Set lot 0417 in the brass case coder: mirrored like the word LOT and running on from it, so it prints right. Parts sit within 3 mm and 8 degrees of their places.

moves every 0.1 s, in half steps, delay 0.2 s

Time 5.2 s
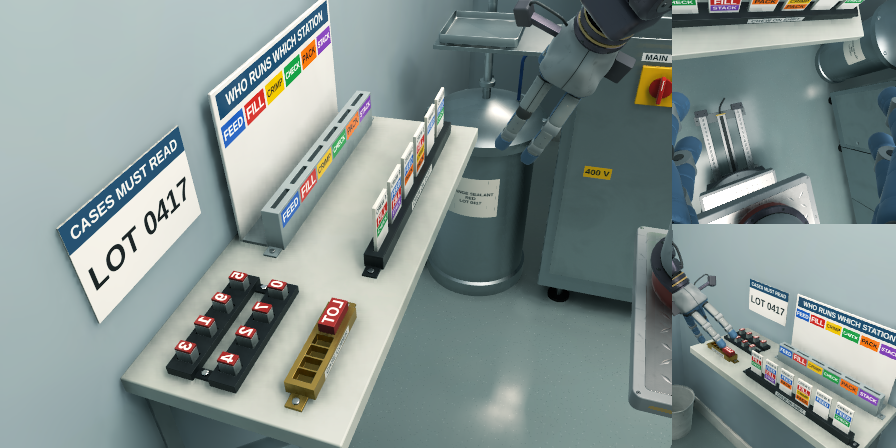C538 R560597433482583553552462576126t518426647i518574647m482574647r482426647e658512416

hold
R496502499499500498500t500504500i500496500m500496500r500504500
R487504498498498492500t500507500i500493500m500493500r500507500
R474506495496494487500t500510500i500491500m500491500r500509500
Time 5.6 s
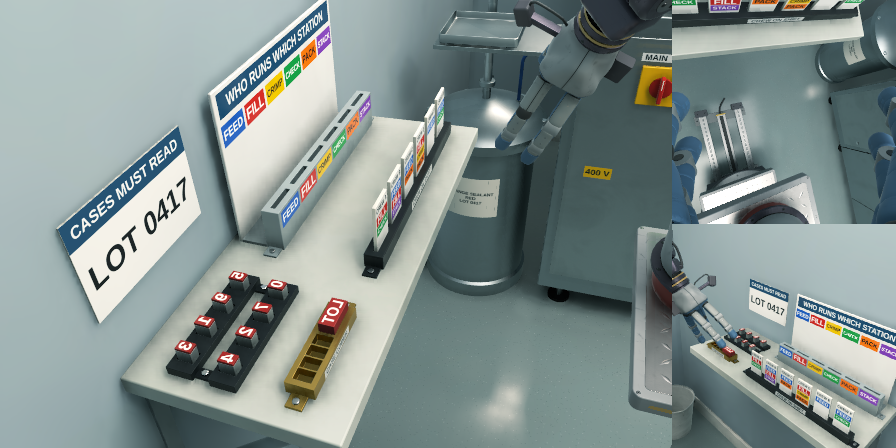C538 R560597433482583553552462576126t518426647i518573647m482573647r482427647e658512416

R458510494492490480500t500510500i500490500m500490500r500510500
R445514491488484474500t500508500i500490500m500490500r500510500
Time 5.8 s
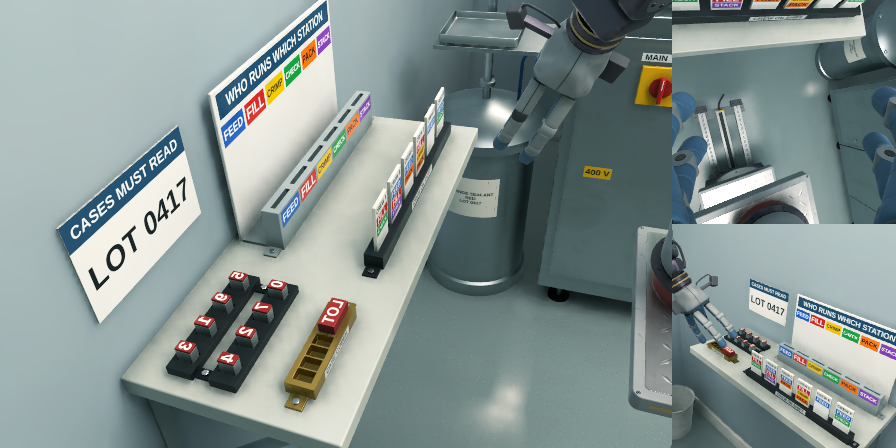C538 R557598433485584552549461578116t518434647i518566647m482566647r482434647e653510414

R436518488486480473500t500506500i500490500m500490500r500510500
R431518487484476475500t500505500i500489500m500489500r500511500
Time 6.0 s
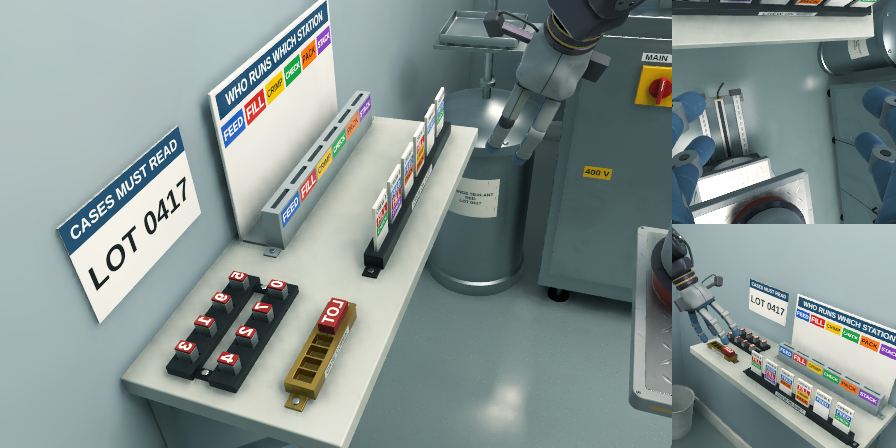C538 R553599432489587548543460581106t518439647i518561647m482561647r482439647e648509413

R431518487481474479500t500506500i500489500m500489500r500511500
R434516488480474483500t500507500i500489500m500489500r500511500
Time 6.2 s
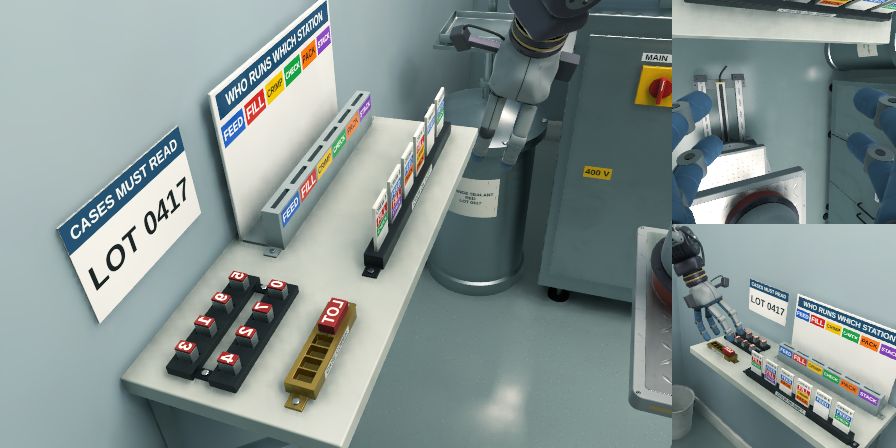C538 R544602430496591541529462588094t518444647i518553647m482553647r482447647e633506410

R434516489481472487500t500507500i500489500m500489500r500511500
R435518486480472489500t500508500i500489500m500489500r500511500
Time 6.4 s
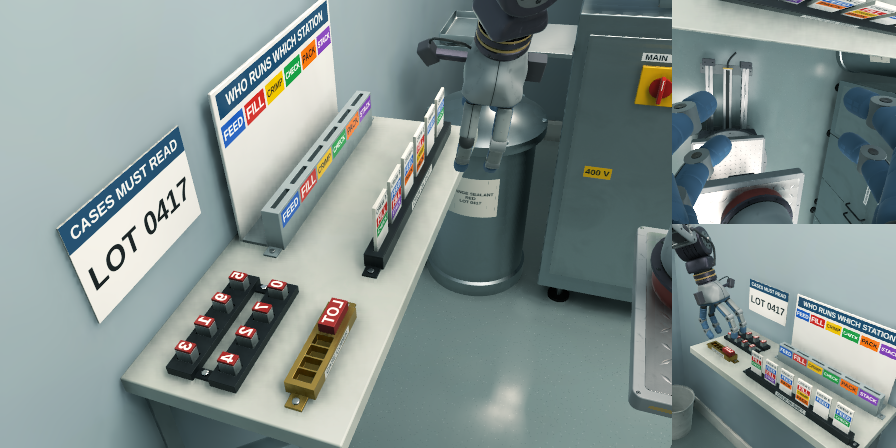C538 R539603429498593535521466592086t518447647i518548647m482548647r482452647e628505410

R435518486478470490500t500508500i500489500m500489500r500511500
R435518486479468494500t500509500i500489500m500489500r500511500
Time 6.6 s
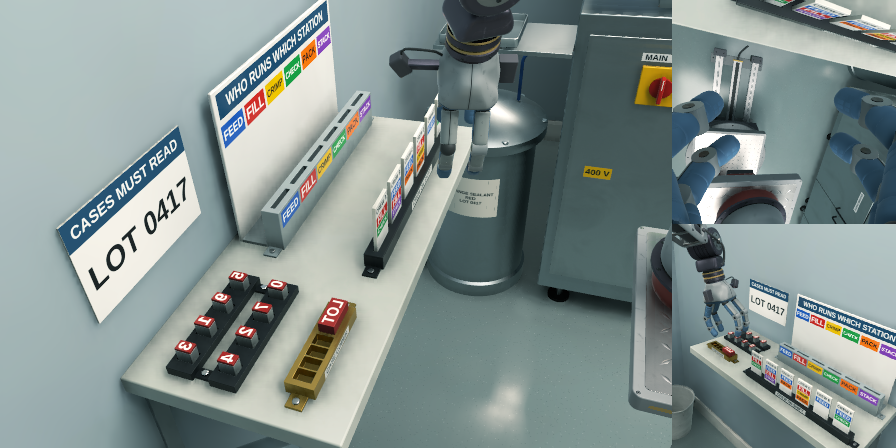C538 R531605427499596529509472595074t518451647i518541647m482541647r482459647e619505409

R438518487480468496500t500508500i500494500m500494500r500506500
R438518487480468498500t500509500i500494500m500494500r500506500
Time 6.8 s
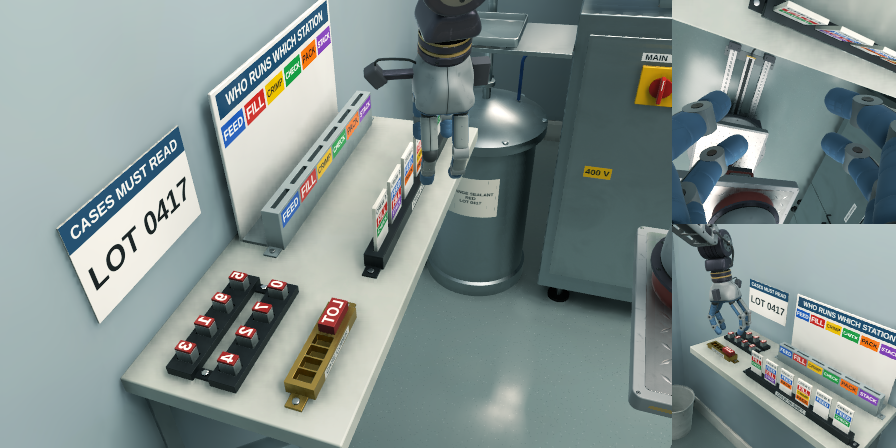C538 R523607425500598519494481598059t518458647i518533647m482533647r482467647e608506410

R437518485481468499500t500510500i500495500m500495500r500505500
R439518485482466501500t500504499i500498499m500498499r500502499
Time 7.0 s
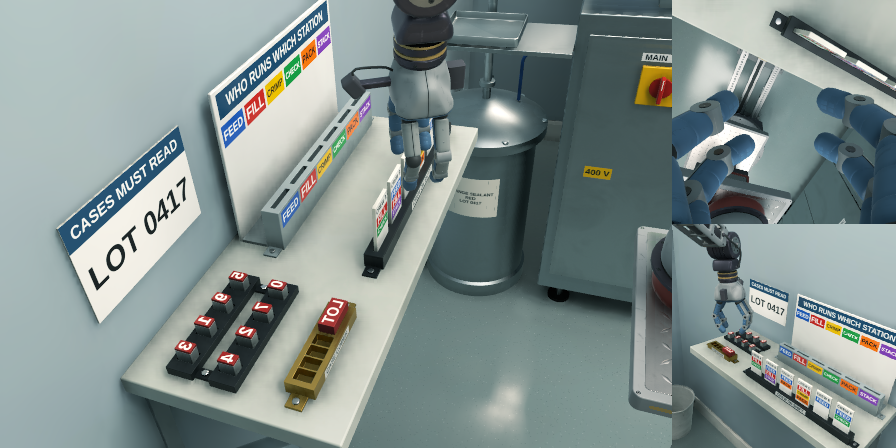C538 R518609424500599513485487598053t518462647i518531647m482531647r482469647e605506410

R440520487482466503500t500510498i500485496m500485496r500515496
R440522489483468505500t500502500i500499500m500499500r500501500
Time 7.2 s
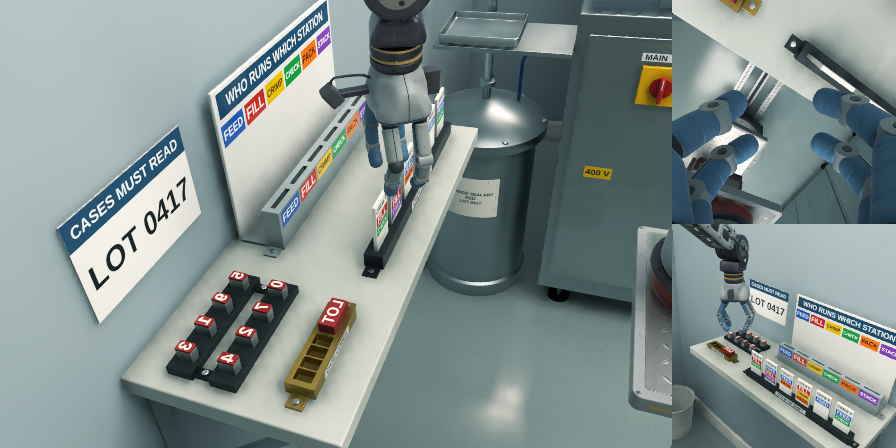C538 R511611422499600506473494596043t518468647i518528647m482528647r482472647e598507411

R442522488481466508500t500502500i500497500m500497500r500503500
R442522488482466510500t500500501i500506501m500506501r500494501
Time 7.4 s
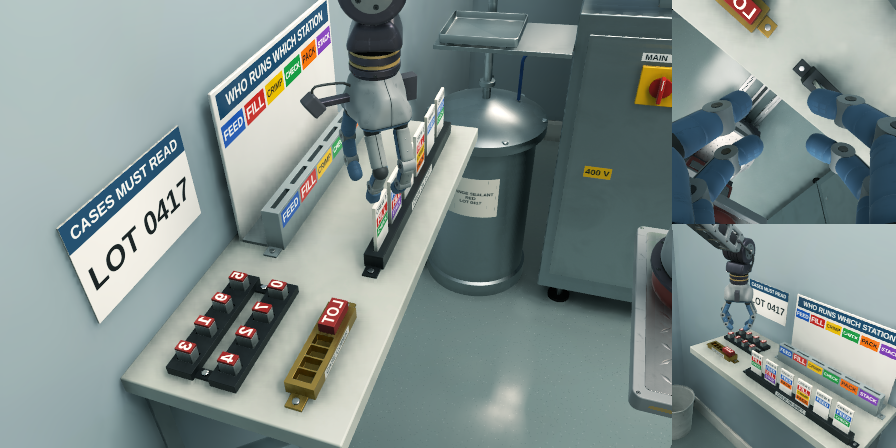C538 R504613421497600499462500592032t518473646i518521645m482521645r482479645e592509412

R442524488484468509500
R444526488484468511500
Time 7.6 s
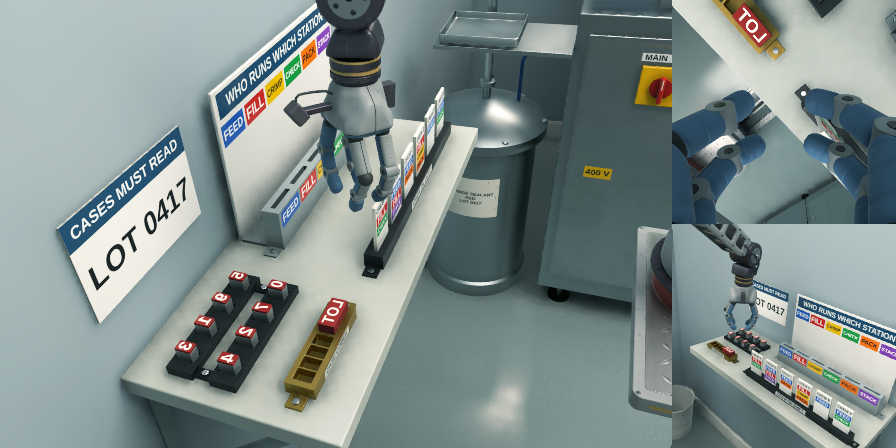C538 R498615419495600492450505586034t518472646i518523646m482523646r482477646e586511413

R445528489485466513500
R447528491486468515500
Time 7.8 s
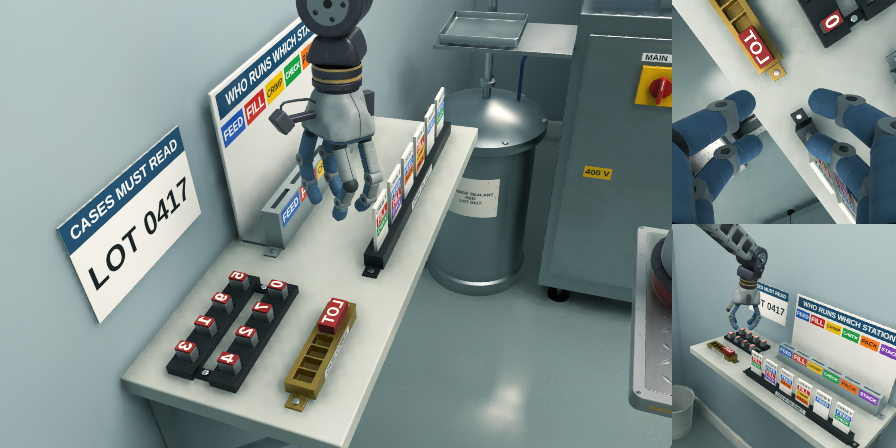C538 R491618417493599485440508580036t518473647i518526646m482526646r482474646e580513415

R447532491488470514500
R450534492488470514500
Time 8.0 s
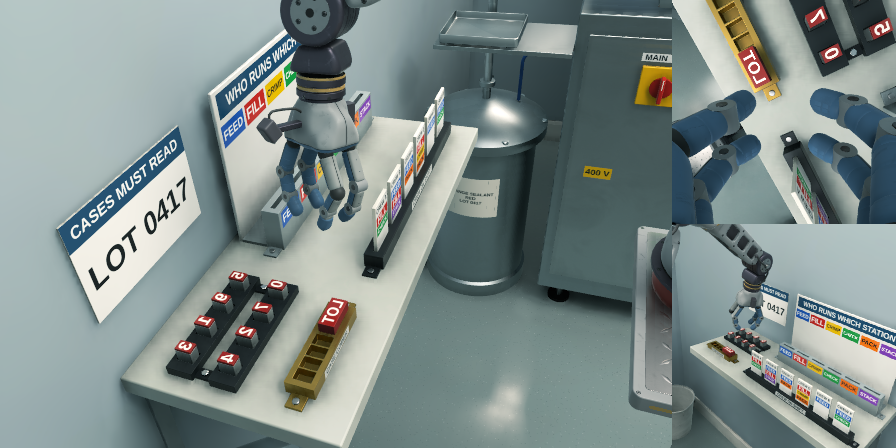C538 R485621416491597479430509571037t518473647i518526646m482526646r482474646e575516416

R452540492488470516500
R456542492489470518500
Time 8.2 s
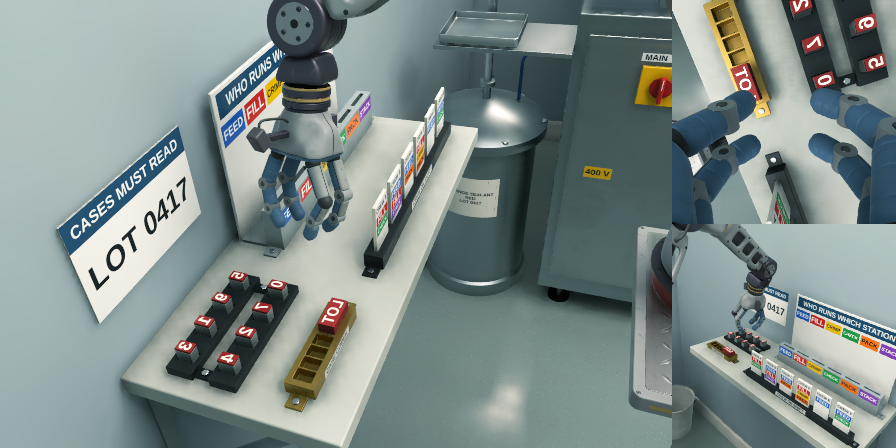C538 R479624415488596473422508562037t518473647i518526646m482526646r482474646e570518418

R459546496488472516500
R466548498489476514500
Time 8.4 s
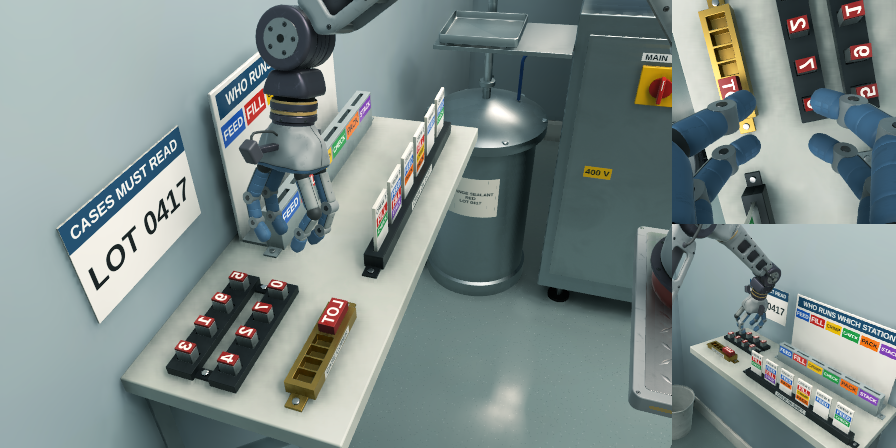C538 R474629414486593467415506552037t518473647i518526646m482526646r482474646e564522419

R475546499493482511500
R483536499496488507500
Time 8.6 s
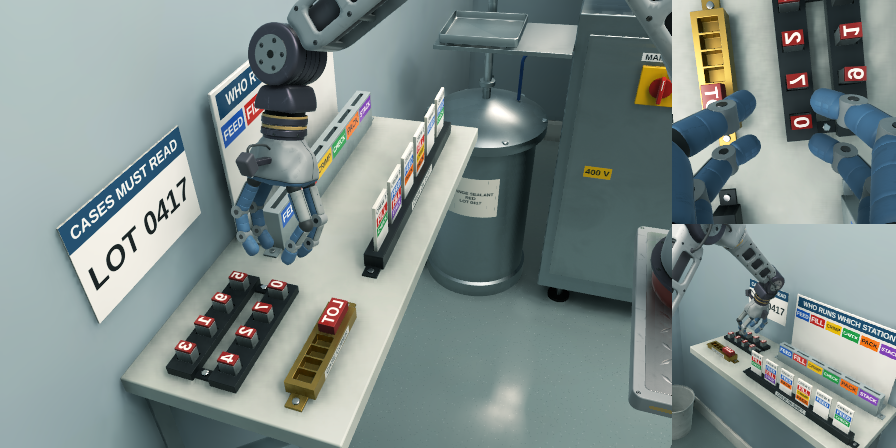C538 R470634413485591462410503543037t518473647i518526646m482526646r482474646e559526421

R490526501
R496512499
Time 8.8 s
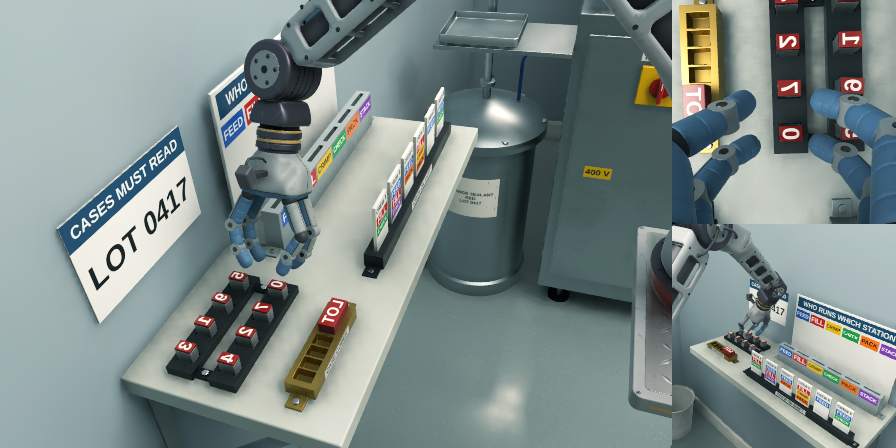C538 R467639413484589458407500537037t518473647i518526646m482526646r482474646e554530423

R498504501
R500500500
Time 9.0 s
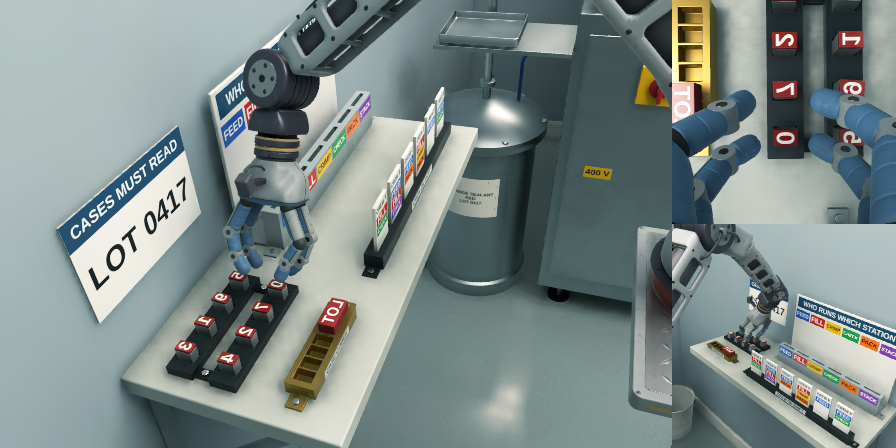C538 R466641413484589458407500537037t518473647i518526646m482526646r482474646e553531423

hold
Rt500501499
R500506500
R500514500t500507498i500491498m500491498r500509498
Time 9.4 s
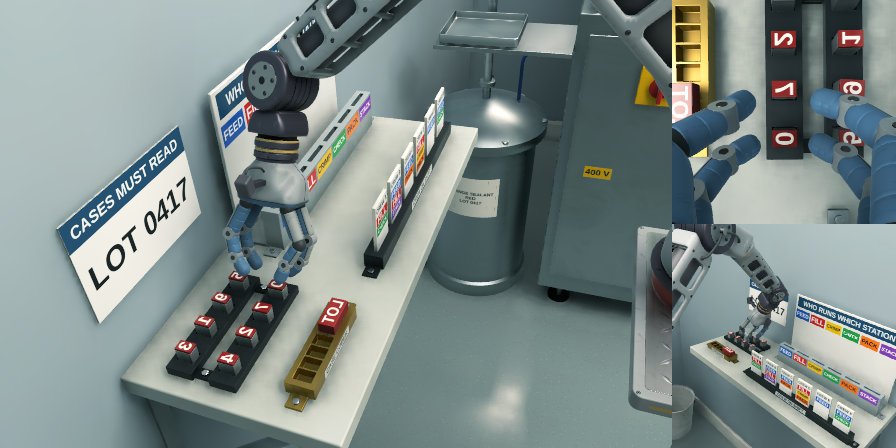C538 R466641413484589458407500537037t518473647i518526646m482526646r482474646e552531423

R500526500500502500500t500501500i500499500m500499500r500501500
R501538502t500504500i500493499m500493499r500507499
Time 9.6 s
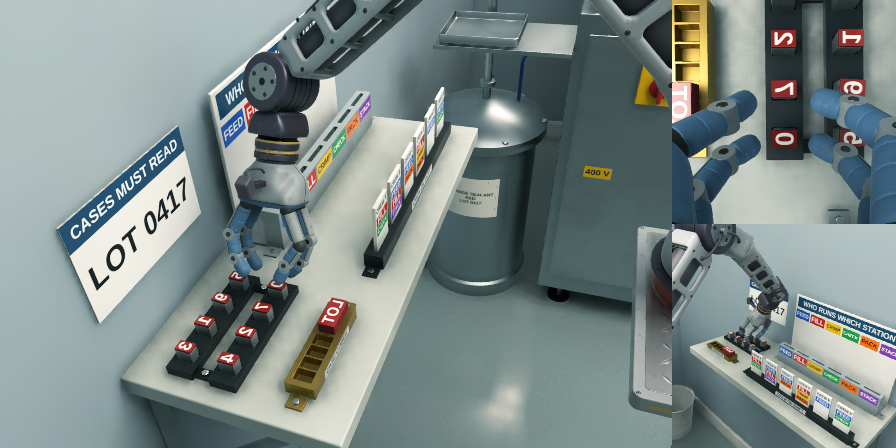C538 R466642413484589458407500537036t518475646i518526646m482526646r482474646e552531423

R502540501500502500500t500498501i500502501m500502501r500498501
R502532499
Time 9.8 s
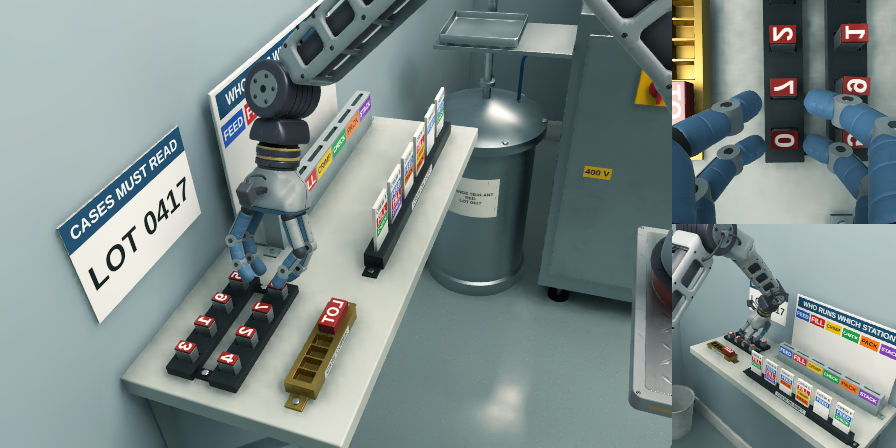C538 R466645413483589458407500537029t518477646i518523646m482523646r482477646e551532424

R500516500
hold
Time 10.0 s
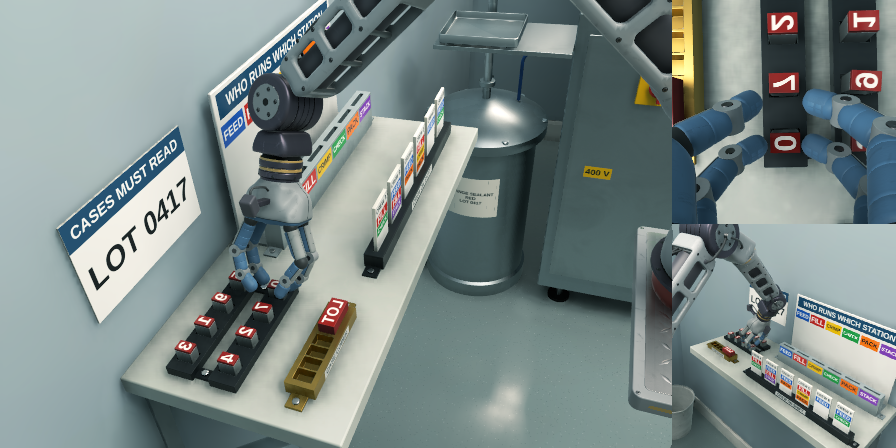C538 R467650413483589458407500538030t518477646i518523646m482523646r482477646e549534424

hold
hold
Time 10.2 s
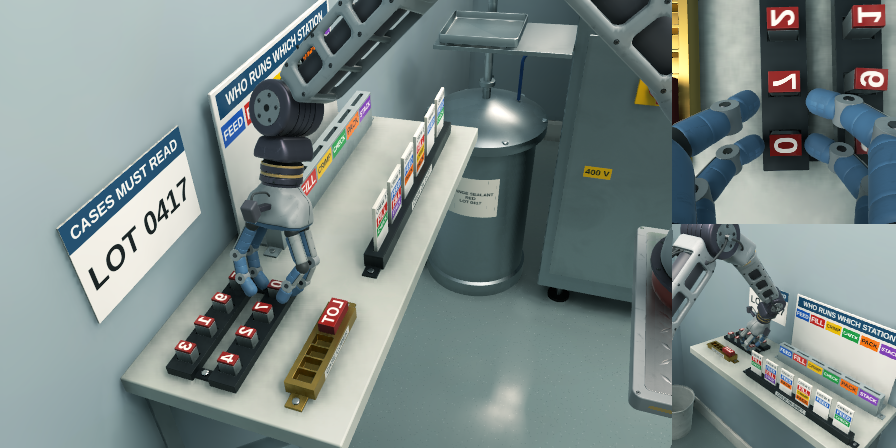C538 R467651413483589458407500538032t518476646i518524646m482524646r482476646e549535424

Rt500503500i500497500m500497500r500503500
Rt500504500i500496500m500496500r500504500
Rt500504500i500496500m500496500r500504500
Rt500500501i500499500m500499500r500501500
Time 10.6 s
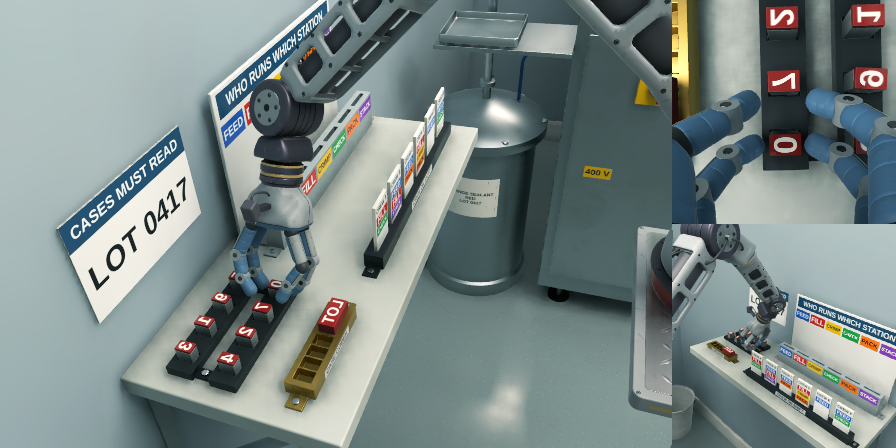C538 R466651413483589458407500538029t518477646i518522646m482522646r482478646e549535424

Rt500509497i500487496m500487496r500513496
Rt500501500i500499500m500499500r500501500
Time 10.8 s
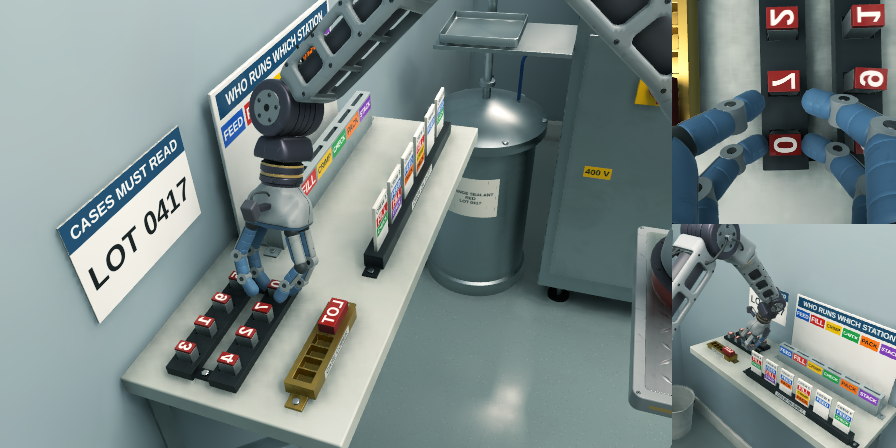C538 R466651413483589458407500538024t518480646i518520646m482520646r482480646e549535424

Rt500504498i500495498m500494498r500506498
Rt500512495i500484493m500479491r500521491
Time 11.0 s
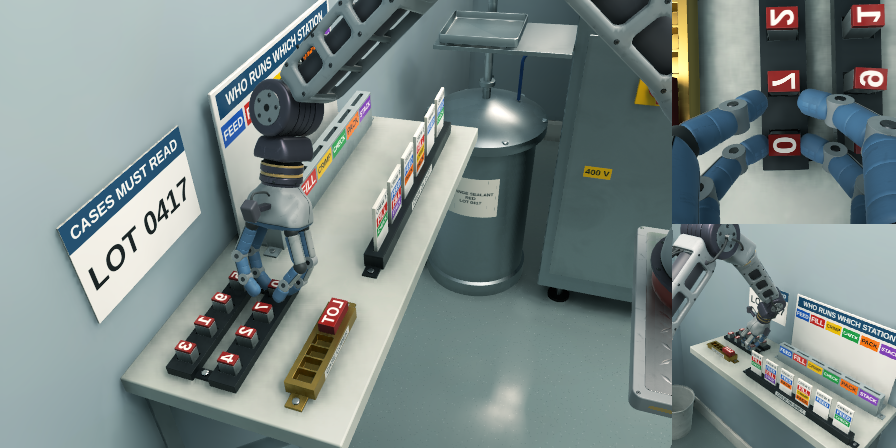C538 R466651413483589458407500538014t518484645i518514645m482518646r482482646e549535424

R500490500t500521490i500472485m500468484r500532484
R500474500t500514494i500480490m500471486r500529486
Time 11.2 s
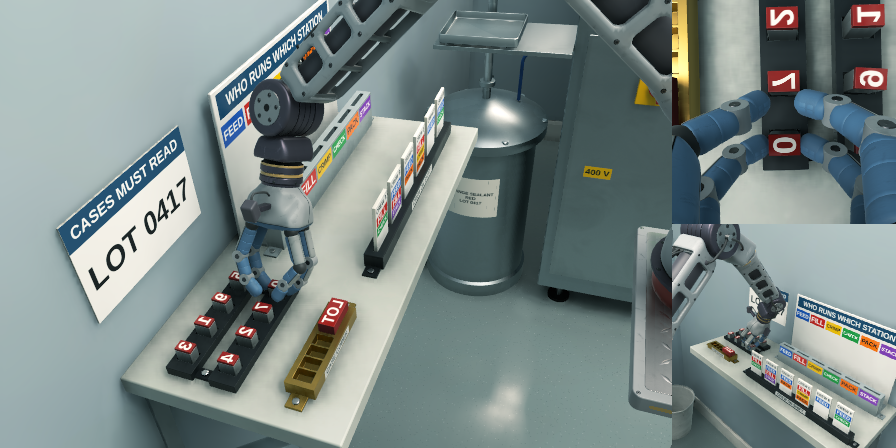C538 R466651413483589458407500538013t518485645i518514644m482518646r482482646e549535424

R507460481t500489505i500514506m500501501r500499501
R517452453i500515507m500501502r500499502
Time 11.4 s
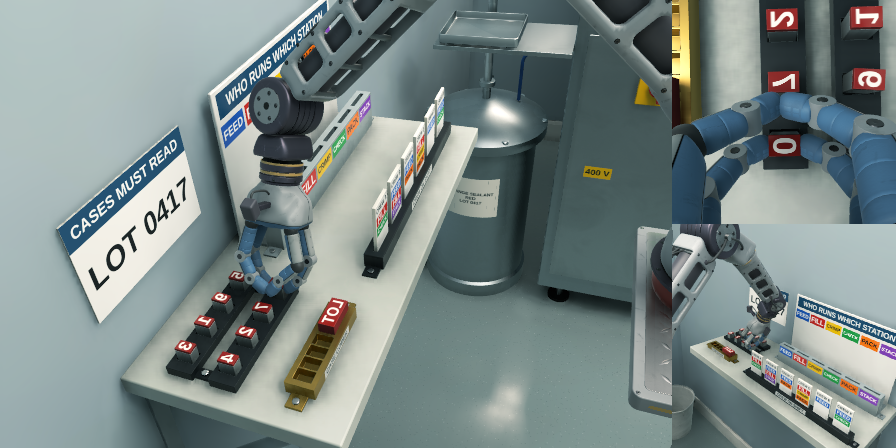C538 R466649413483589458408500538000t518493642i518504640m482517645r482483645e549534424

R531462428
R541484413500498500500i500506502
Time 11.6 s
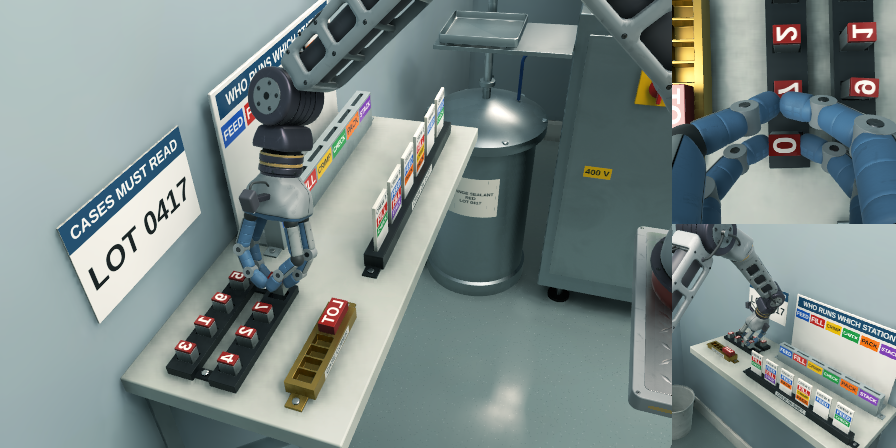C538 R467644411483589458408500538004t518488644i518508643m482518646r482482646e551532423

R553500413
R566504426
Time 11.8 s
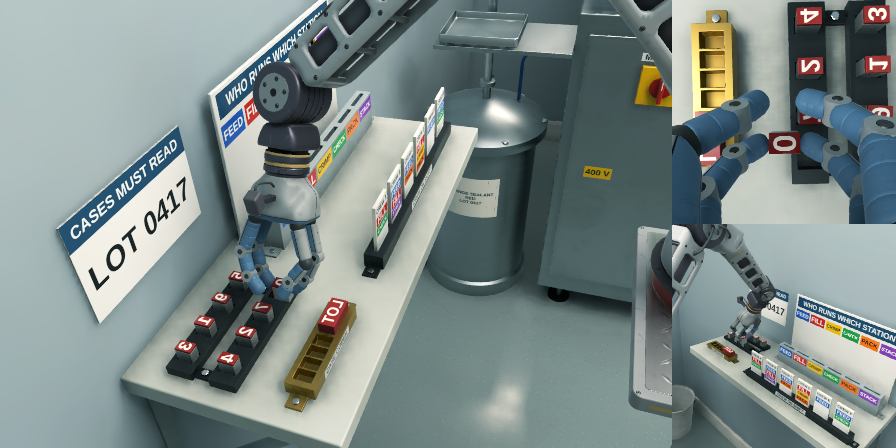C538 R471641402483589458407500538019t518482647i518517647m482519647r482481647e555528419

R555514454m500498499r500502499
R529526479
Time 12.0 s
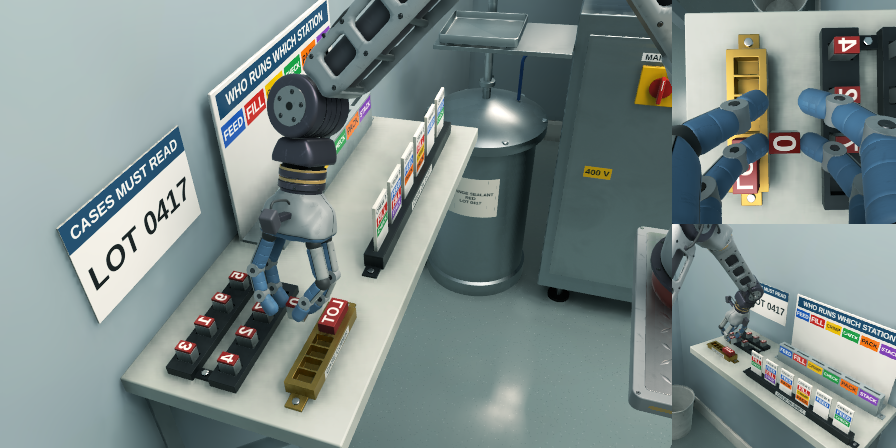C538 R477641393483589458407500537020t518482647i518518647m482519648r482481648e559525414

R511526495m500497499
Rr500502499
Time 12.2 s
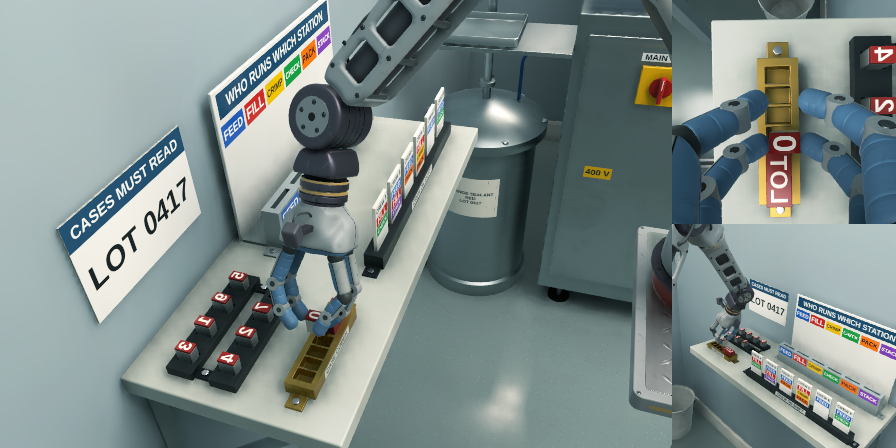C538 R483643389483589459407500537020t518482647i518518647m482519647r482481647e562523412

R500502500m500497499
Rr500503499
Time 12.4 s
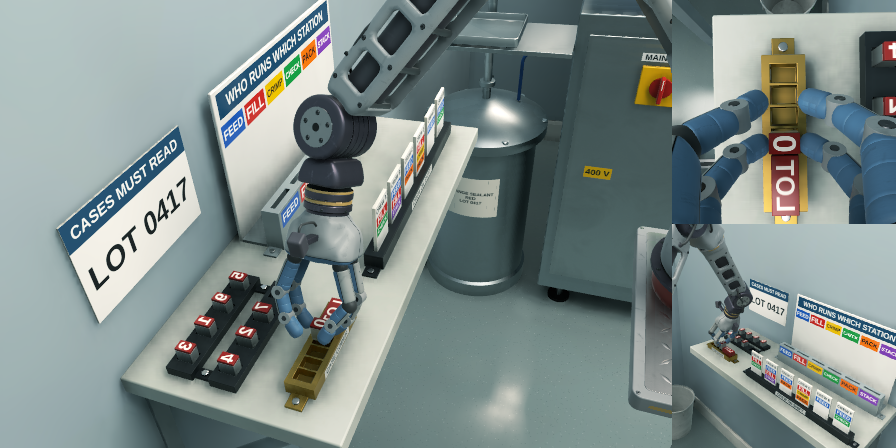C538 R483646388483589458407500537020t518482647i518518647m482519647r482481647e561523412

hold
Rm500497499
hold
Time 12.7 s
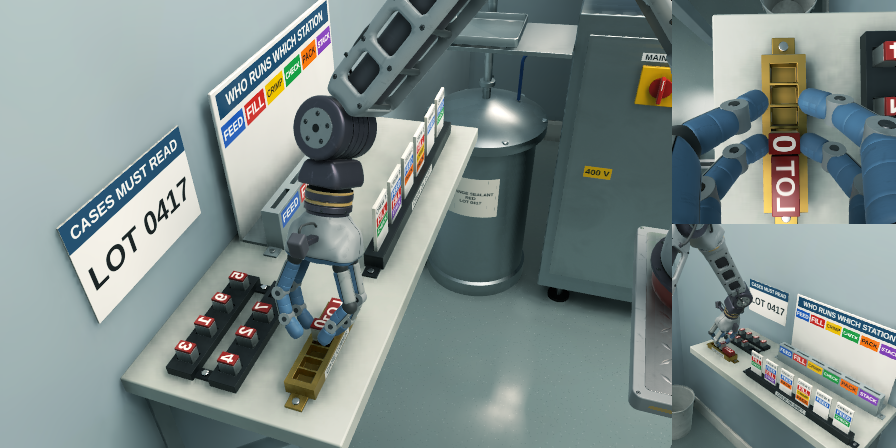C538 R483646388483589458407500537020t518482647i518518647m482519647r482481647e561523412

Rr500504499
R500504500
R500508500
R500510500m500496498
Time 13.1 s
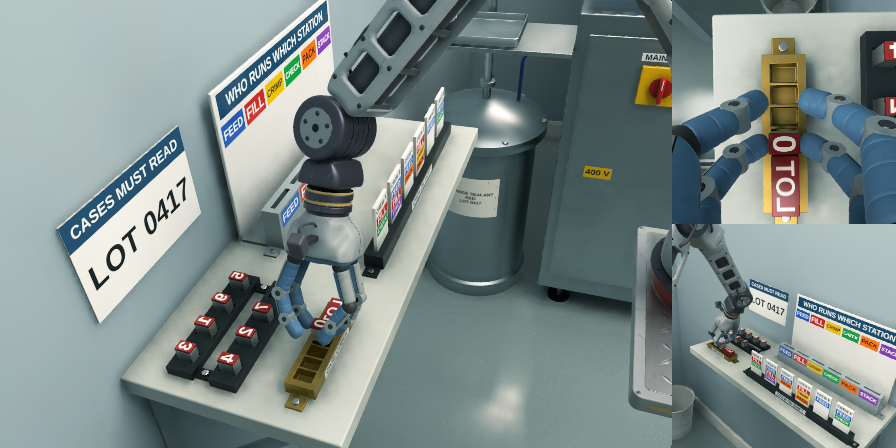C538 R483646388483589458407500537020t518482647i518518647m482518647r482481647e561523412

R500508500r500504498
R500510500
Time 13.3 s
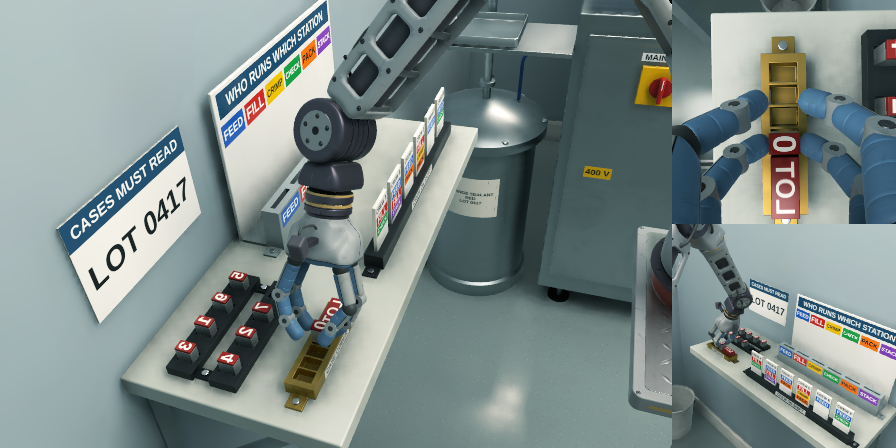C538 R483647388483589458407500537020t518482647i518518647m482518647r482481647e560524412

R500510500
R500510500
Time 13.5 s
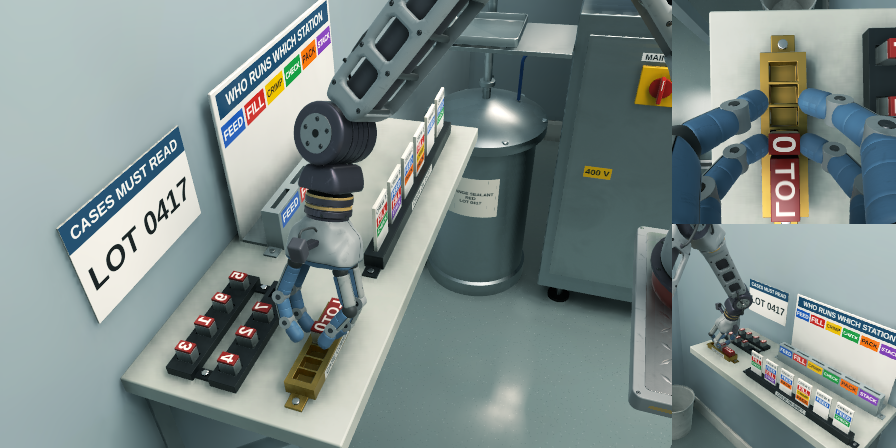C538 R483648388483589458407500537020t518482647i518518647m482518646r482482646e560524412

R500508500m500496499r500505499
R500506500
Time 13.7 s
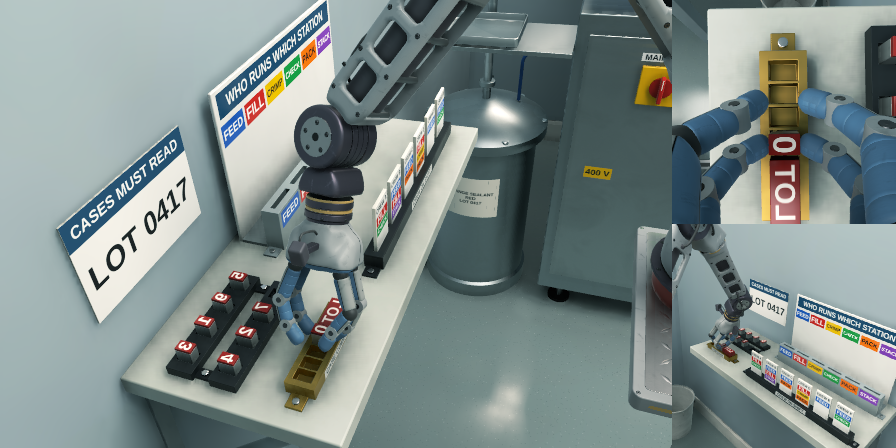C538 R483649388483589458407500537020t518482647i518518647m482518646r482482646e559525412

hold
hold
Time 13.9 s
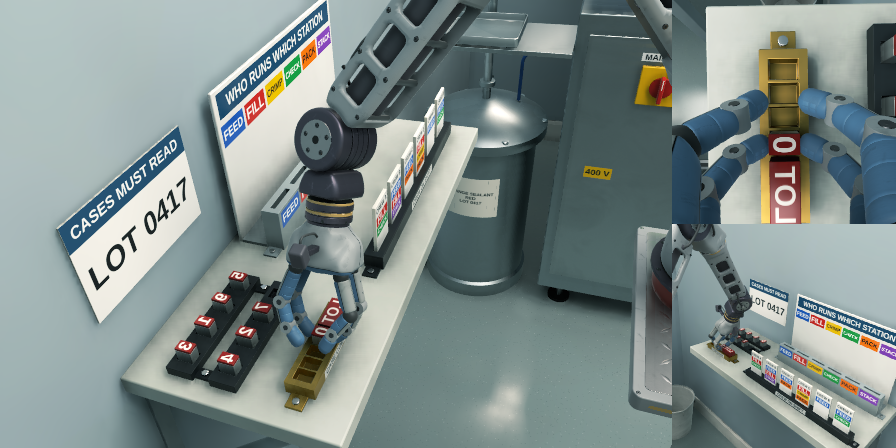C538 R483650388483589458407500537020t518482647i518518647m482518646r482482646e559525412

Rt500499500i500501500m500496499r500504499
Rt500496500i500504500m500500499r500500499
Rt500494500i500506500m500503499r500496499
Rm500504500
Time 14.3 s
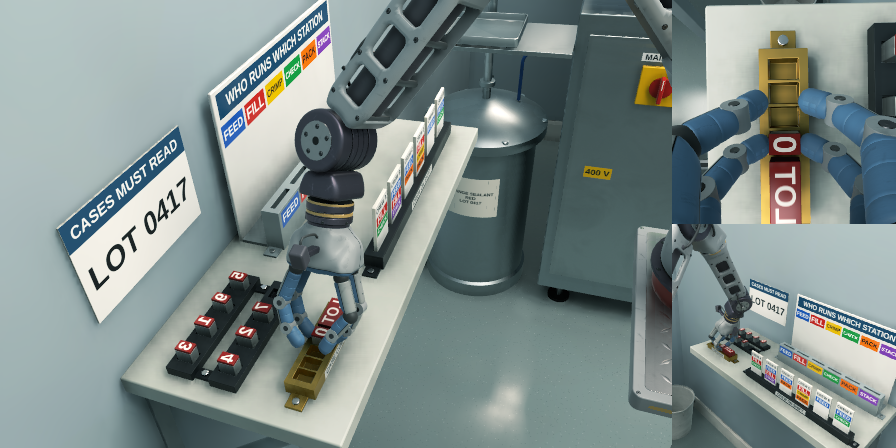C538 R483650388483589458407500537021t518482647i518518647m482519646r482482647e559525412

Rm500504500r500496500
Rm500503501r500497501
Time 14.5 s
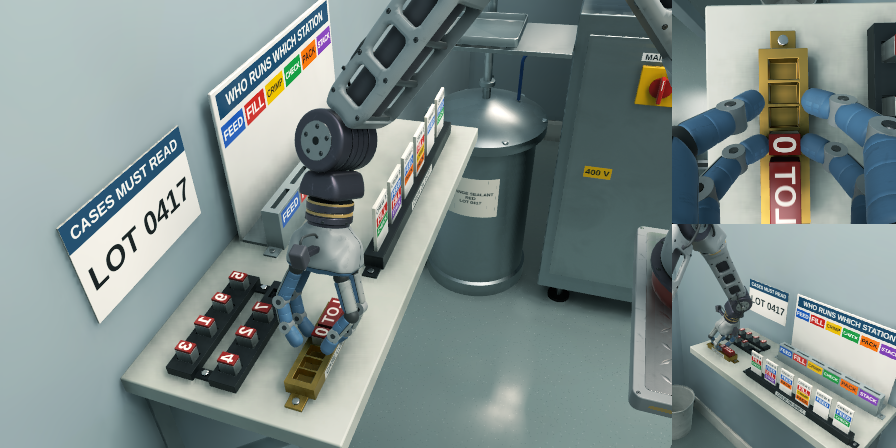C538 R483650388483589458407500537027t518478647i518521647m482520646r482480646e559525412

Rm500502501
Rr500498501
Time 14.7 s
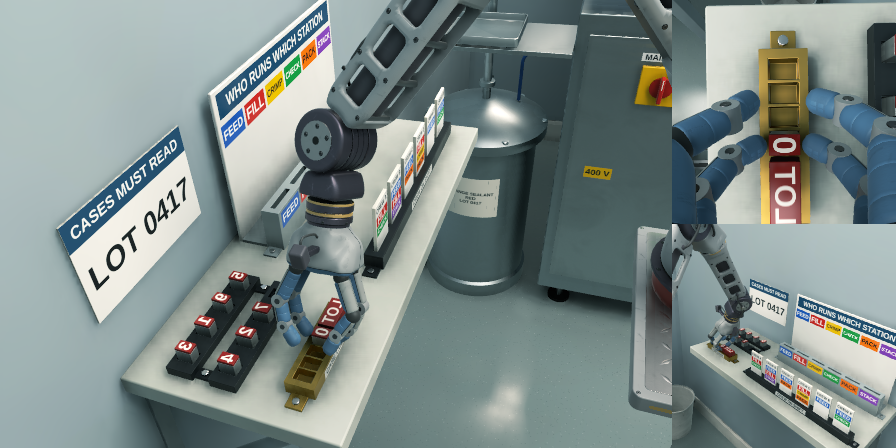C538 R483650388483589458407500537032t518476647i518524647m482522646r482478646e559525412

Rr500499500
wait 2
R500484500
R496468499
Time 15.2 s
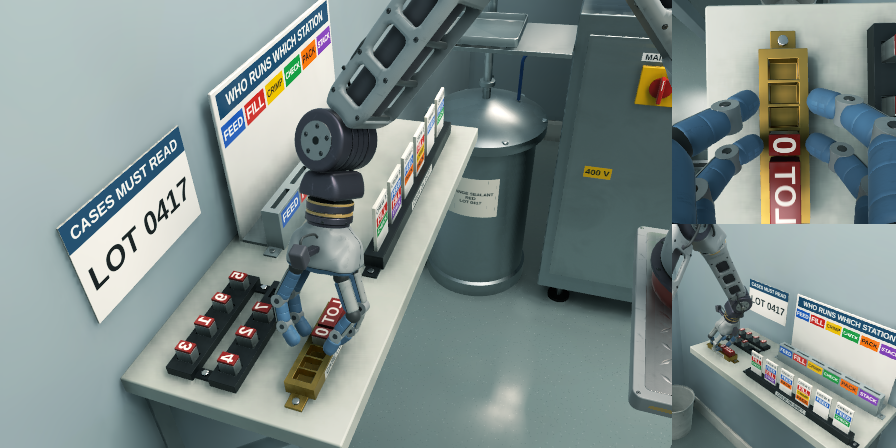C538 R483650388483589458407500537032t518476647i518524647m482524647r482476647e559525412

R472454492
R445452485
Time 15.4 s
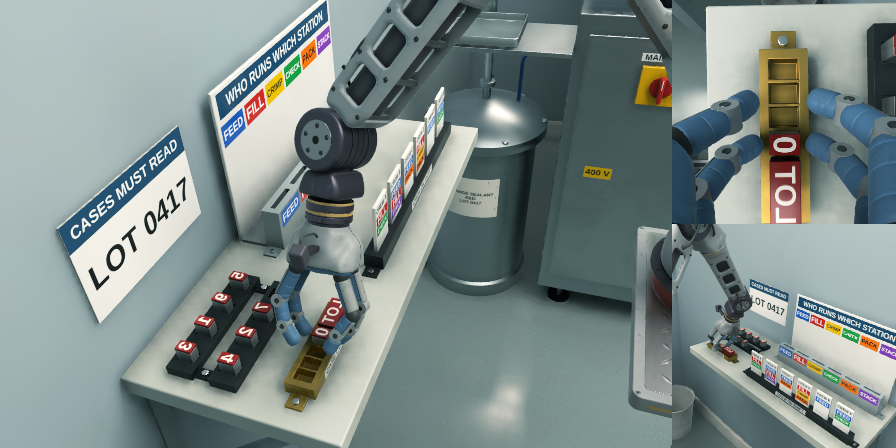C538 R483649388483589458407500537032t518476647i518524647m482524647r482476646e559525412

R422466477
R407488476498500501500
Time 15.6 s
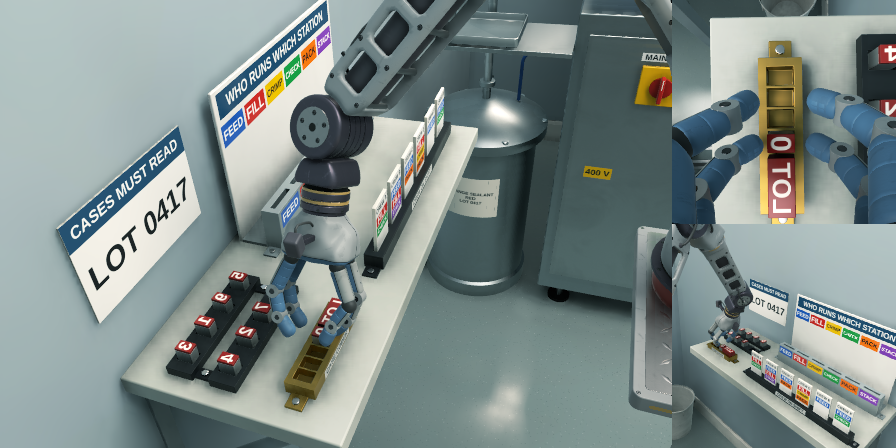C538 R479642387483589458407500537032t518476647i518524647m482524647r482476646e560524411

R405504474
R412510476498502501500
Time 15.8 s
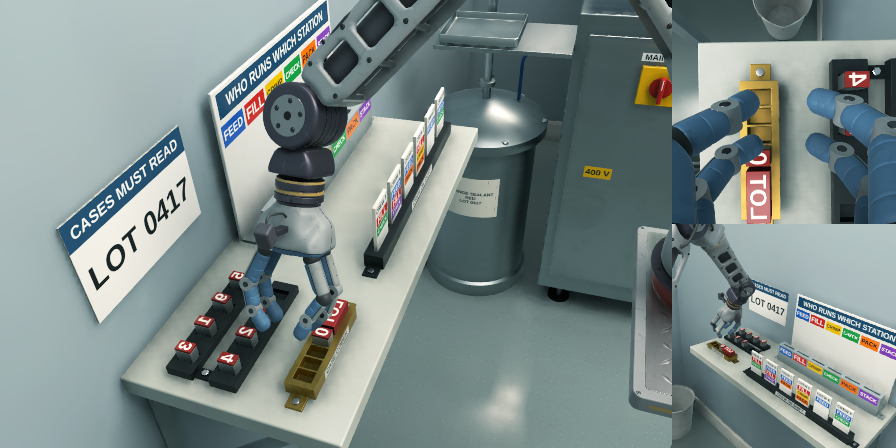C538 R473639385483589458407500537032t518476647i518524647m482524647r482476646e558526410

R438516481
R466520489
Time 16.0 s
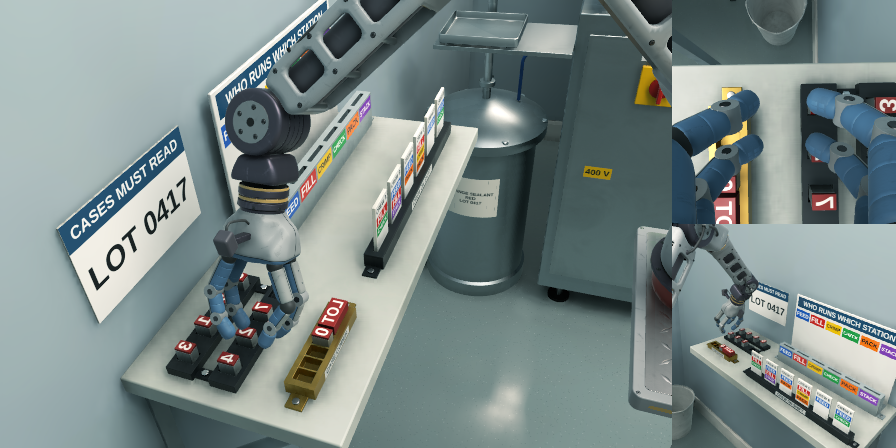C538 R460640382484589458407501537032t518476647i518524647m482524647r482476646e548534408

R486514496
hold
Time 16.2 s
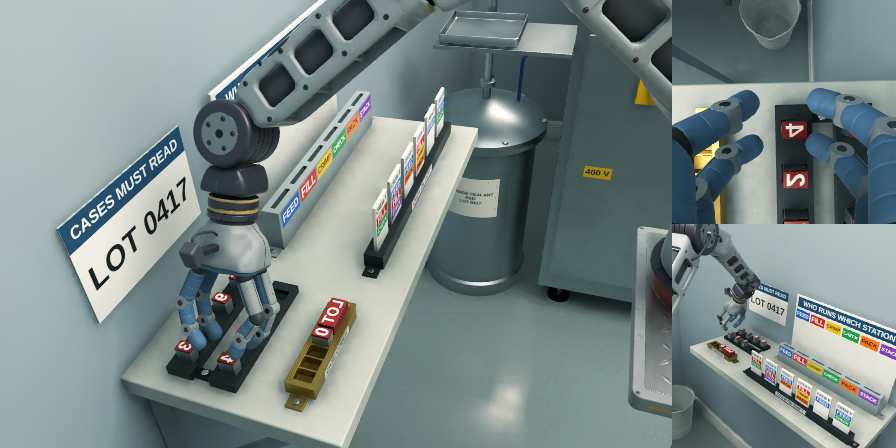C538 R455642381484589458407501538032t518476647i518524647m482524647r482476646e546536408

hold
hold
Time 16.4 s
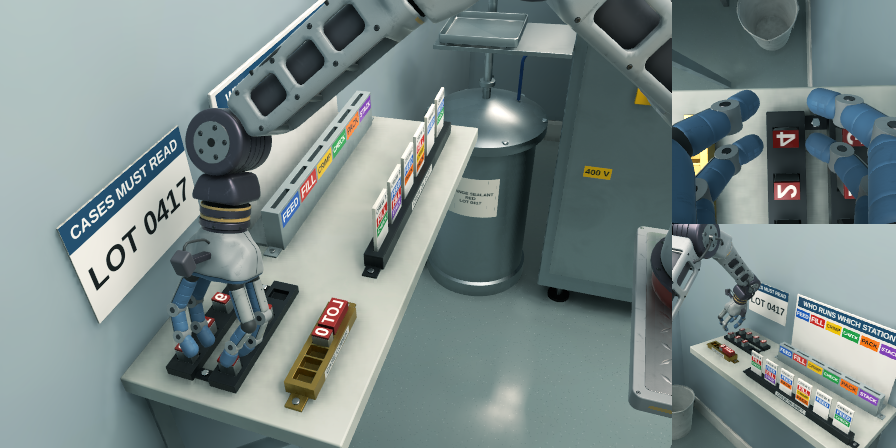C538 R453643380483589457407501538032t518476647i518524647m482524647r482476646e544538408

R500506500
R500514500
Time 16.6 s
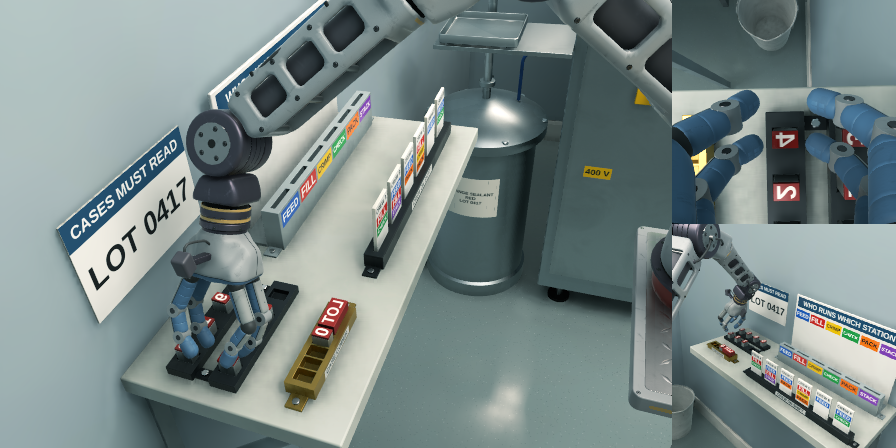C538 R453643380483589457407500538032t518476647i518524647m482524647r482476646e544538408

R500526500
R501530502
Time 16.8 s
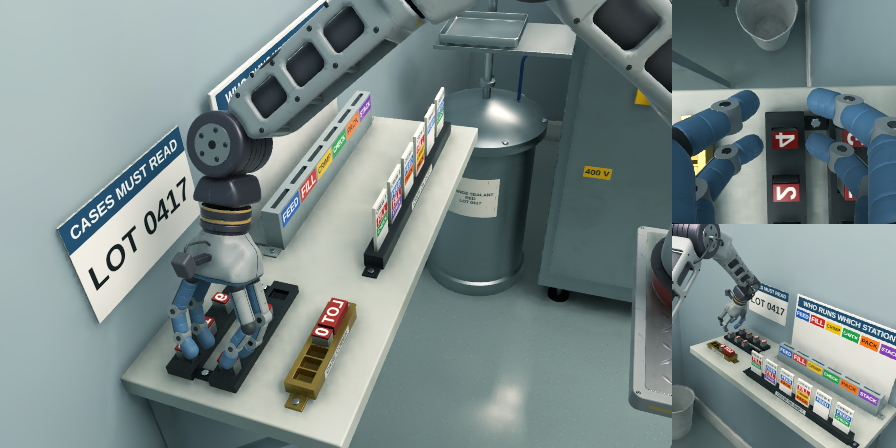C538 R453645380483589457407500538032t518476647i518524647m482524647r482476646e543539408

R500528500
R500518500
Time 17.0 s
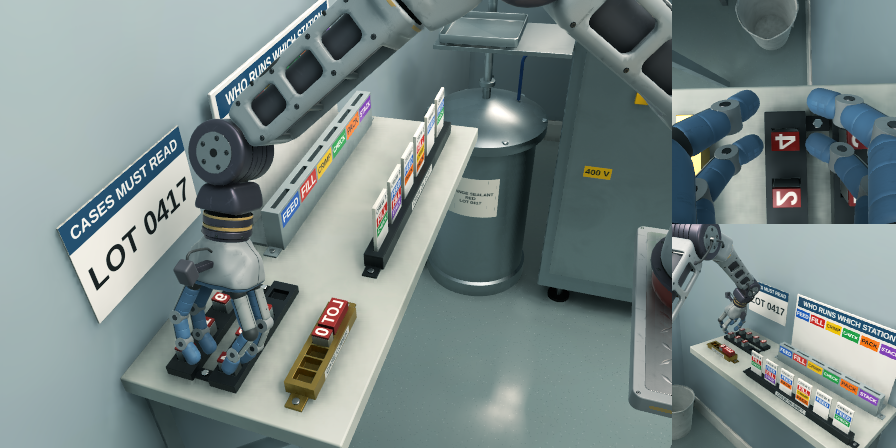C538 R453647380483589457407501538032t518476647i518524647m482524647r482476646e543539408

R500510500
hold
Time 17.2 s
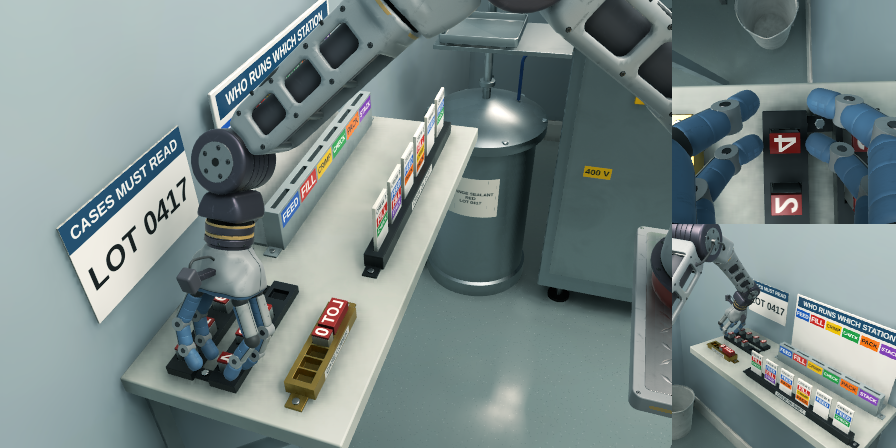C538 R453650380483589457407501538032t518476647i518524647m482524647r482476646e542540408

hold
hold
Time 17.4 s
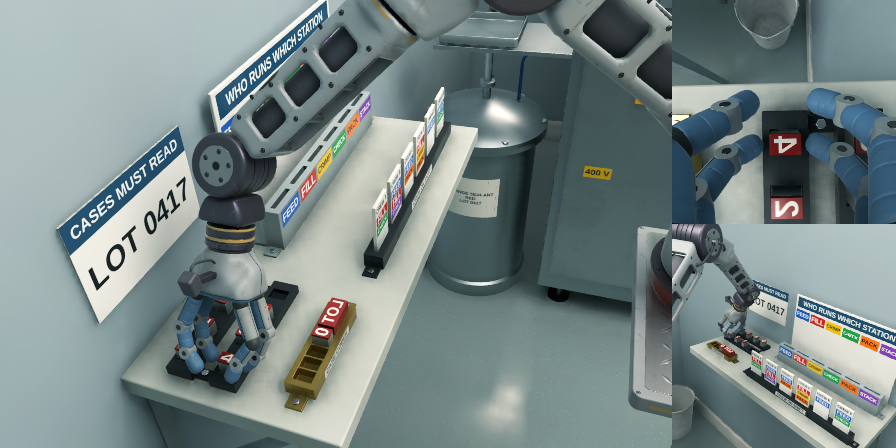C538 R453651380483589457407501538032t518476647i518524647m482524647r482476646e541541408

Rt500504500i500496500m500496500r500503500
Rt500505500i500495500m500494500r500505500
Rt500505500i500495500
Rt500501500i500499500m500499500r500502500
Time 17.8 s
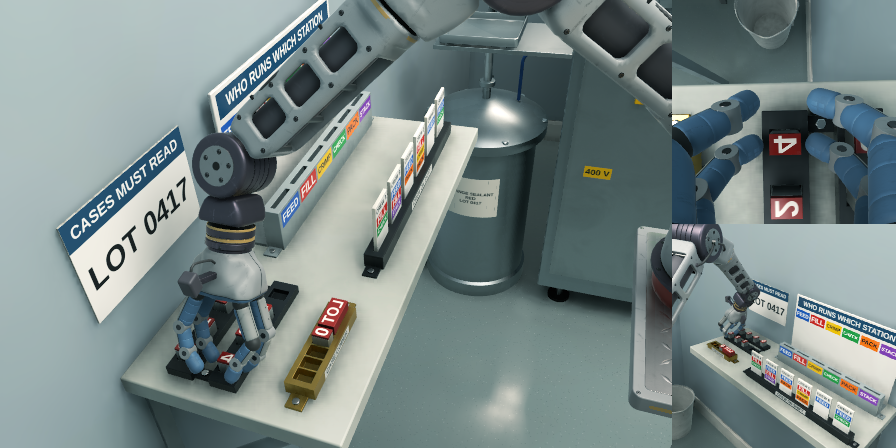C538 R453651380483589457407500538028t518478647i518522647m482522647r482477646e541541408

Rt500507497i500489496m500489496r500510497
Rt500514495i500480492m500479492r500520493
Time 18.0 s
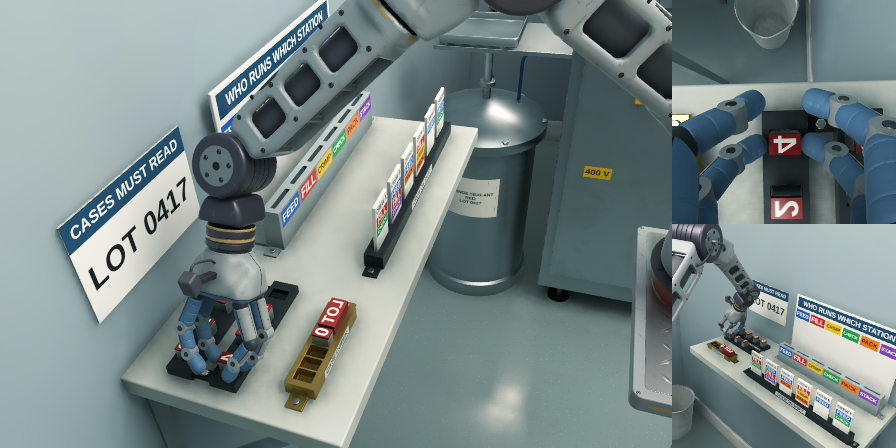C538 R453651380483589457407500538023t518481647i518520647m482520647r482479646e541541408

R500490500t500517493i500476489m500475488r500524489
R500476500t500494503i500508504m500501501r500501501
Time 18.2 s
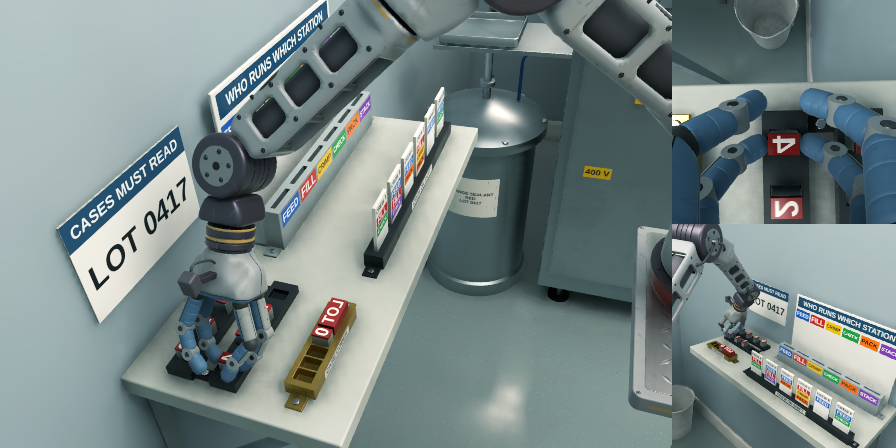C538 R453651380483589457407500538019t518482646i518517646m482518646r482481646e541541408

R514462504t500490504i500514506
R539454513
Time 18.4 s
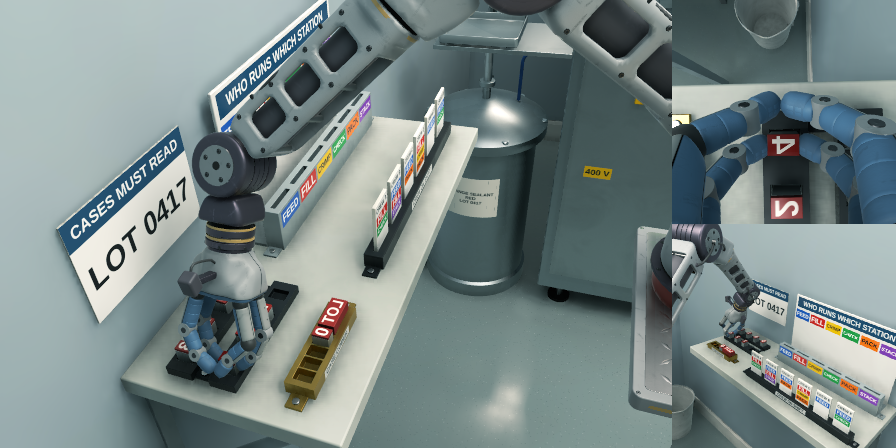C538 R453650380483589457407500538000t518492643i518504641m482516646r482482646e542541408

R567460522
R587480526
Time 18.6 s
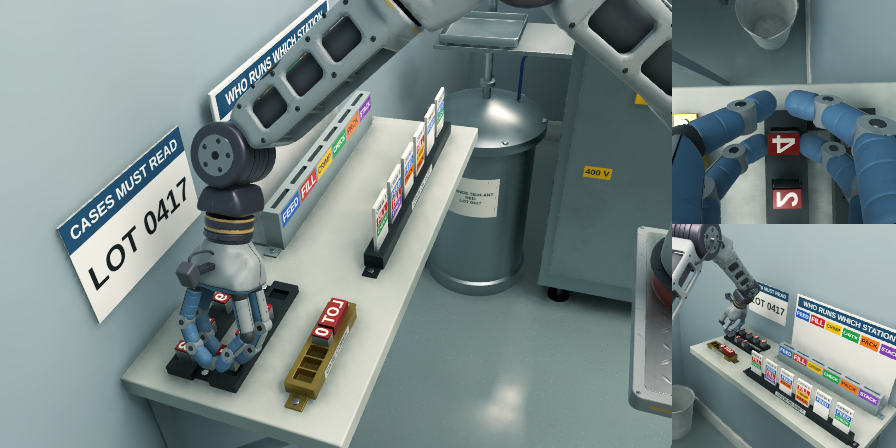C538 R454646380483589457407500538011t518485646i518512645m482518647r482481647e544538408

R596498519500500500500r500502499
R595504503m500499499
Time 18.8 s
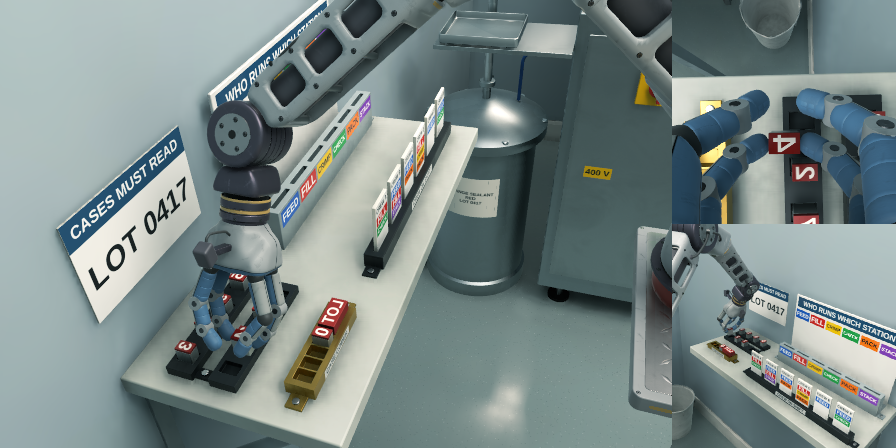C538 R461641383483589457408500538019t518483646i518517647m482519647r482481647e550532409

R573514493m500498499r500503499
R538526493
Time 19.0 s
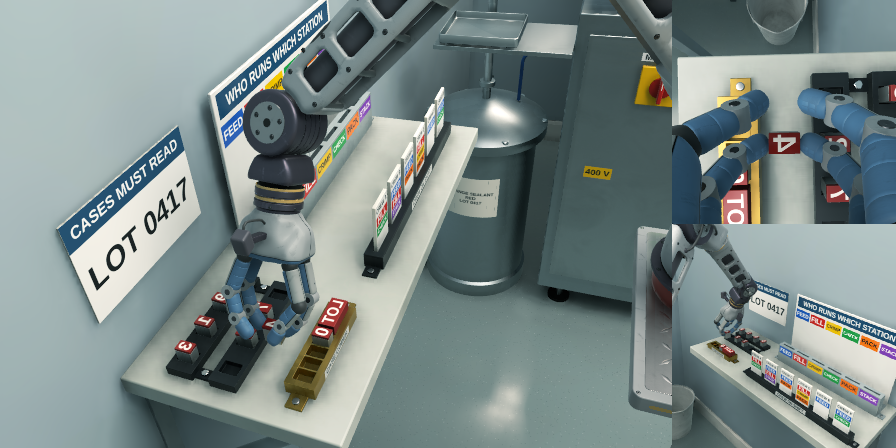C538 R471641385482589457408500538019t518482646i518518647m482519647r482481647e556527410

R511528497
hold
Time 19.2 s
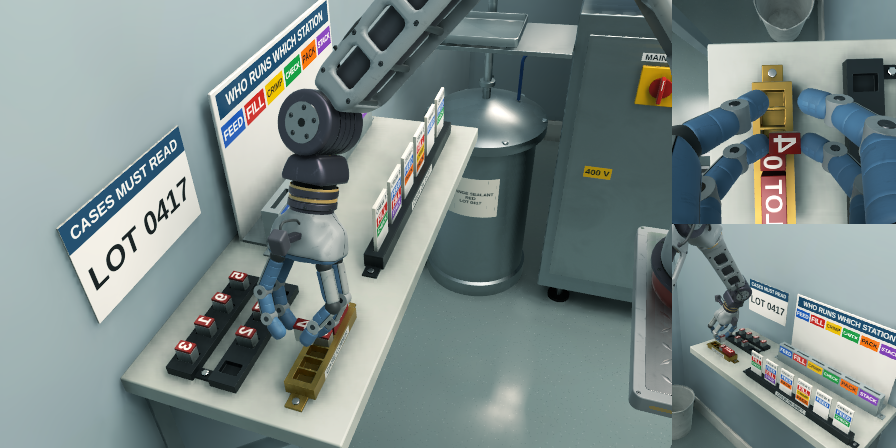C538 R481643384482589457408500538019t518482646i518518647m482519647r482481647e561524410

Rm500497499
Rr500503499
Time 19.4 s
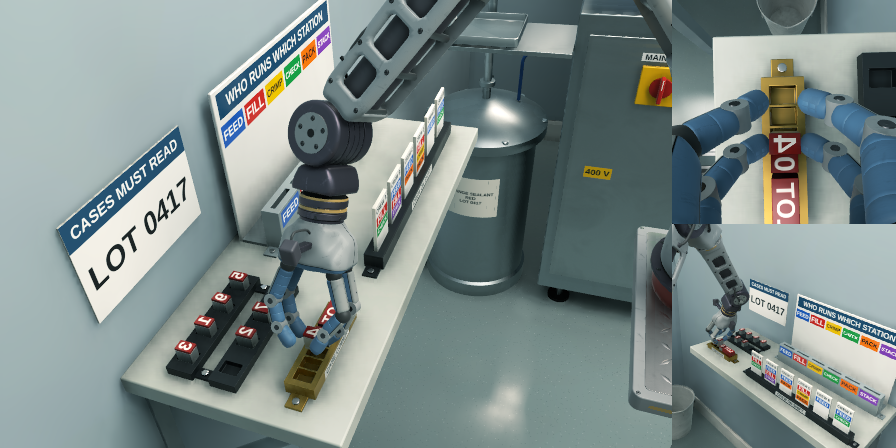C538 R481646384482589457408500538019t518482646i518518647m482519647r482482647e560524410

hold
Rm500496499
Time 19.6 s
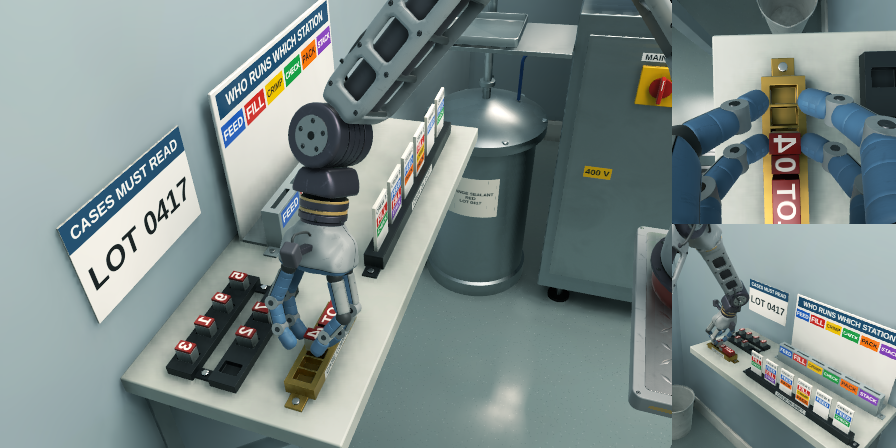C538 R481646384482589457408500538019t518482646i518518647m482519647r482482647e560524410

R499502498500498500500
R499504498500496500500
R501508498
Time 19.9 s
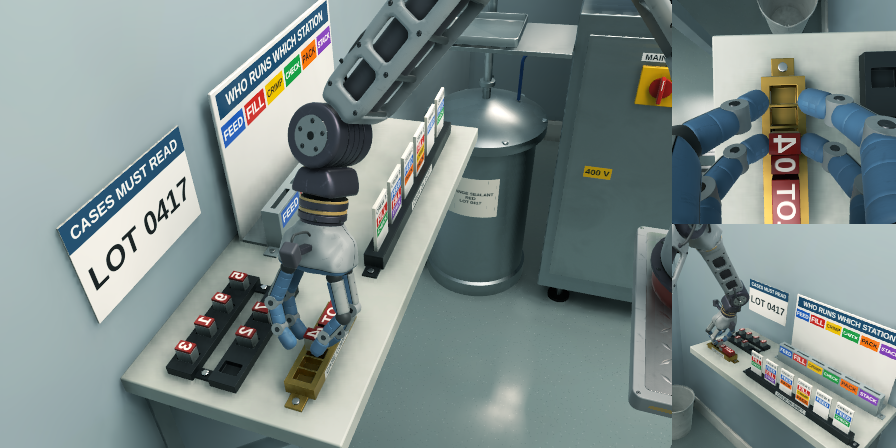C538 R481646384482589457408500538019t518482646i518518647m482519647r482482647e560524410

R502510499r500504499
R500510500m500496499
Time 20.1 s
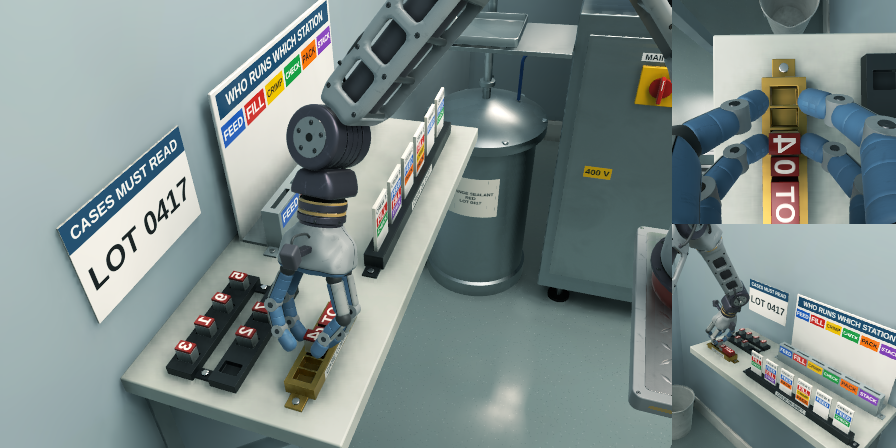C538 R481646384483589457407500537019t518482646i518518647m482519647r482482647e560524410

R498508501
R500508500m500495499
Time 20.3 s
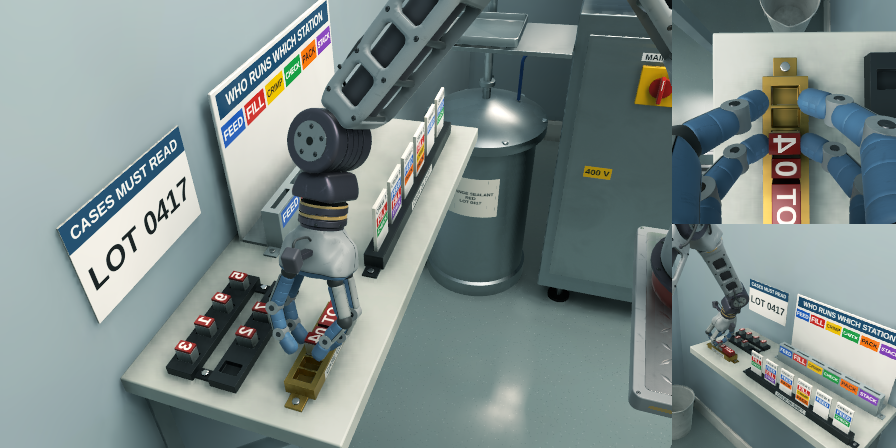C538 R482647383483589457407500536019t518482646i518518647m482519647r482482647e559525410

R500510500
R500510500r500504498
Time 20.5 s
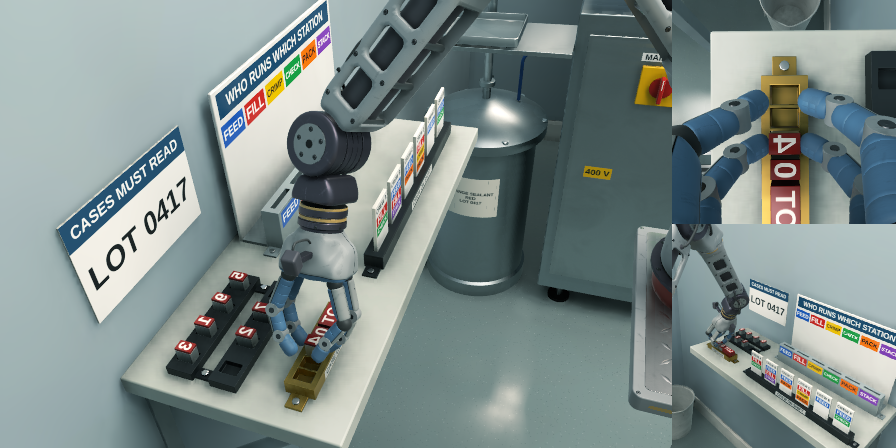C538 R481648383483589457407500537019t518482646i518518647m482519647r482482647e558525410

R500508500m500495498
hold
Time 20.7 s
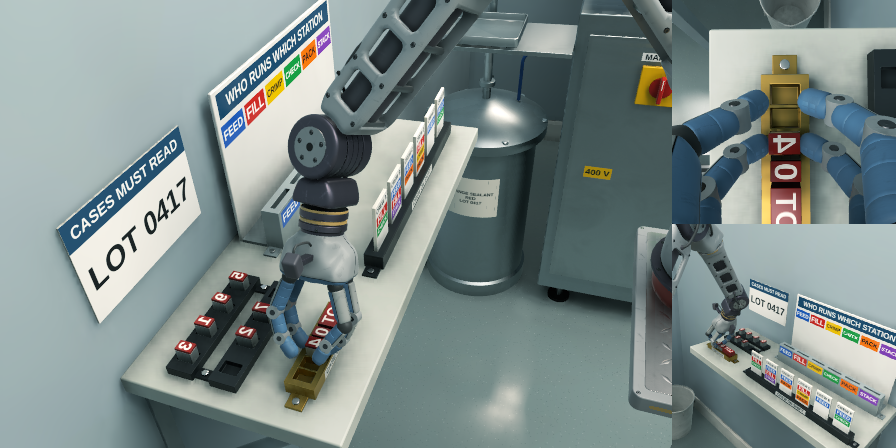C538 R481649383483589457407500537019t518482646i518518647m482518647r482482647e558526410

Rr500505499
hold
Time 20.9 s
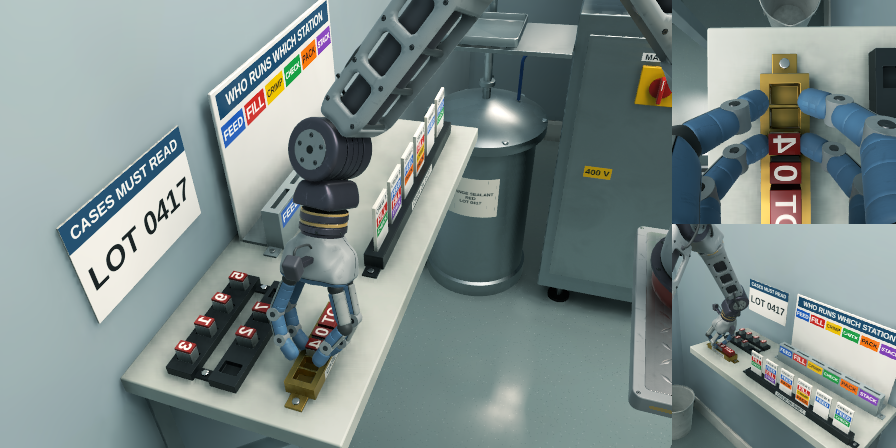C538 R481650383483589457407500537019t518482646i518518647m482518647r482482646e557526410

hold
Rt500496500i500504500m500499499r500501499
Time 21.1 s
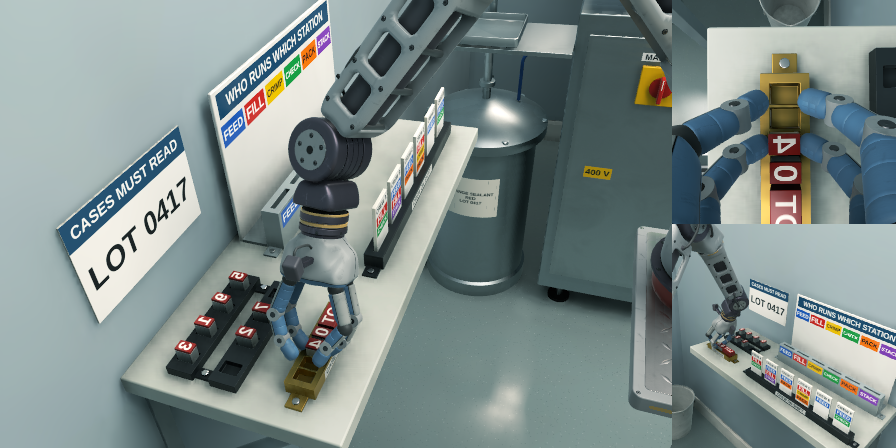C538 R481650383483589457407500537019t518482646i518518647m482518647r482482647e557526410

Rt500493500i500507500m500503499r500497499
Rm500504499r500496499
Rm500504499r500495499
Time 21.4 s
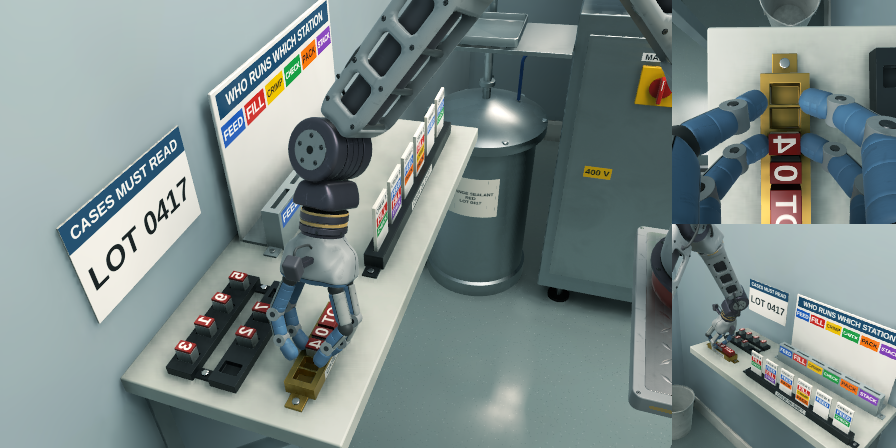C538 R481650383483589457407500537026t518479647i518521647m482519646r482481646e557526410

Rm500504501r500496501
hold
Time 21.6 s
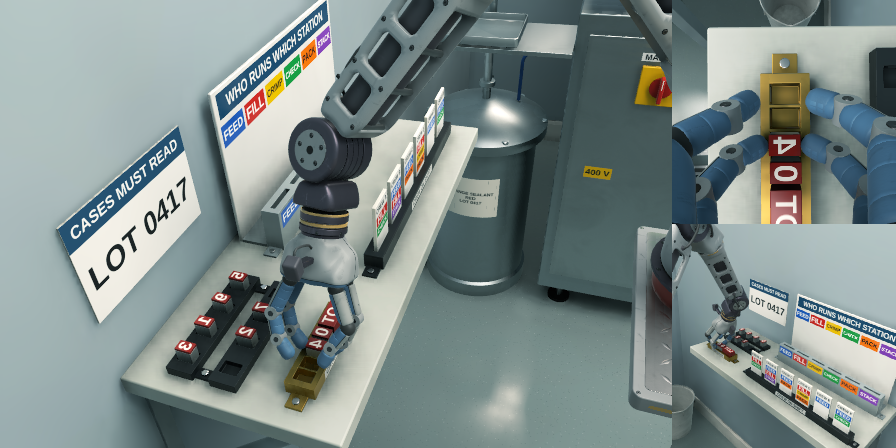C538 R481650383483589457407500537032t518476647i518524647m482521646r482479646e557526410

hold
hold
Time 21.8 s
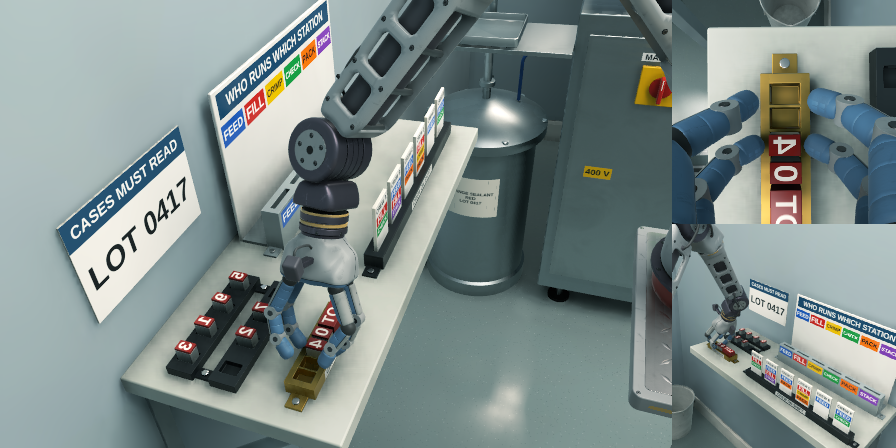C538 R481650383483589457407500537033t518475647i518525647m482524646r482476646e557526410

R500484500
R496468501
R476452509
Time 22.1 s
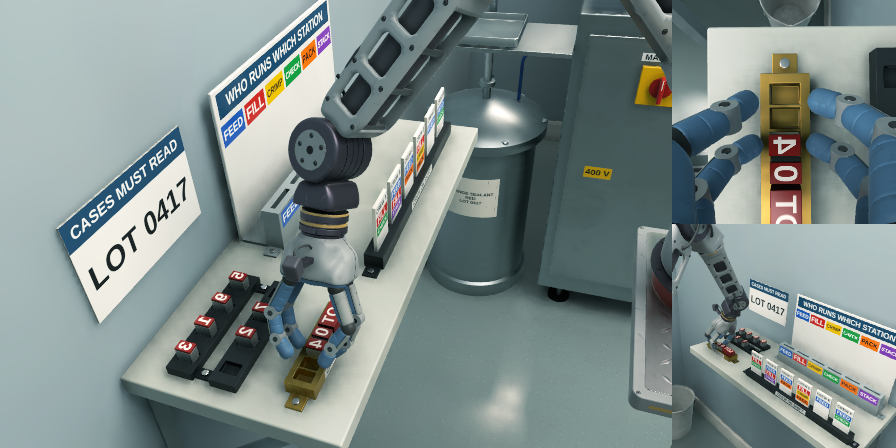C538 R481650383483589457407500537033t518475647i518525647m482525647r482475647e557526410

R451450517
R426464526500502500500
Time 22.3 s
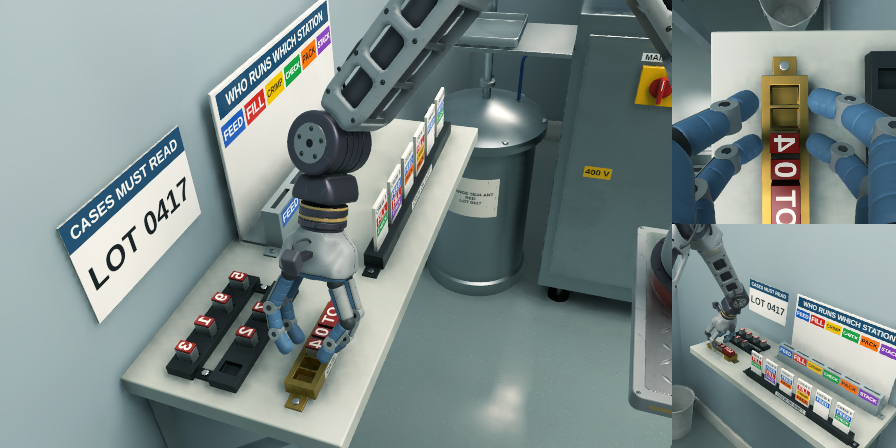C538 R481646384483589457407500537033t518475647i518525647m482525647r482475647e559525410

R411486531
R403498533
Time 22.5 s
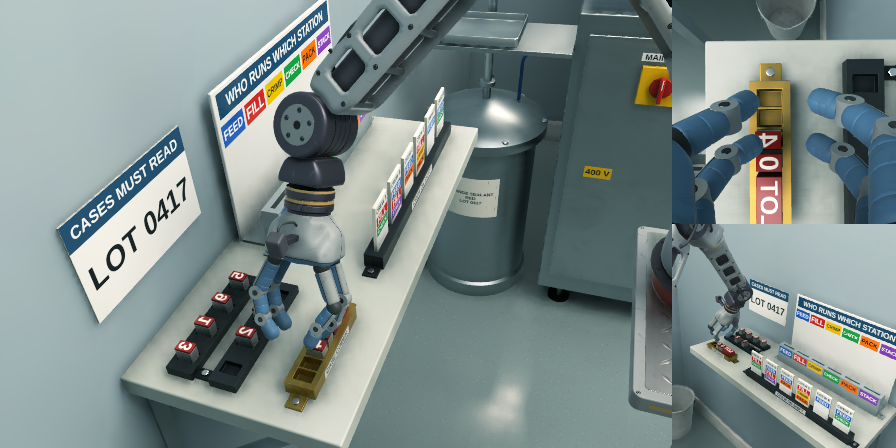C538 R476641385483589457407500536033t518475647i518525647m482525647r482475647e559525410

R403500533
R405506533500502500500
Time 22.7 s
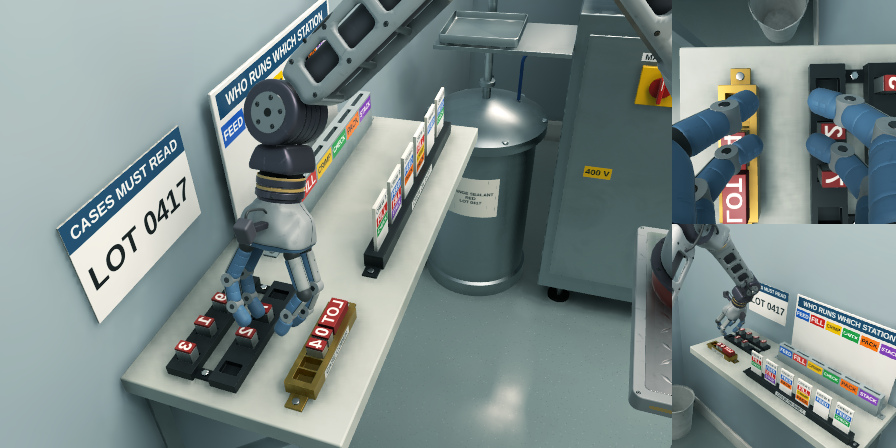C538 R467639389483589457407500537033t518475647i518525647m482525647r482475647e554529412

R415512530
R439518520
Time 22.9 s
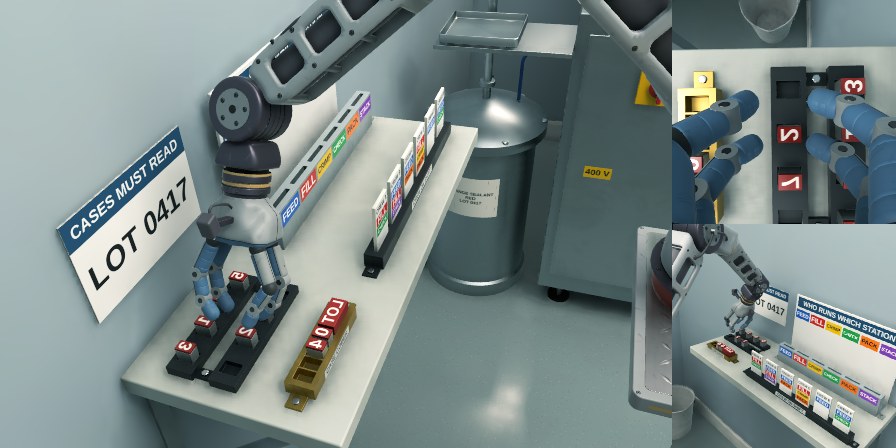C538 R454639393483589457407500537033t518475647i518525647m482525647r482475647e544538415

R468520512
R487514504
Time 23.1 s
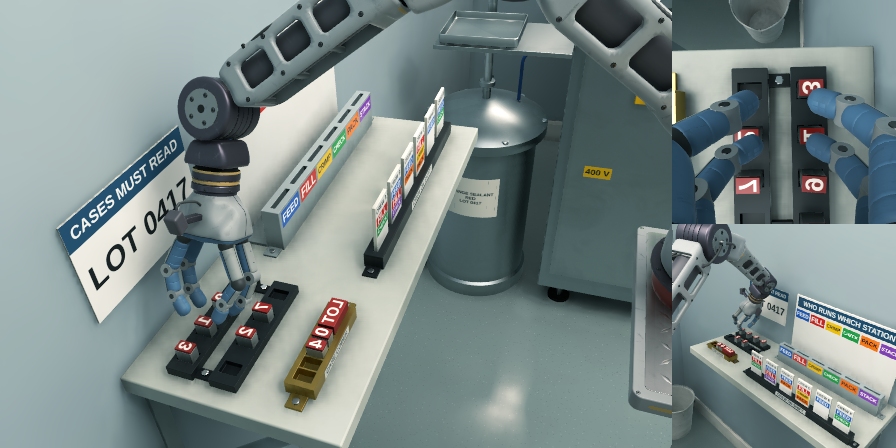C538 R447640396484589457407501538033t518475647i518525647m482525647r482475647e541542415

hold
hold
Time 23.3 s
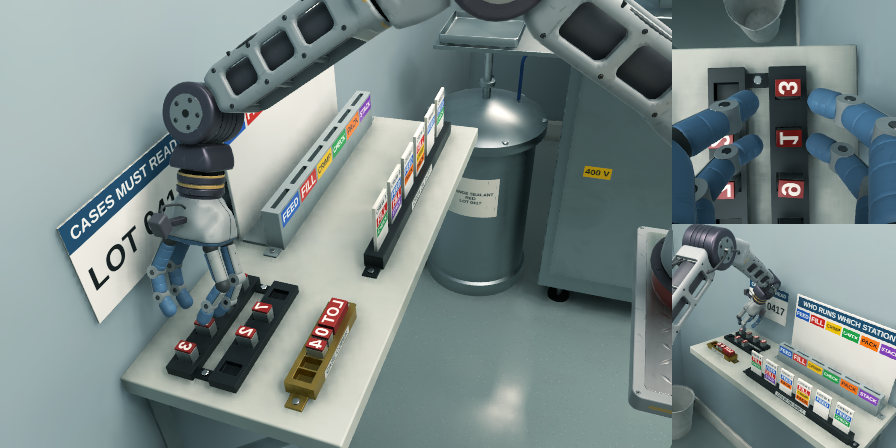C538 R443643397483589457407501538033t518475647i518525647m482525647r482475647e538545416

hold
R500506500
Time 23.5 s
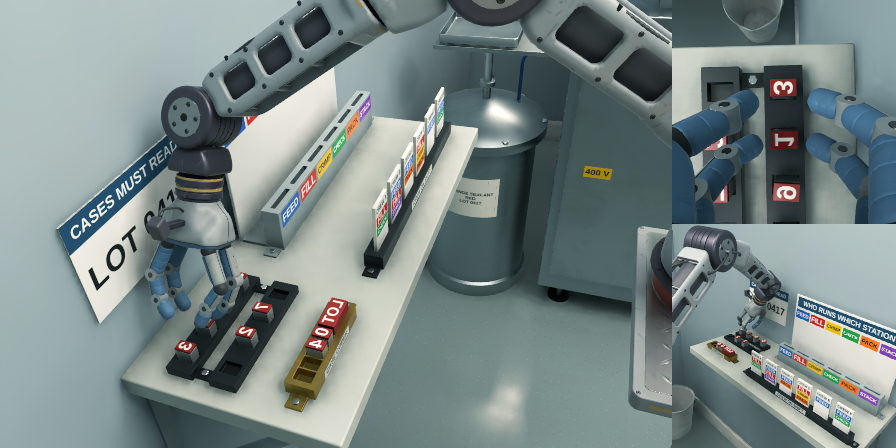C538 R442643397483589457407500538033t518475647i518525647m482525647r482475647e537546416

R502514499
R502524499
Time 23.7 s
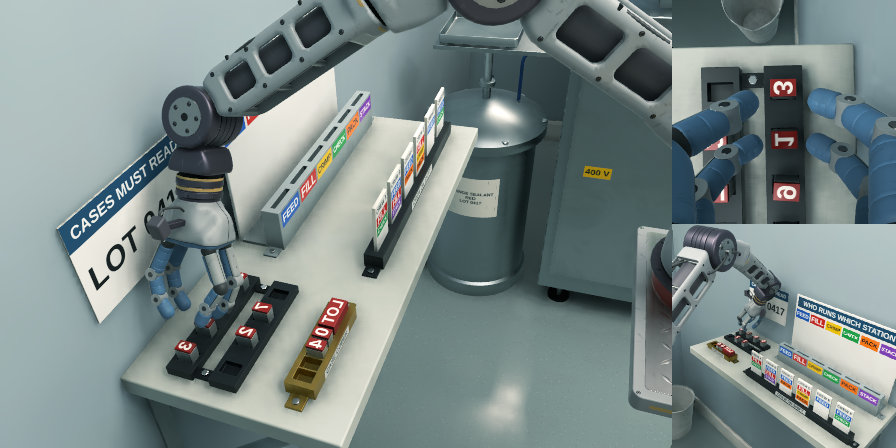C538 R442643397483589457407500538033t518475647i518525647m482525647r482475647e537546416

R500530500
R501528502
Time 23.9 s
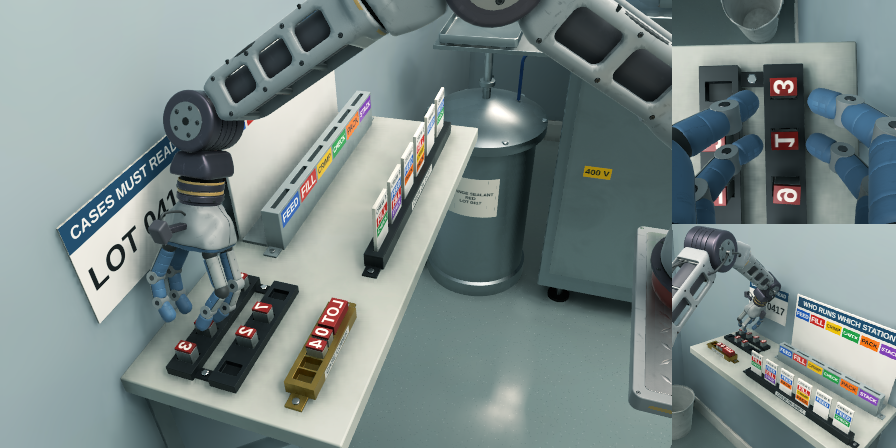C538 R442645397483589457407500538033t518475647i518525647m482525647r482475647e537546416

R501520502
R500508500
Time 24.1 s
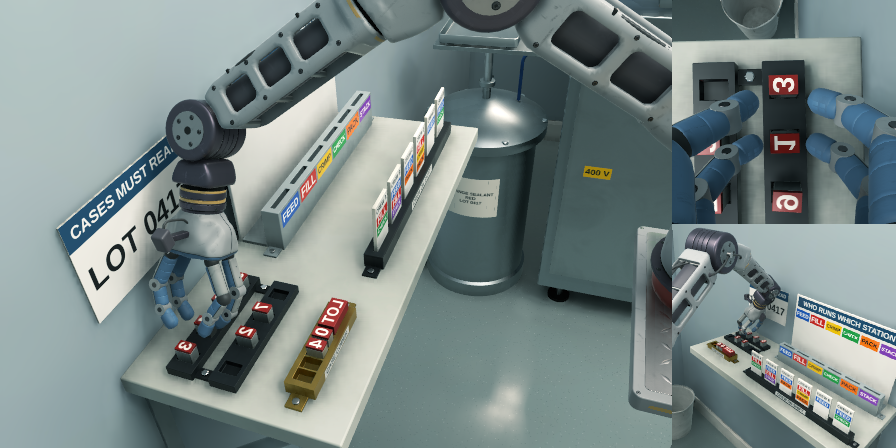C538 R442649397483589457407500538033t518475647i518525647m482525647r482475647e536548416

hold
hold
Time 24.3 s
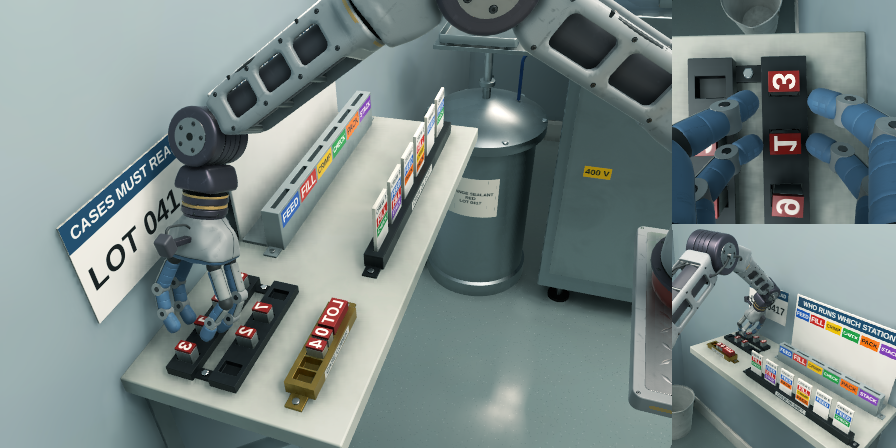C538 R442650397483589457407500538033t518475647i518525647m482525647r482475647e535549417

R500500500
Rt500502500i500498500m500498500r500502500
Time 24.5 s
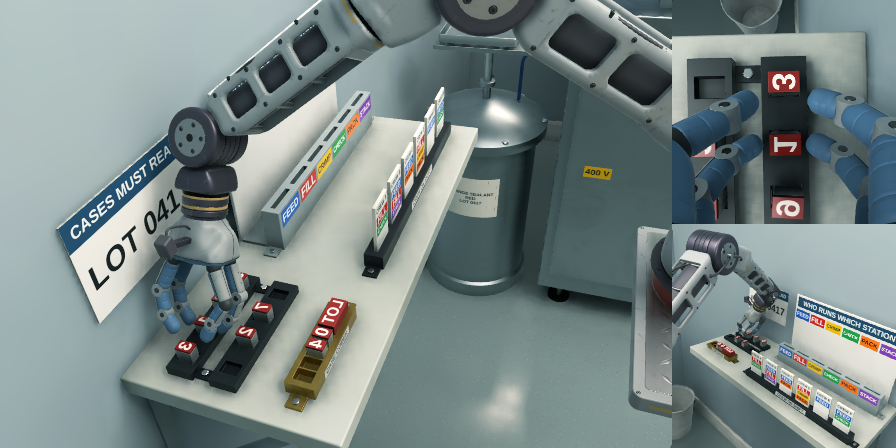C538 R442650397483589457407500538033t518475647i518525647m482525647r482475647e535549416

Rt500505500i500495500m500495500r500505500
Ri500495500m500495500r500505500
Rt500505500i500495500m500495500r500505500
Rt500508497i500488496m500488496r500512496
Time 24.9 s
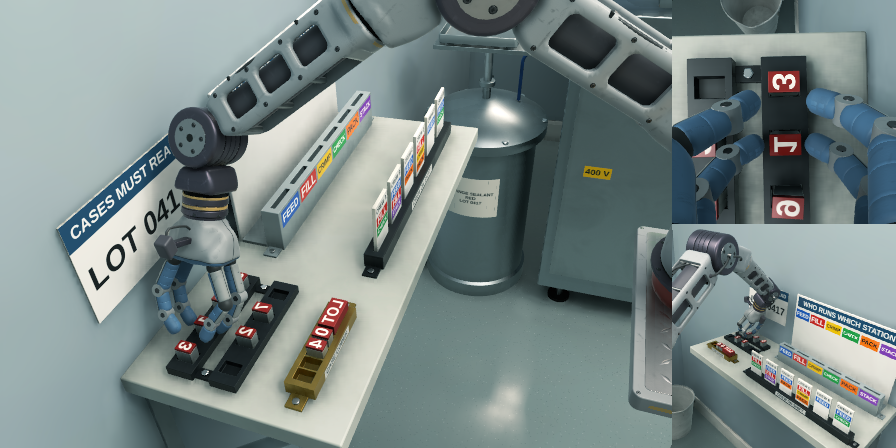C538 R442650397483589457407500538029t518478647i518523647m482523647r482477647e535549416

Rt500501500i500499500m500499500r500501500
R500498500t500499501i500501501m500499500r500501500
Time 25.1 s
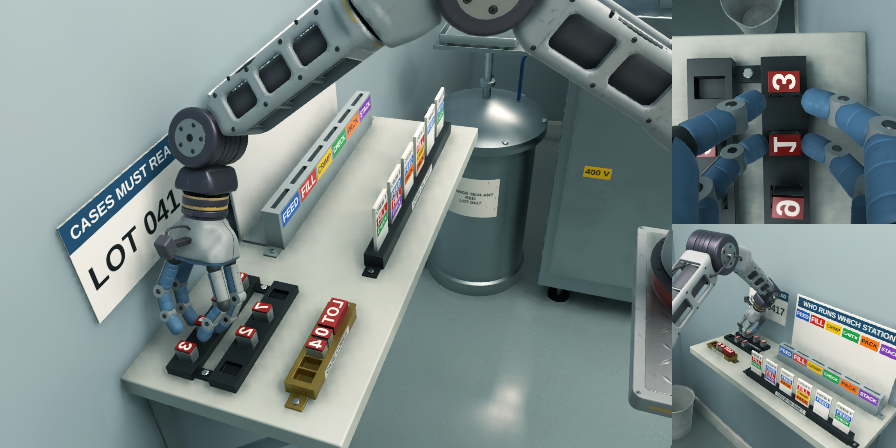C538 R442650397483589457407500538023t518481646i518520647m482520647r482480647e535549416

R500484500
R504468499
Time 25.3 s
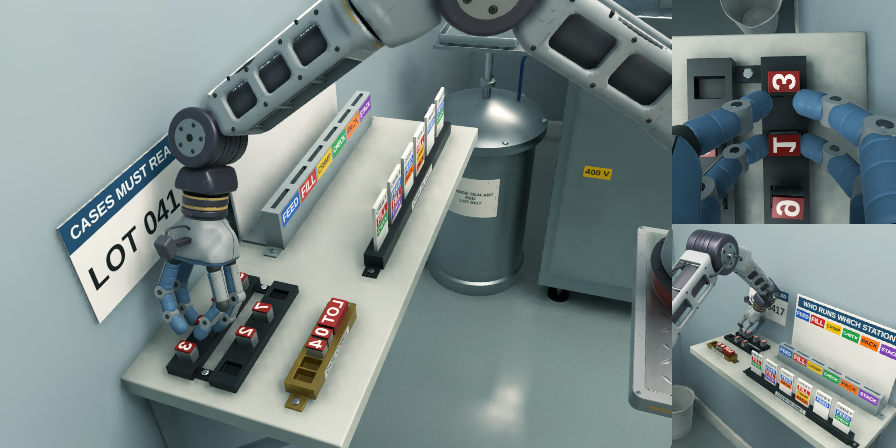C538 R442650397483589457407500538013t518485645i518514645m482518646r482482646e535549416

R526456488
R551454474m500498500r500502500
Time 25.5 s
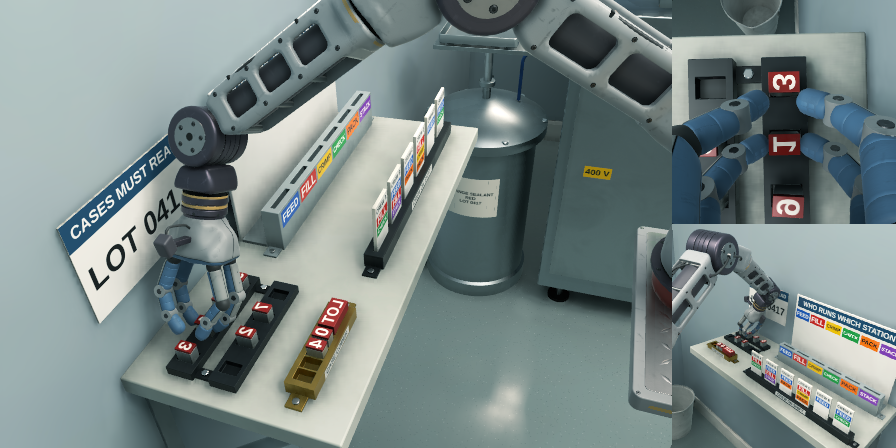C538 R442648397483589457407500538019t518482647i518517647m482519647r482481647e537547416

R574468461
R586490453m500497500r500503500
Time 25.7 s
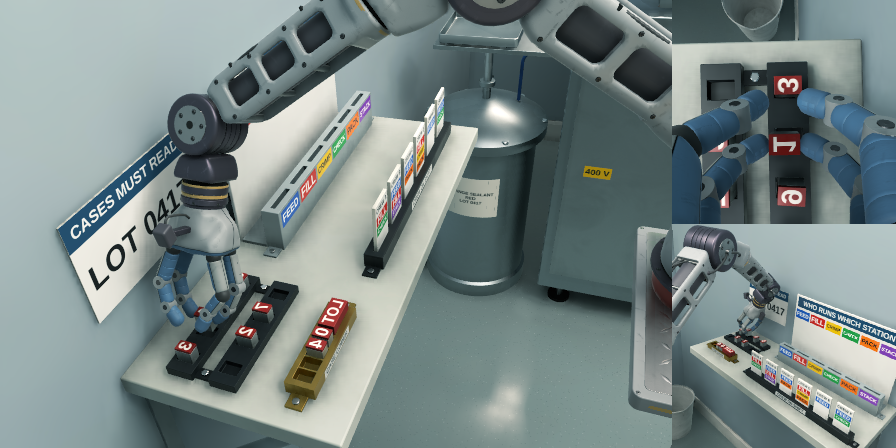C538 R445645396483589457407500538019t518482647i518517647m482519647r482481647e538545416

R594498451
R594500453m500497499r500503499
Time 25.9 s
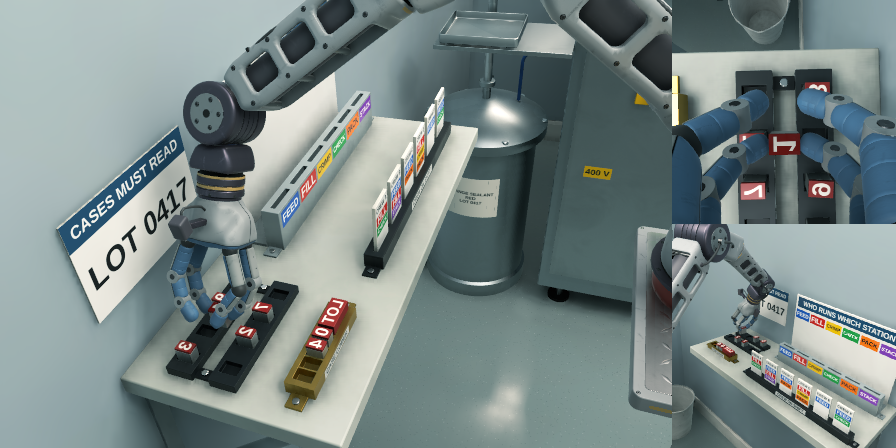C538 R452641392482589458408500538019t518482647i518517647m482519647r482481647e545537414

R591504456
R583508463
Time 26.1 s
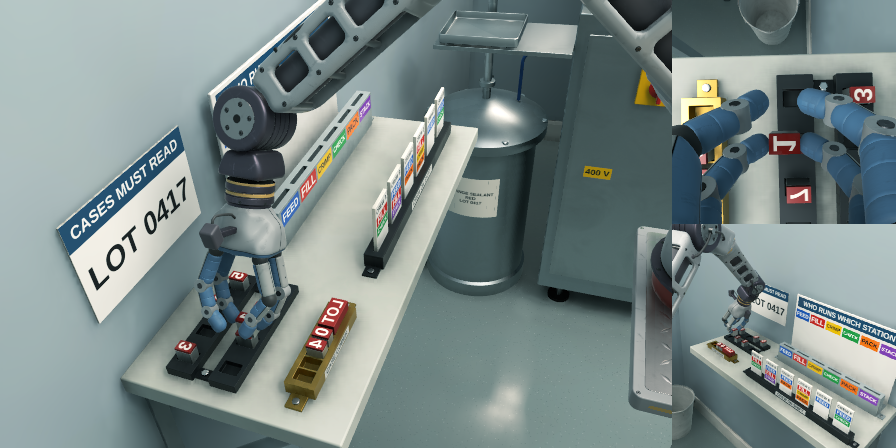C538 R462641387482589457408500538019t518482647i518517647m482519647r482481647e551531411

R554518478m500497499r500503499
R522528491
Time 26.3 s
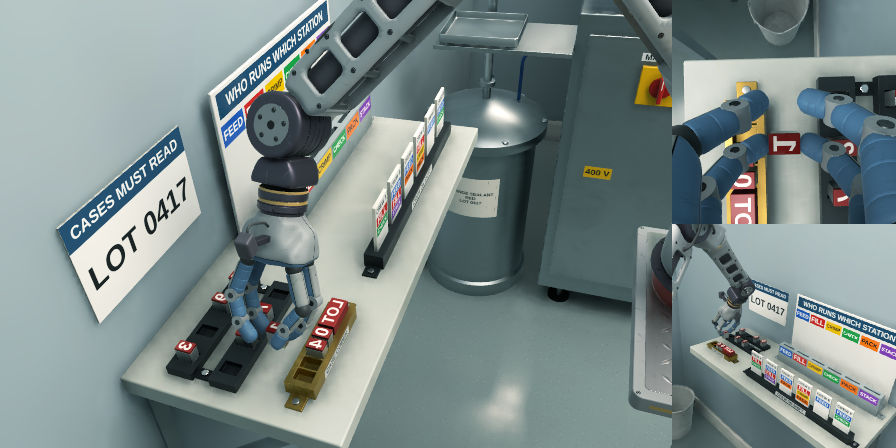C538 R472641382482589458408500538019t518482647i518517647m482519647r482481647e557526409

R504522499m500496499
R500506500
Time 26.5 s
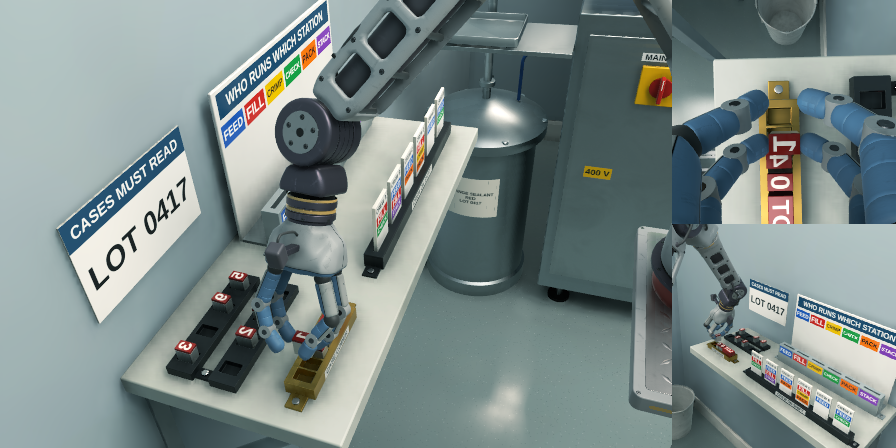C538 R479642379482589458408500538019t518482647i518517647m482519647r482481647e560524407

Rm500496498r500504498
hold
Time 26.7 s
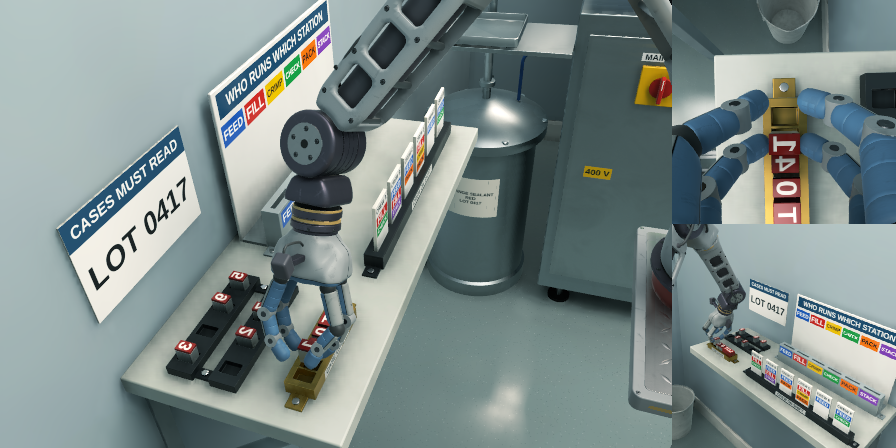C538 R480645379483589458407500538019t518482647i518517647m482519647r482481647e559525407

R500500500
R499502498
R499504498m500496499r500504499
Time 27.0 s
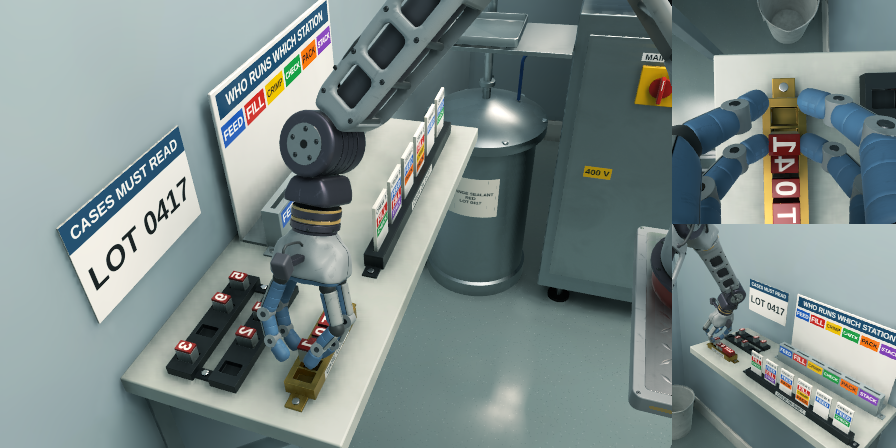C538 R479645379483589457407500538019t518482647i518517647m482518646r482482646e559525407

R499506498
R500508500r500505499
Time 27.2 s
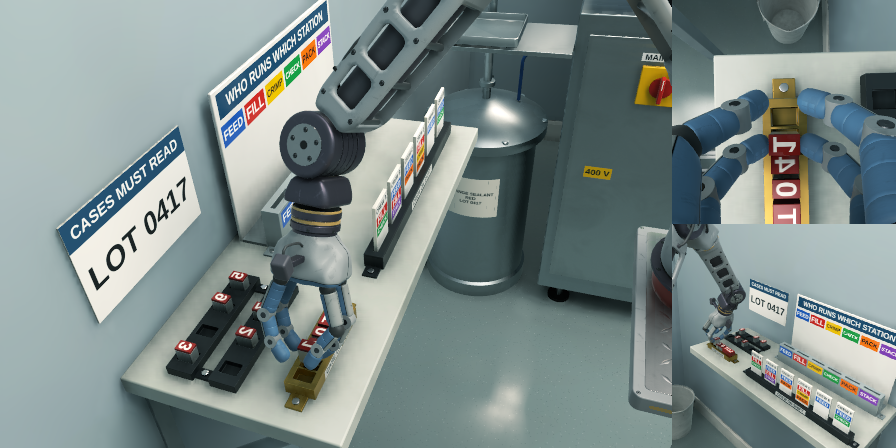C538 R479646379483589457407500538019t518482647i518517647m482518646r482482646e559525407

R500508500m500495499
R500508500
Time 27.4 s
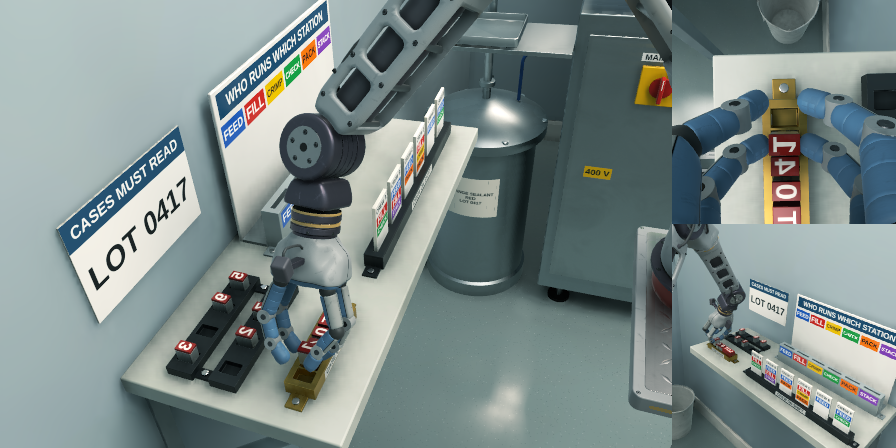C538 R479647379483589457407500538019t518482647i518517647m482518646r482482647e558525407

R500510500
R500510500
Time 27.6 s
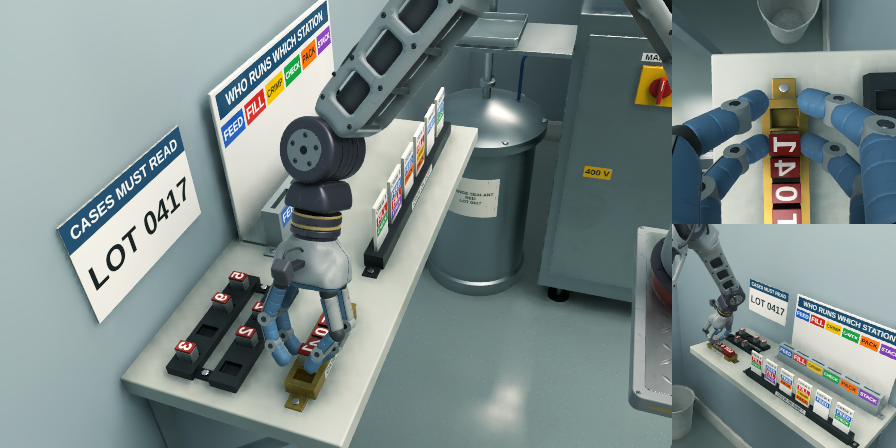C538 R479647379483589457407500538019t518482647i518517647m482518647r482482647e558526407

R500510500
R500508500
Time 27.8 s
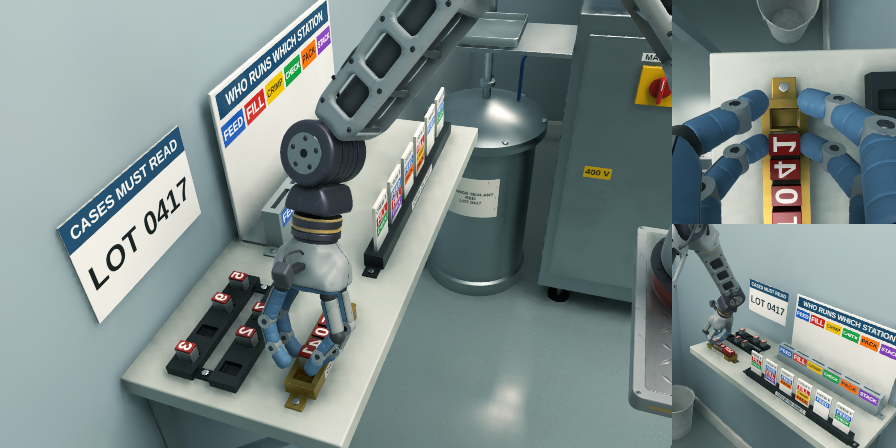C538 R479648379483589457407500538019t518482647i518517647m482518647r482482647e557526407

R500506500
hold
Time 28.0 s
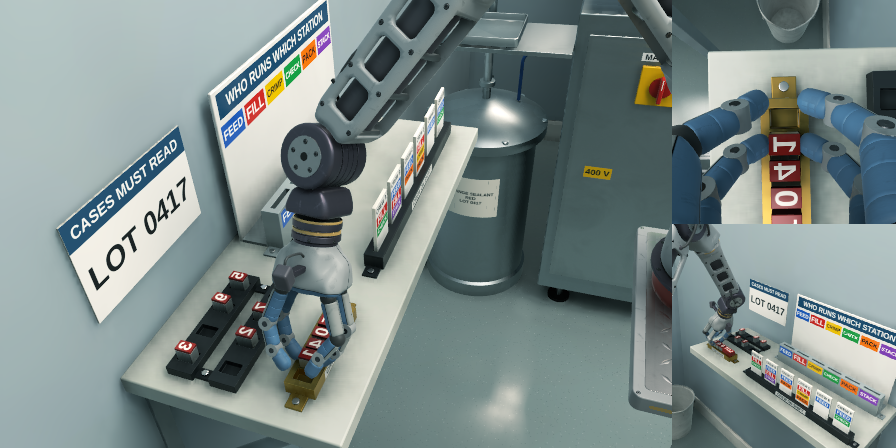C538 R479649379483589457407500538019t518482647i518517647m482518647r482482647e557526407

hold
hold
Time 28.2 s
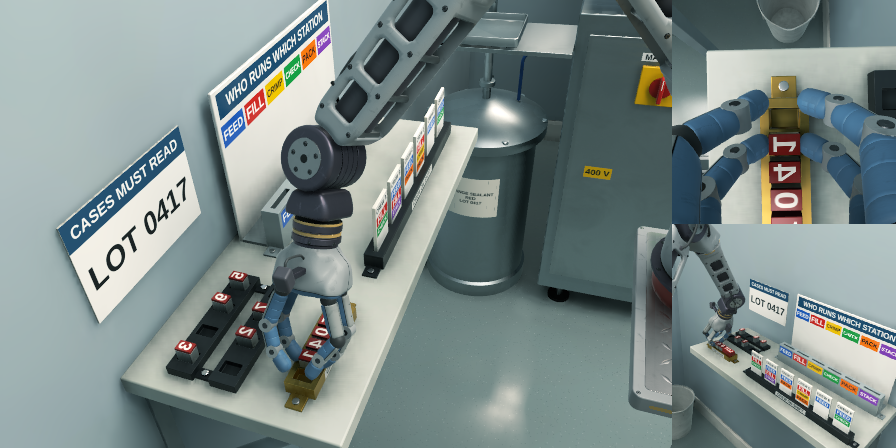C538 R479650379483589457407500538019t518482647i518517647m482518647r482482647e556527407

Rt500497500i500504500m500498499r500502499
Rt500493500i500507500m500502499r500498499
Rm500503499r500497499
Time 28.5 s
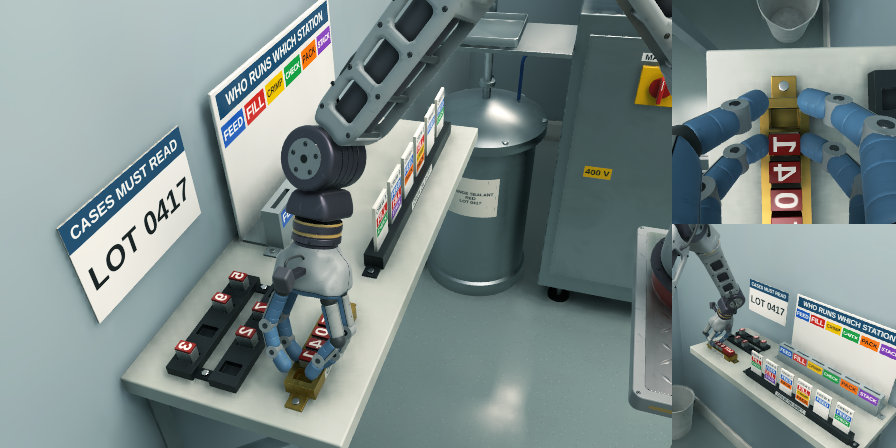C538 R479650379483589457407500538021t518482647i518518647m482518647r482482647e556527407

Rm500504499r500496499
Rm500504500r500496500
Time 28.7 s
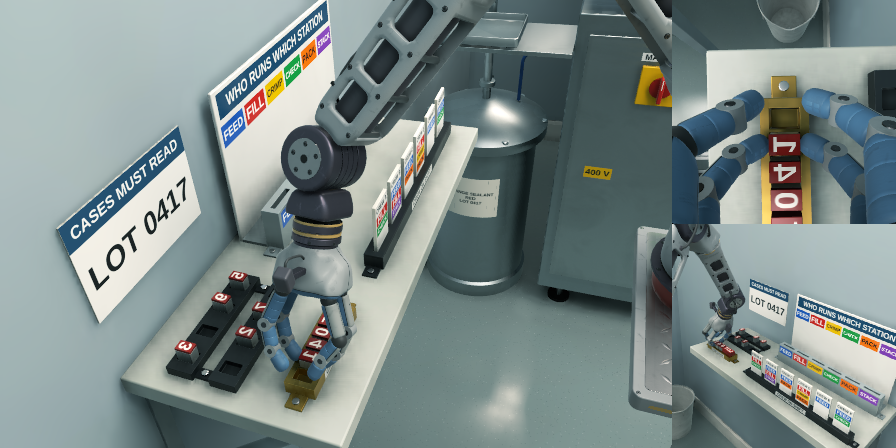C538 R479650379483589457407500538028t518478647i518522647m482520646r482480646e556527407

Rm500503501r500497501
Rm500502501r500498501
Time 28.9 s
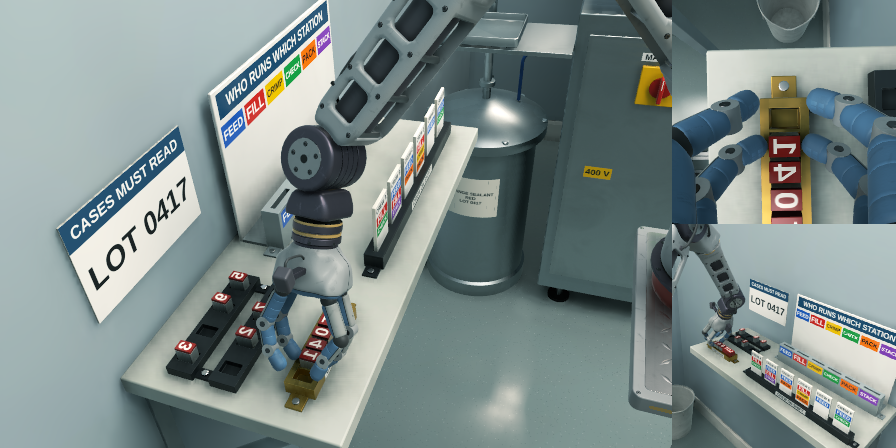C538 R479650379483589457407500538033t518475647i518524647m482522646r482478646e556527407

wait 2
R500486500
R497468505
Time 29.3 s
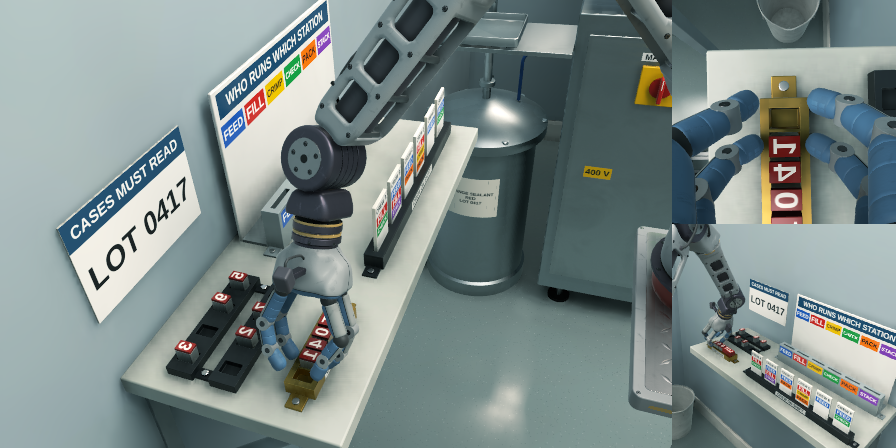C538 R479650379483589457407500538033t518475647i518524647m482524647r482476647e556527407

R485454521
R468452541500498500500
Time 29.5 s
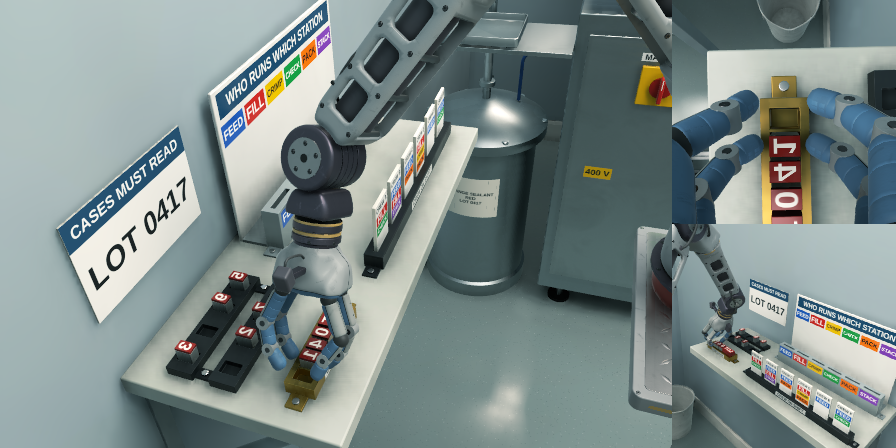C538 R479649379483589457407500538033t518475647i518524647m482524647r482476647e557526407

R455466559
R445488573
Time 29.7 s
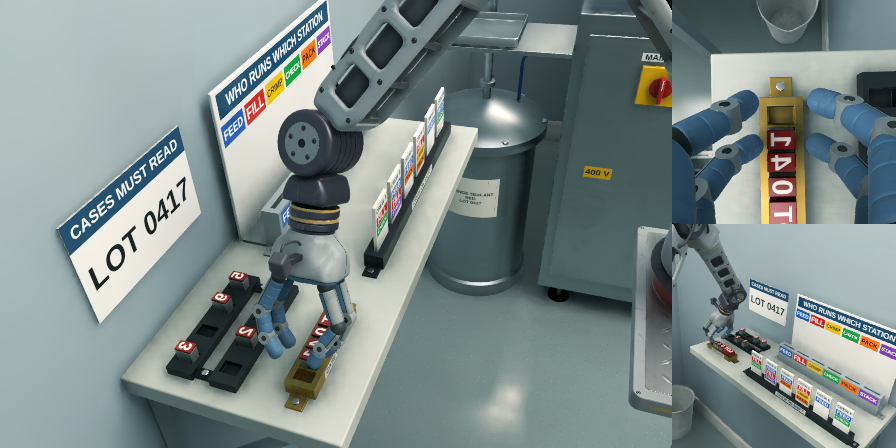C538 R478644381483589457407500538033t518475647i518524647m482524647r482476647e559525408

R441502576
R448510570502500499500
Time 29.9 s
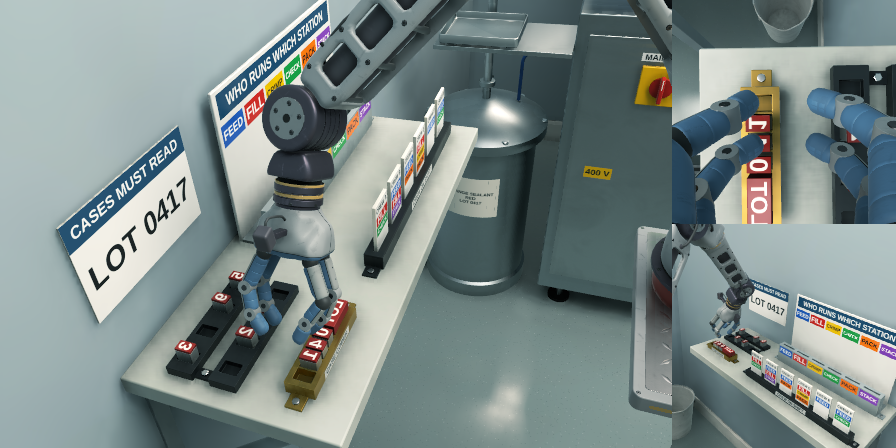C538 R474640387483589457407500537033t518475647i518524647m482524647r482476647e558526411

R464518548
R481522527
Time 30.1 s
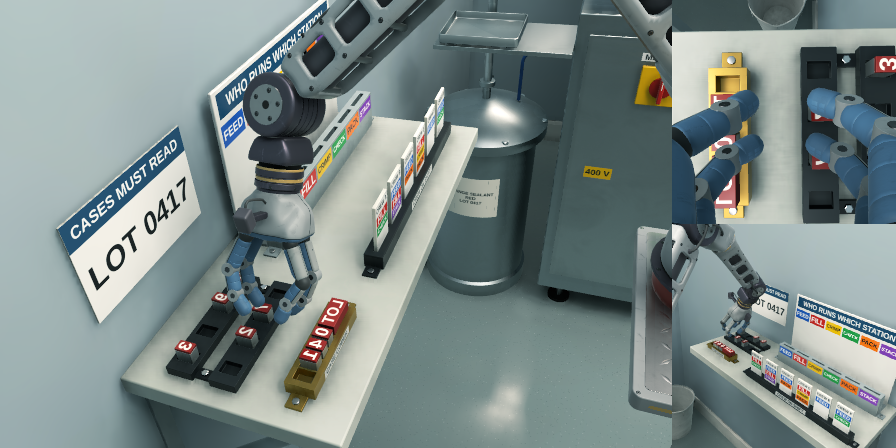C538 R467640395483589457407500537033t518475647i518524647m482524647r482476647e554529415

R491514511
hold
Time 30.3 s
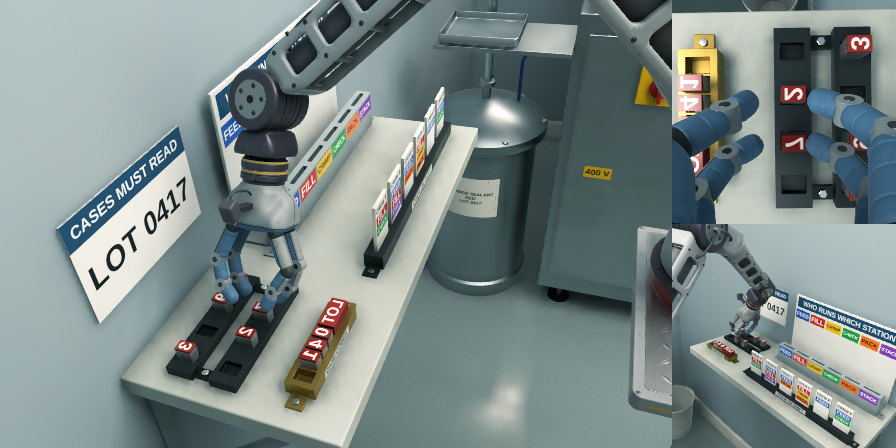C538 R463642401484589458407501537033t518475647i518524647m482524647r482476647e550532418

hold
hold
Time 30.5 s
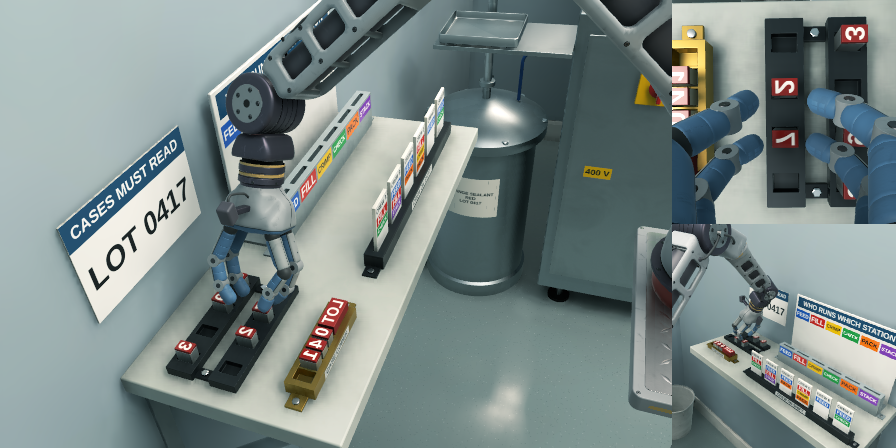C538 R462643402484589458407500537033t518475647i518524647m482524647r482476647e549534419

R502506499
R502514499
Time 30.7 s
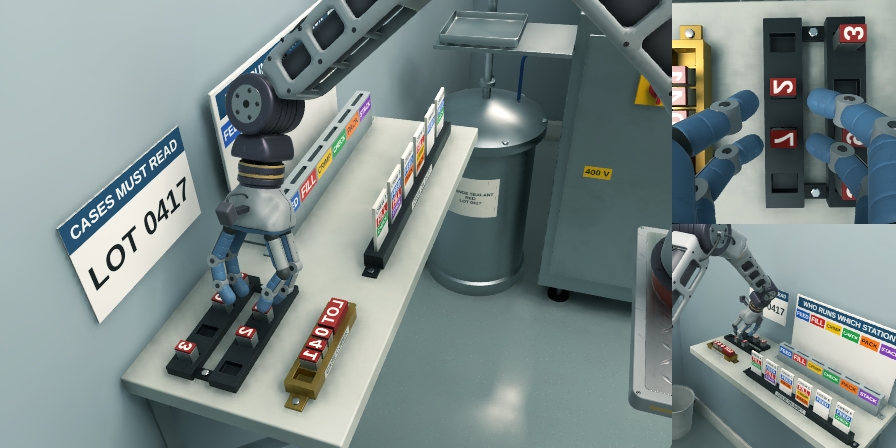C538 R462643402484589458407500537033t518475647i518524647m482524647r482476647e549534418

R501526498500502500500
R499530498
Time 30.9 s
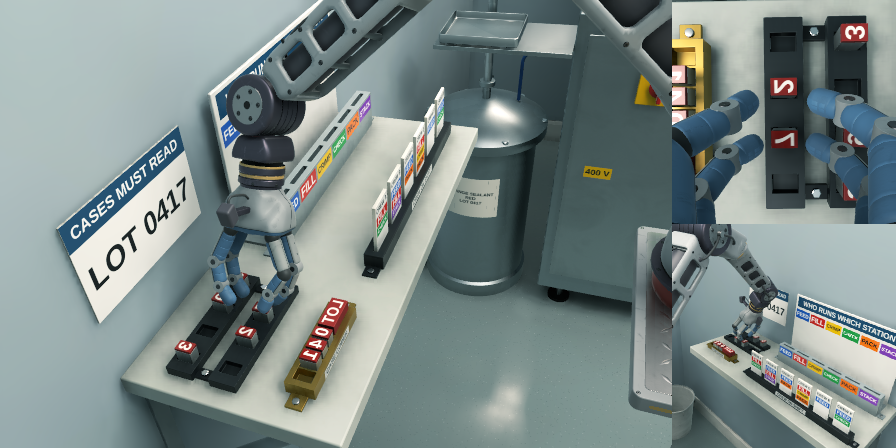C538 R462644402484589458407500537033t518475647i518524647m482524647r482476647e549534418

R500528500
R501520502
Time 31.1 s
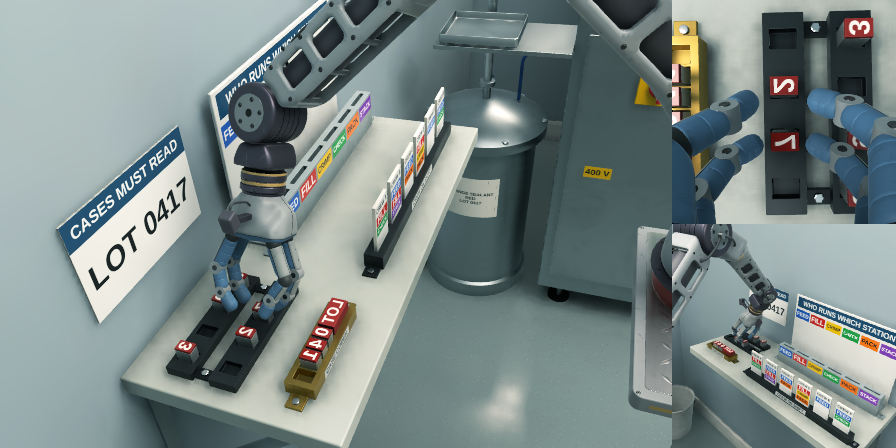C538 R462647402483589458407500538033t518475647i518524647m482524647r482476647e548535418

R500510500
hold
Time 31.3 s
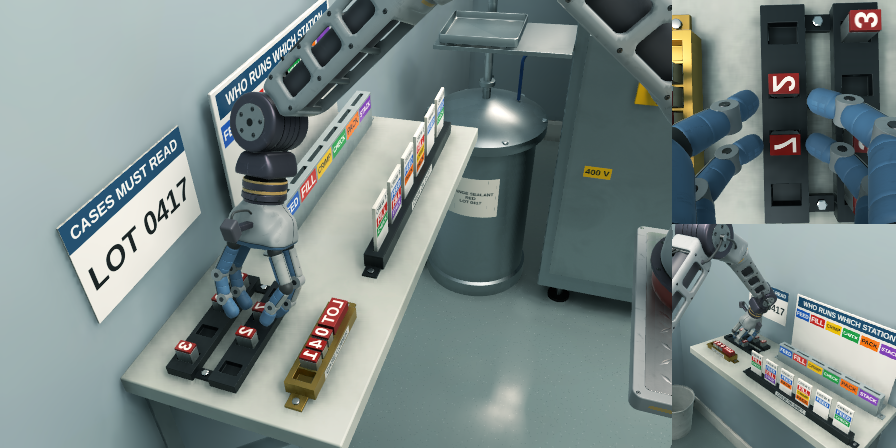C538 R462650402483589458407500538033t518475647i518524647m482524647r482476647e547536419

hold
hold
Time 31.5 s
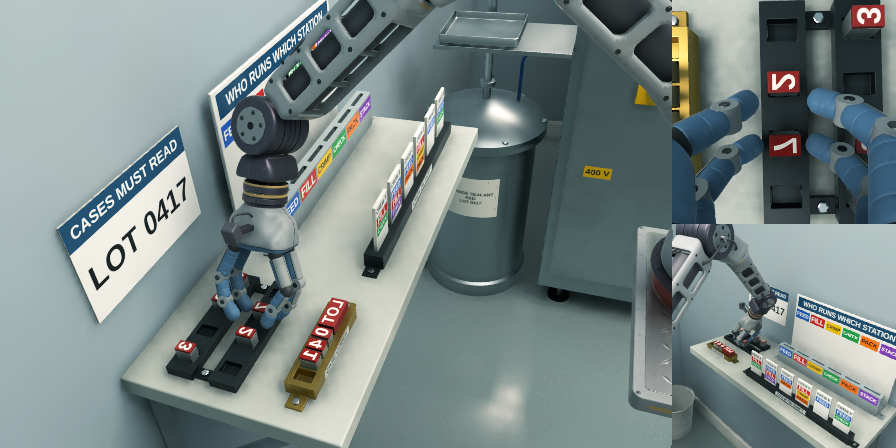C538 R462651402483589458407500538033t518475647i518524647m482524647r482476647e546536419

Rt500504500i500496500m500496500r500503500
Rt500505500i500494500m500495500r500505500
Rt500505500m500495500r500505500
Rt500503499i500495499m500495499r500504499
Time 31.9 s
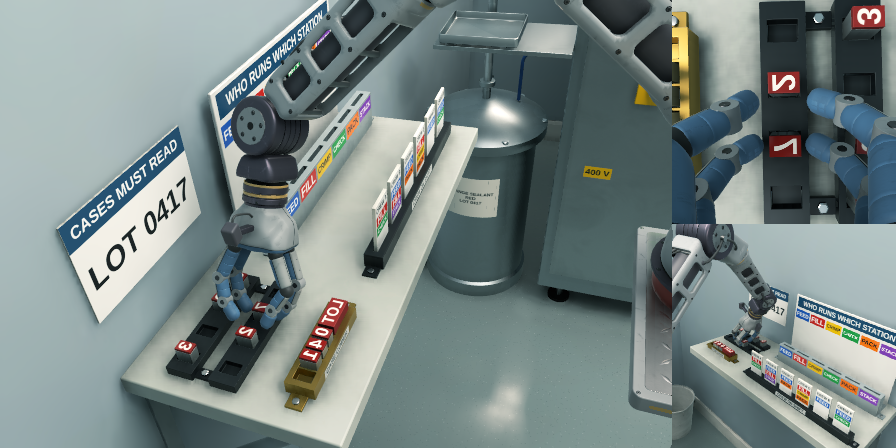C538 R462651402483589458407500538031t518476647i518524647m482524647r482476647e546536419

Rt500513495i500482493m500482493r500518493
Rt500502499i500497499m500497499r500503499
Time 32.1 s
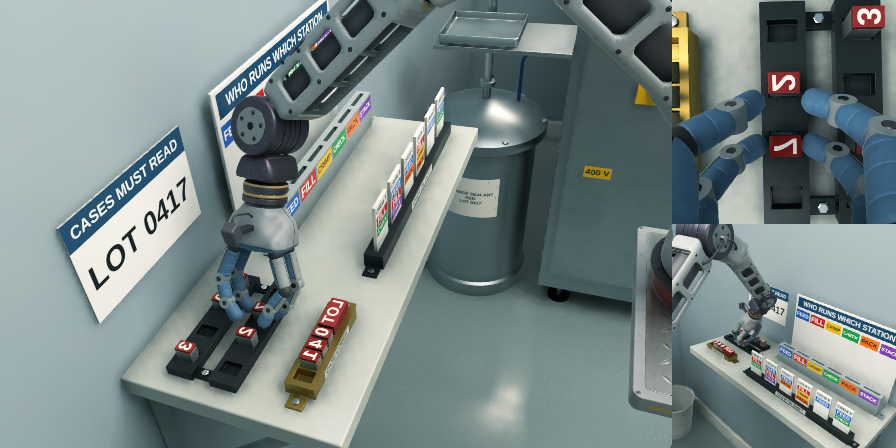C538 R462651402483589458407500538023t518480647i518520647m482520647r482480647e546536419

R500490500t500506498i500490496m500487495r500513495
R500472500t500494503i500509503m500500501r500500501
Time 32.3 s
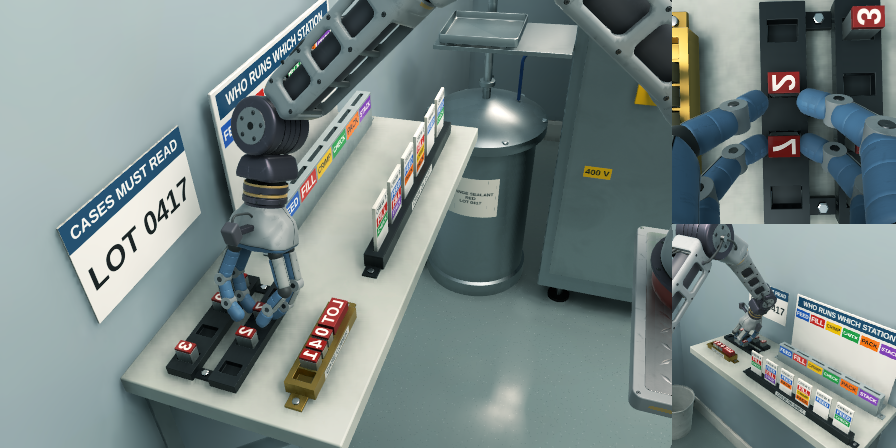C538 R462651402483589458407500538013t518485645i518514645m482518646r482482646e546536419

R506458484i500508503
R515454452r500501501
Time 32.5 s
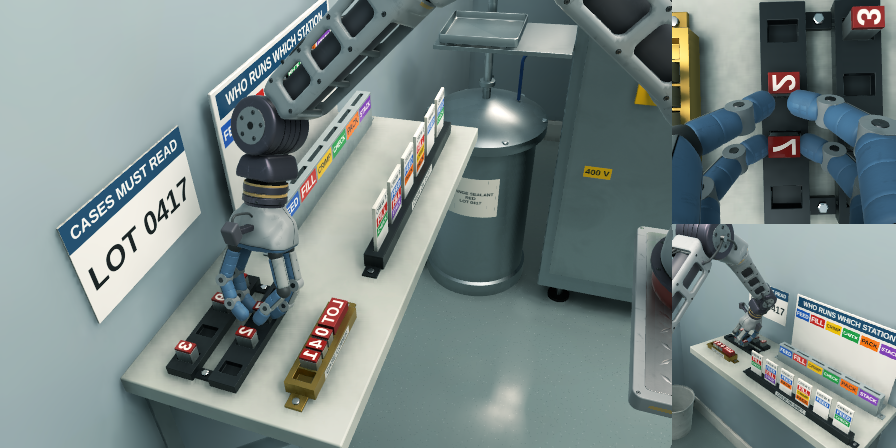C538 R462650402483589458407500538007t518487644i518510644m482518646r482482646e546536419

R526462421
R533482402
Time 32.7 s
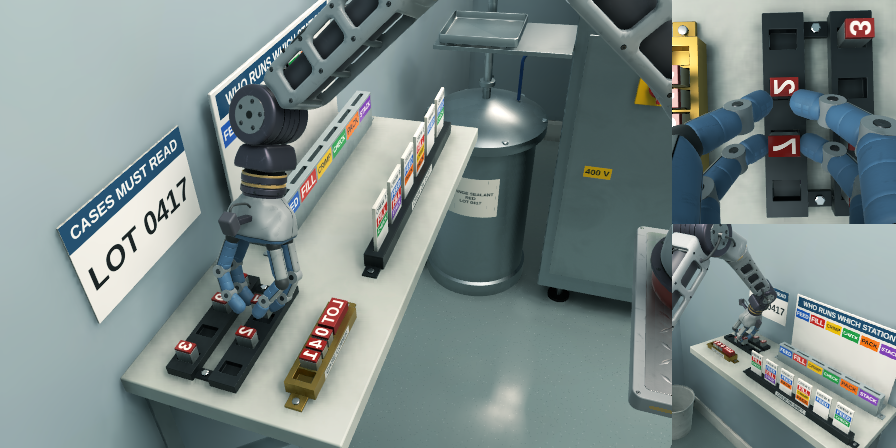C538 R463644399483589458407500538017t518483646i518516646m482519647r482481647e550532416

R544498403r500502500
R558504416r500503500
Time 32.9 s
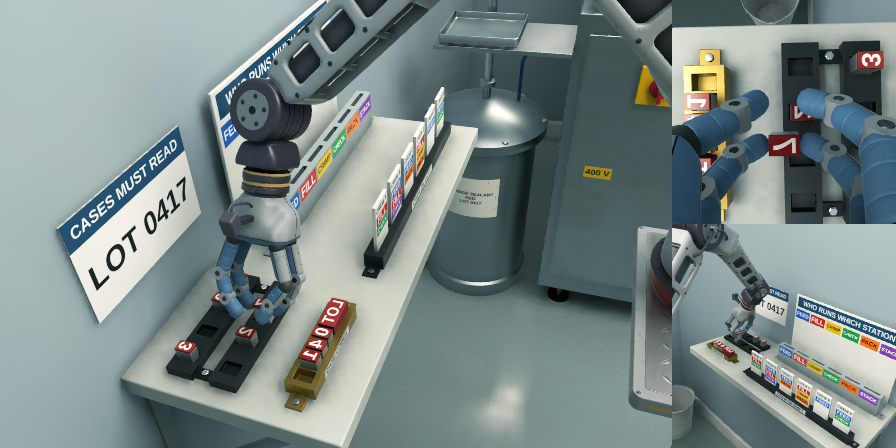C538 R466641390483589458407500538019t518482647i518518647m482519647r482481647e554529411

R556510442m500498499r500503499
R535526471m500497499
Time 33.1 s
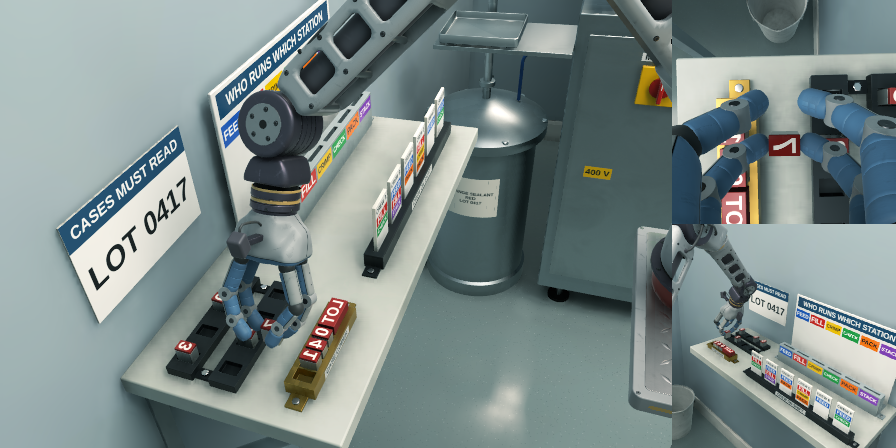C538 R471641380483589458407500538020t518482647i518518647m482519647r482481648e557526407

R514528492
R504516501
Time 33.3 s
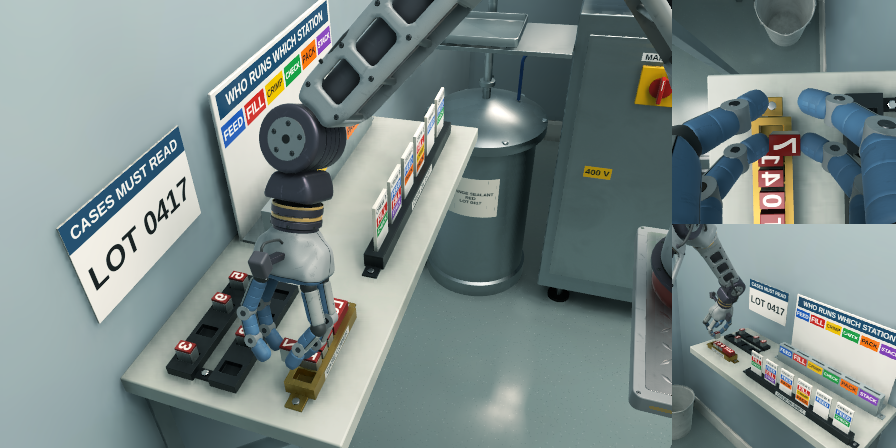C538 R476642375483589458407500538020t518482647i518518647m482519647r482481648e559525405

Rr500503499
Rm500496499
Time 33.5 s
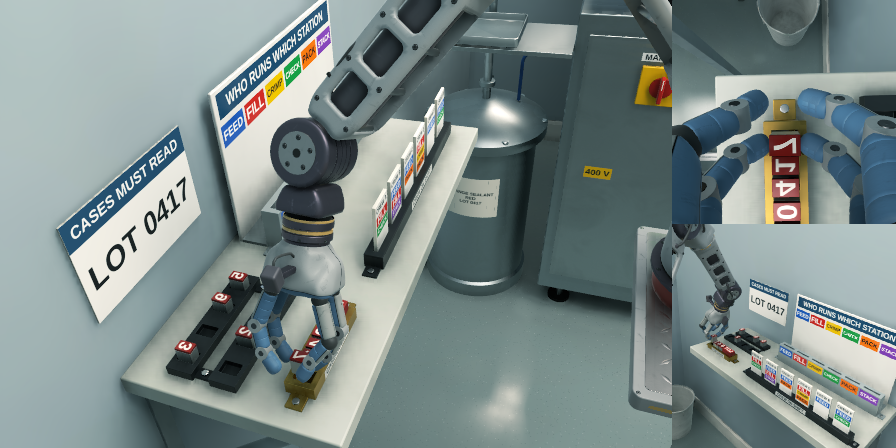C538 R478645374483589458407500538020t518482647i518518647m482519647r482482647e558526405

hold
Rr500503498
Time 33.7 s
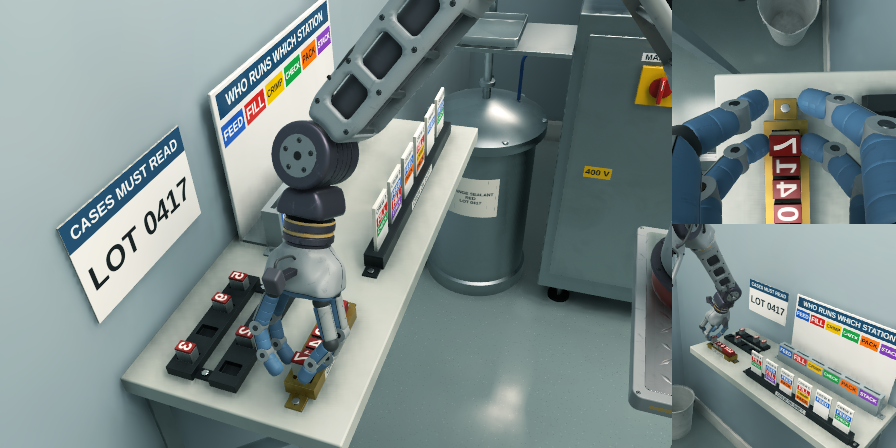C538 R478646374483589458407500538020t518482647i518518647m482519647r482482647e558526405

R500504500m500496499
R500506500
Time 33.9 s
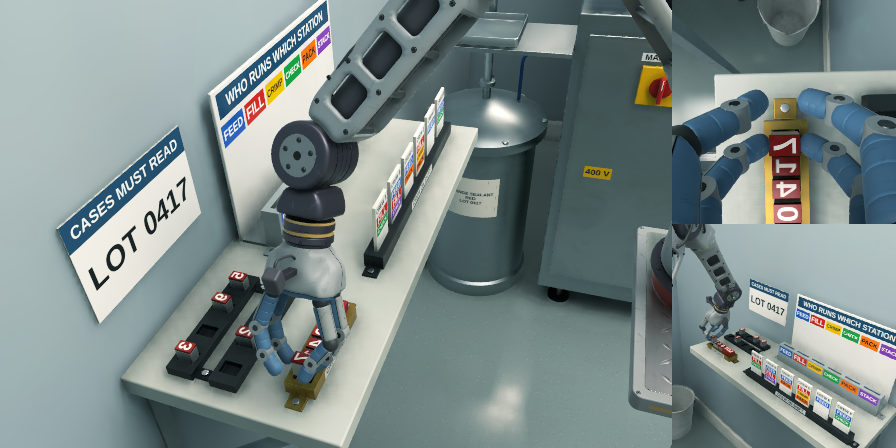C538 R478646374483589458407500538020t518482647i518518647m482519647r482482647e558526405

R500508500
R500508500m500495499r500504499
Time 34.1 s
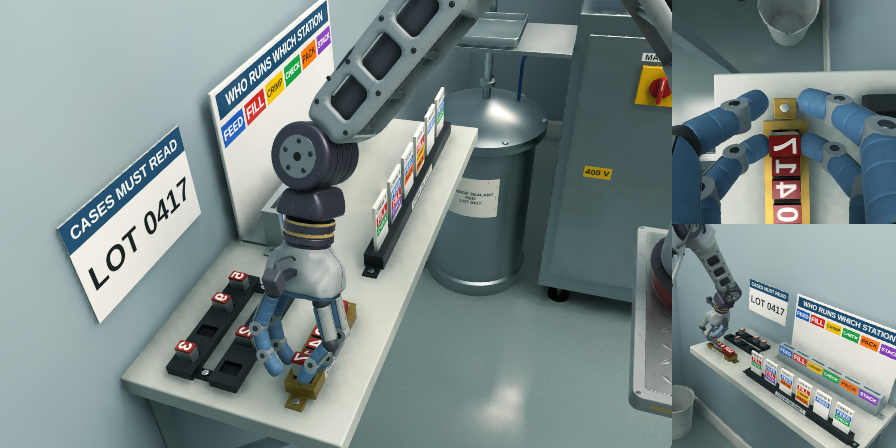C538 R478646374483589458407500538020t518482647i518518647m482519647r482482646e557526405

R500510500
R500508500m500495498
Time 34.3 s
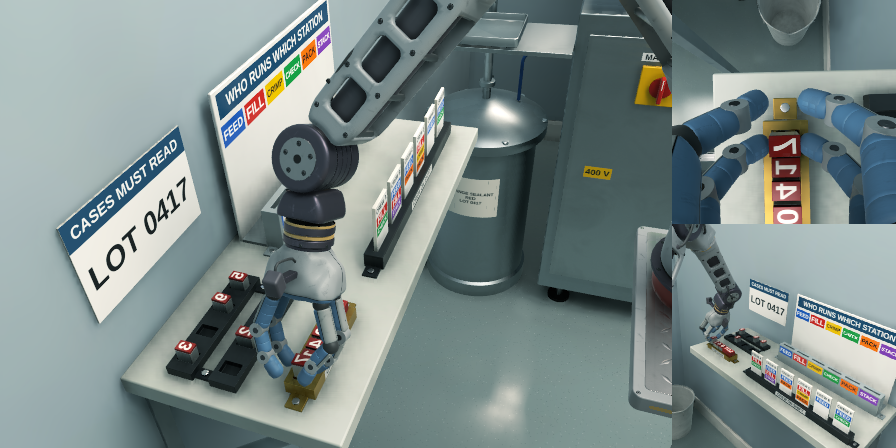C538 R478647374483589458407500538020t518482647i518518647m482518647r482482646e557527405

R500508500
R500510500
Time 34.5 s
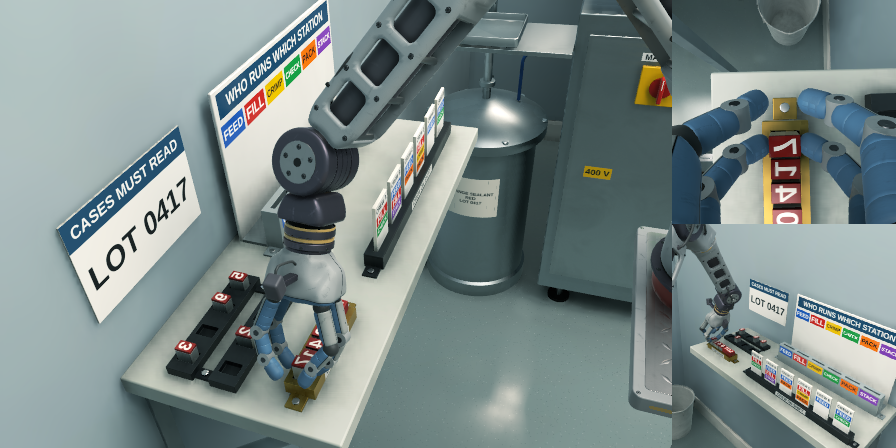C538 R478648374483589458407500538020t518482647i518518647m482518647r482482646e557527405

R500512500
hold
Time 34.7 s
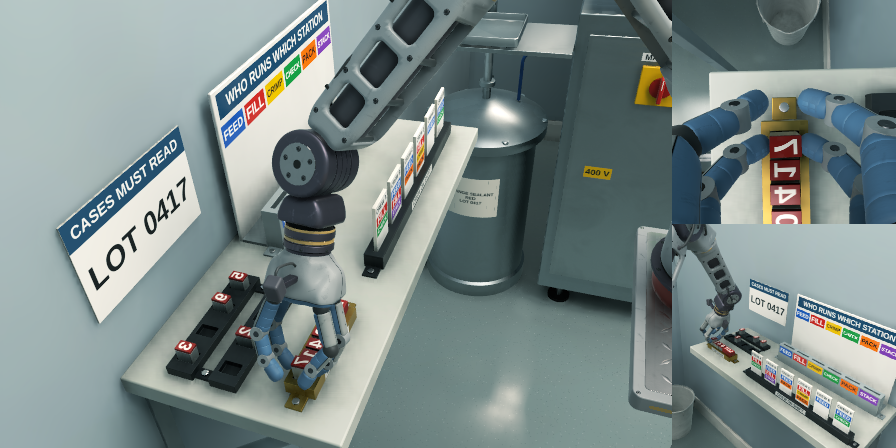C538 R477649374483589458407500538020t518482647i518518647m482519647r482482646e556527405

R502504499r500504500
hold
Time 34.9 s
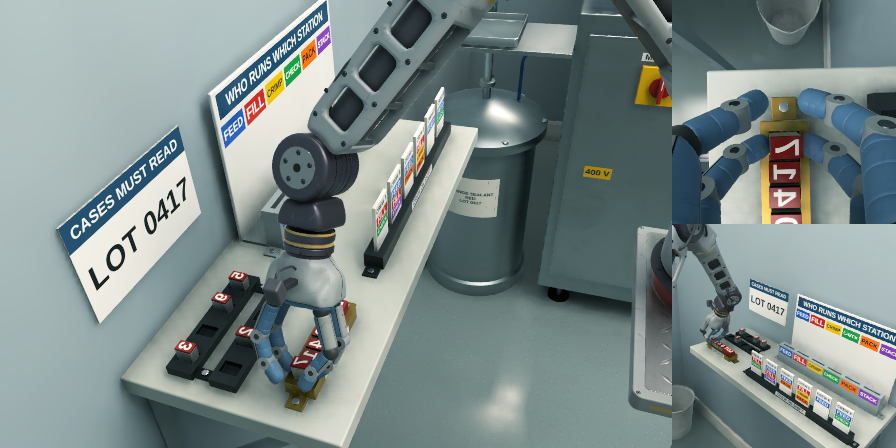C538 R477650374483589458407500538020t518482647i518518647m482519647r482482646e556528405

Rm500494499
Rm500493498
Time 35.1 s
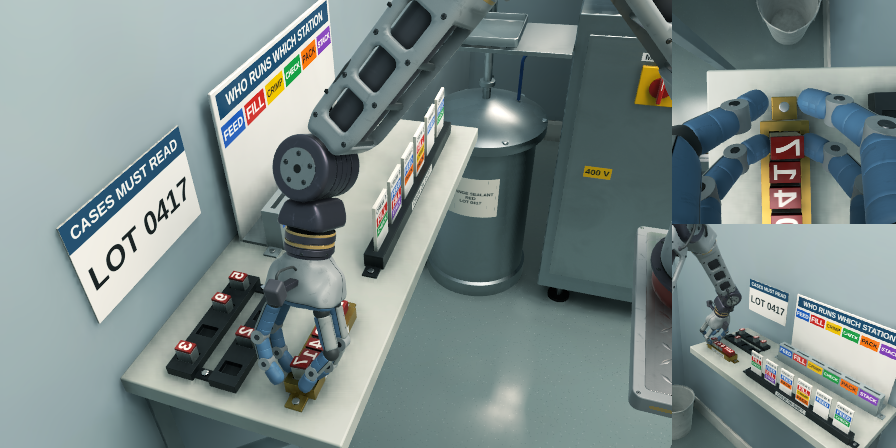C538 R478650374483589458407500538020t518482647i518518647m482519647r482482647e555528405

Rt500497500i500503500m500496498r500500499
Rt500493500i500507500m500500498r500495499
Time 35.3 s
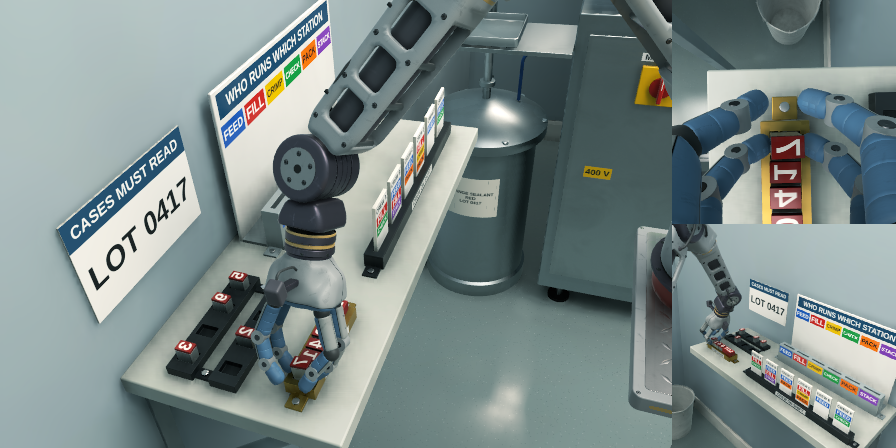C538 R478650374483589458407500538020t518482647i518518647m482519647r482483647e555528405

Rt500494500m500502499r500494499
Rr500494500
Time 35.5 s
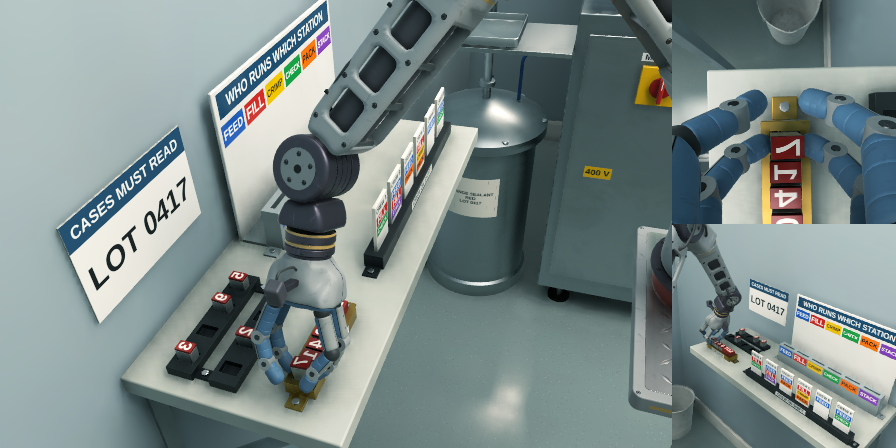C538 R478650374483589458407500538023t518480647i518519647m482519646r482482647e555528405

Rm500503500
Rm500503501
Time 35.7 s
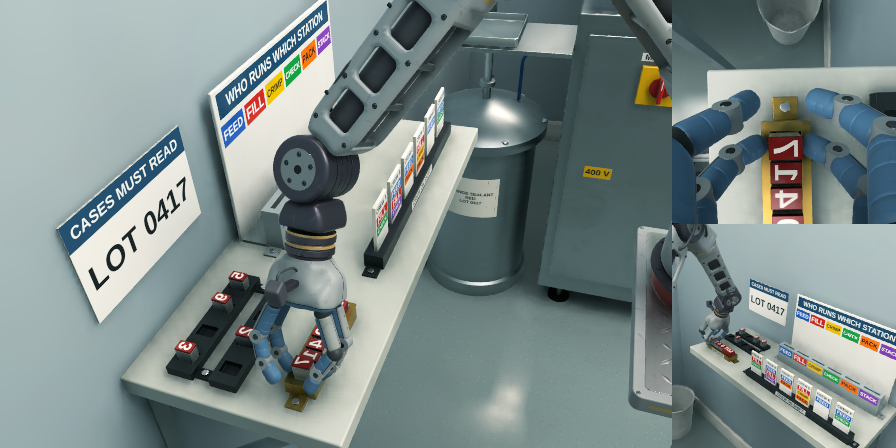C538 R478650374483589458407500538032t518476647i518524647m482520646r482478646e555528405

Rm500503501
hold
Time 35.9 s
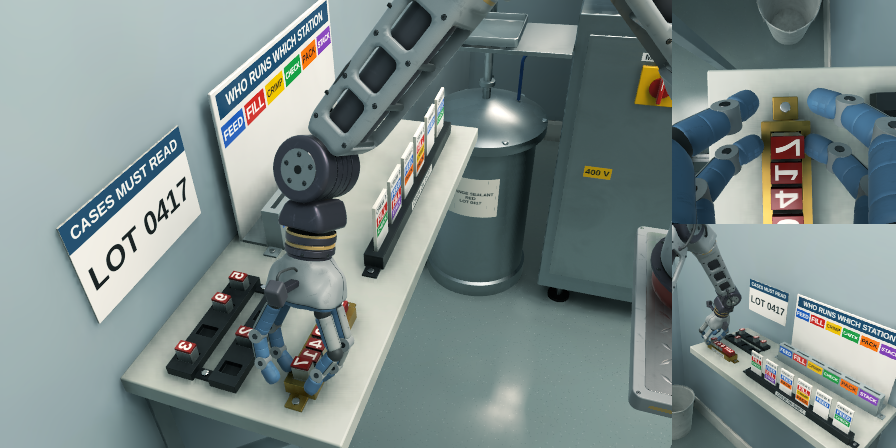C538 R478650374483589458407500538033t518475647i518524647m482522646r482476646e555528405

hold
R500484500
R500464500
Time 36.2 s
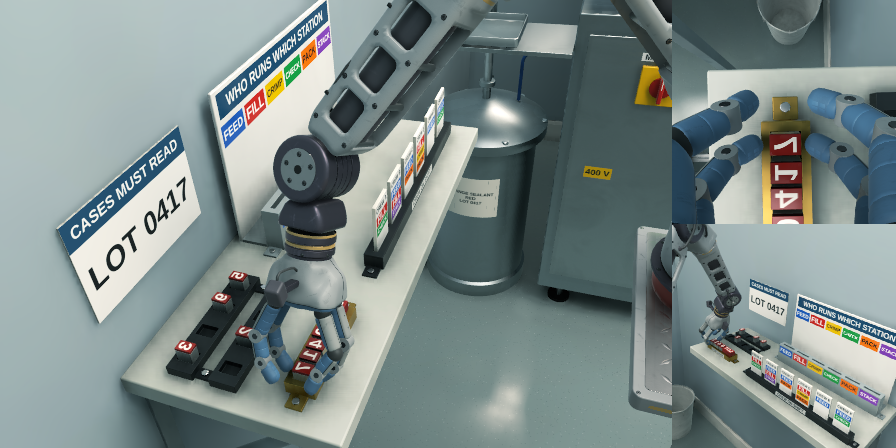C538 R478650374483589458407500538033t518475647i518525647m482524646r482475646e555528405

R502436499
R507416502
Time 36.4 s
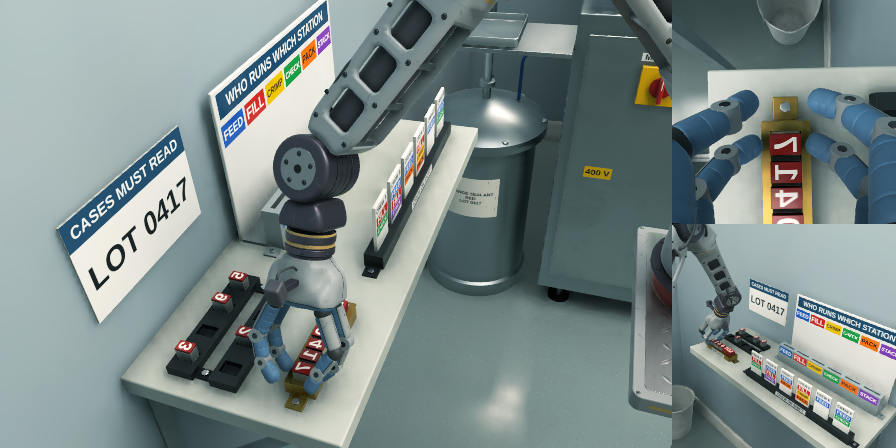C538 R478649374483589458407500538033t518475647i518525647m482524647r482475646e556527405

R520404504
R531404507
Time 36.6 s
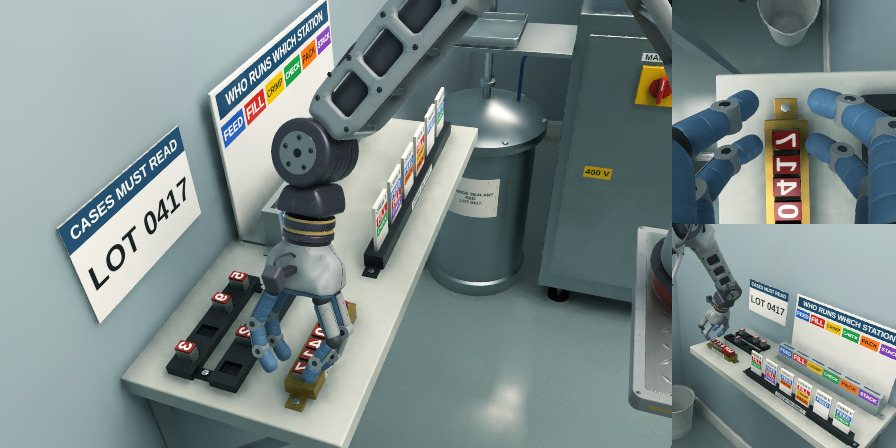C538 R478640374483589458407500538033t518475647i518525647m482524647r482475646e563522405

R542410508
R545418510
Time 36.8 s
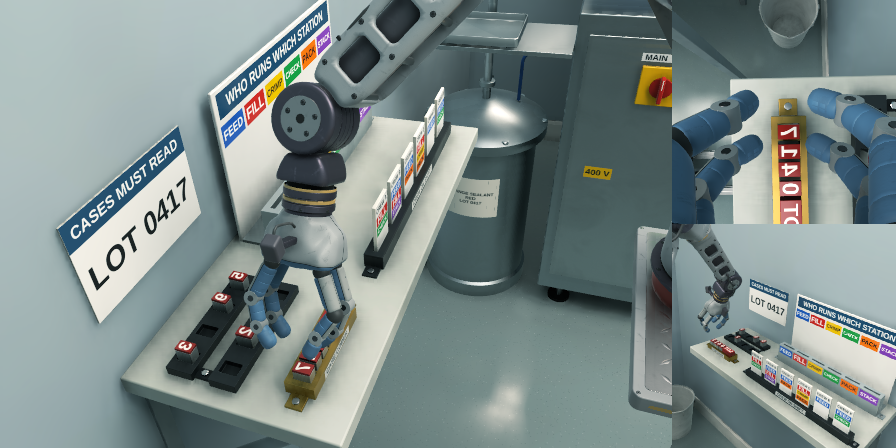C538 R480632374483589458407500538033t518475647i518525647m482524647r482475646e566520405

R536438508
R523462506
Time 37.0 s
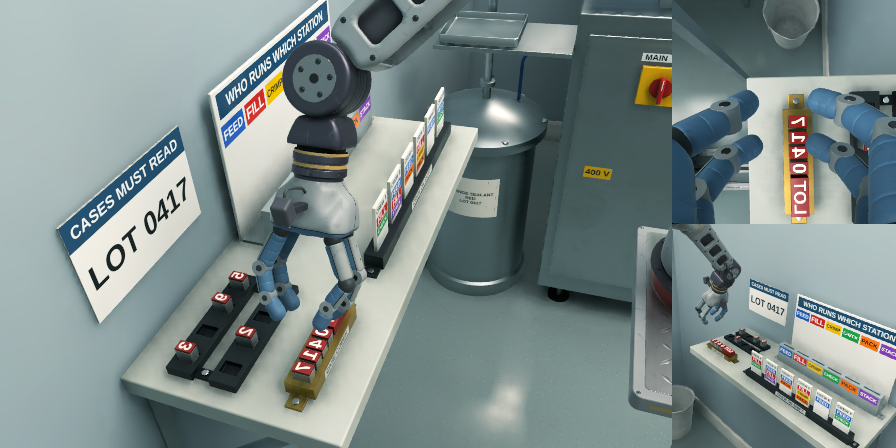C538 R484622375483589458407500538033t518475647i518525647m482524647r482475646e575516406

R511484503
hold
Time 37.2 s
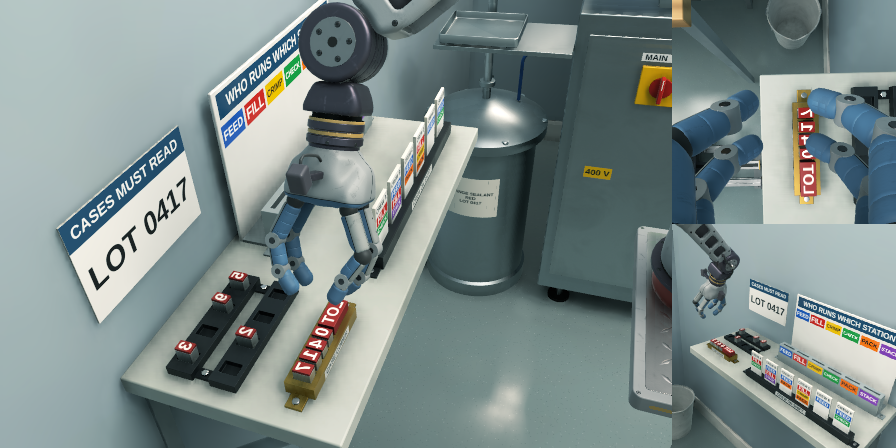C538 R489614376483589458408500538033t518475647i518525647m482524647r482475646e583512407

R499500498
hold
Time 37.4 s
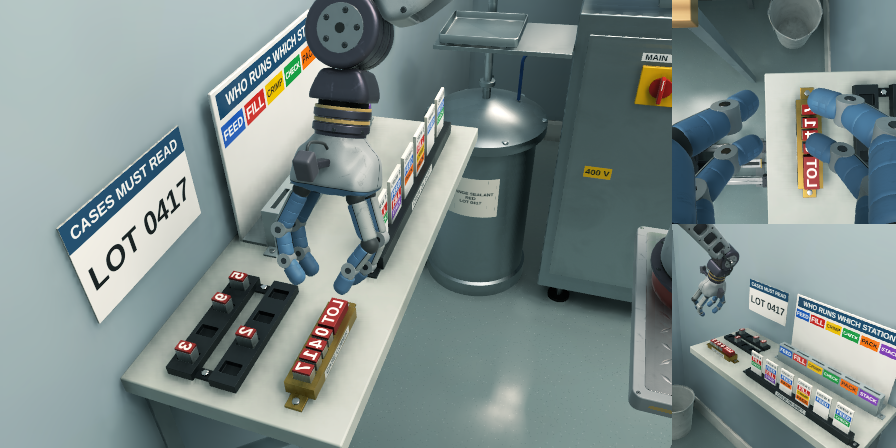C538 R490613377483589458407500538033t518475647i518525647m482524647r482475646e583512407

hold
hold
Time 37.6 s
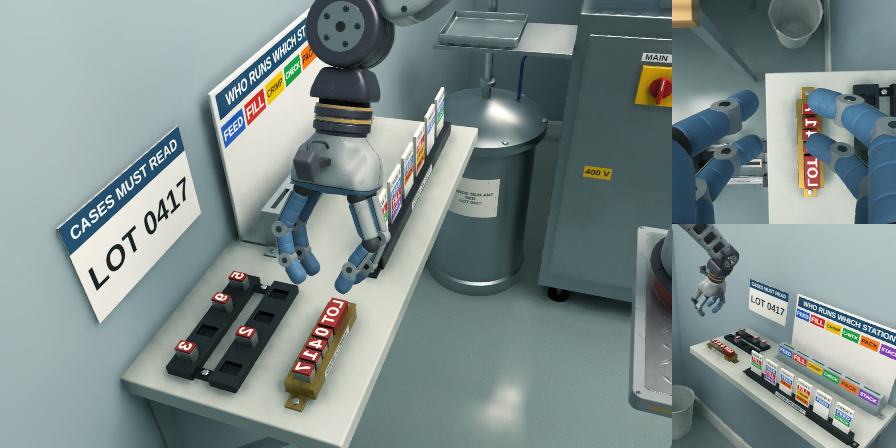C538 R490613377483589458407500538033t518475647i518525647m482524647r482475646e583512407

hold
hold
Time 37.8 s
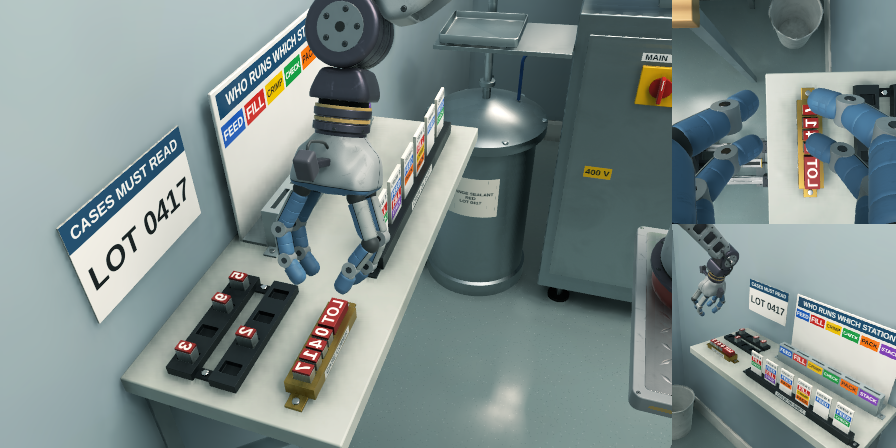C538 R490613377483589458407500538033t518475647i518525647m482524647r482475646e583512407

hold
hold
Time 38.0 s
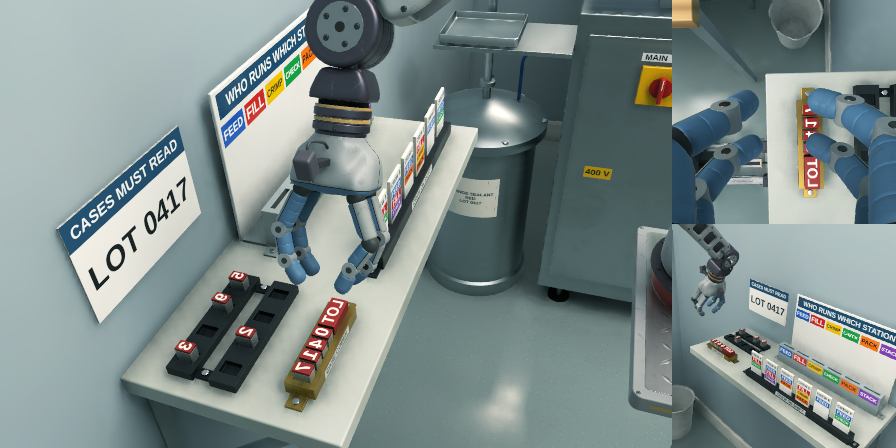C538 R490613377483589458407500538033t518475647i518525647m482524647r482475646e583512407

hold
hold
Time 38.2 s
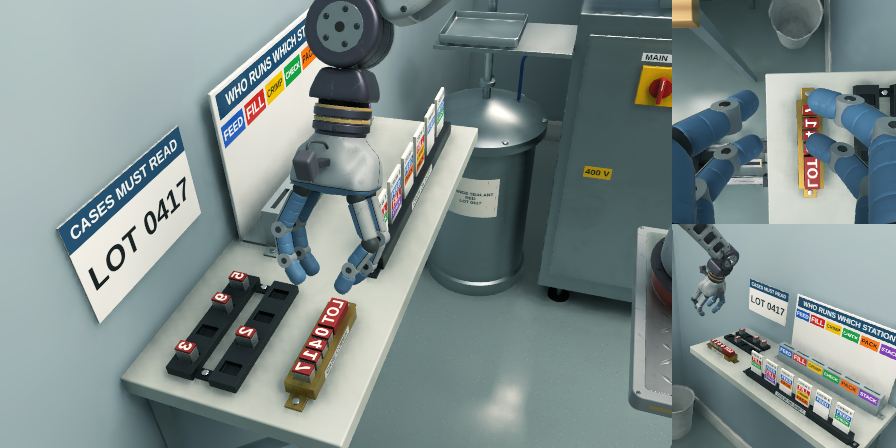C538 R490613377483589458407500538033t518475647i518525647m482524647r482475646e583512407

hold
hold
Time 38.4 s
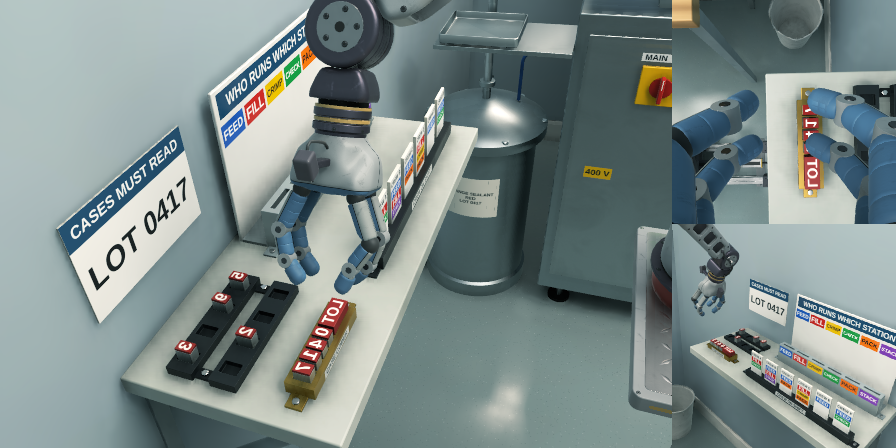C538 R490613377483589458407500538033t518475647i518525647m482524647r482475646e583512407

done
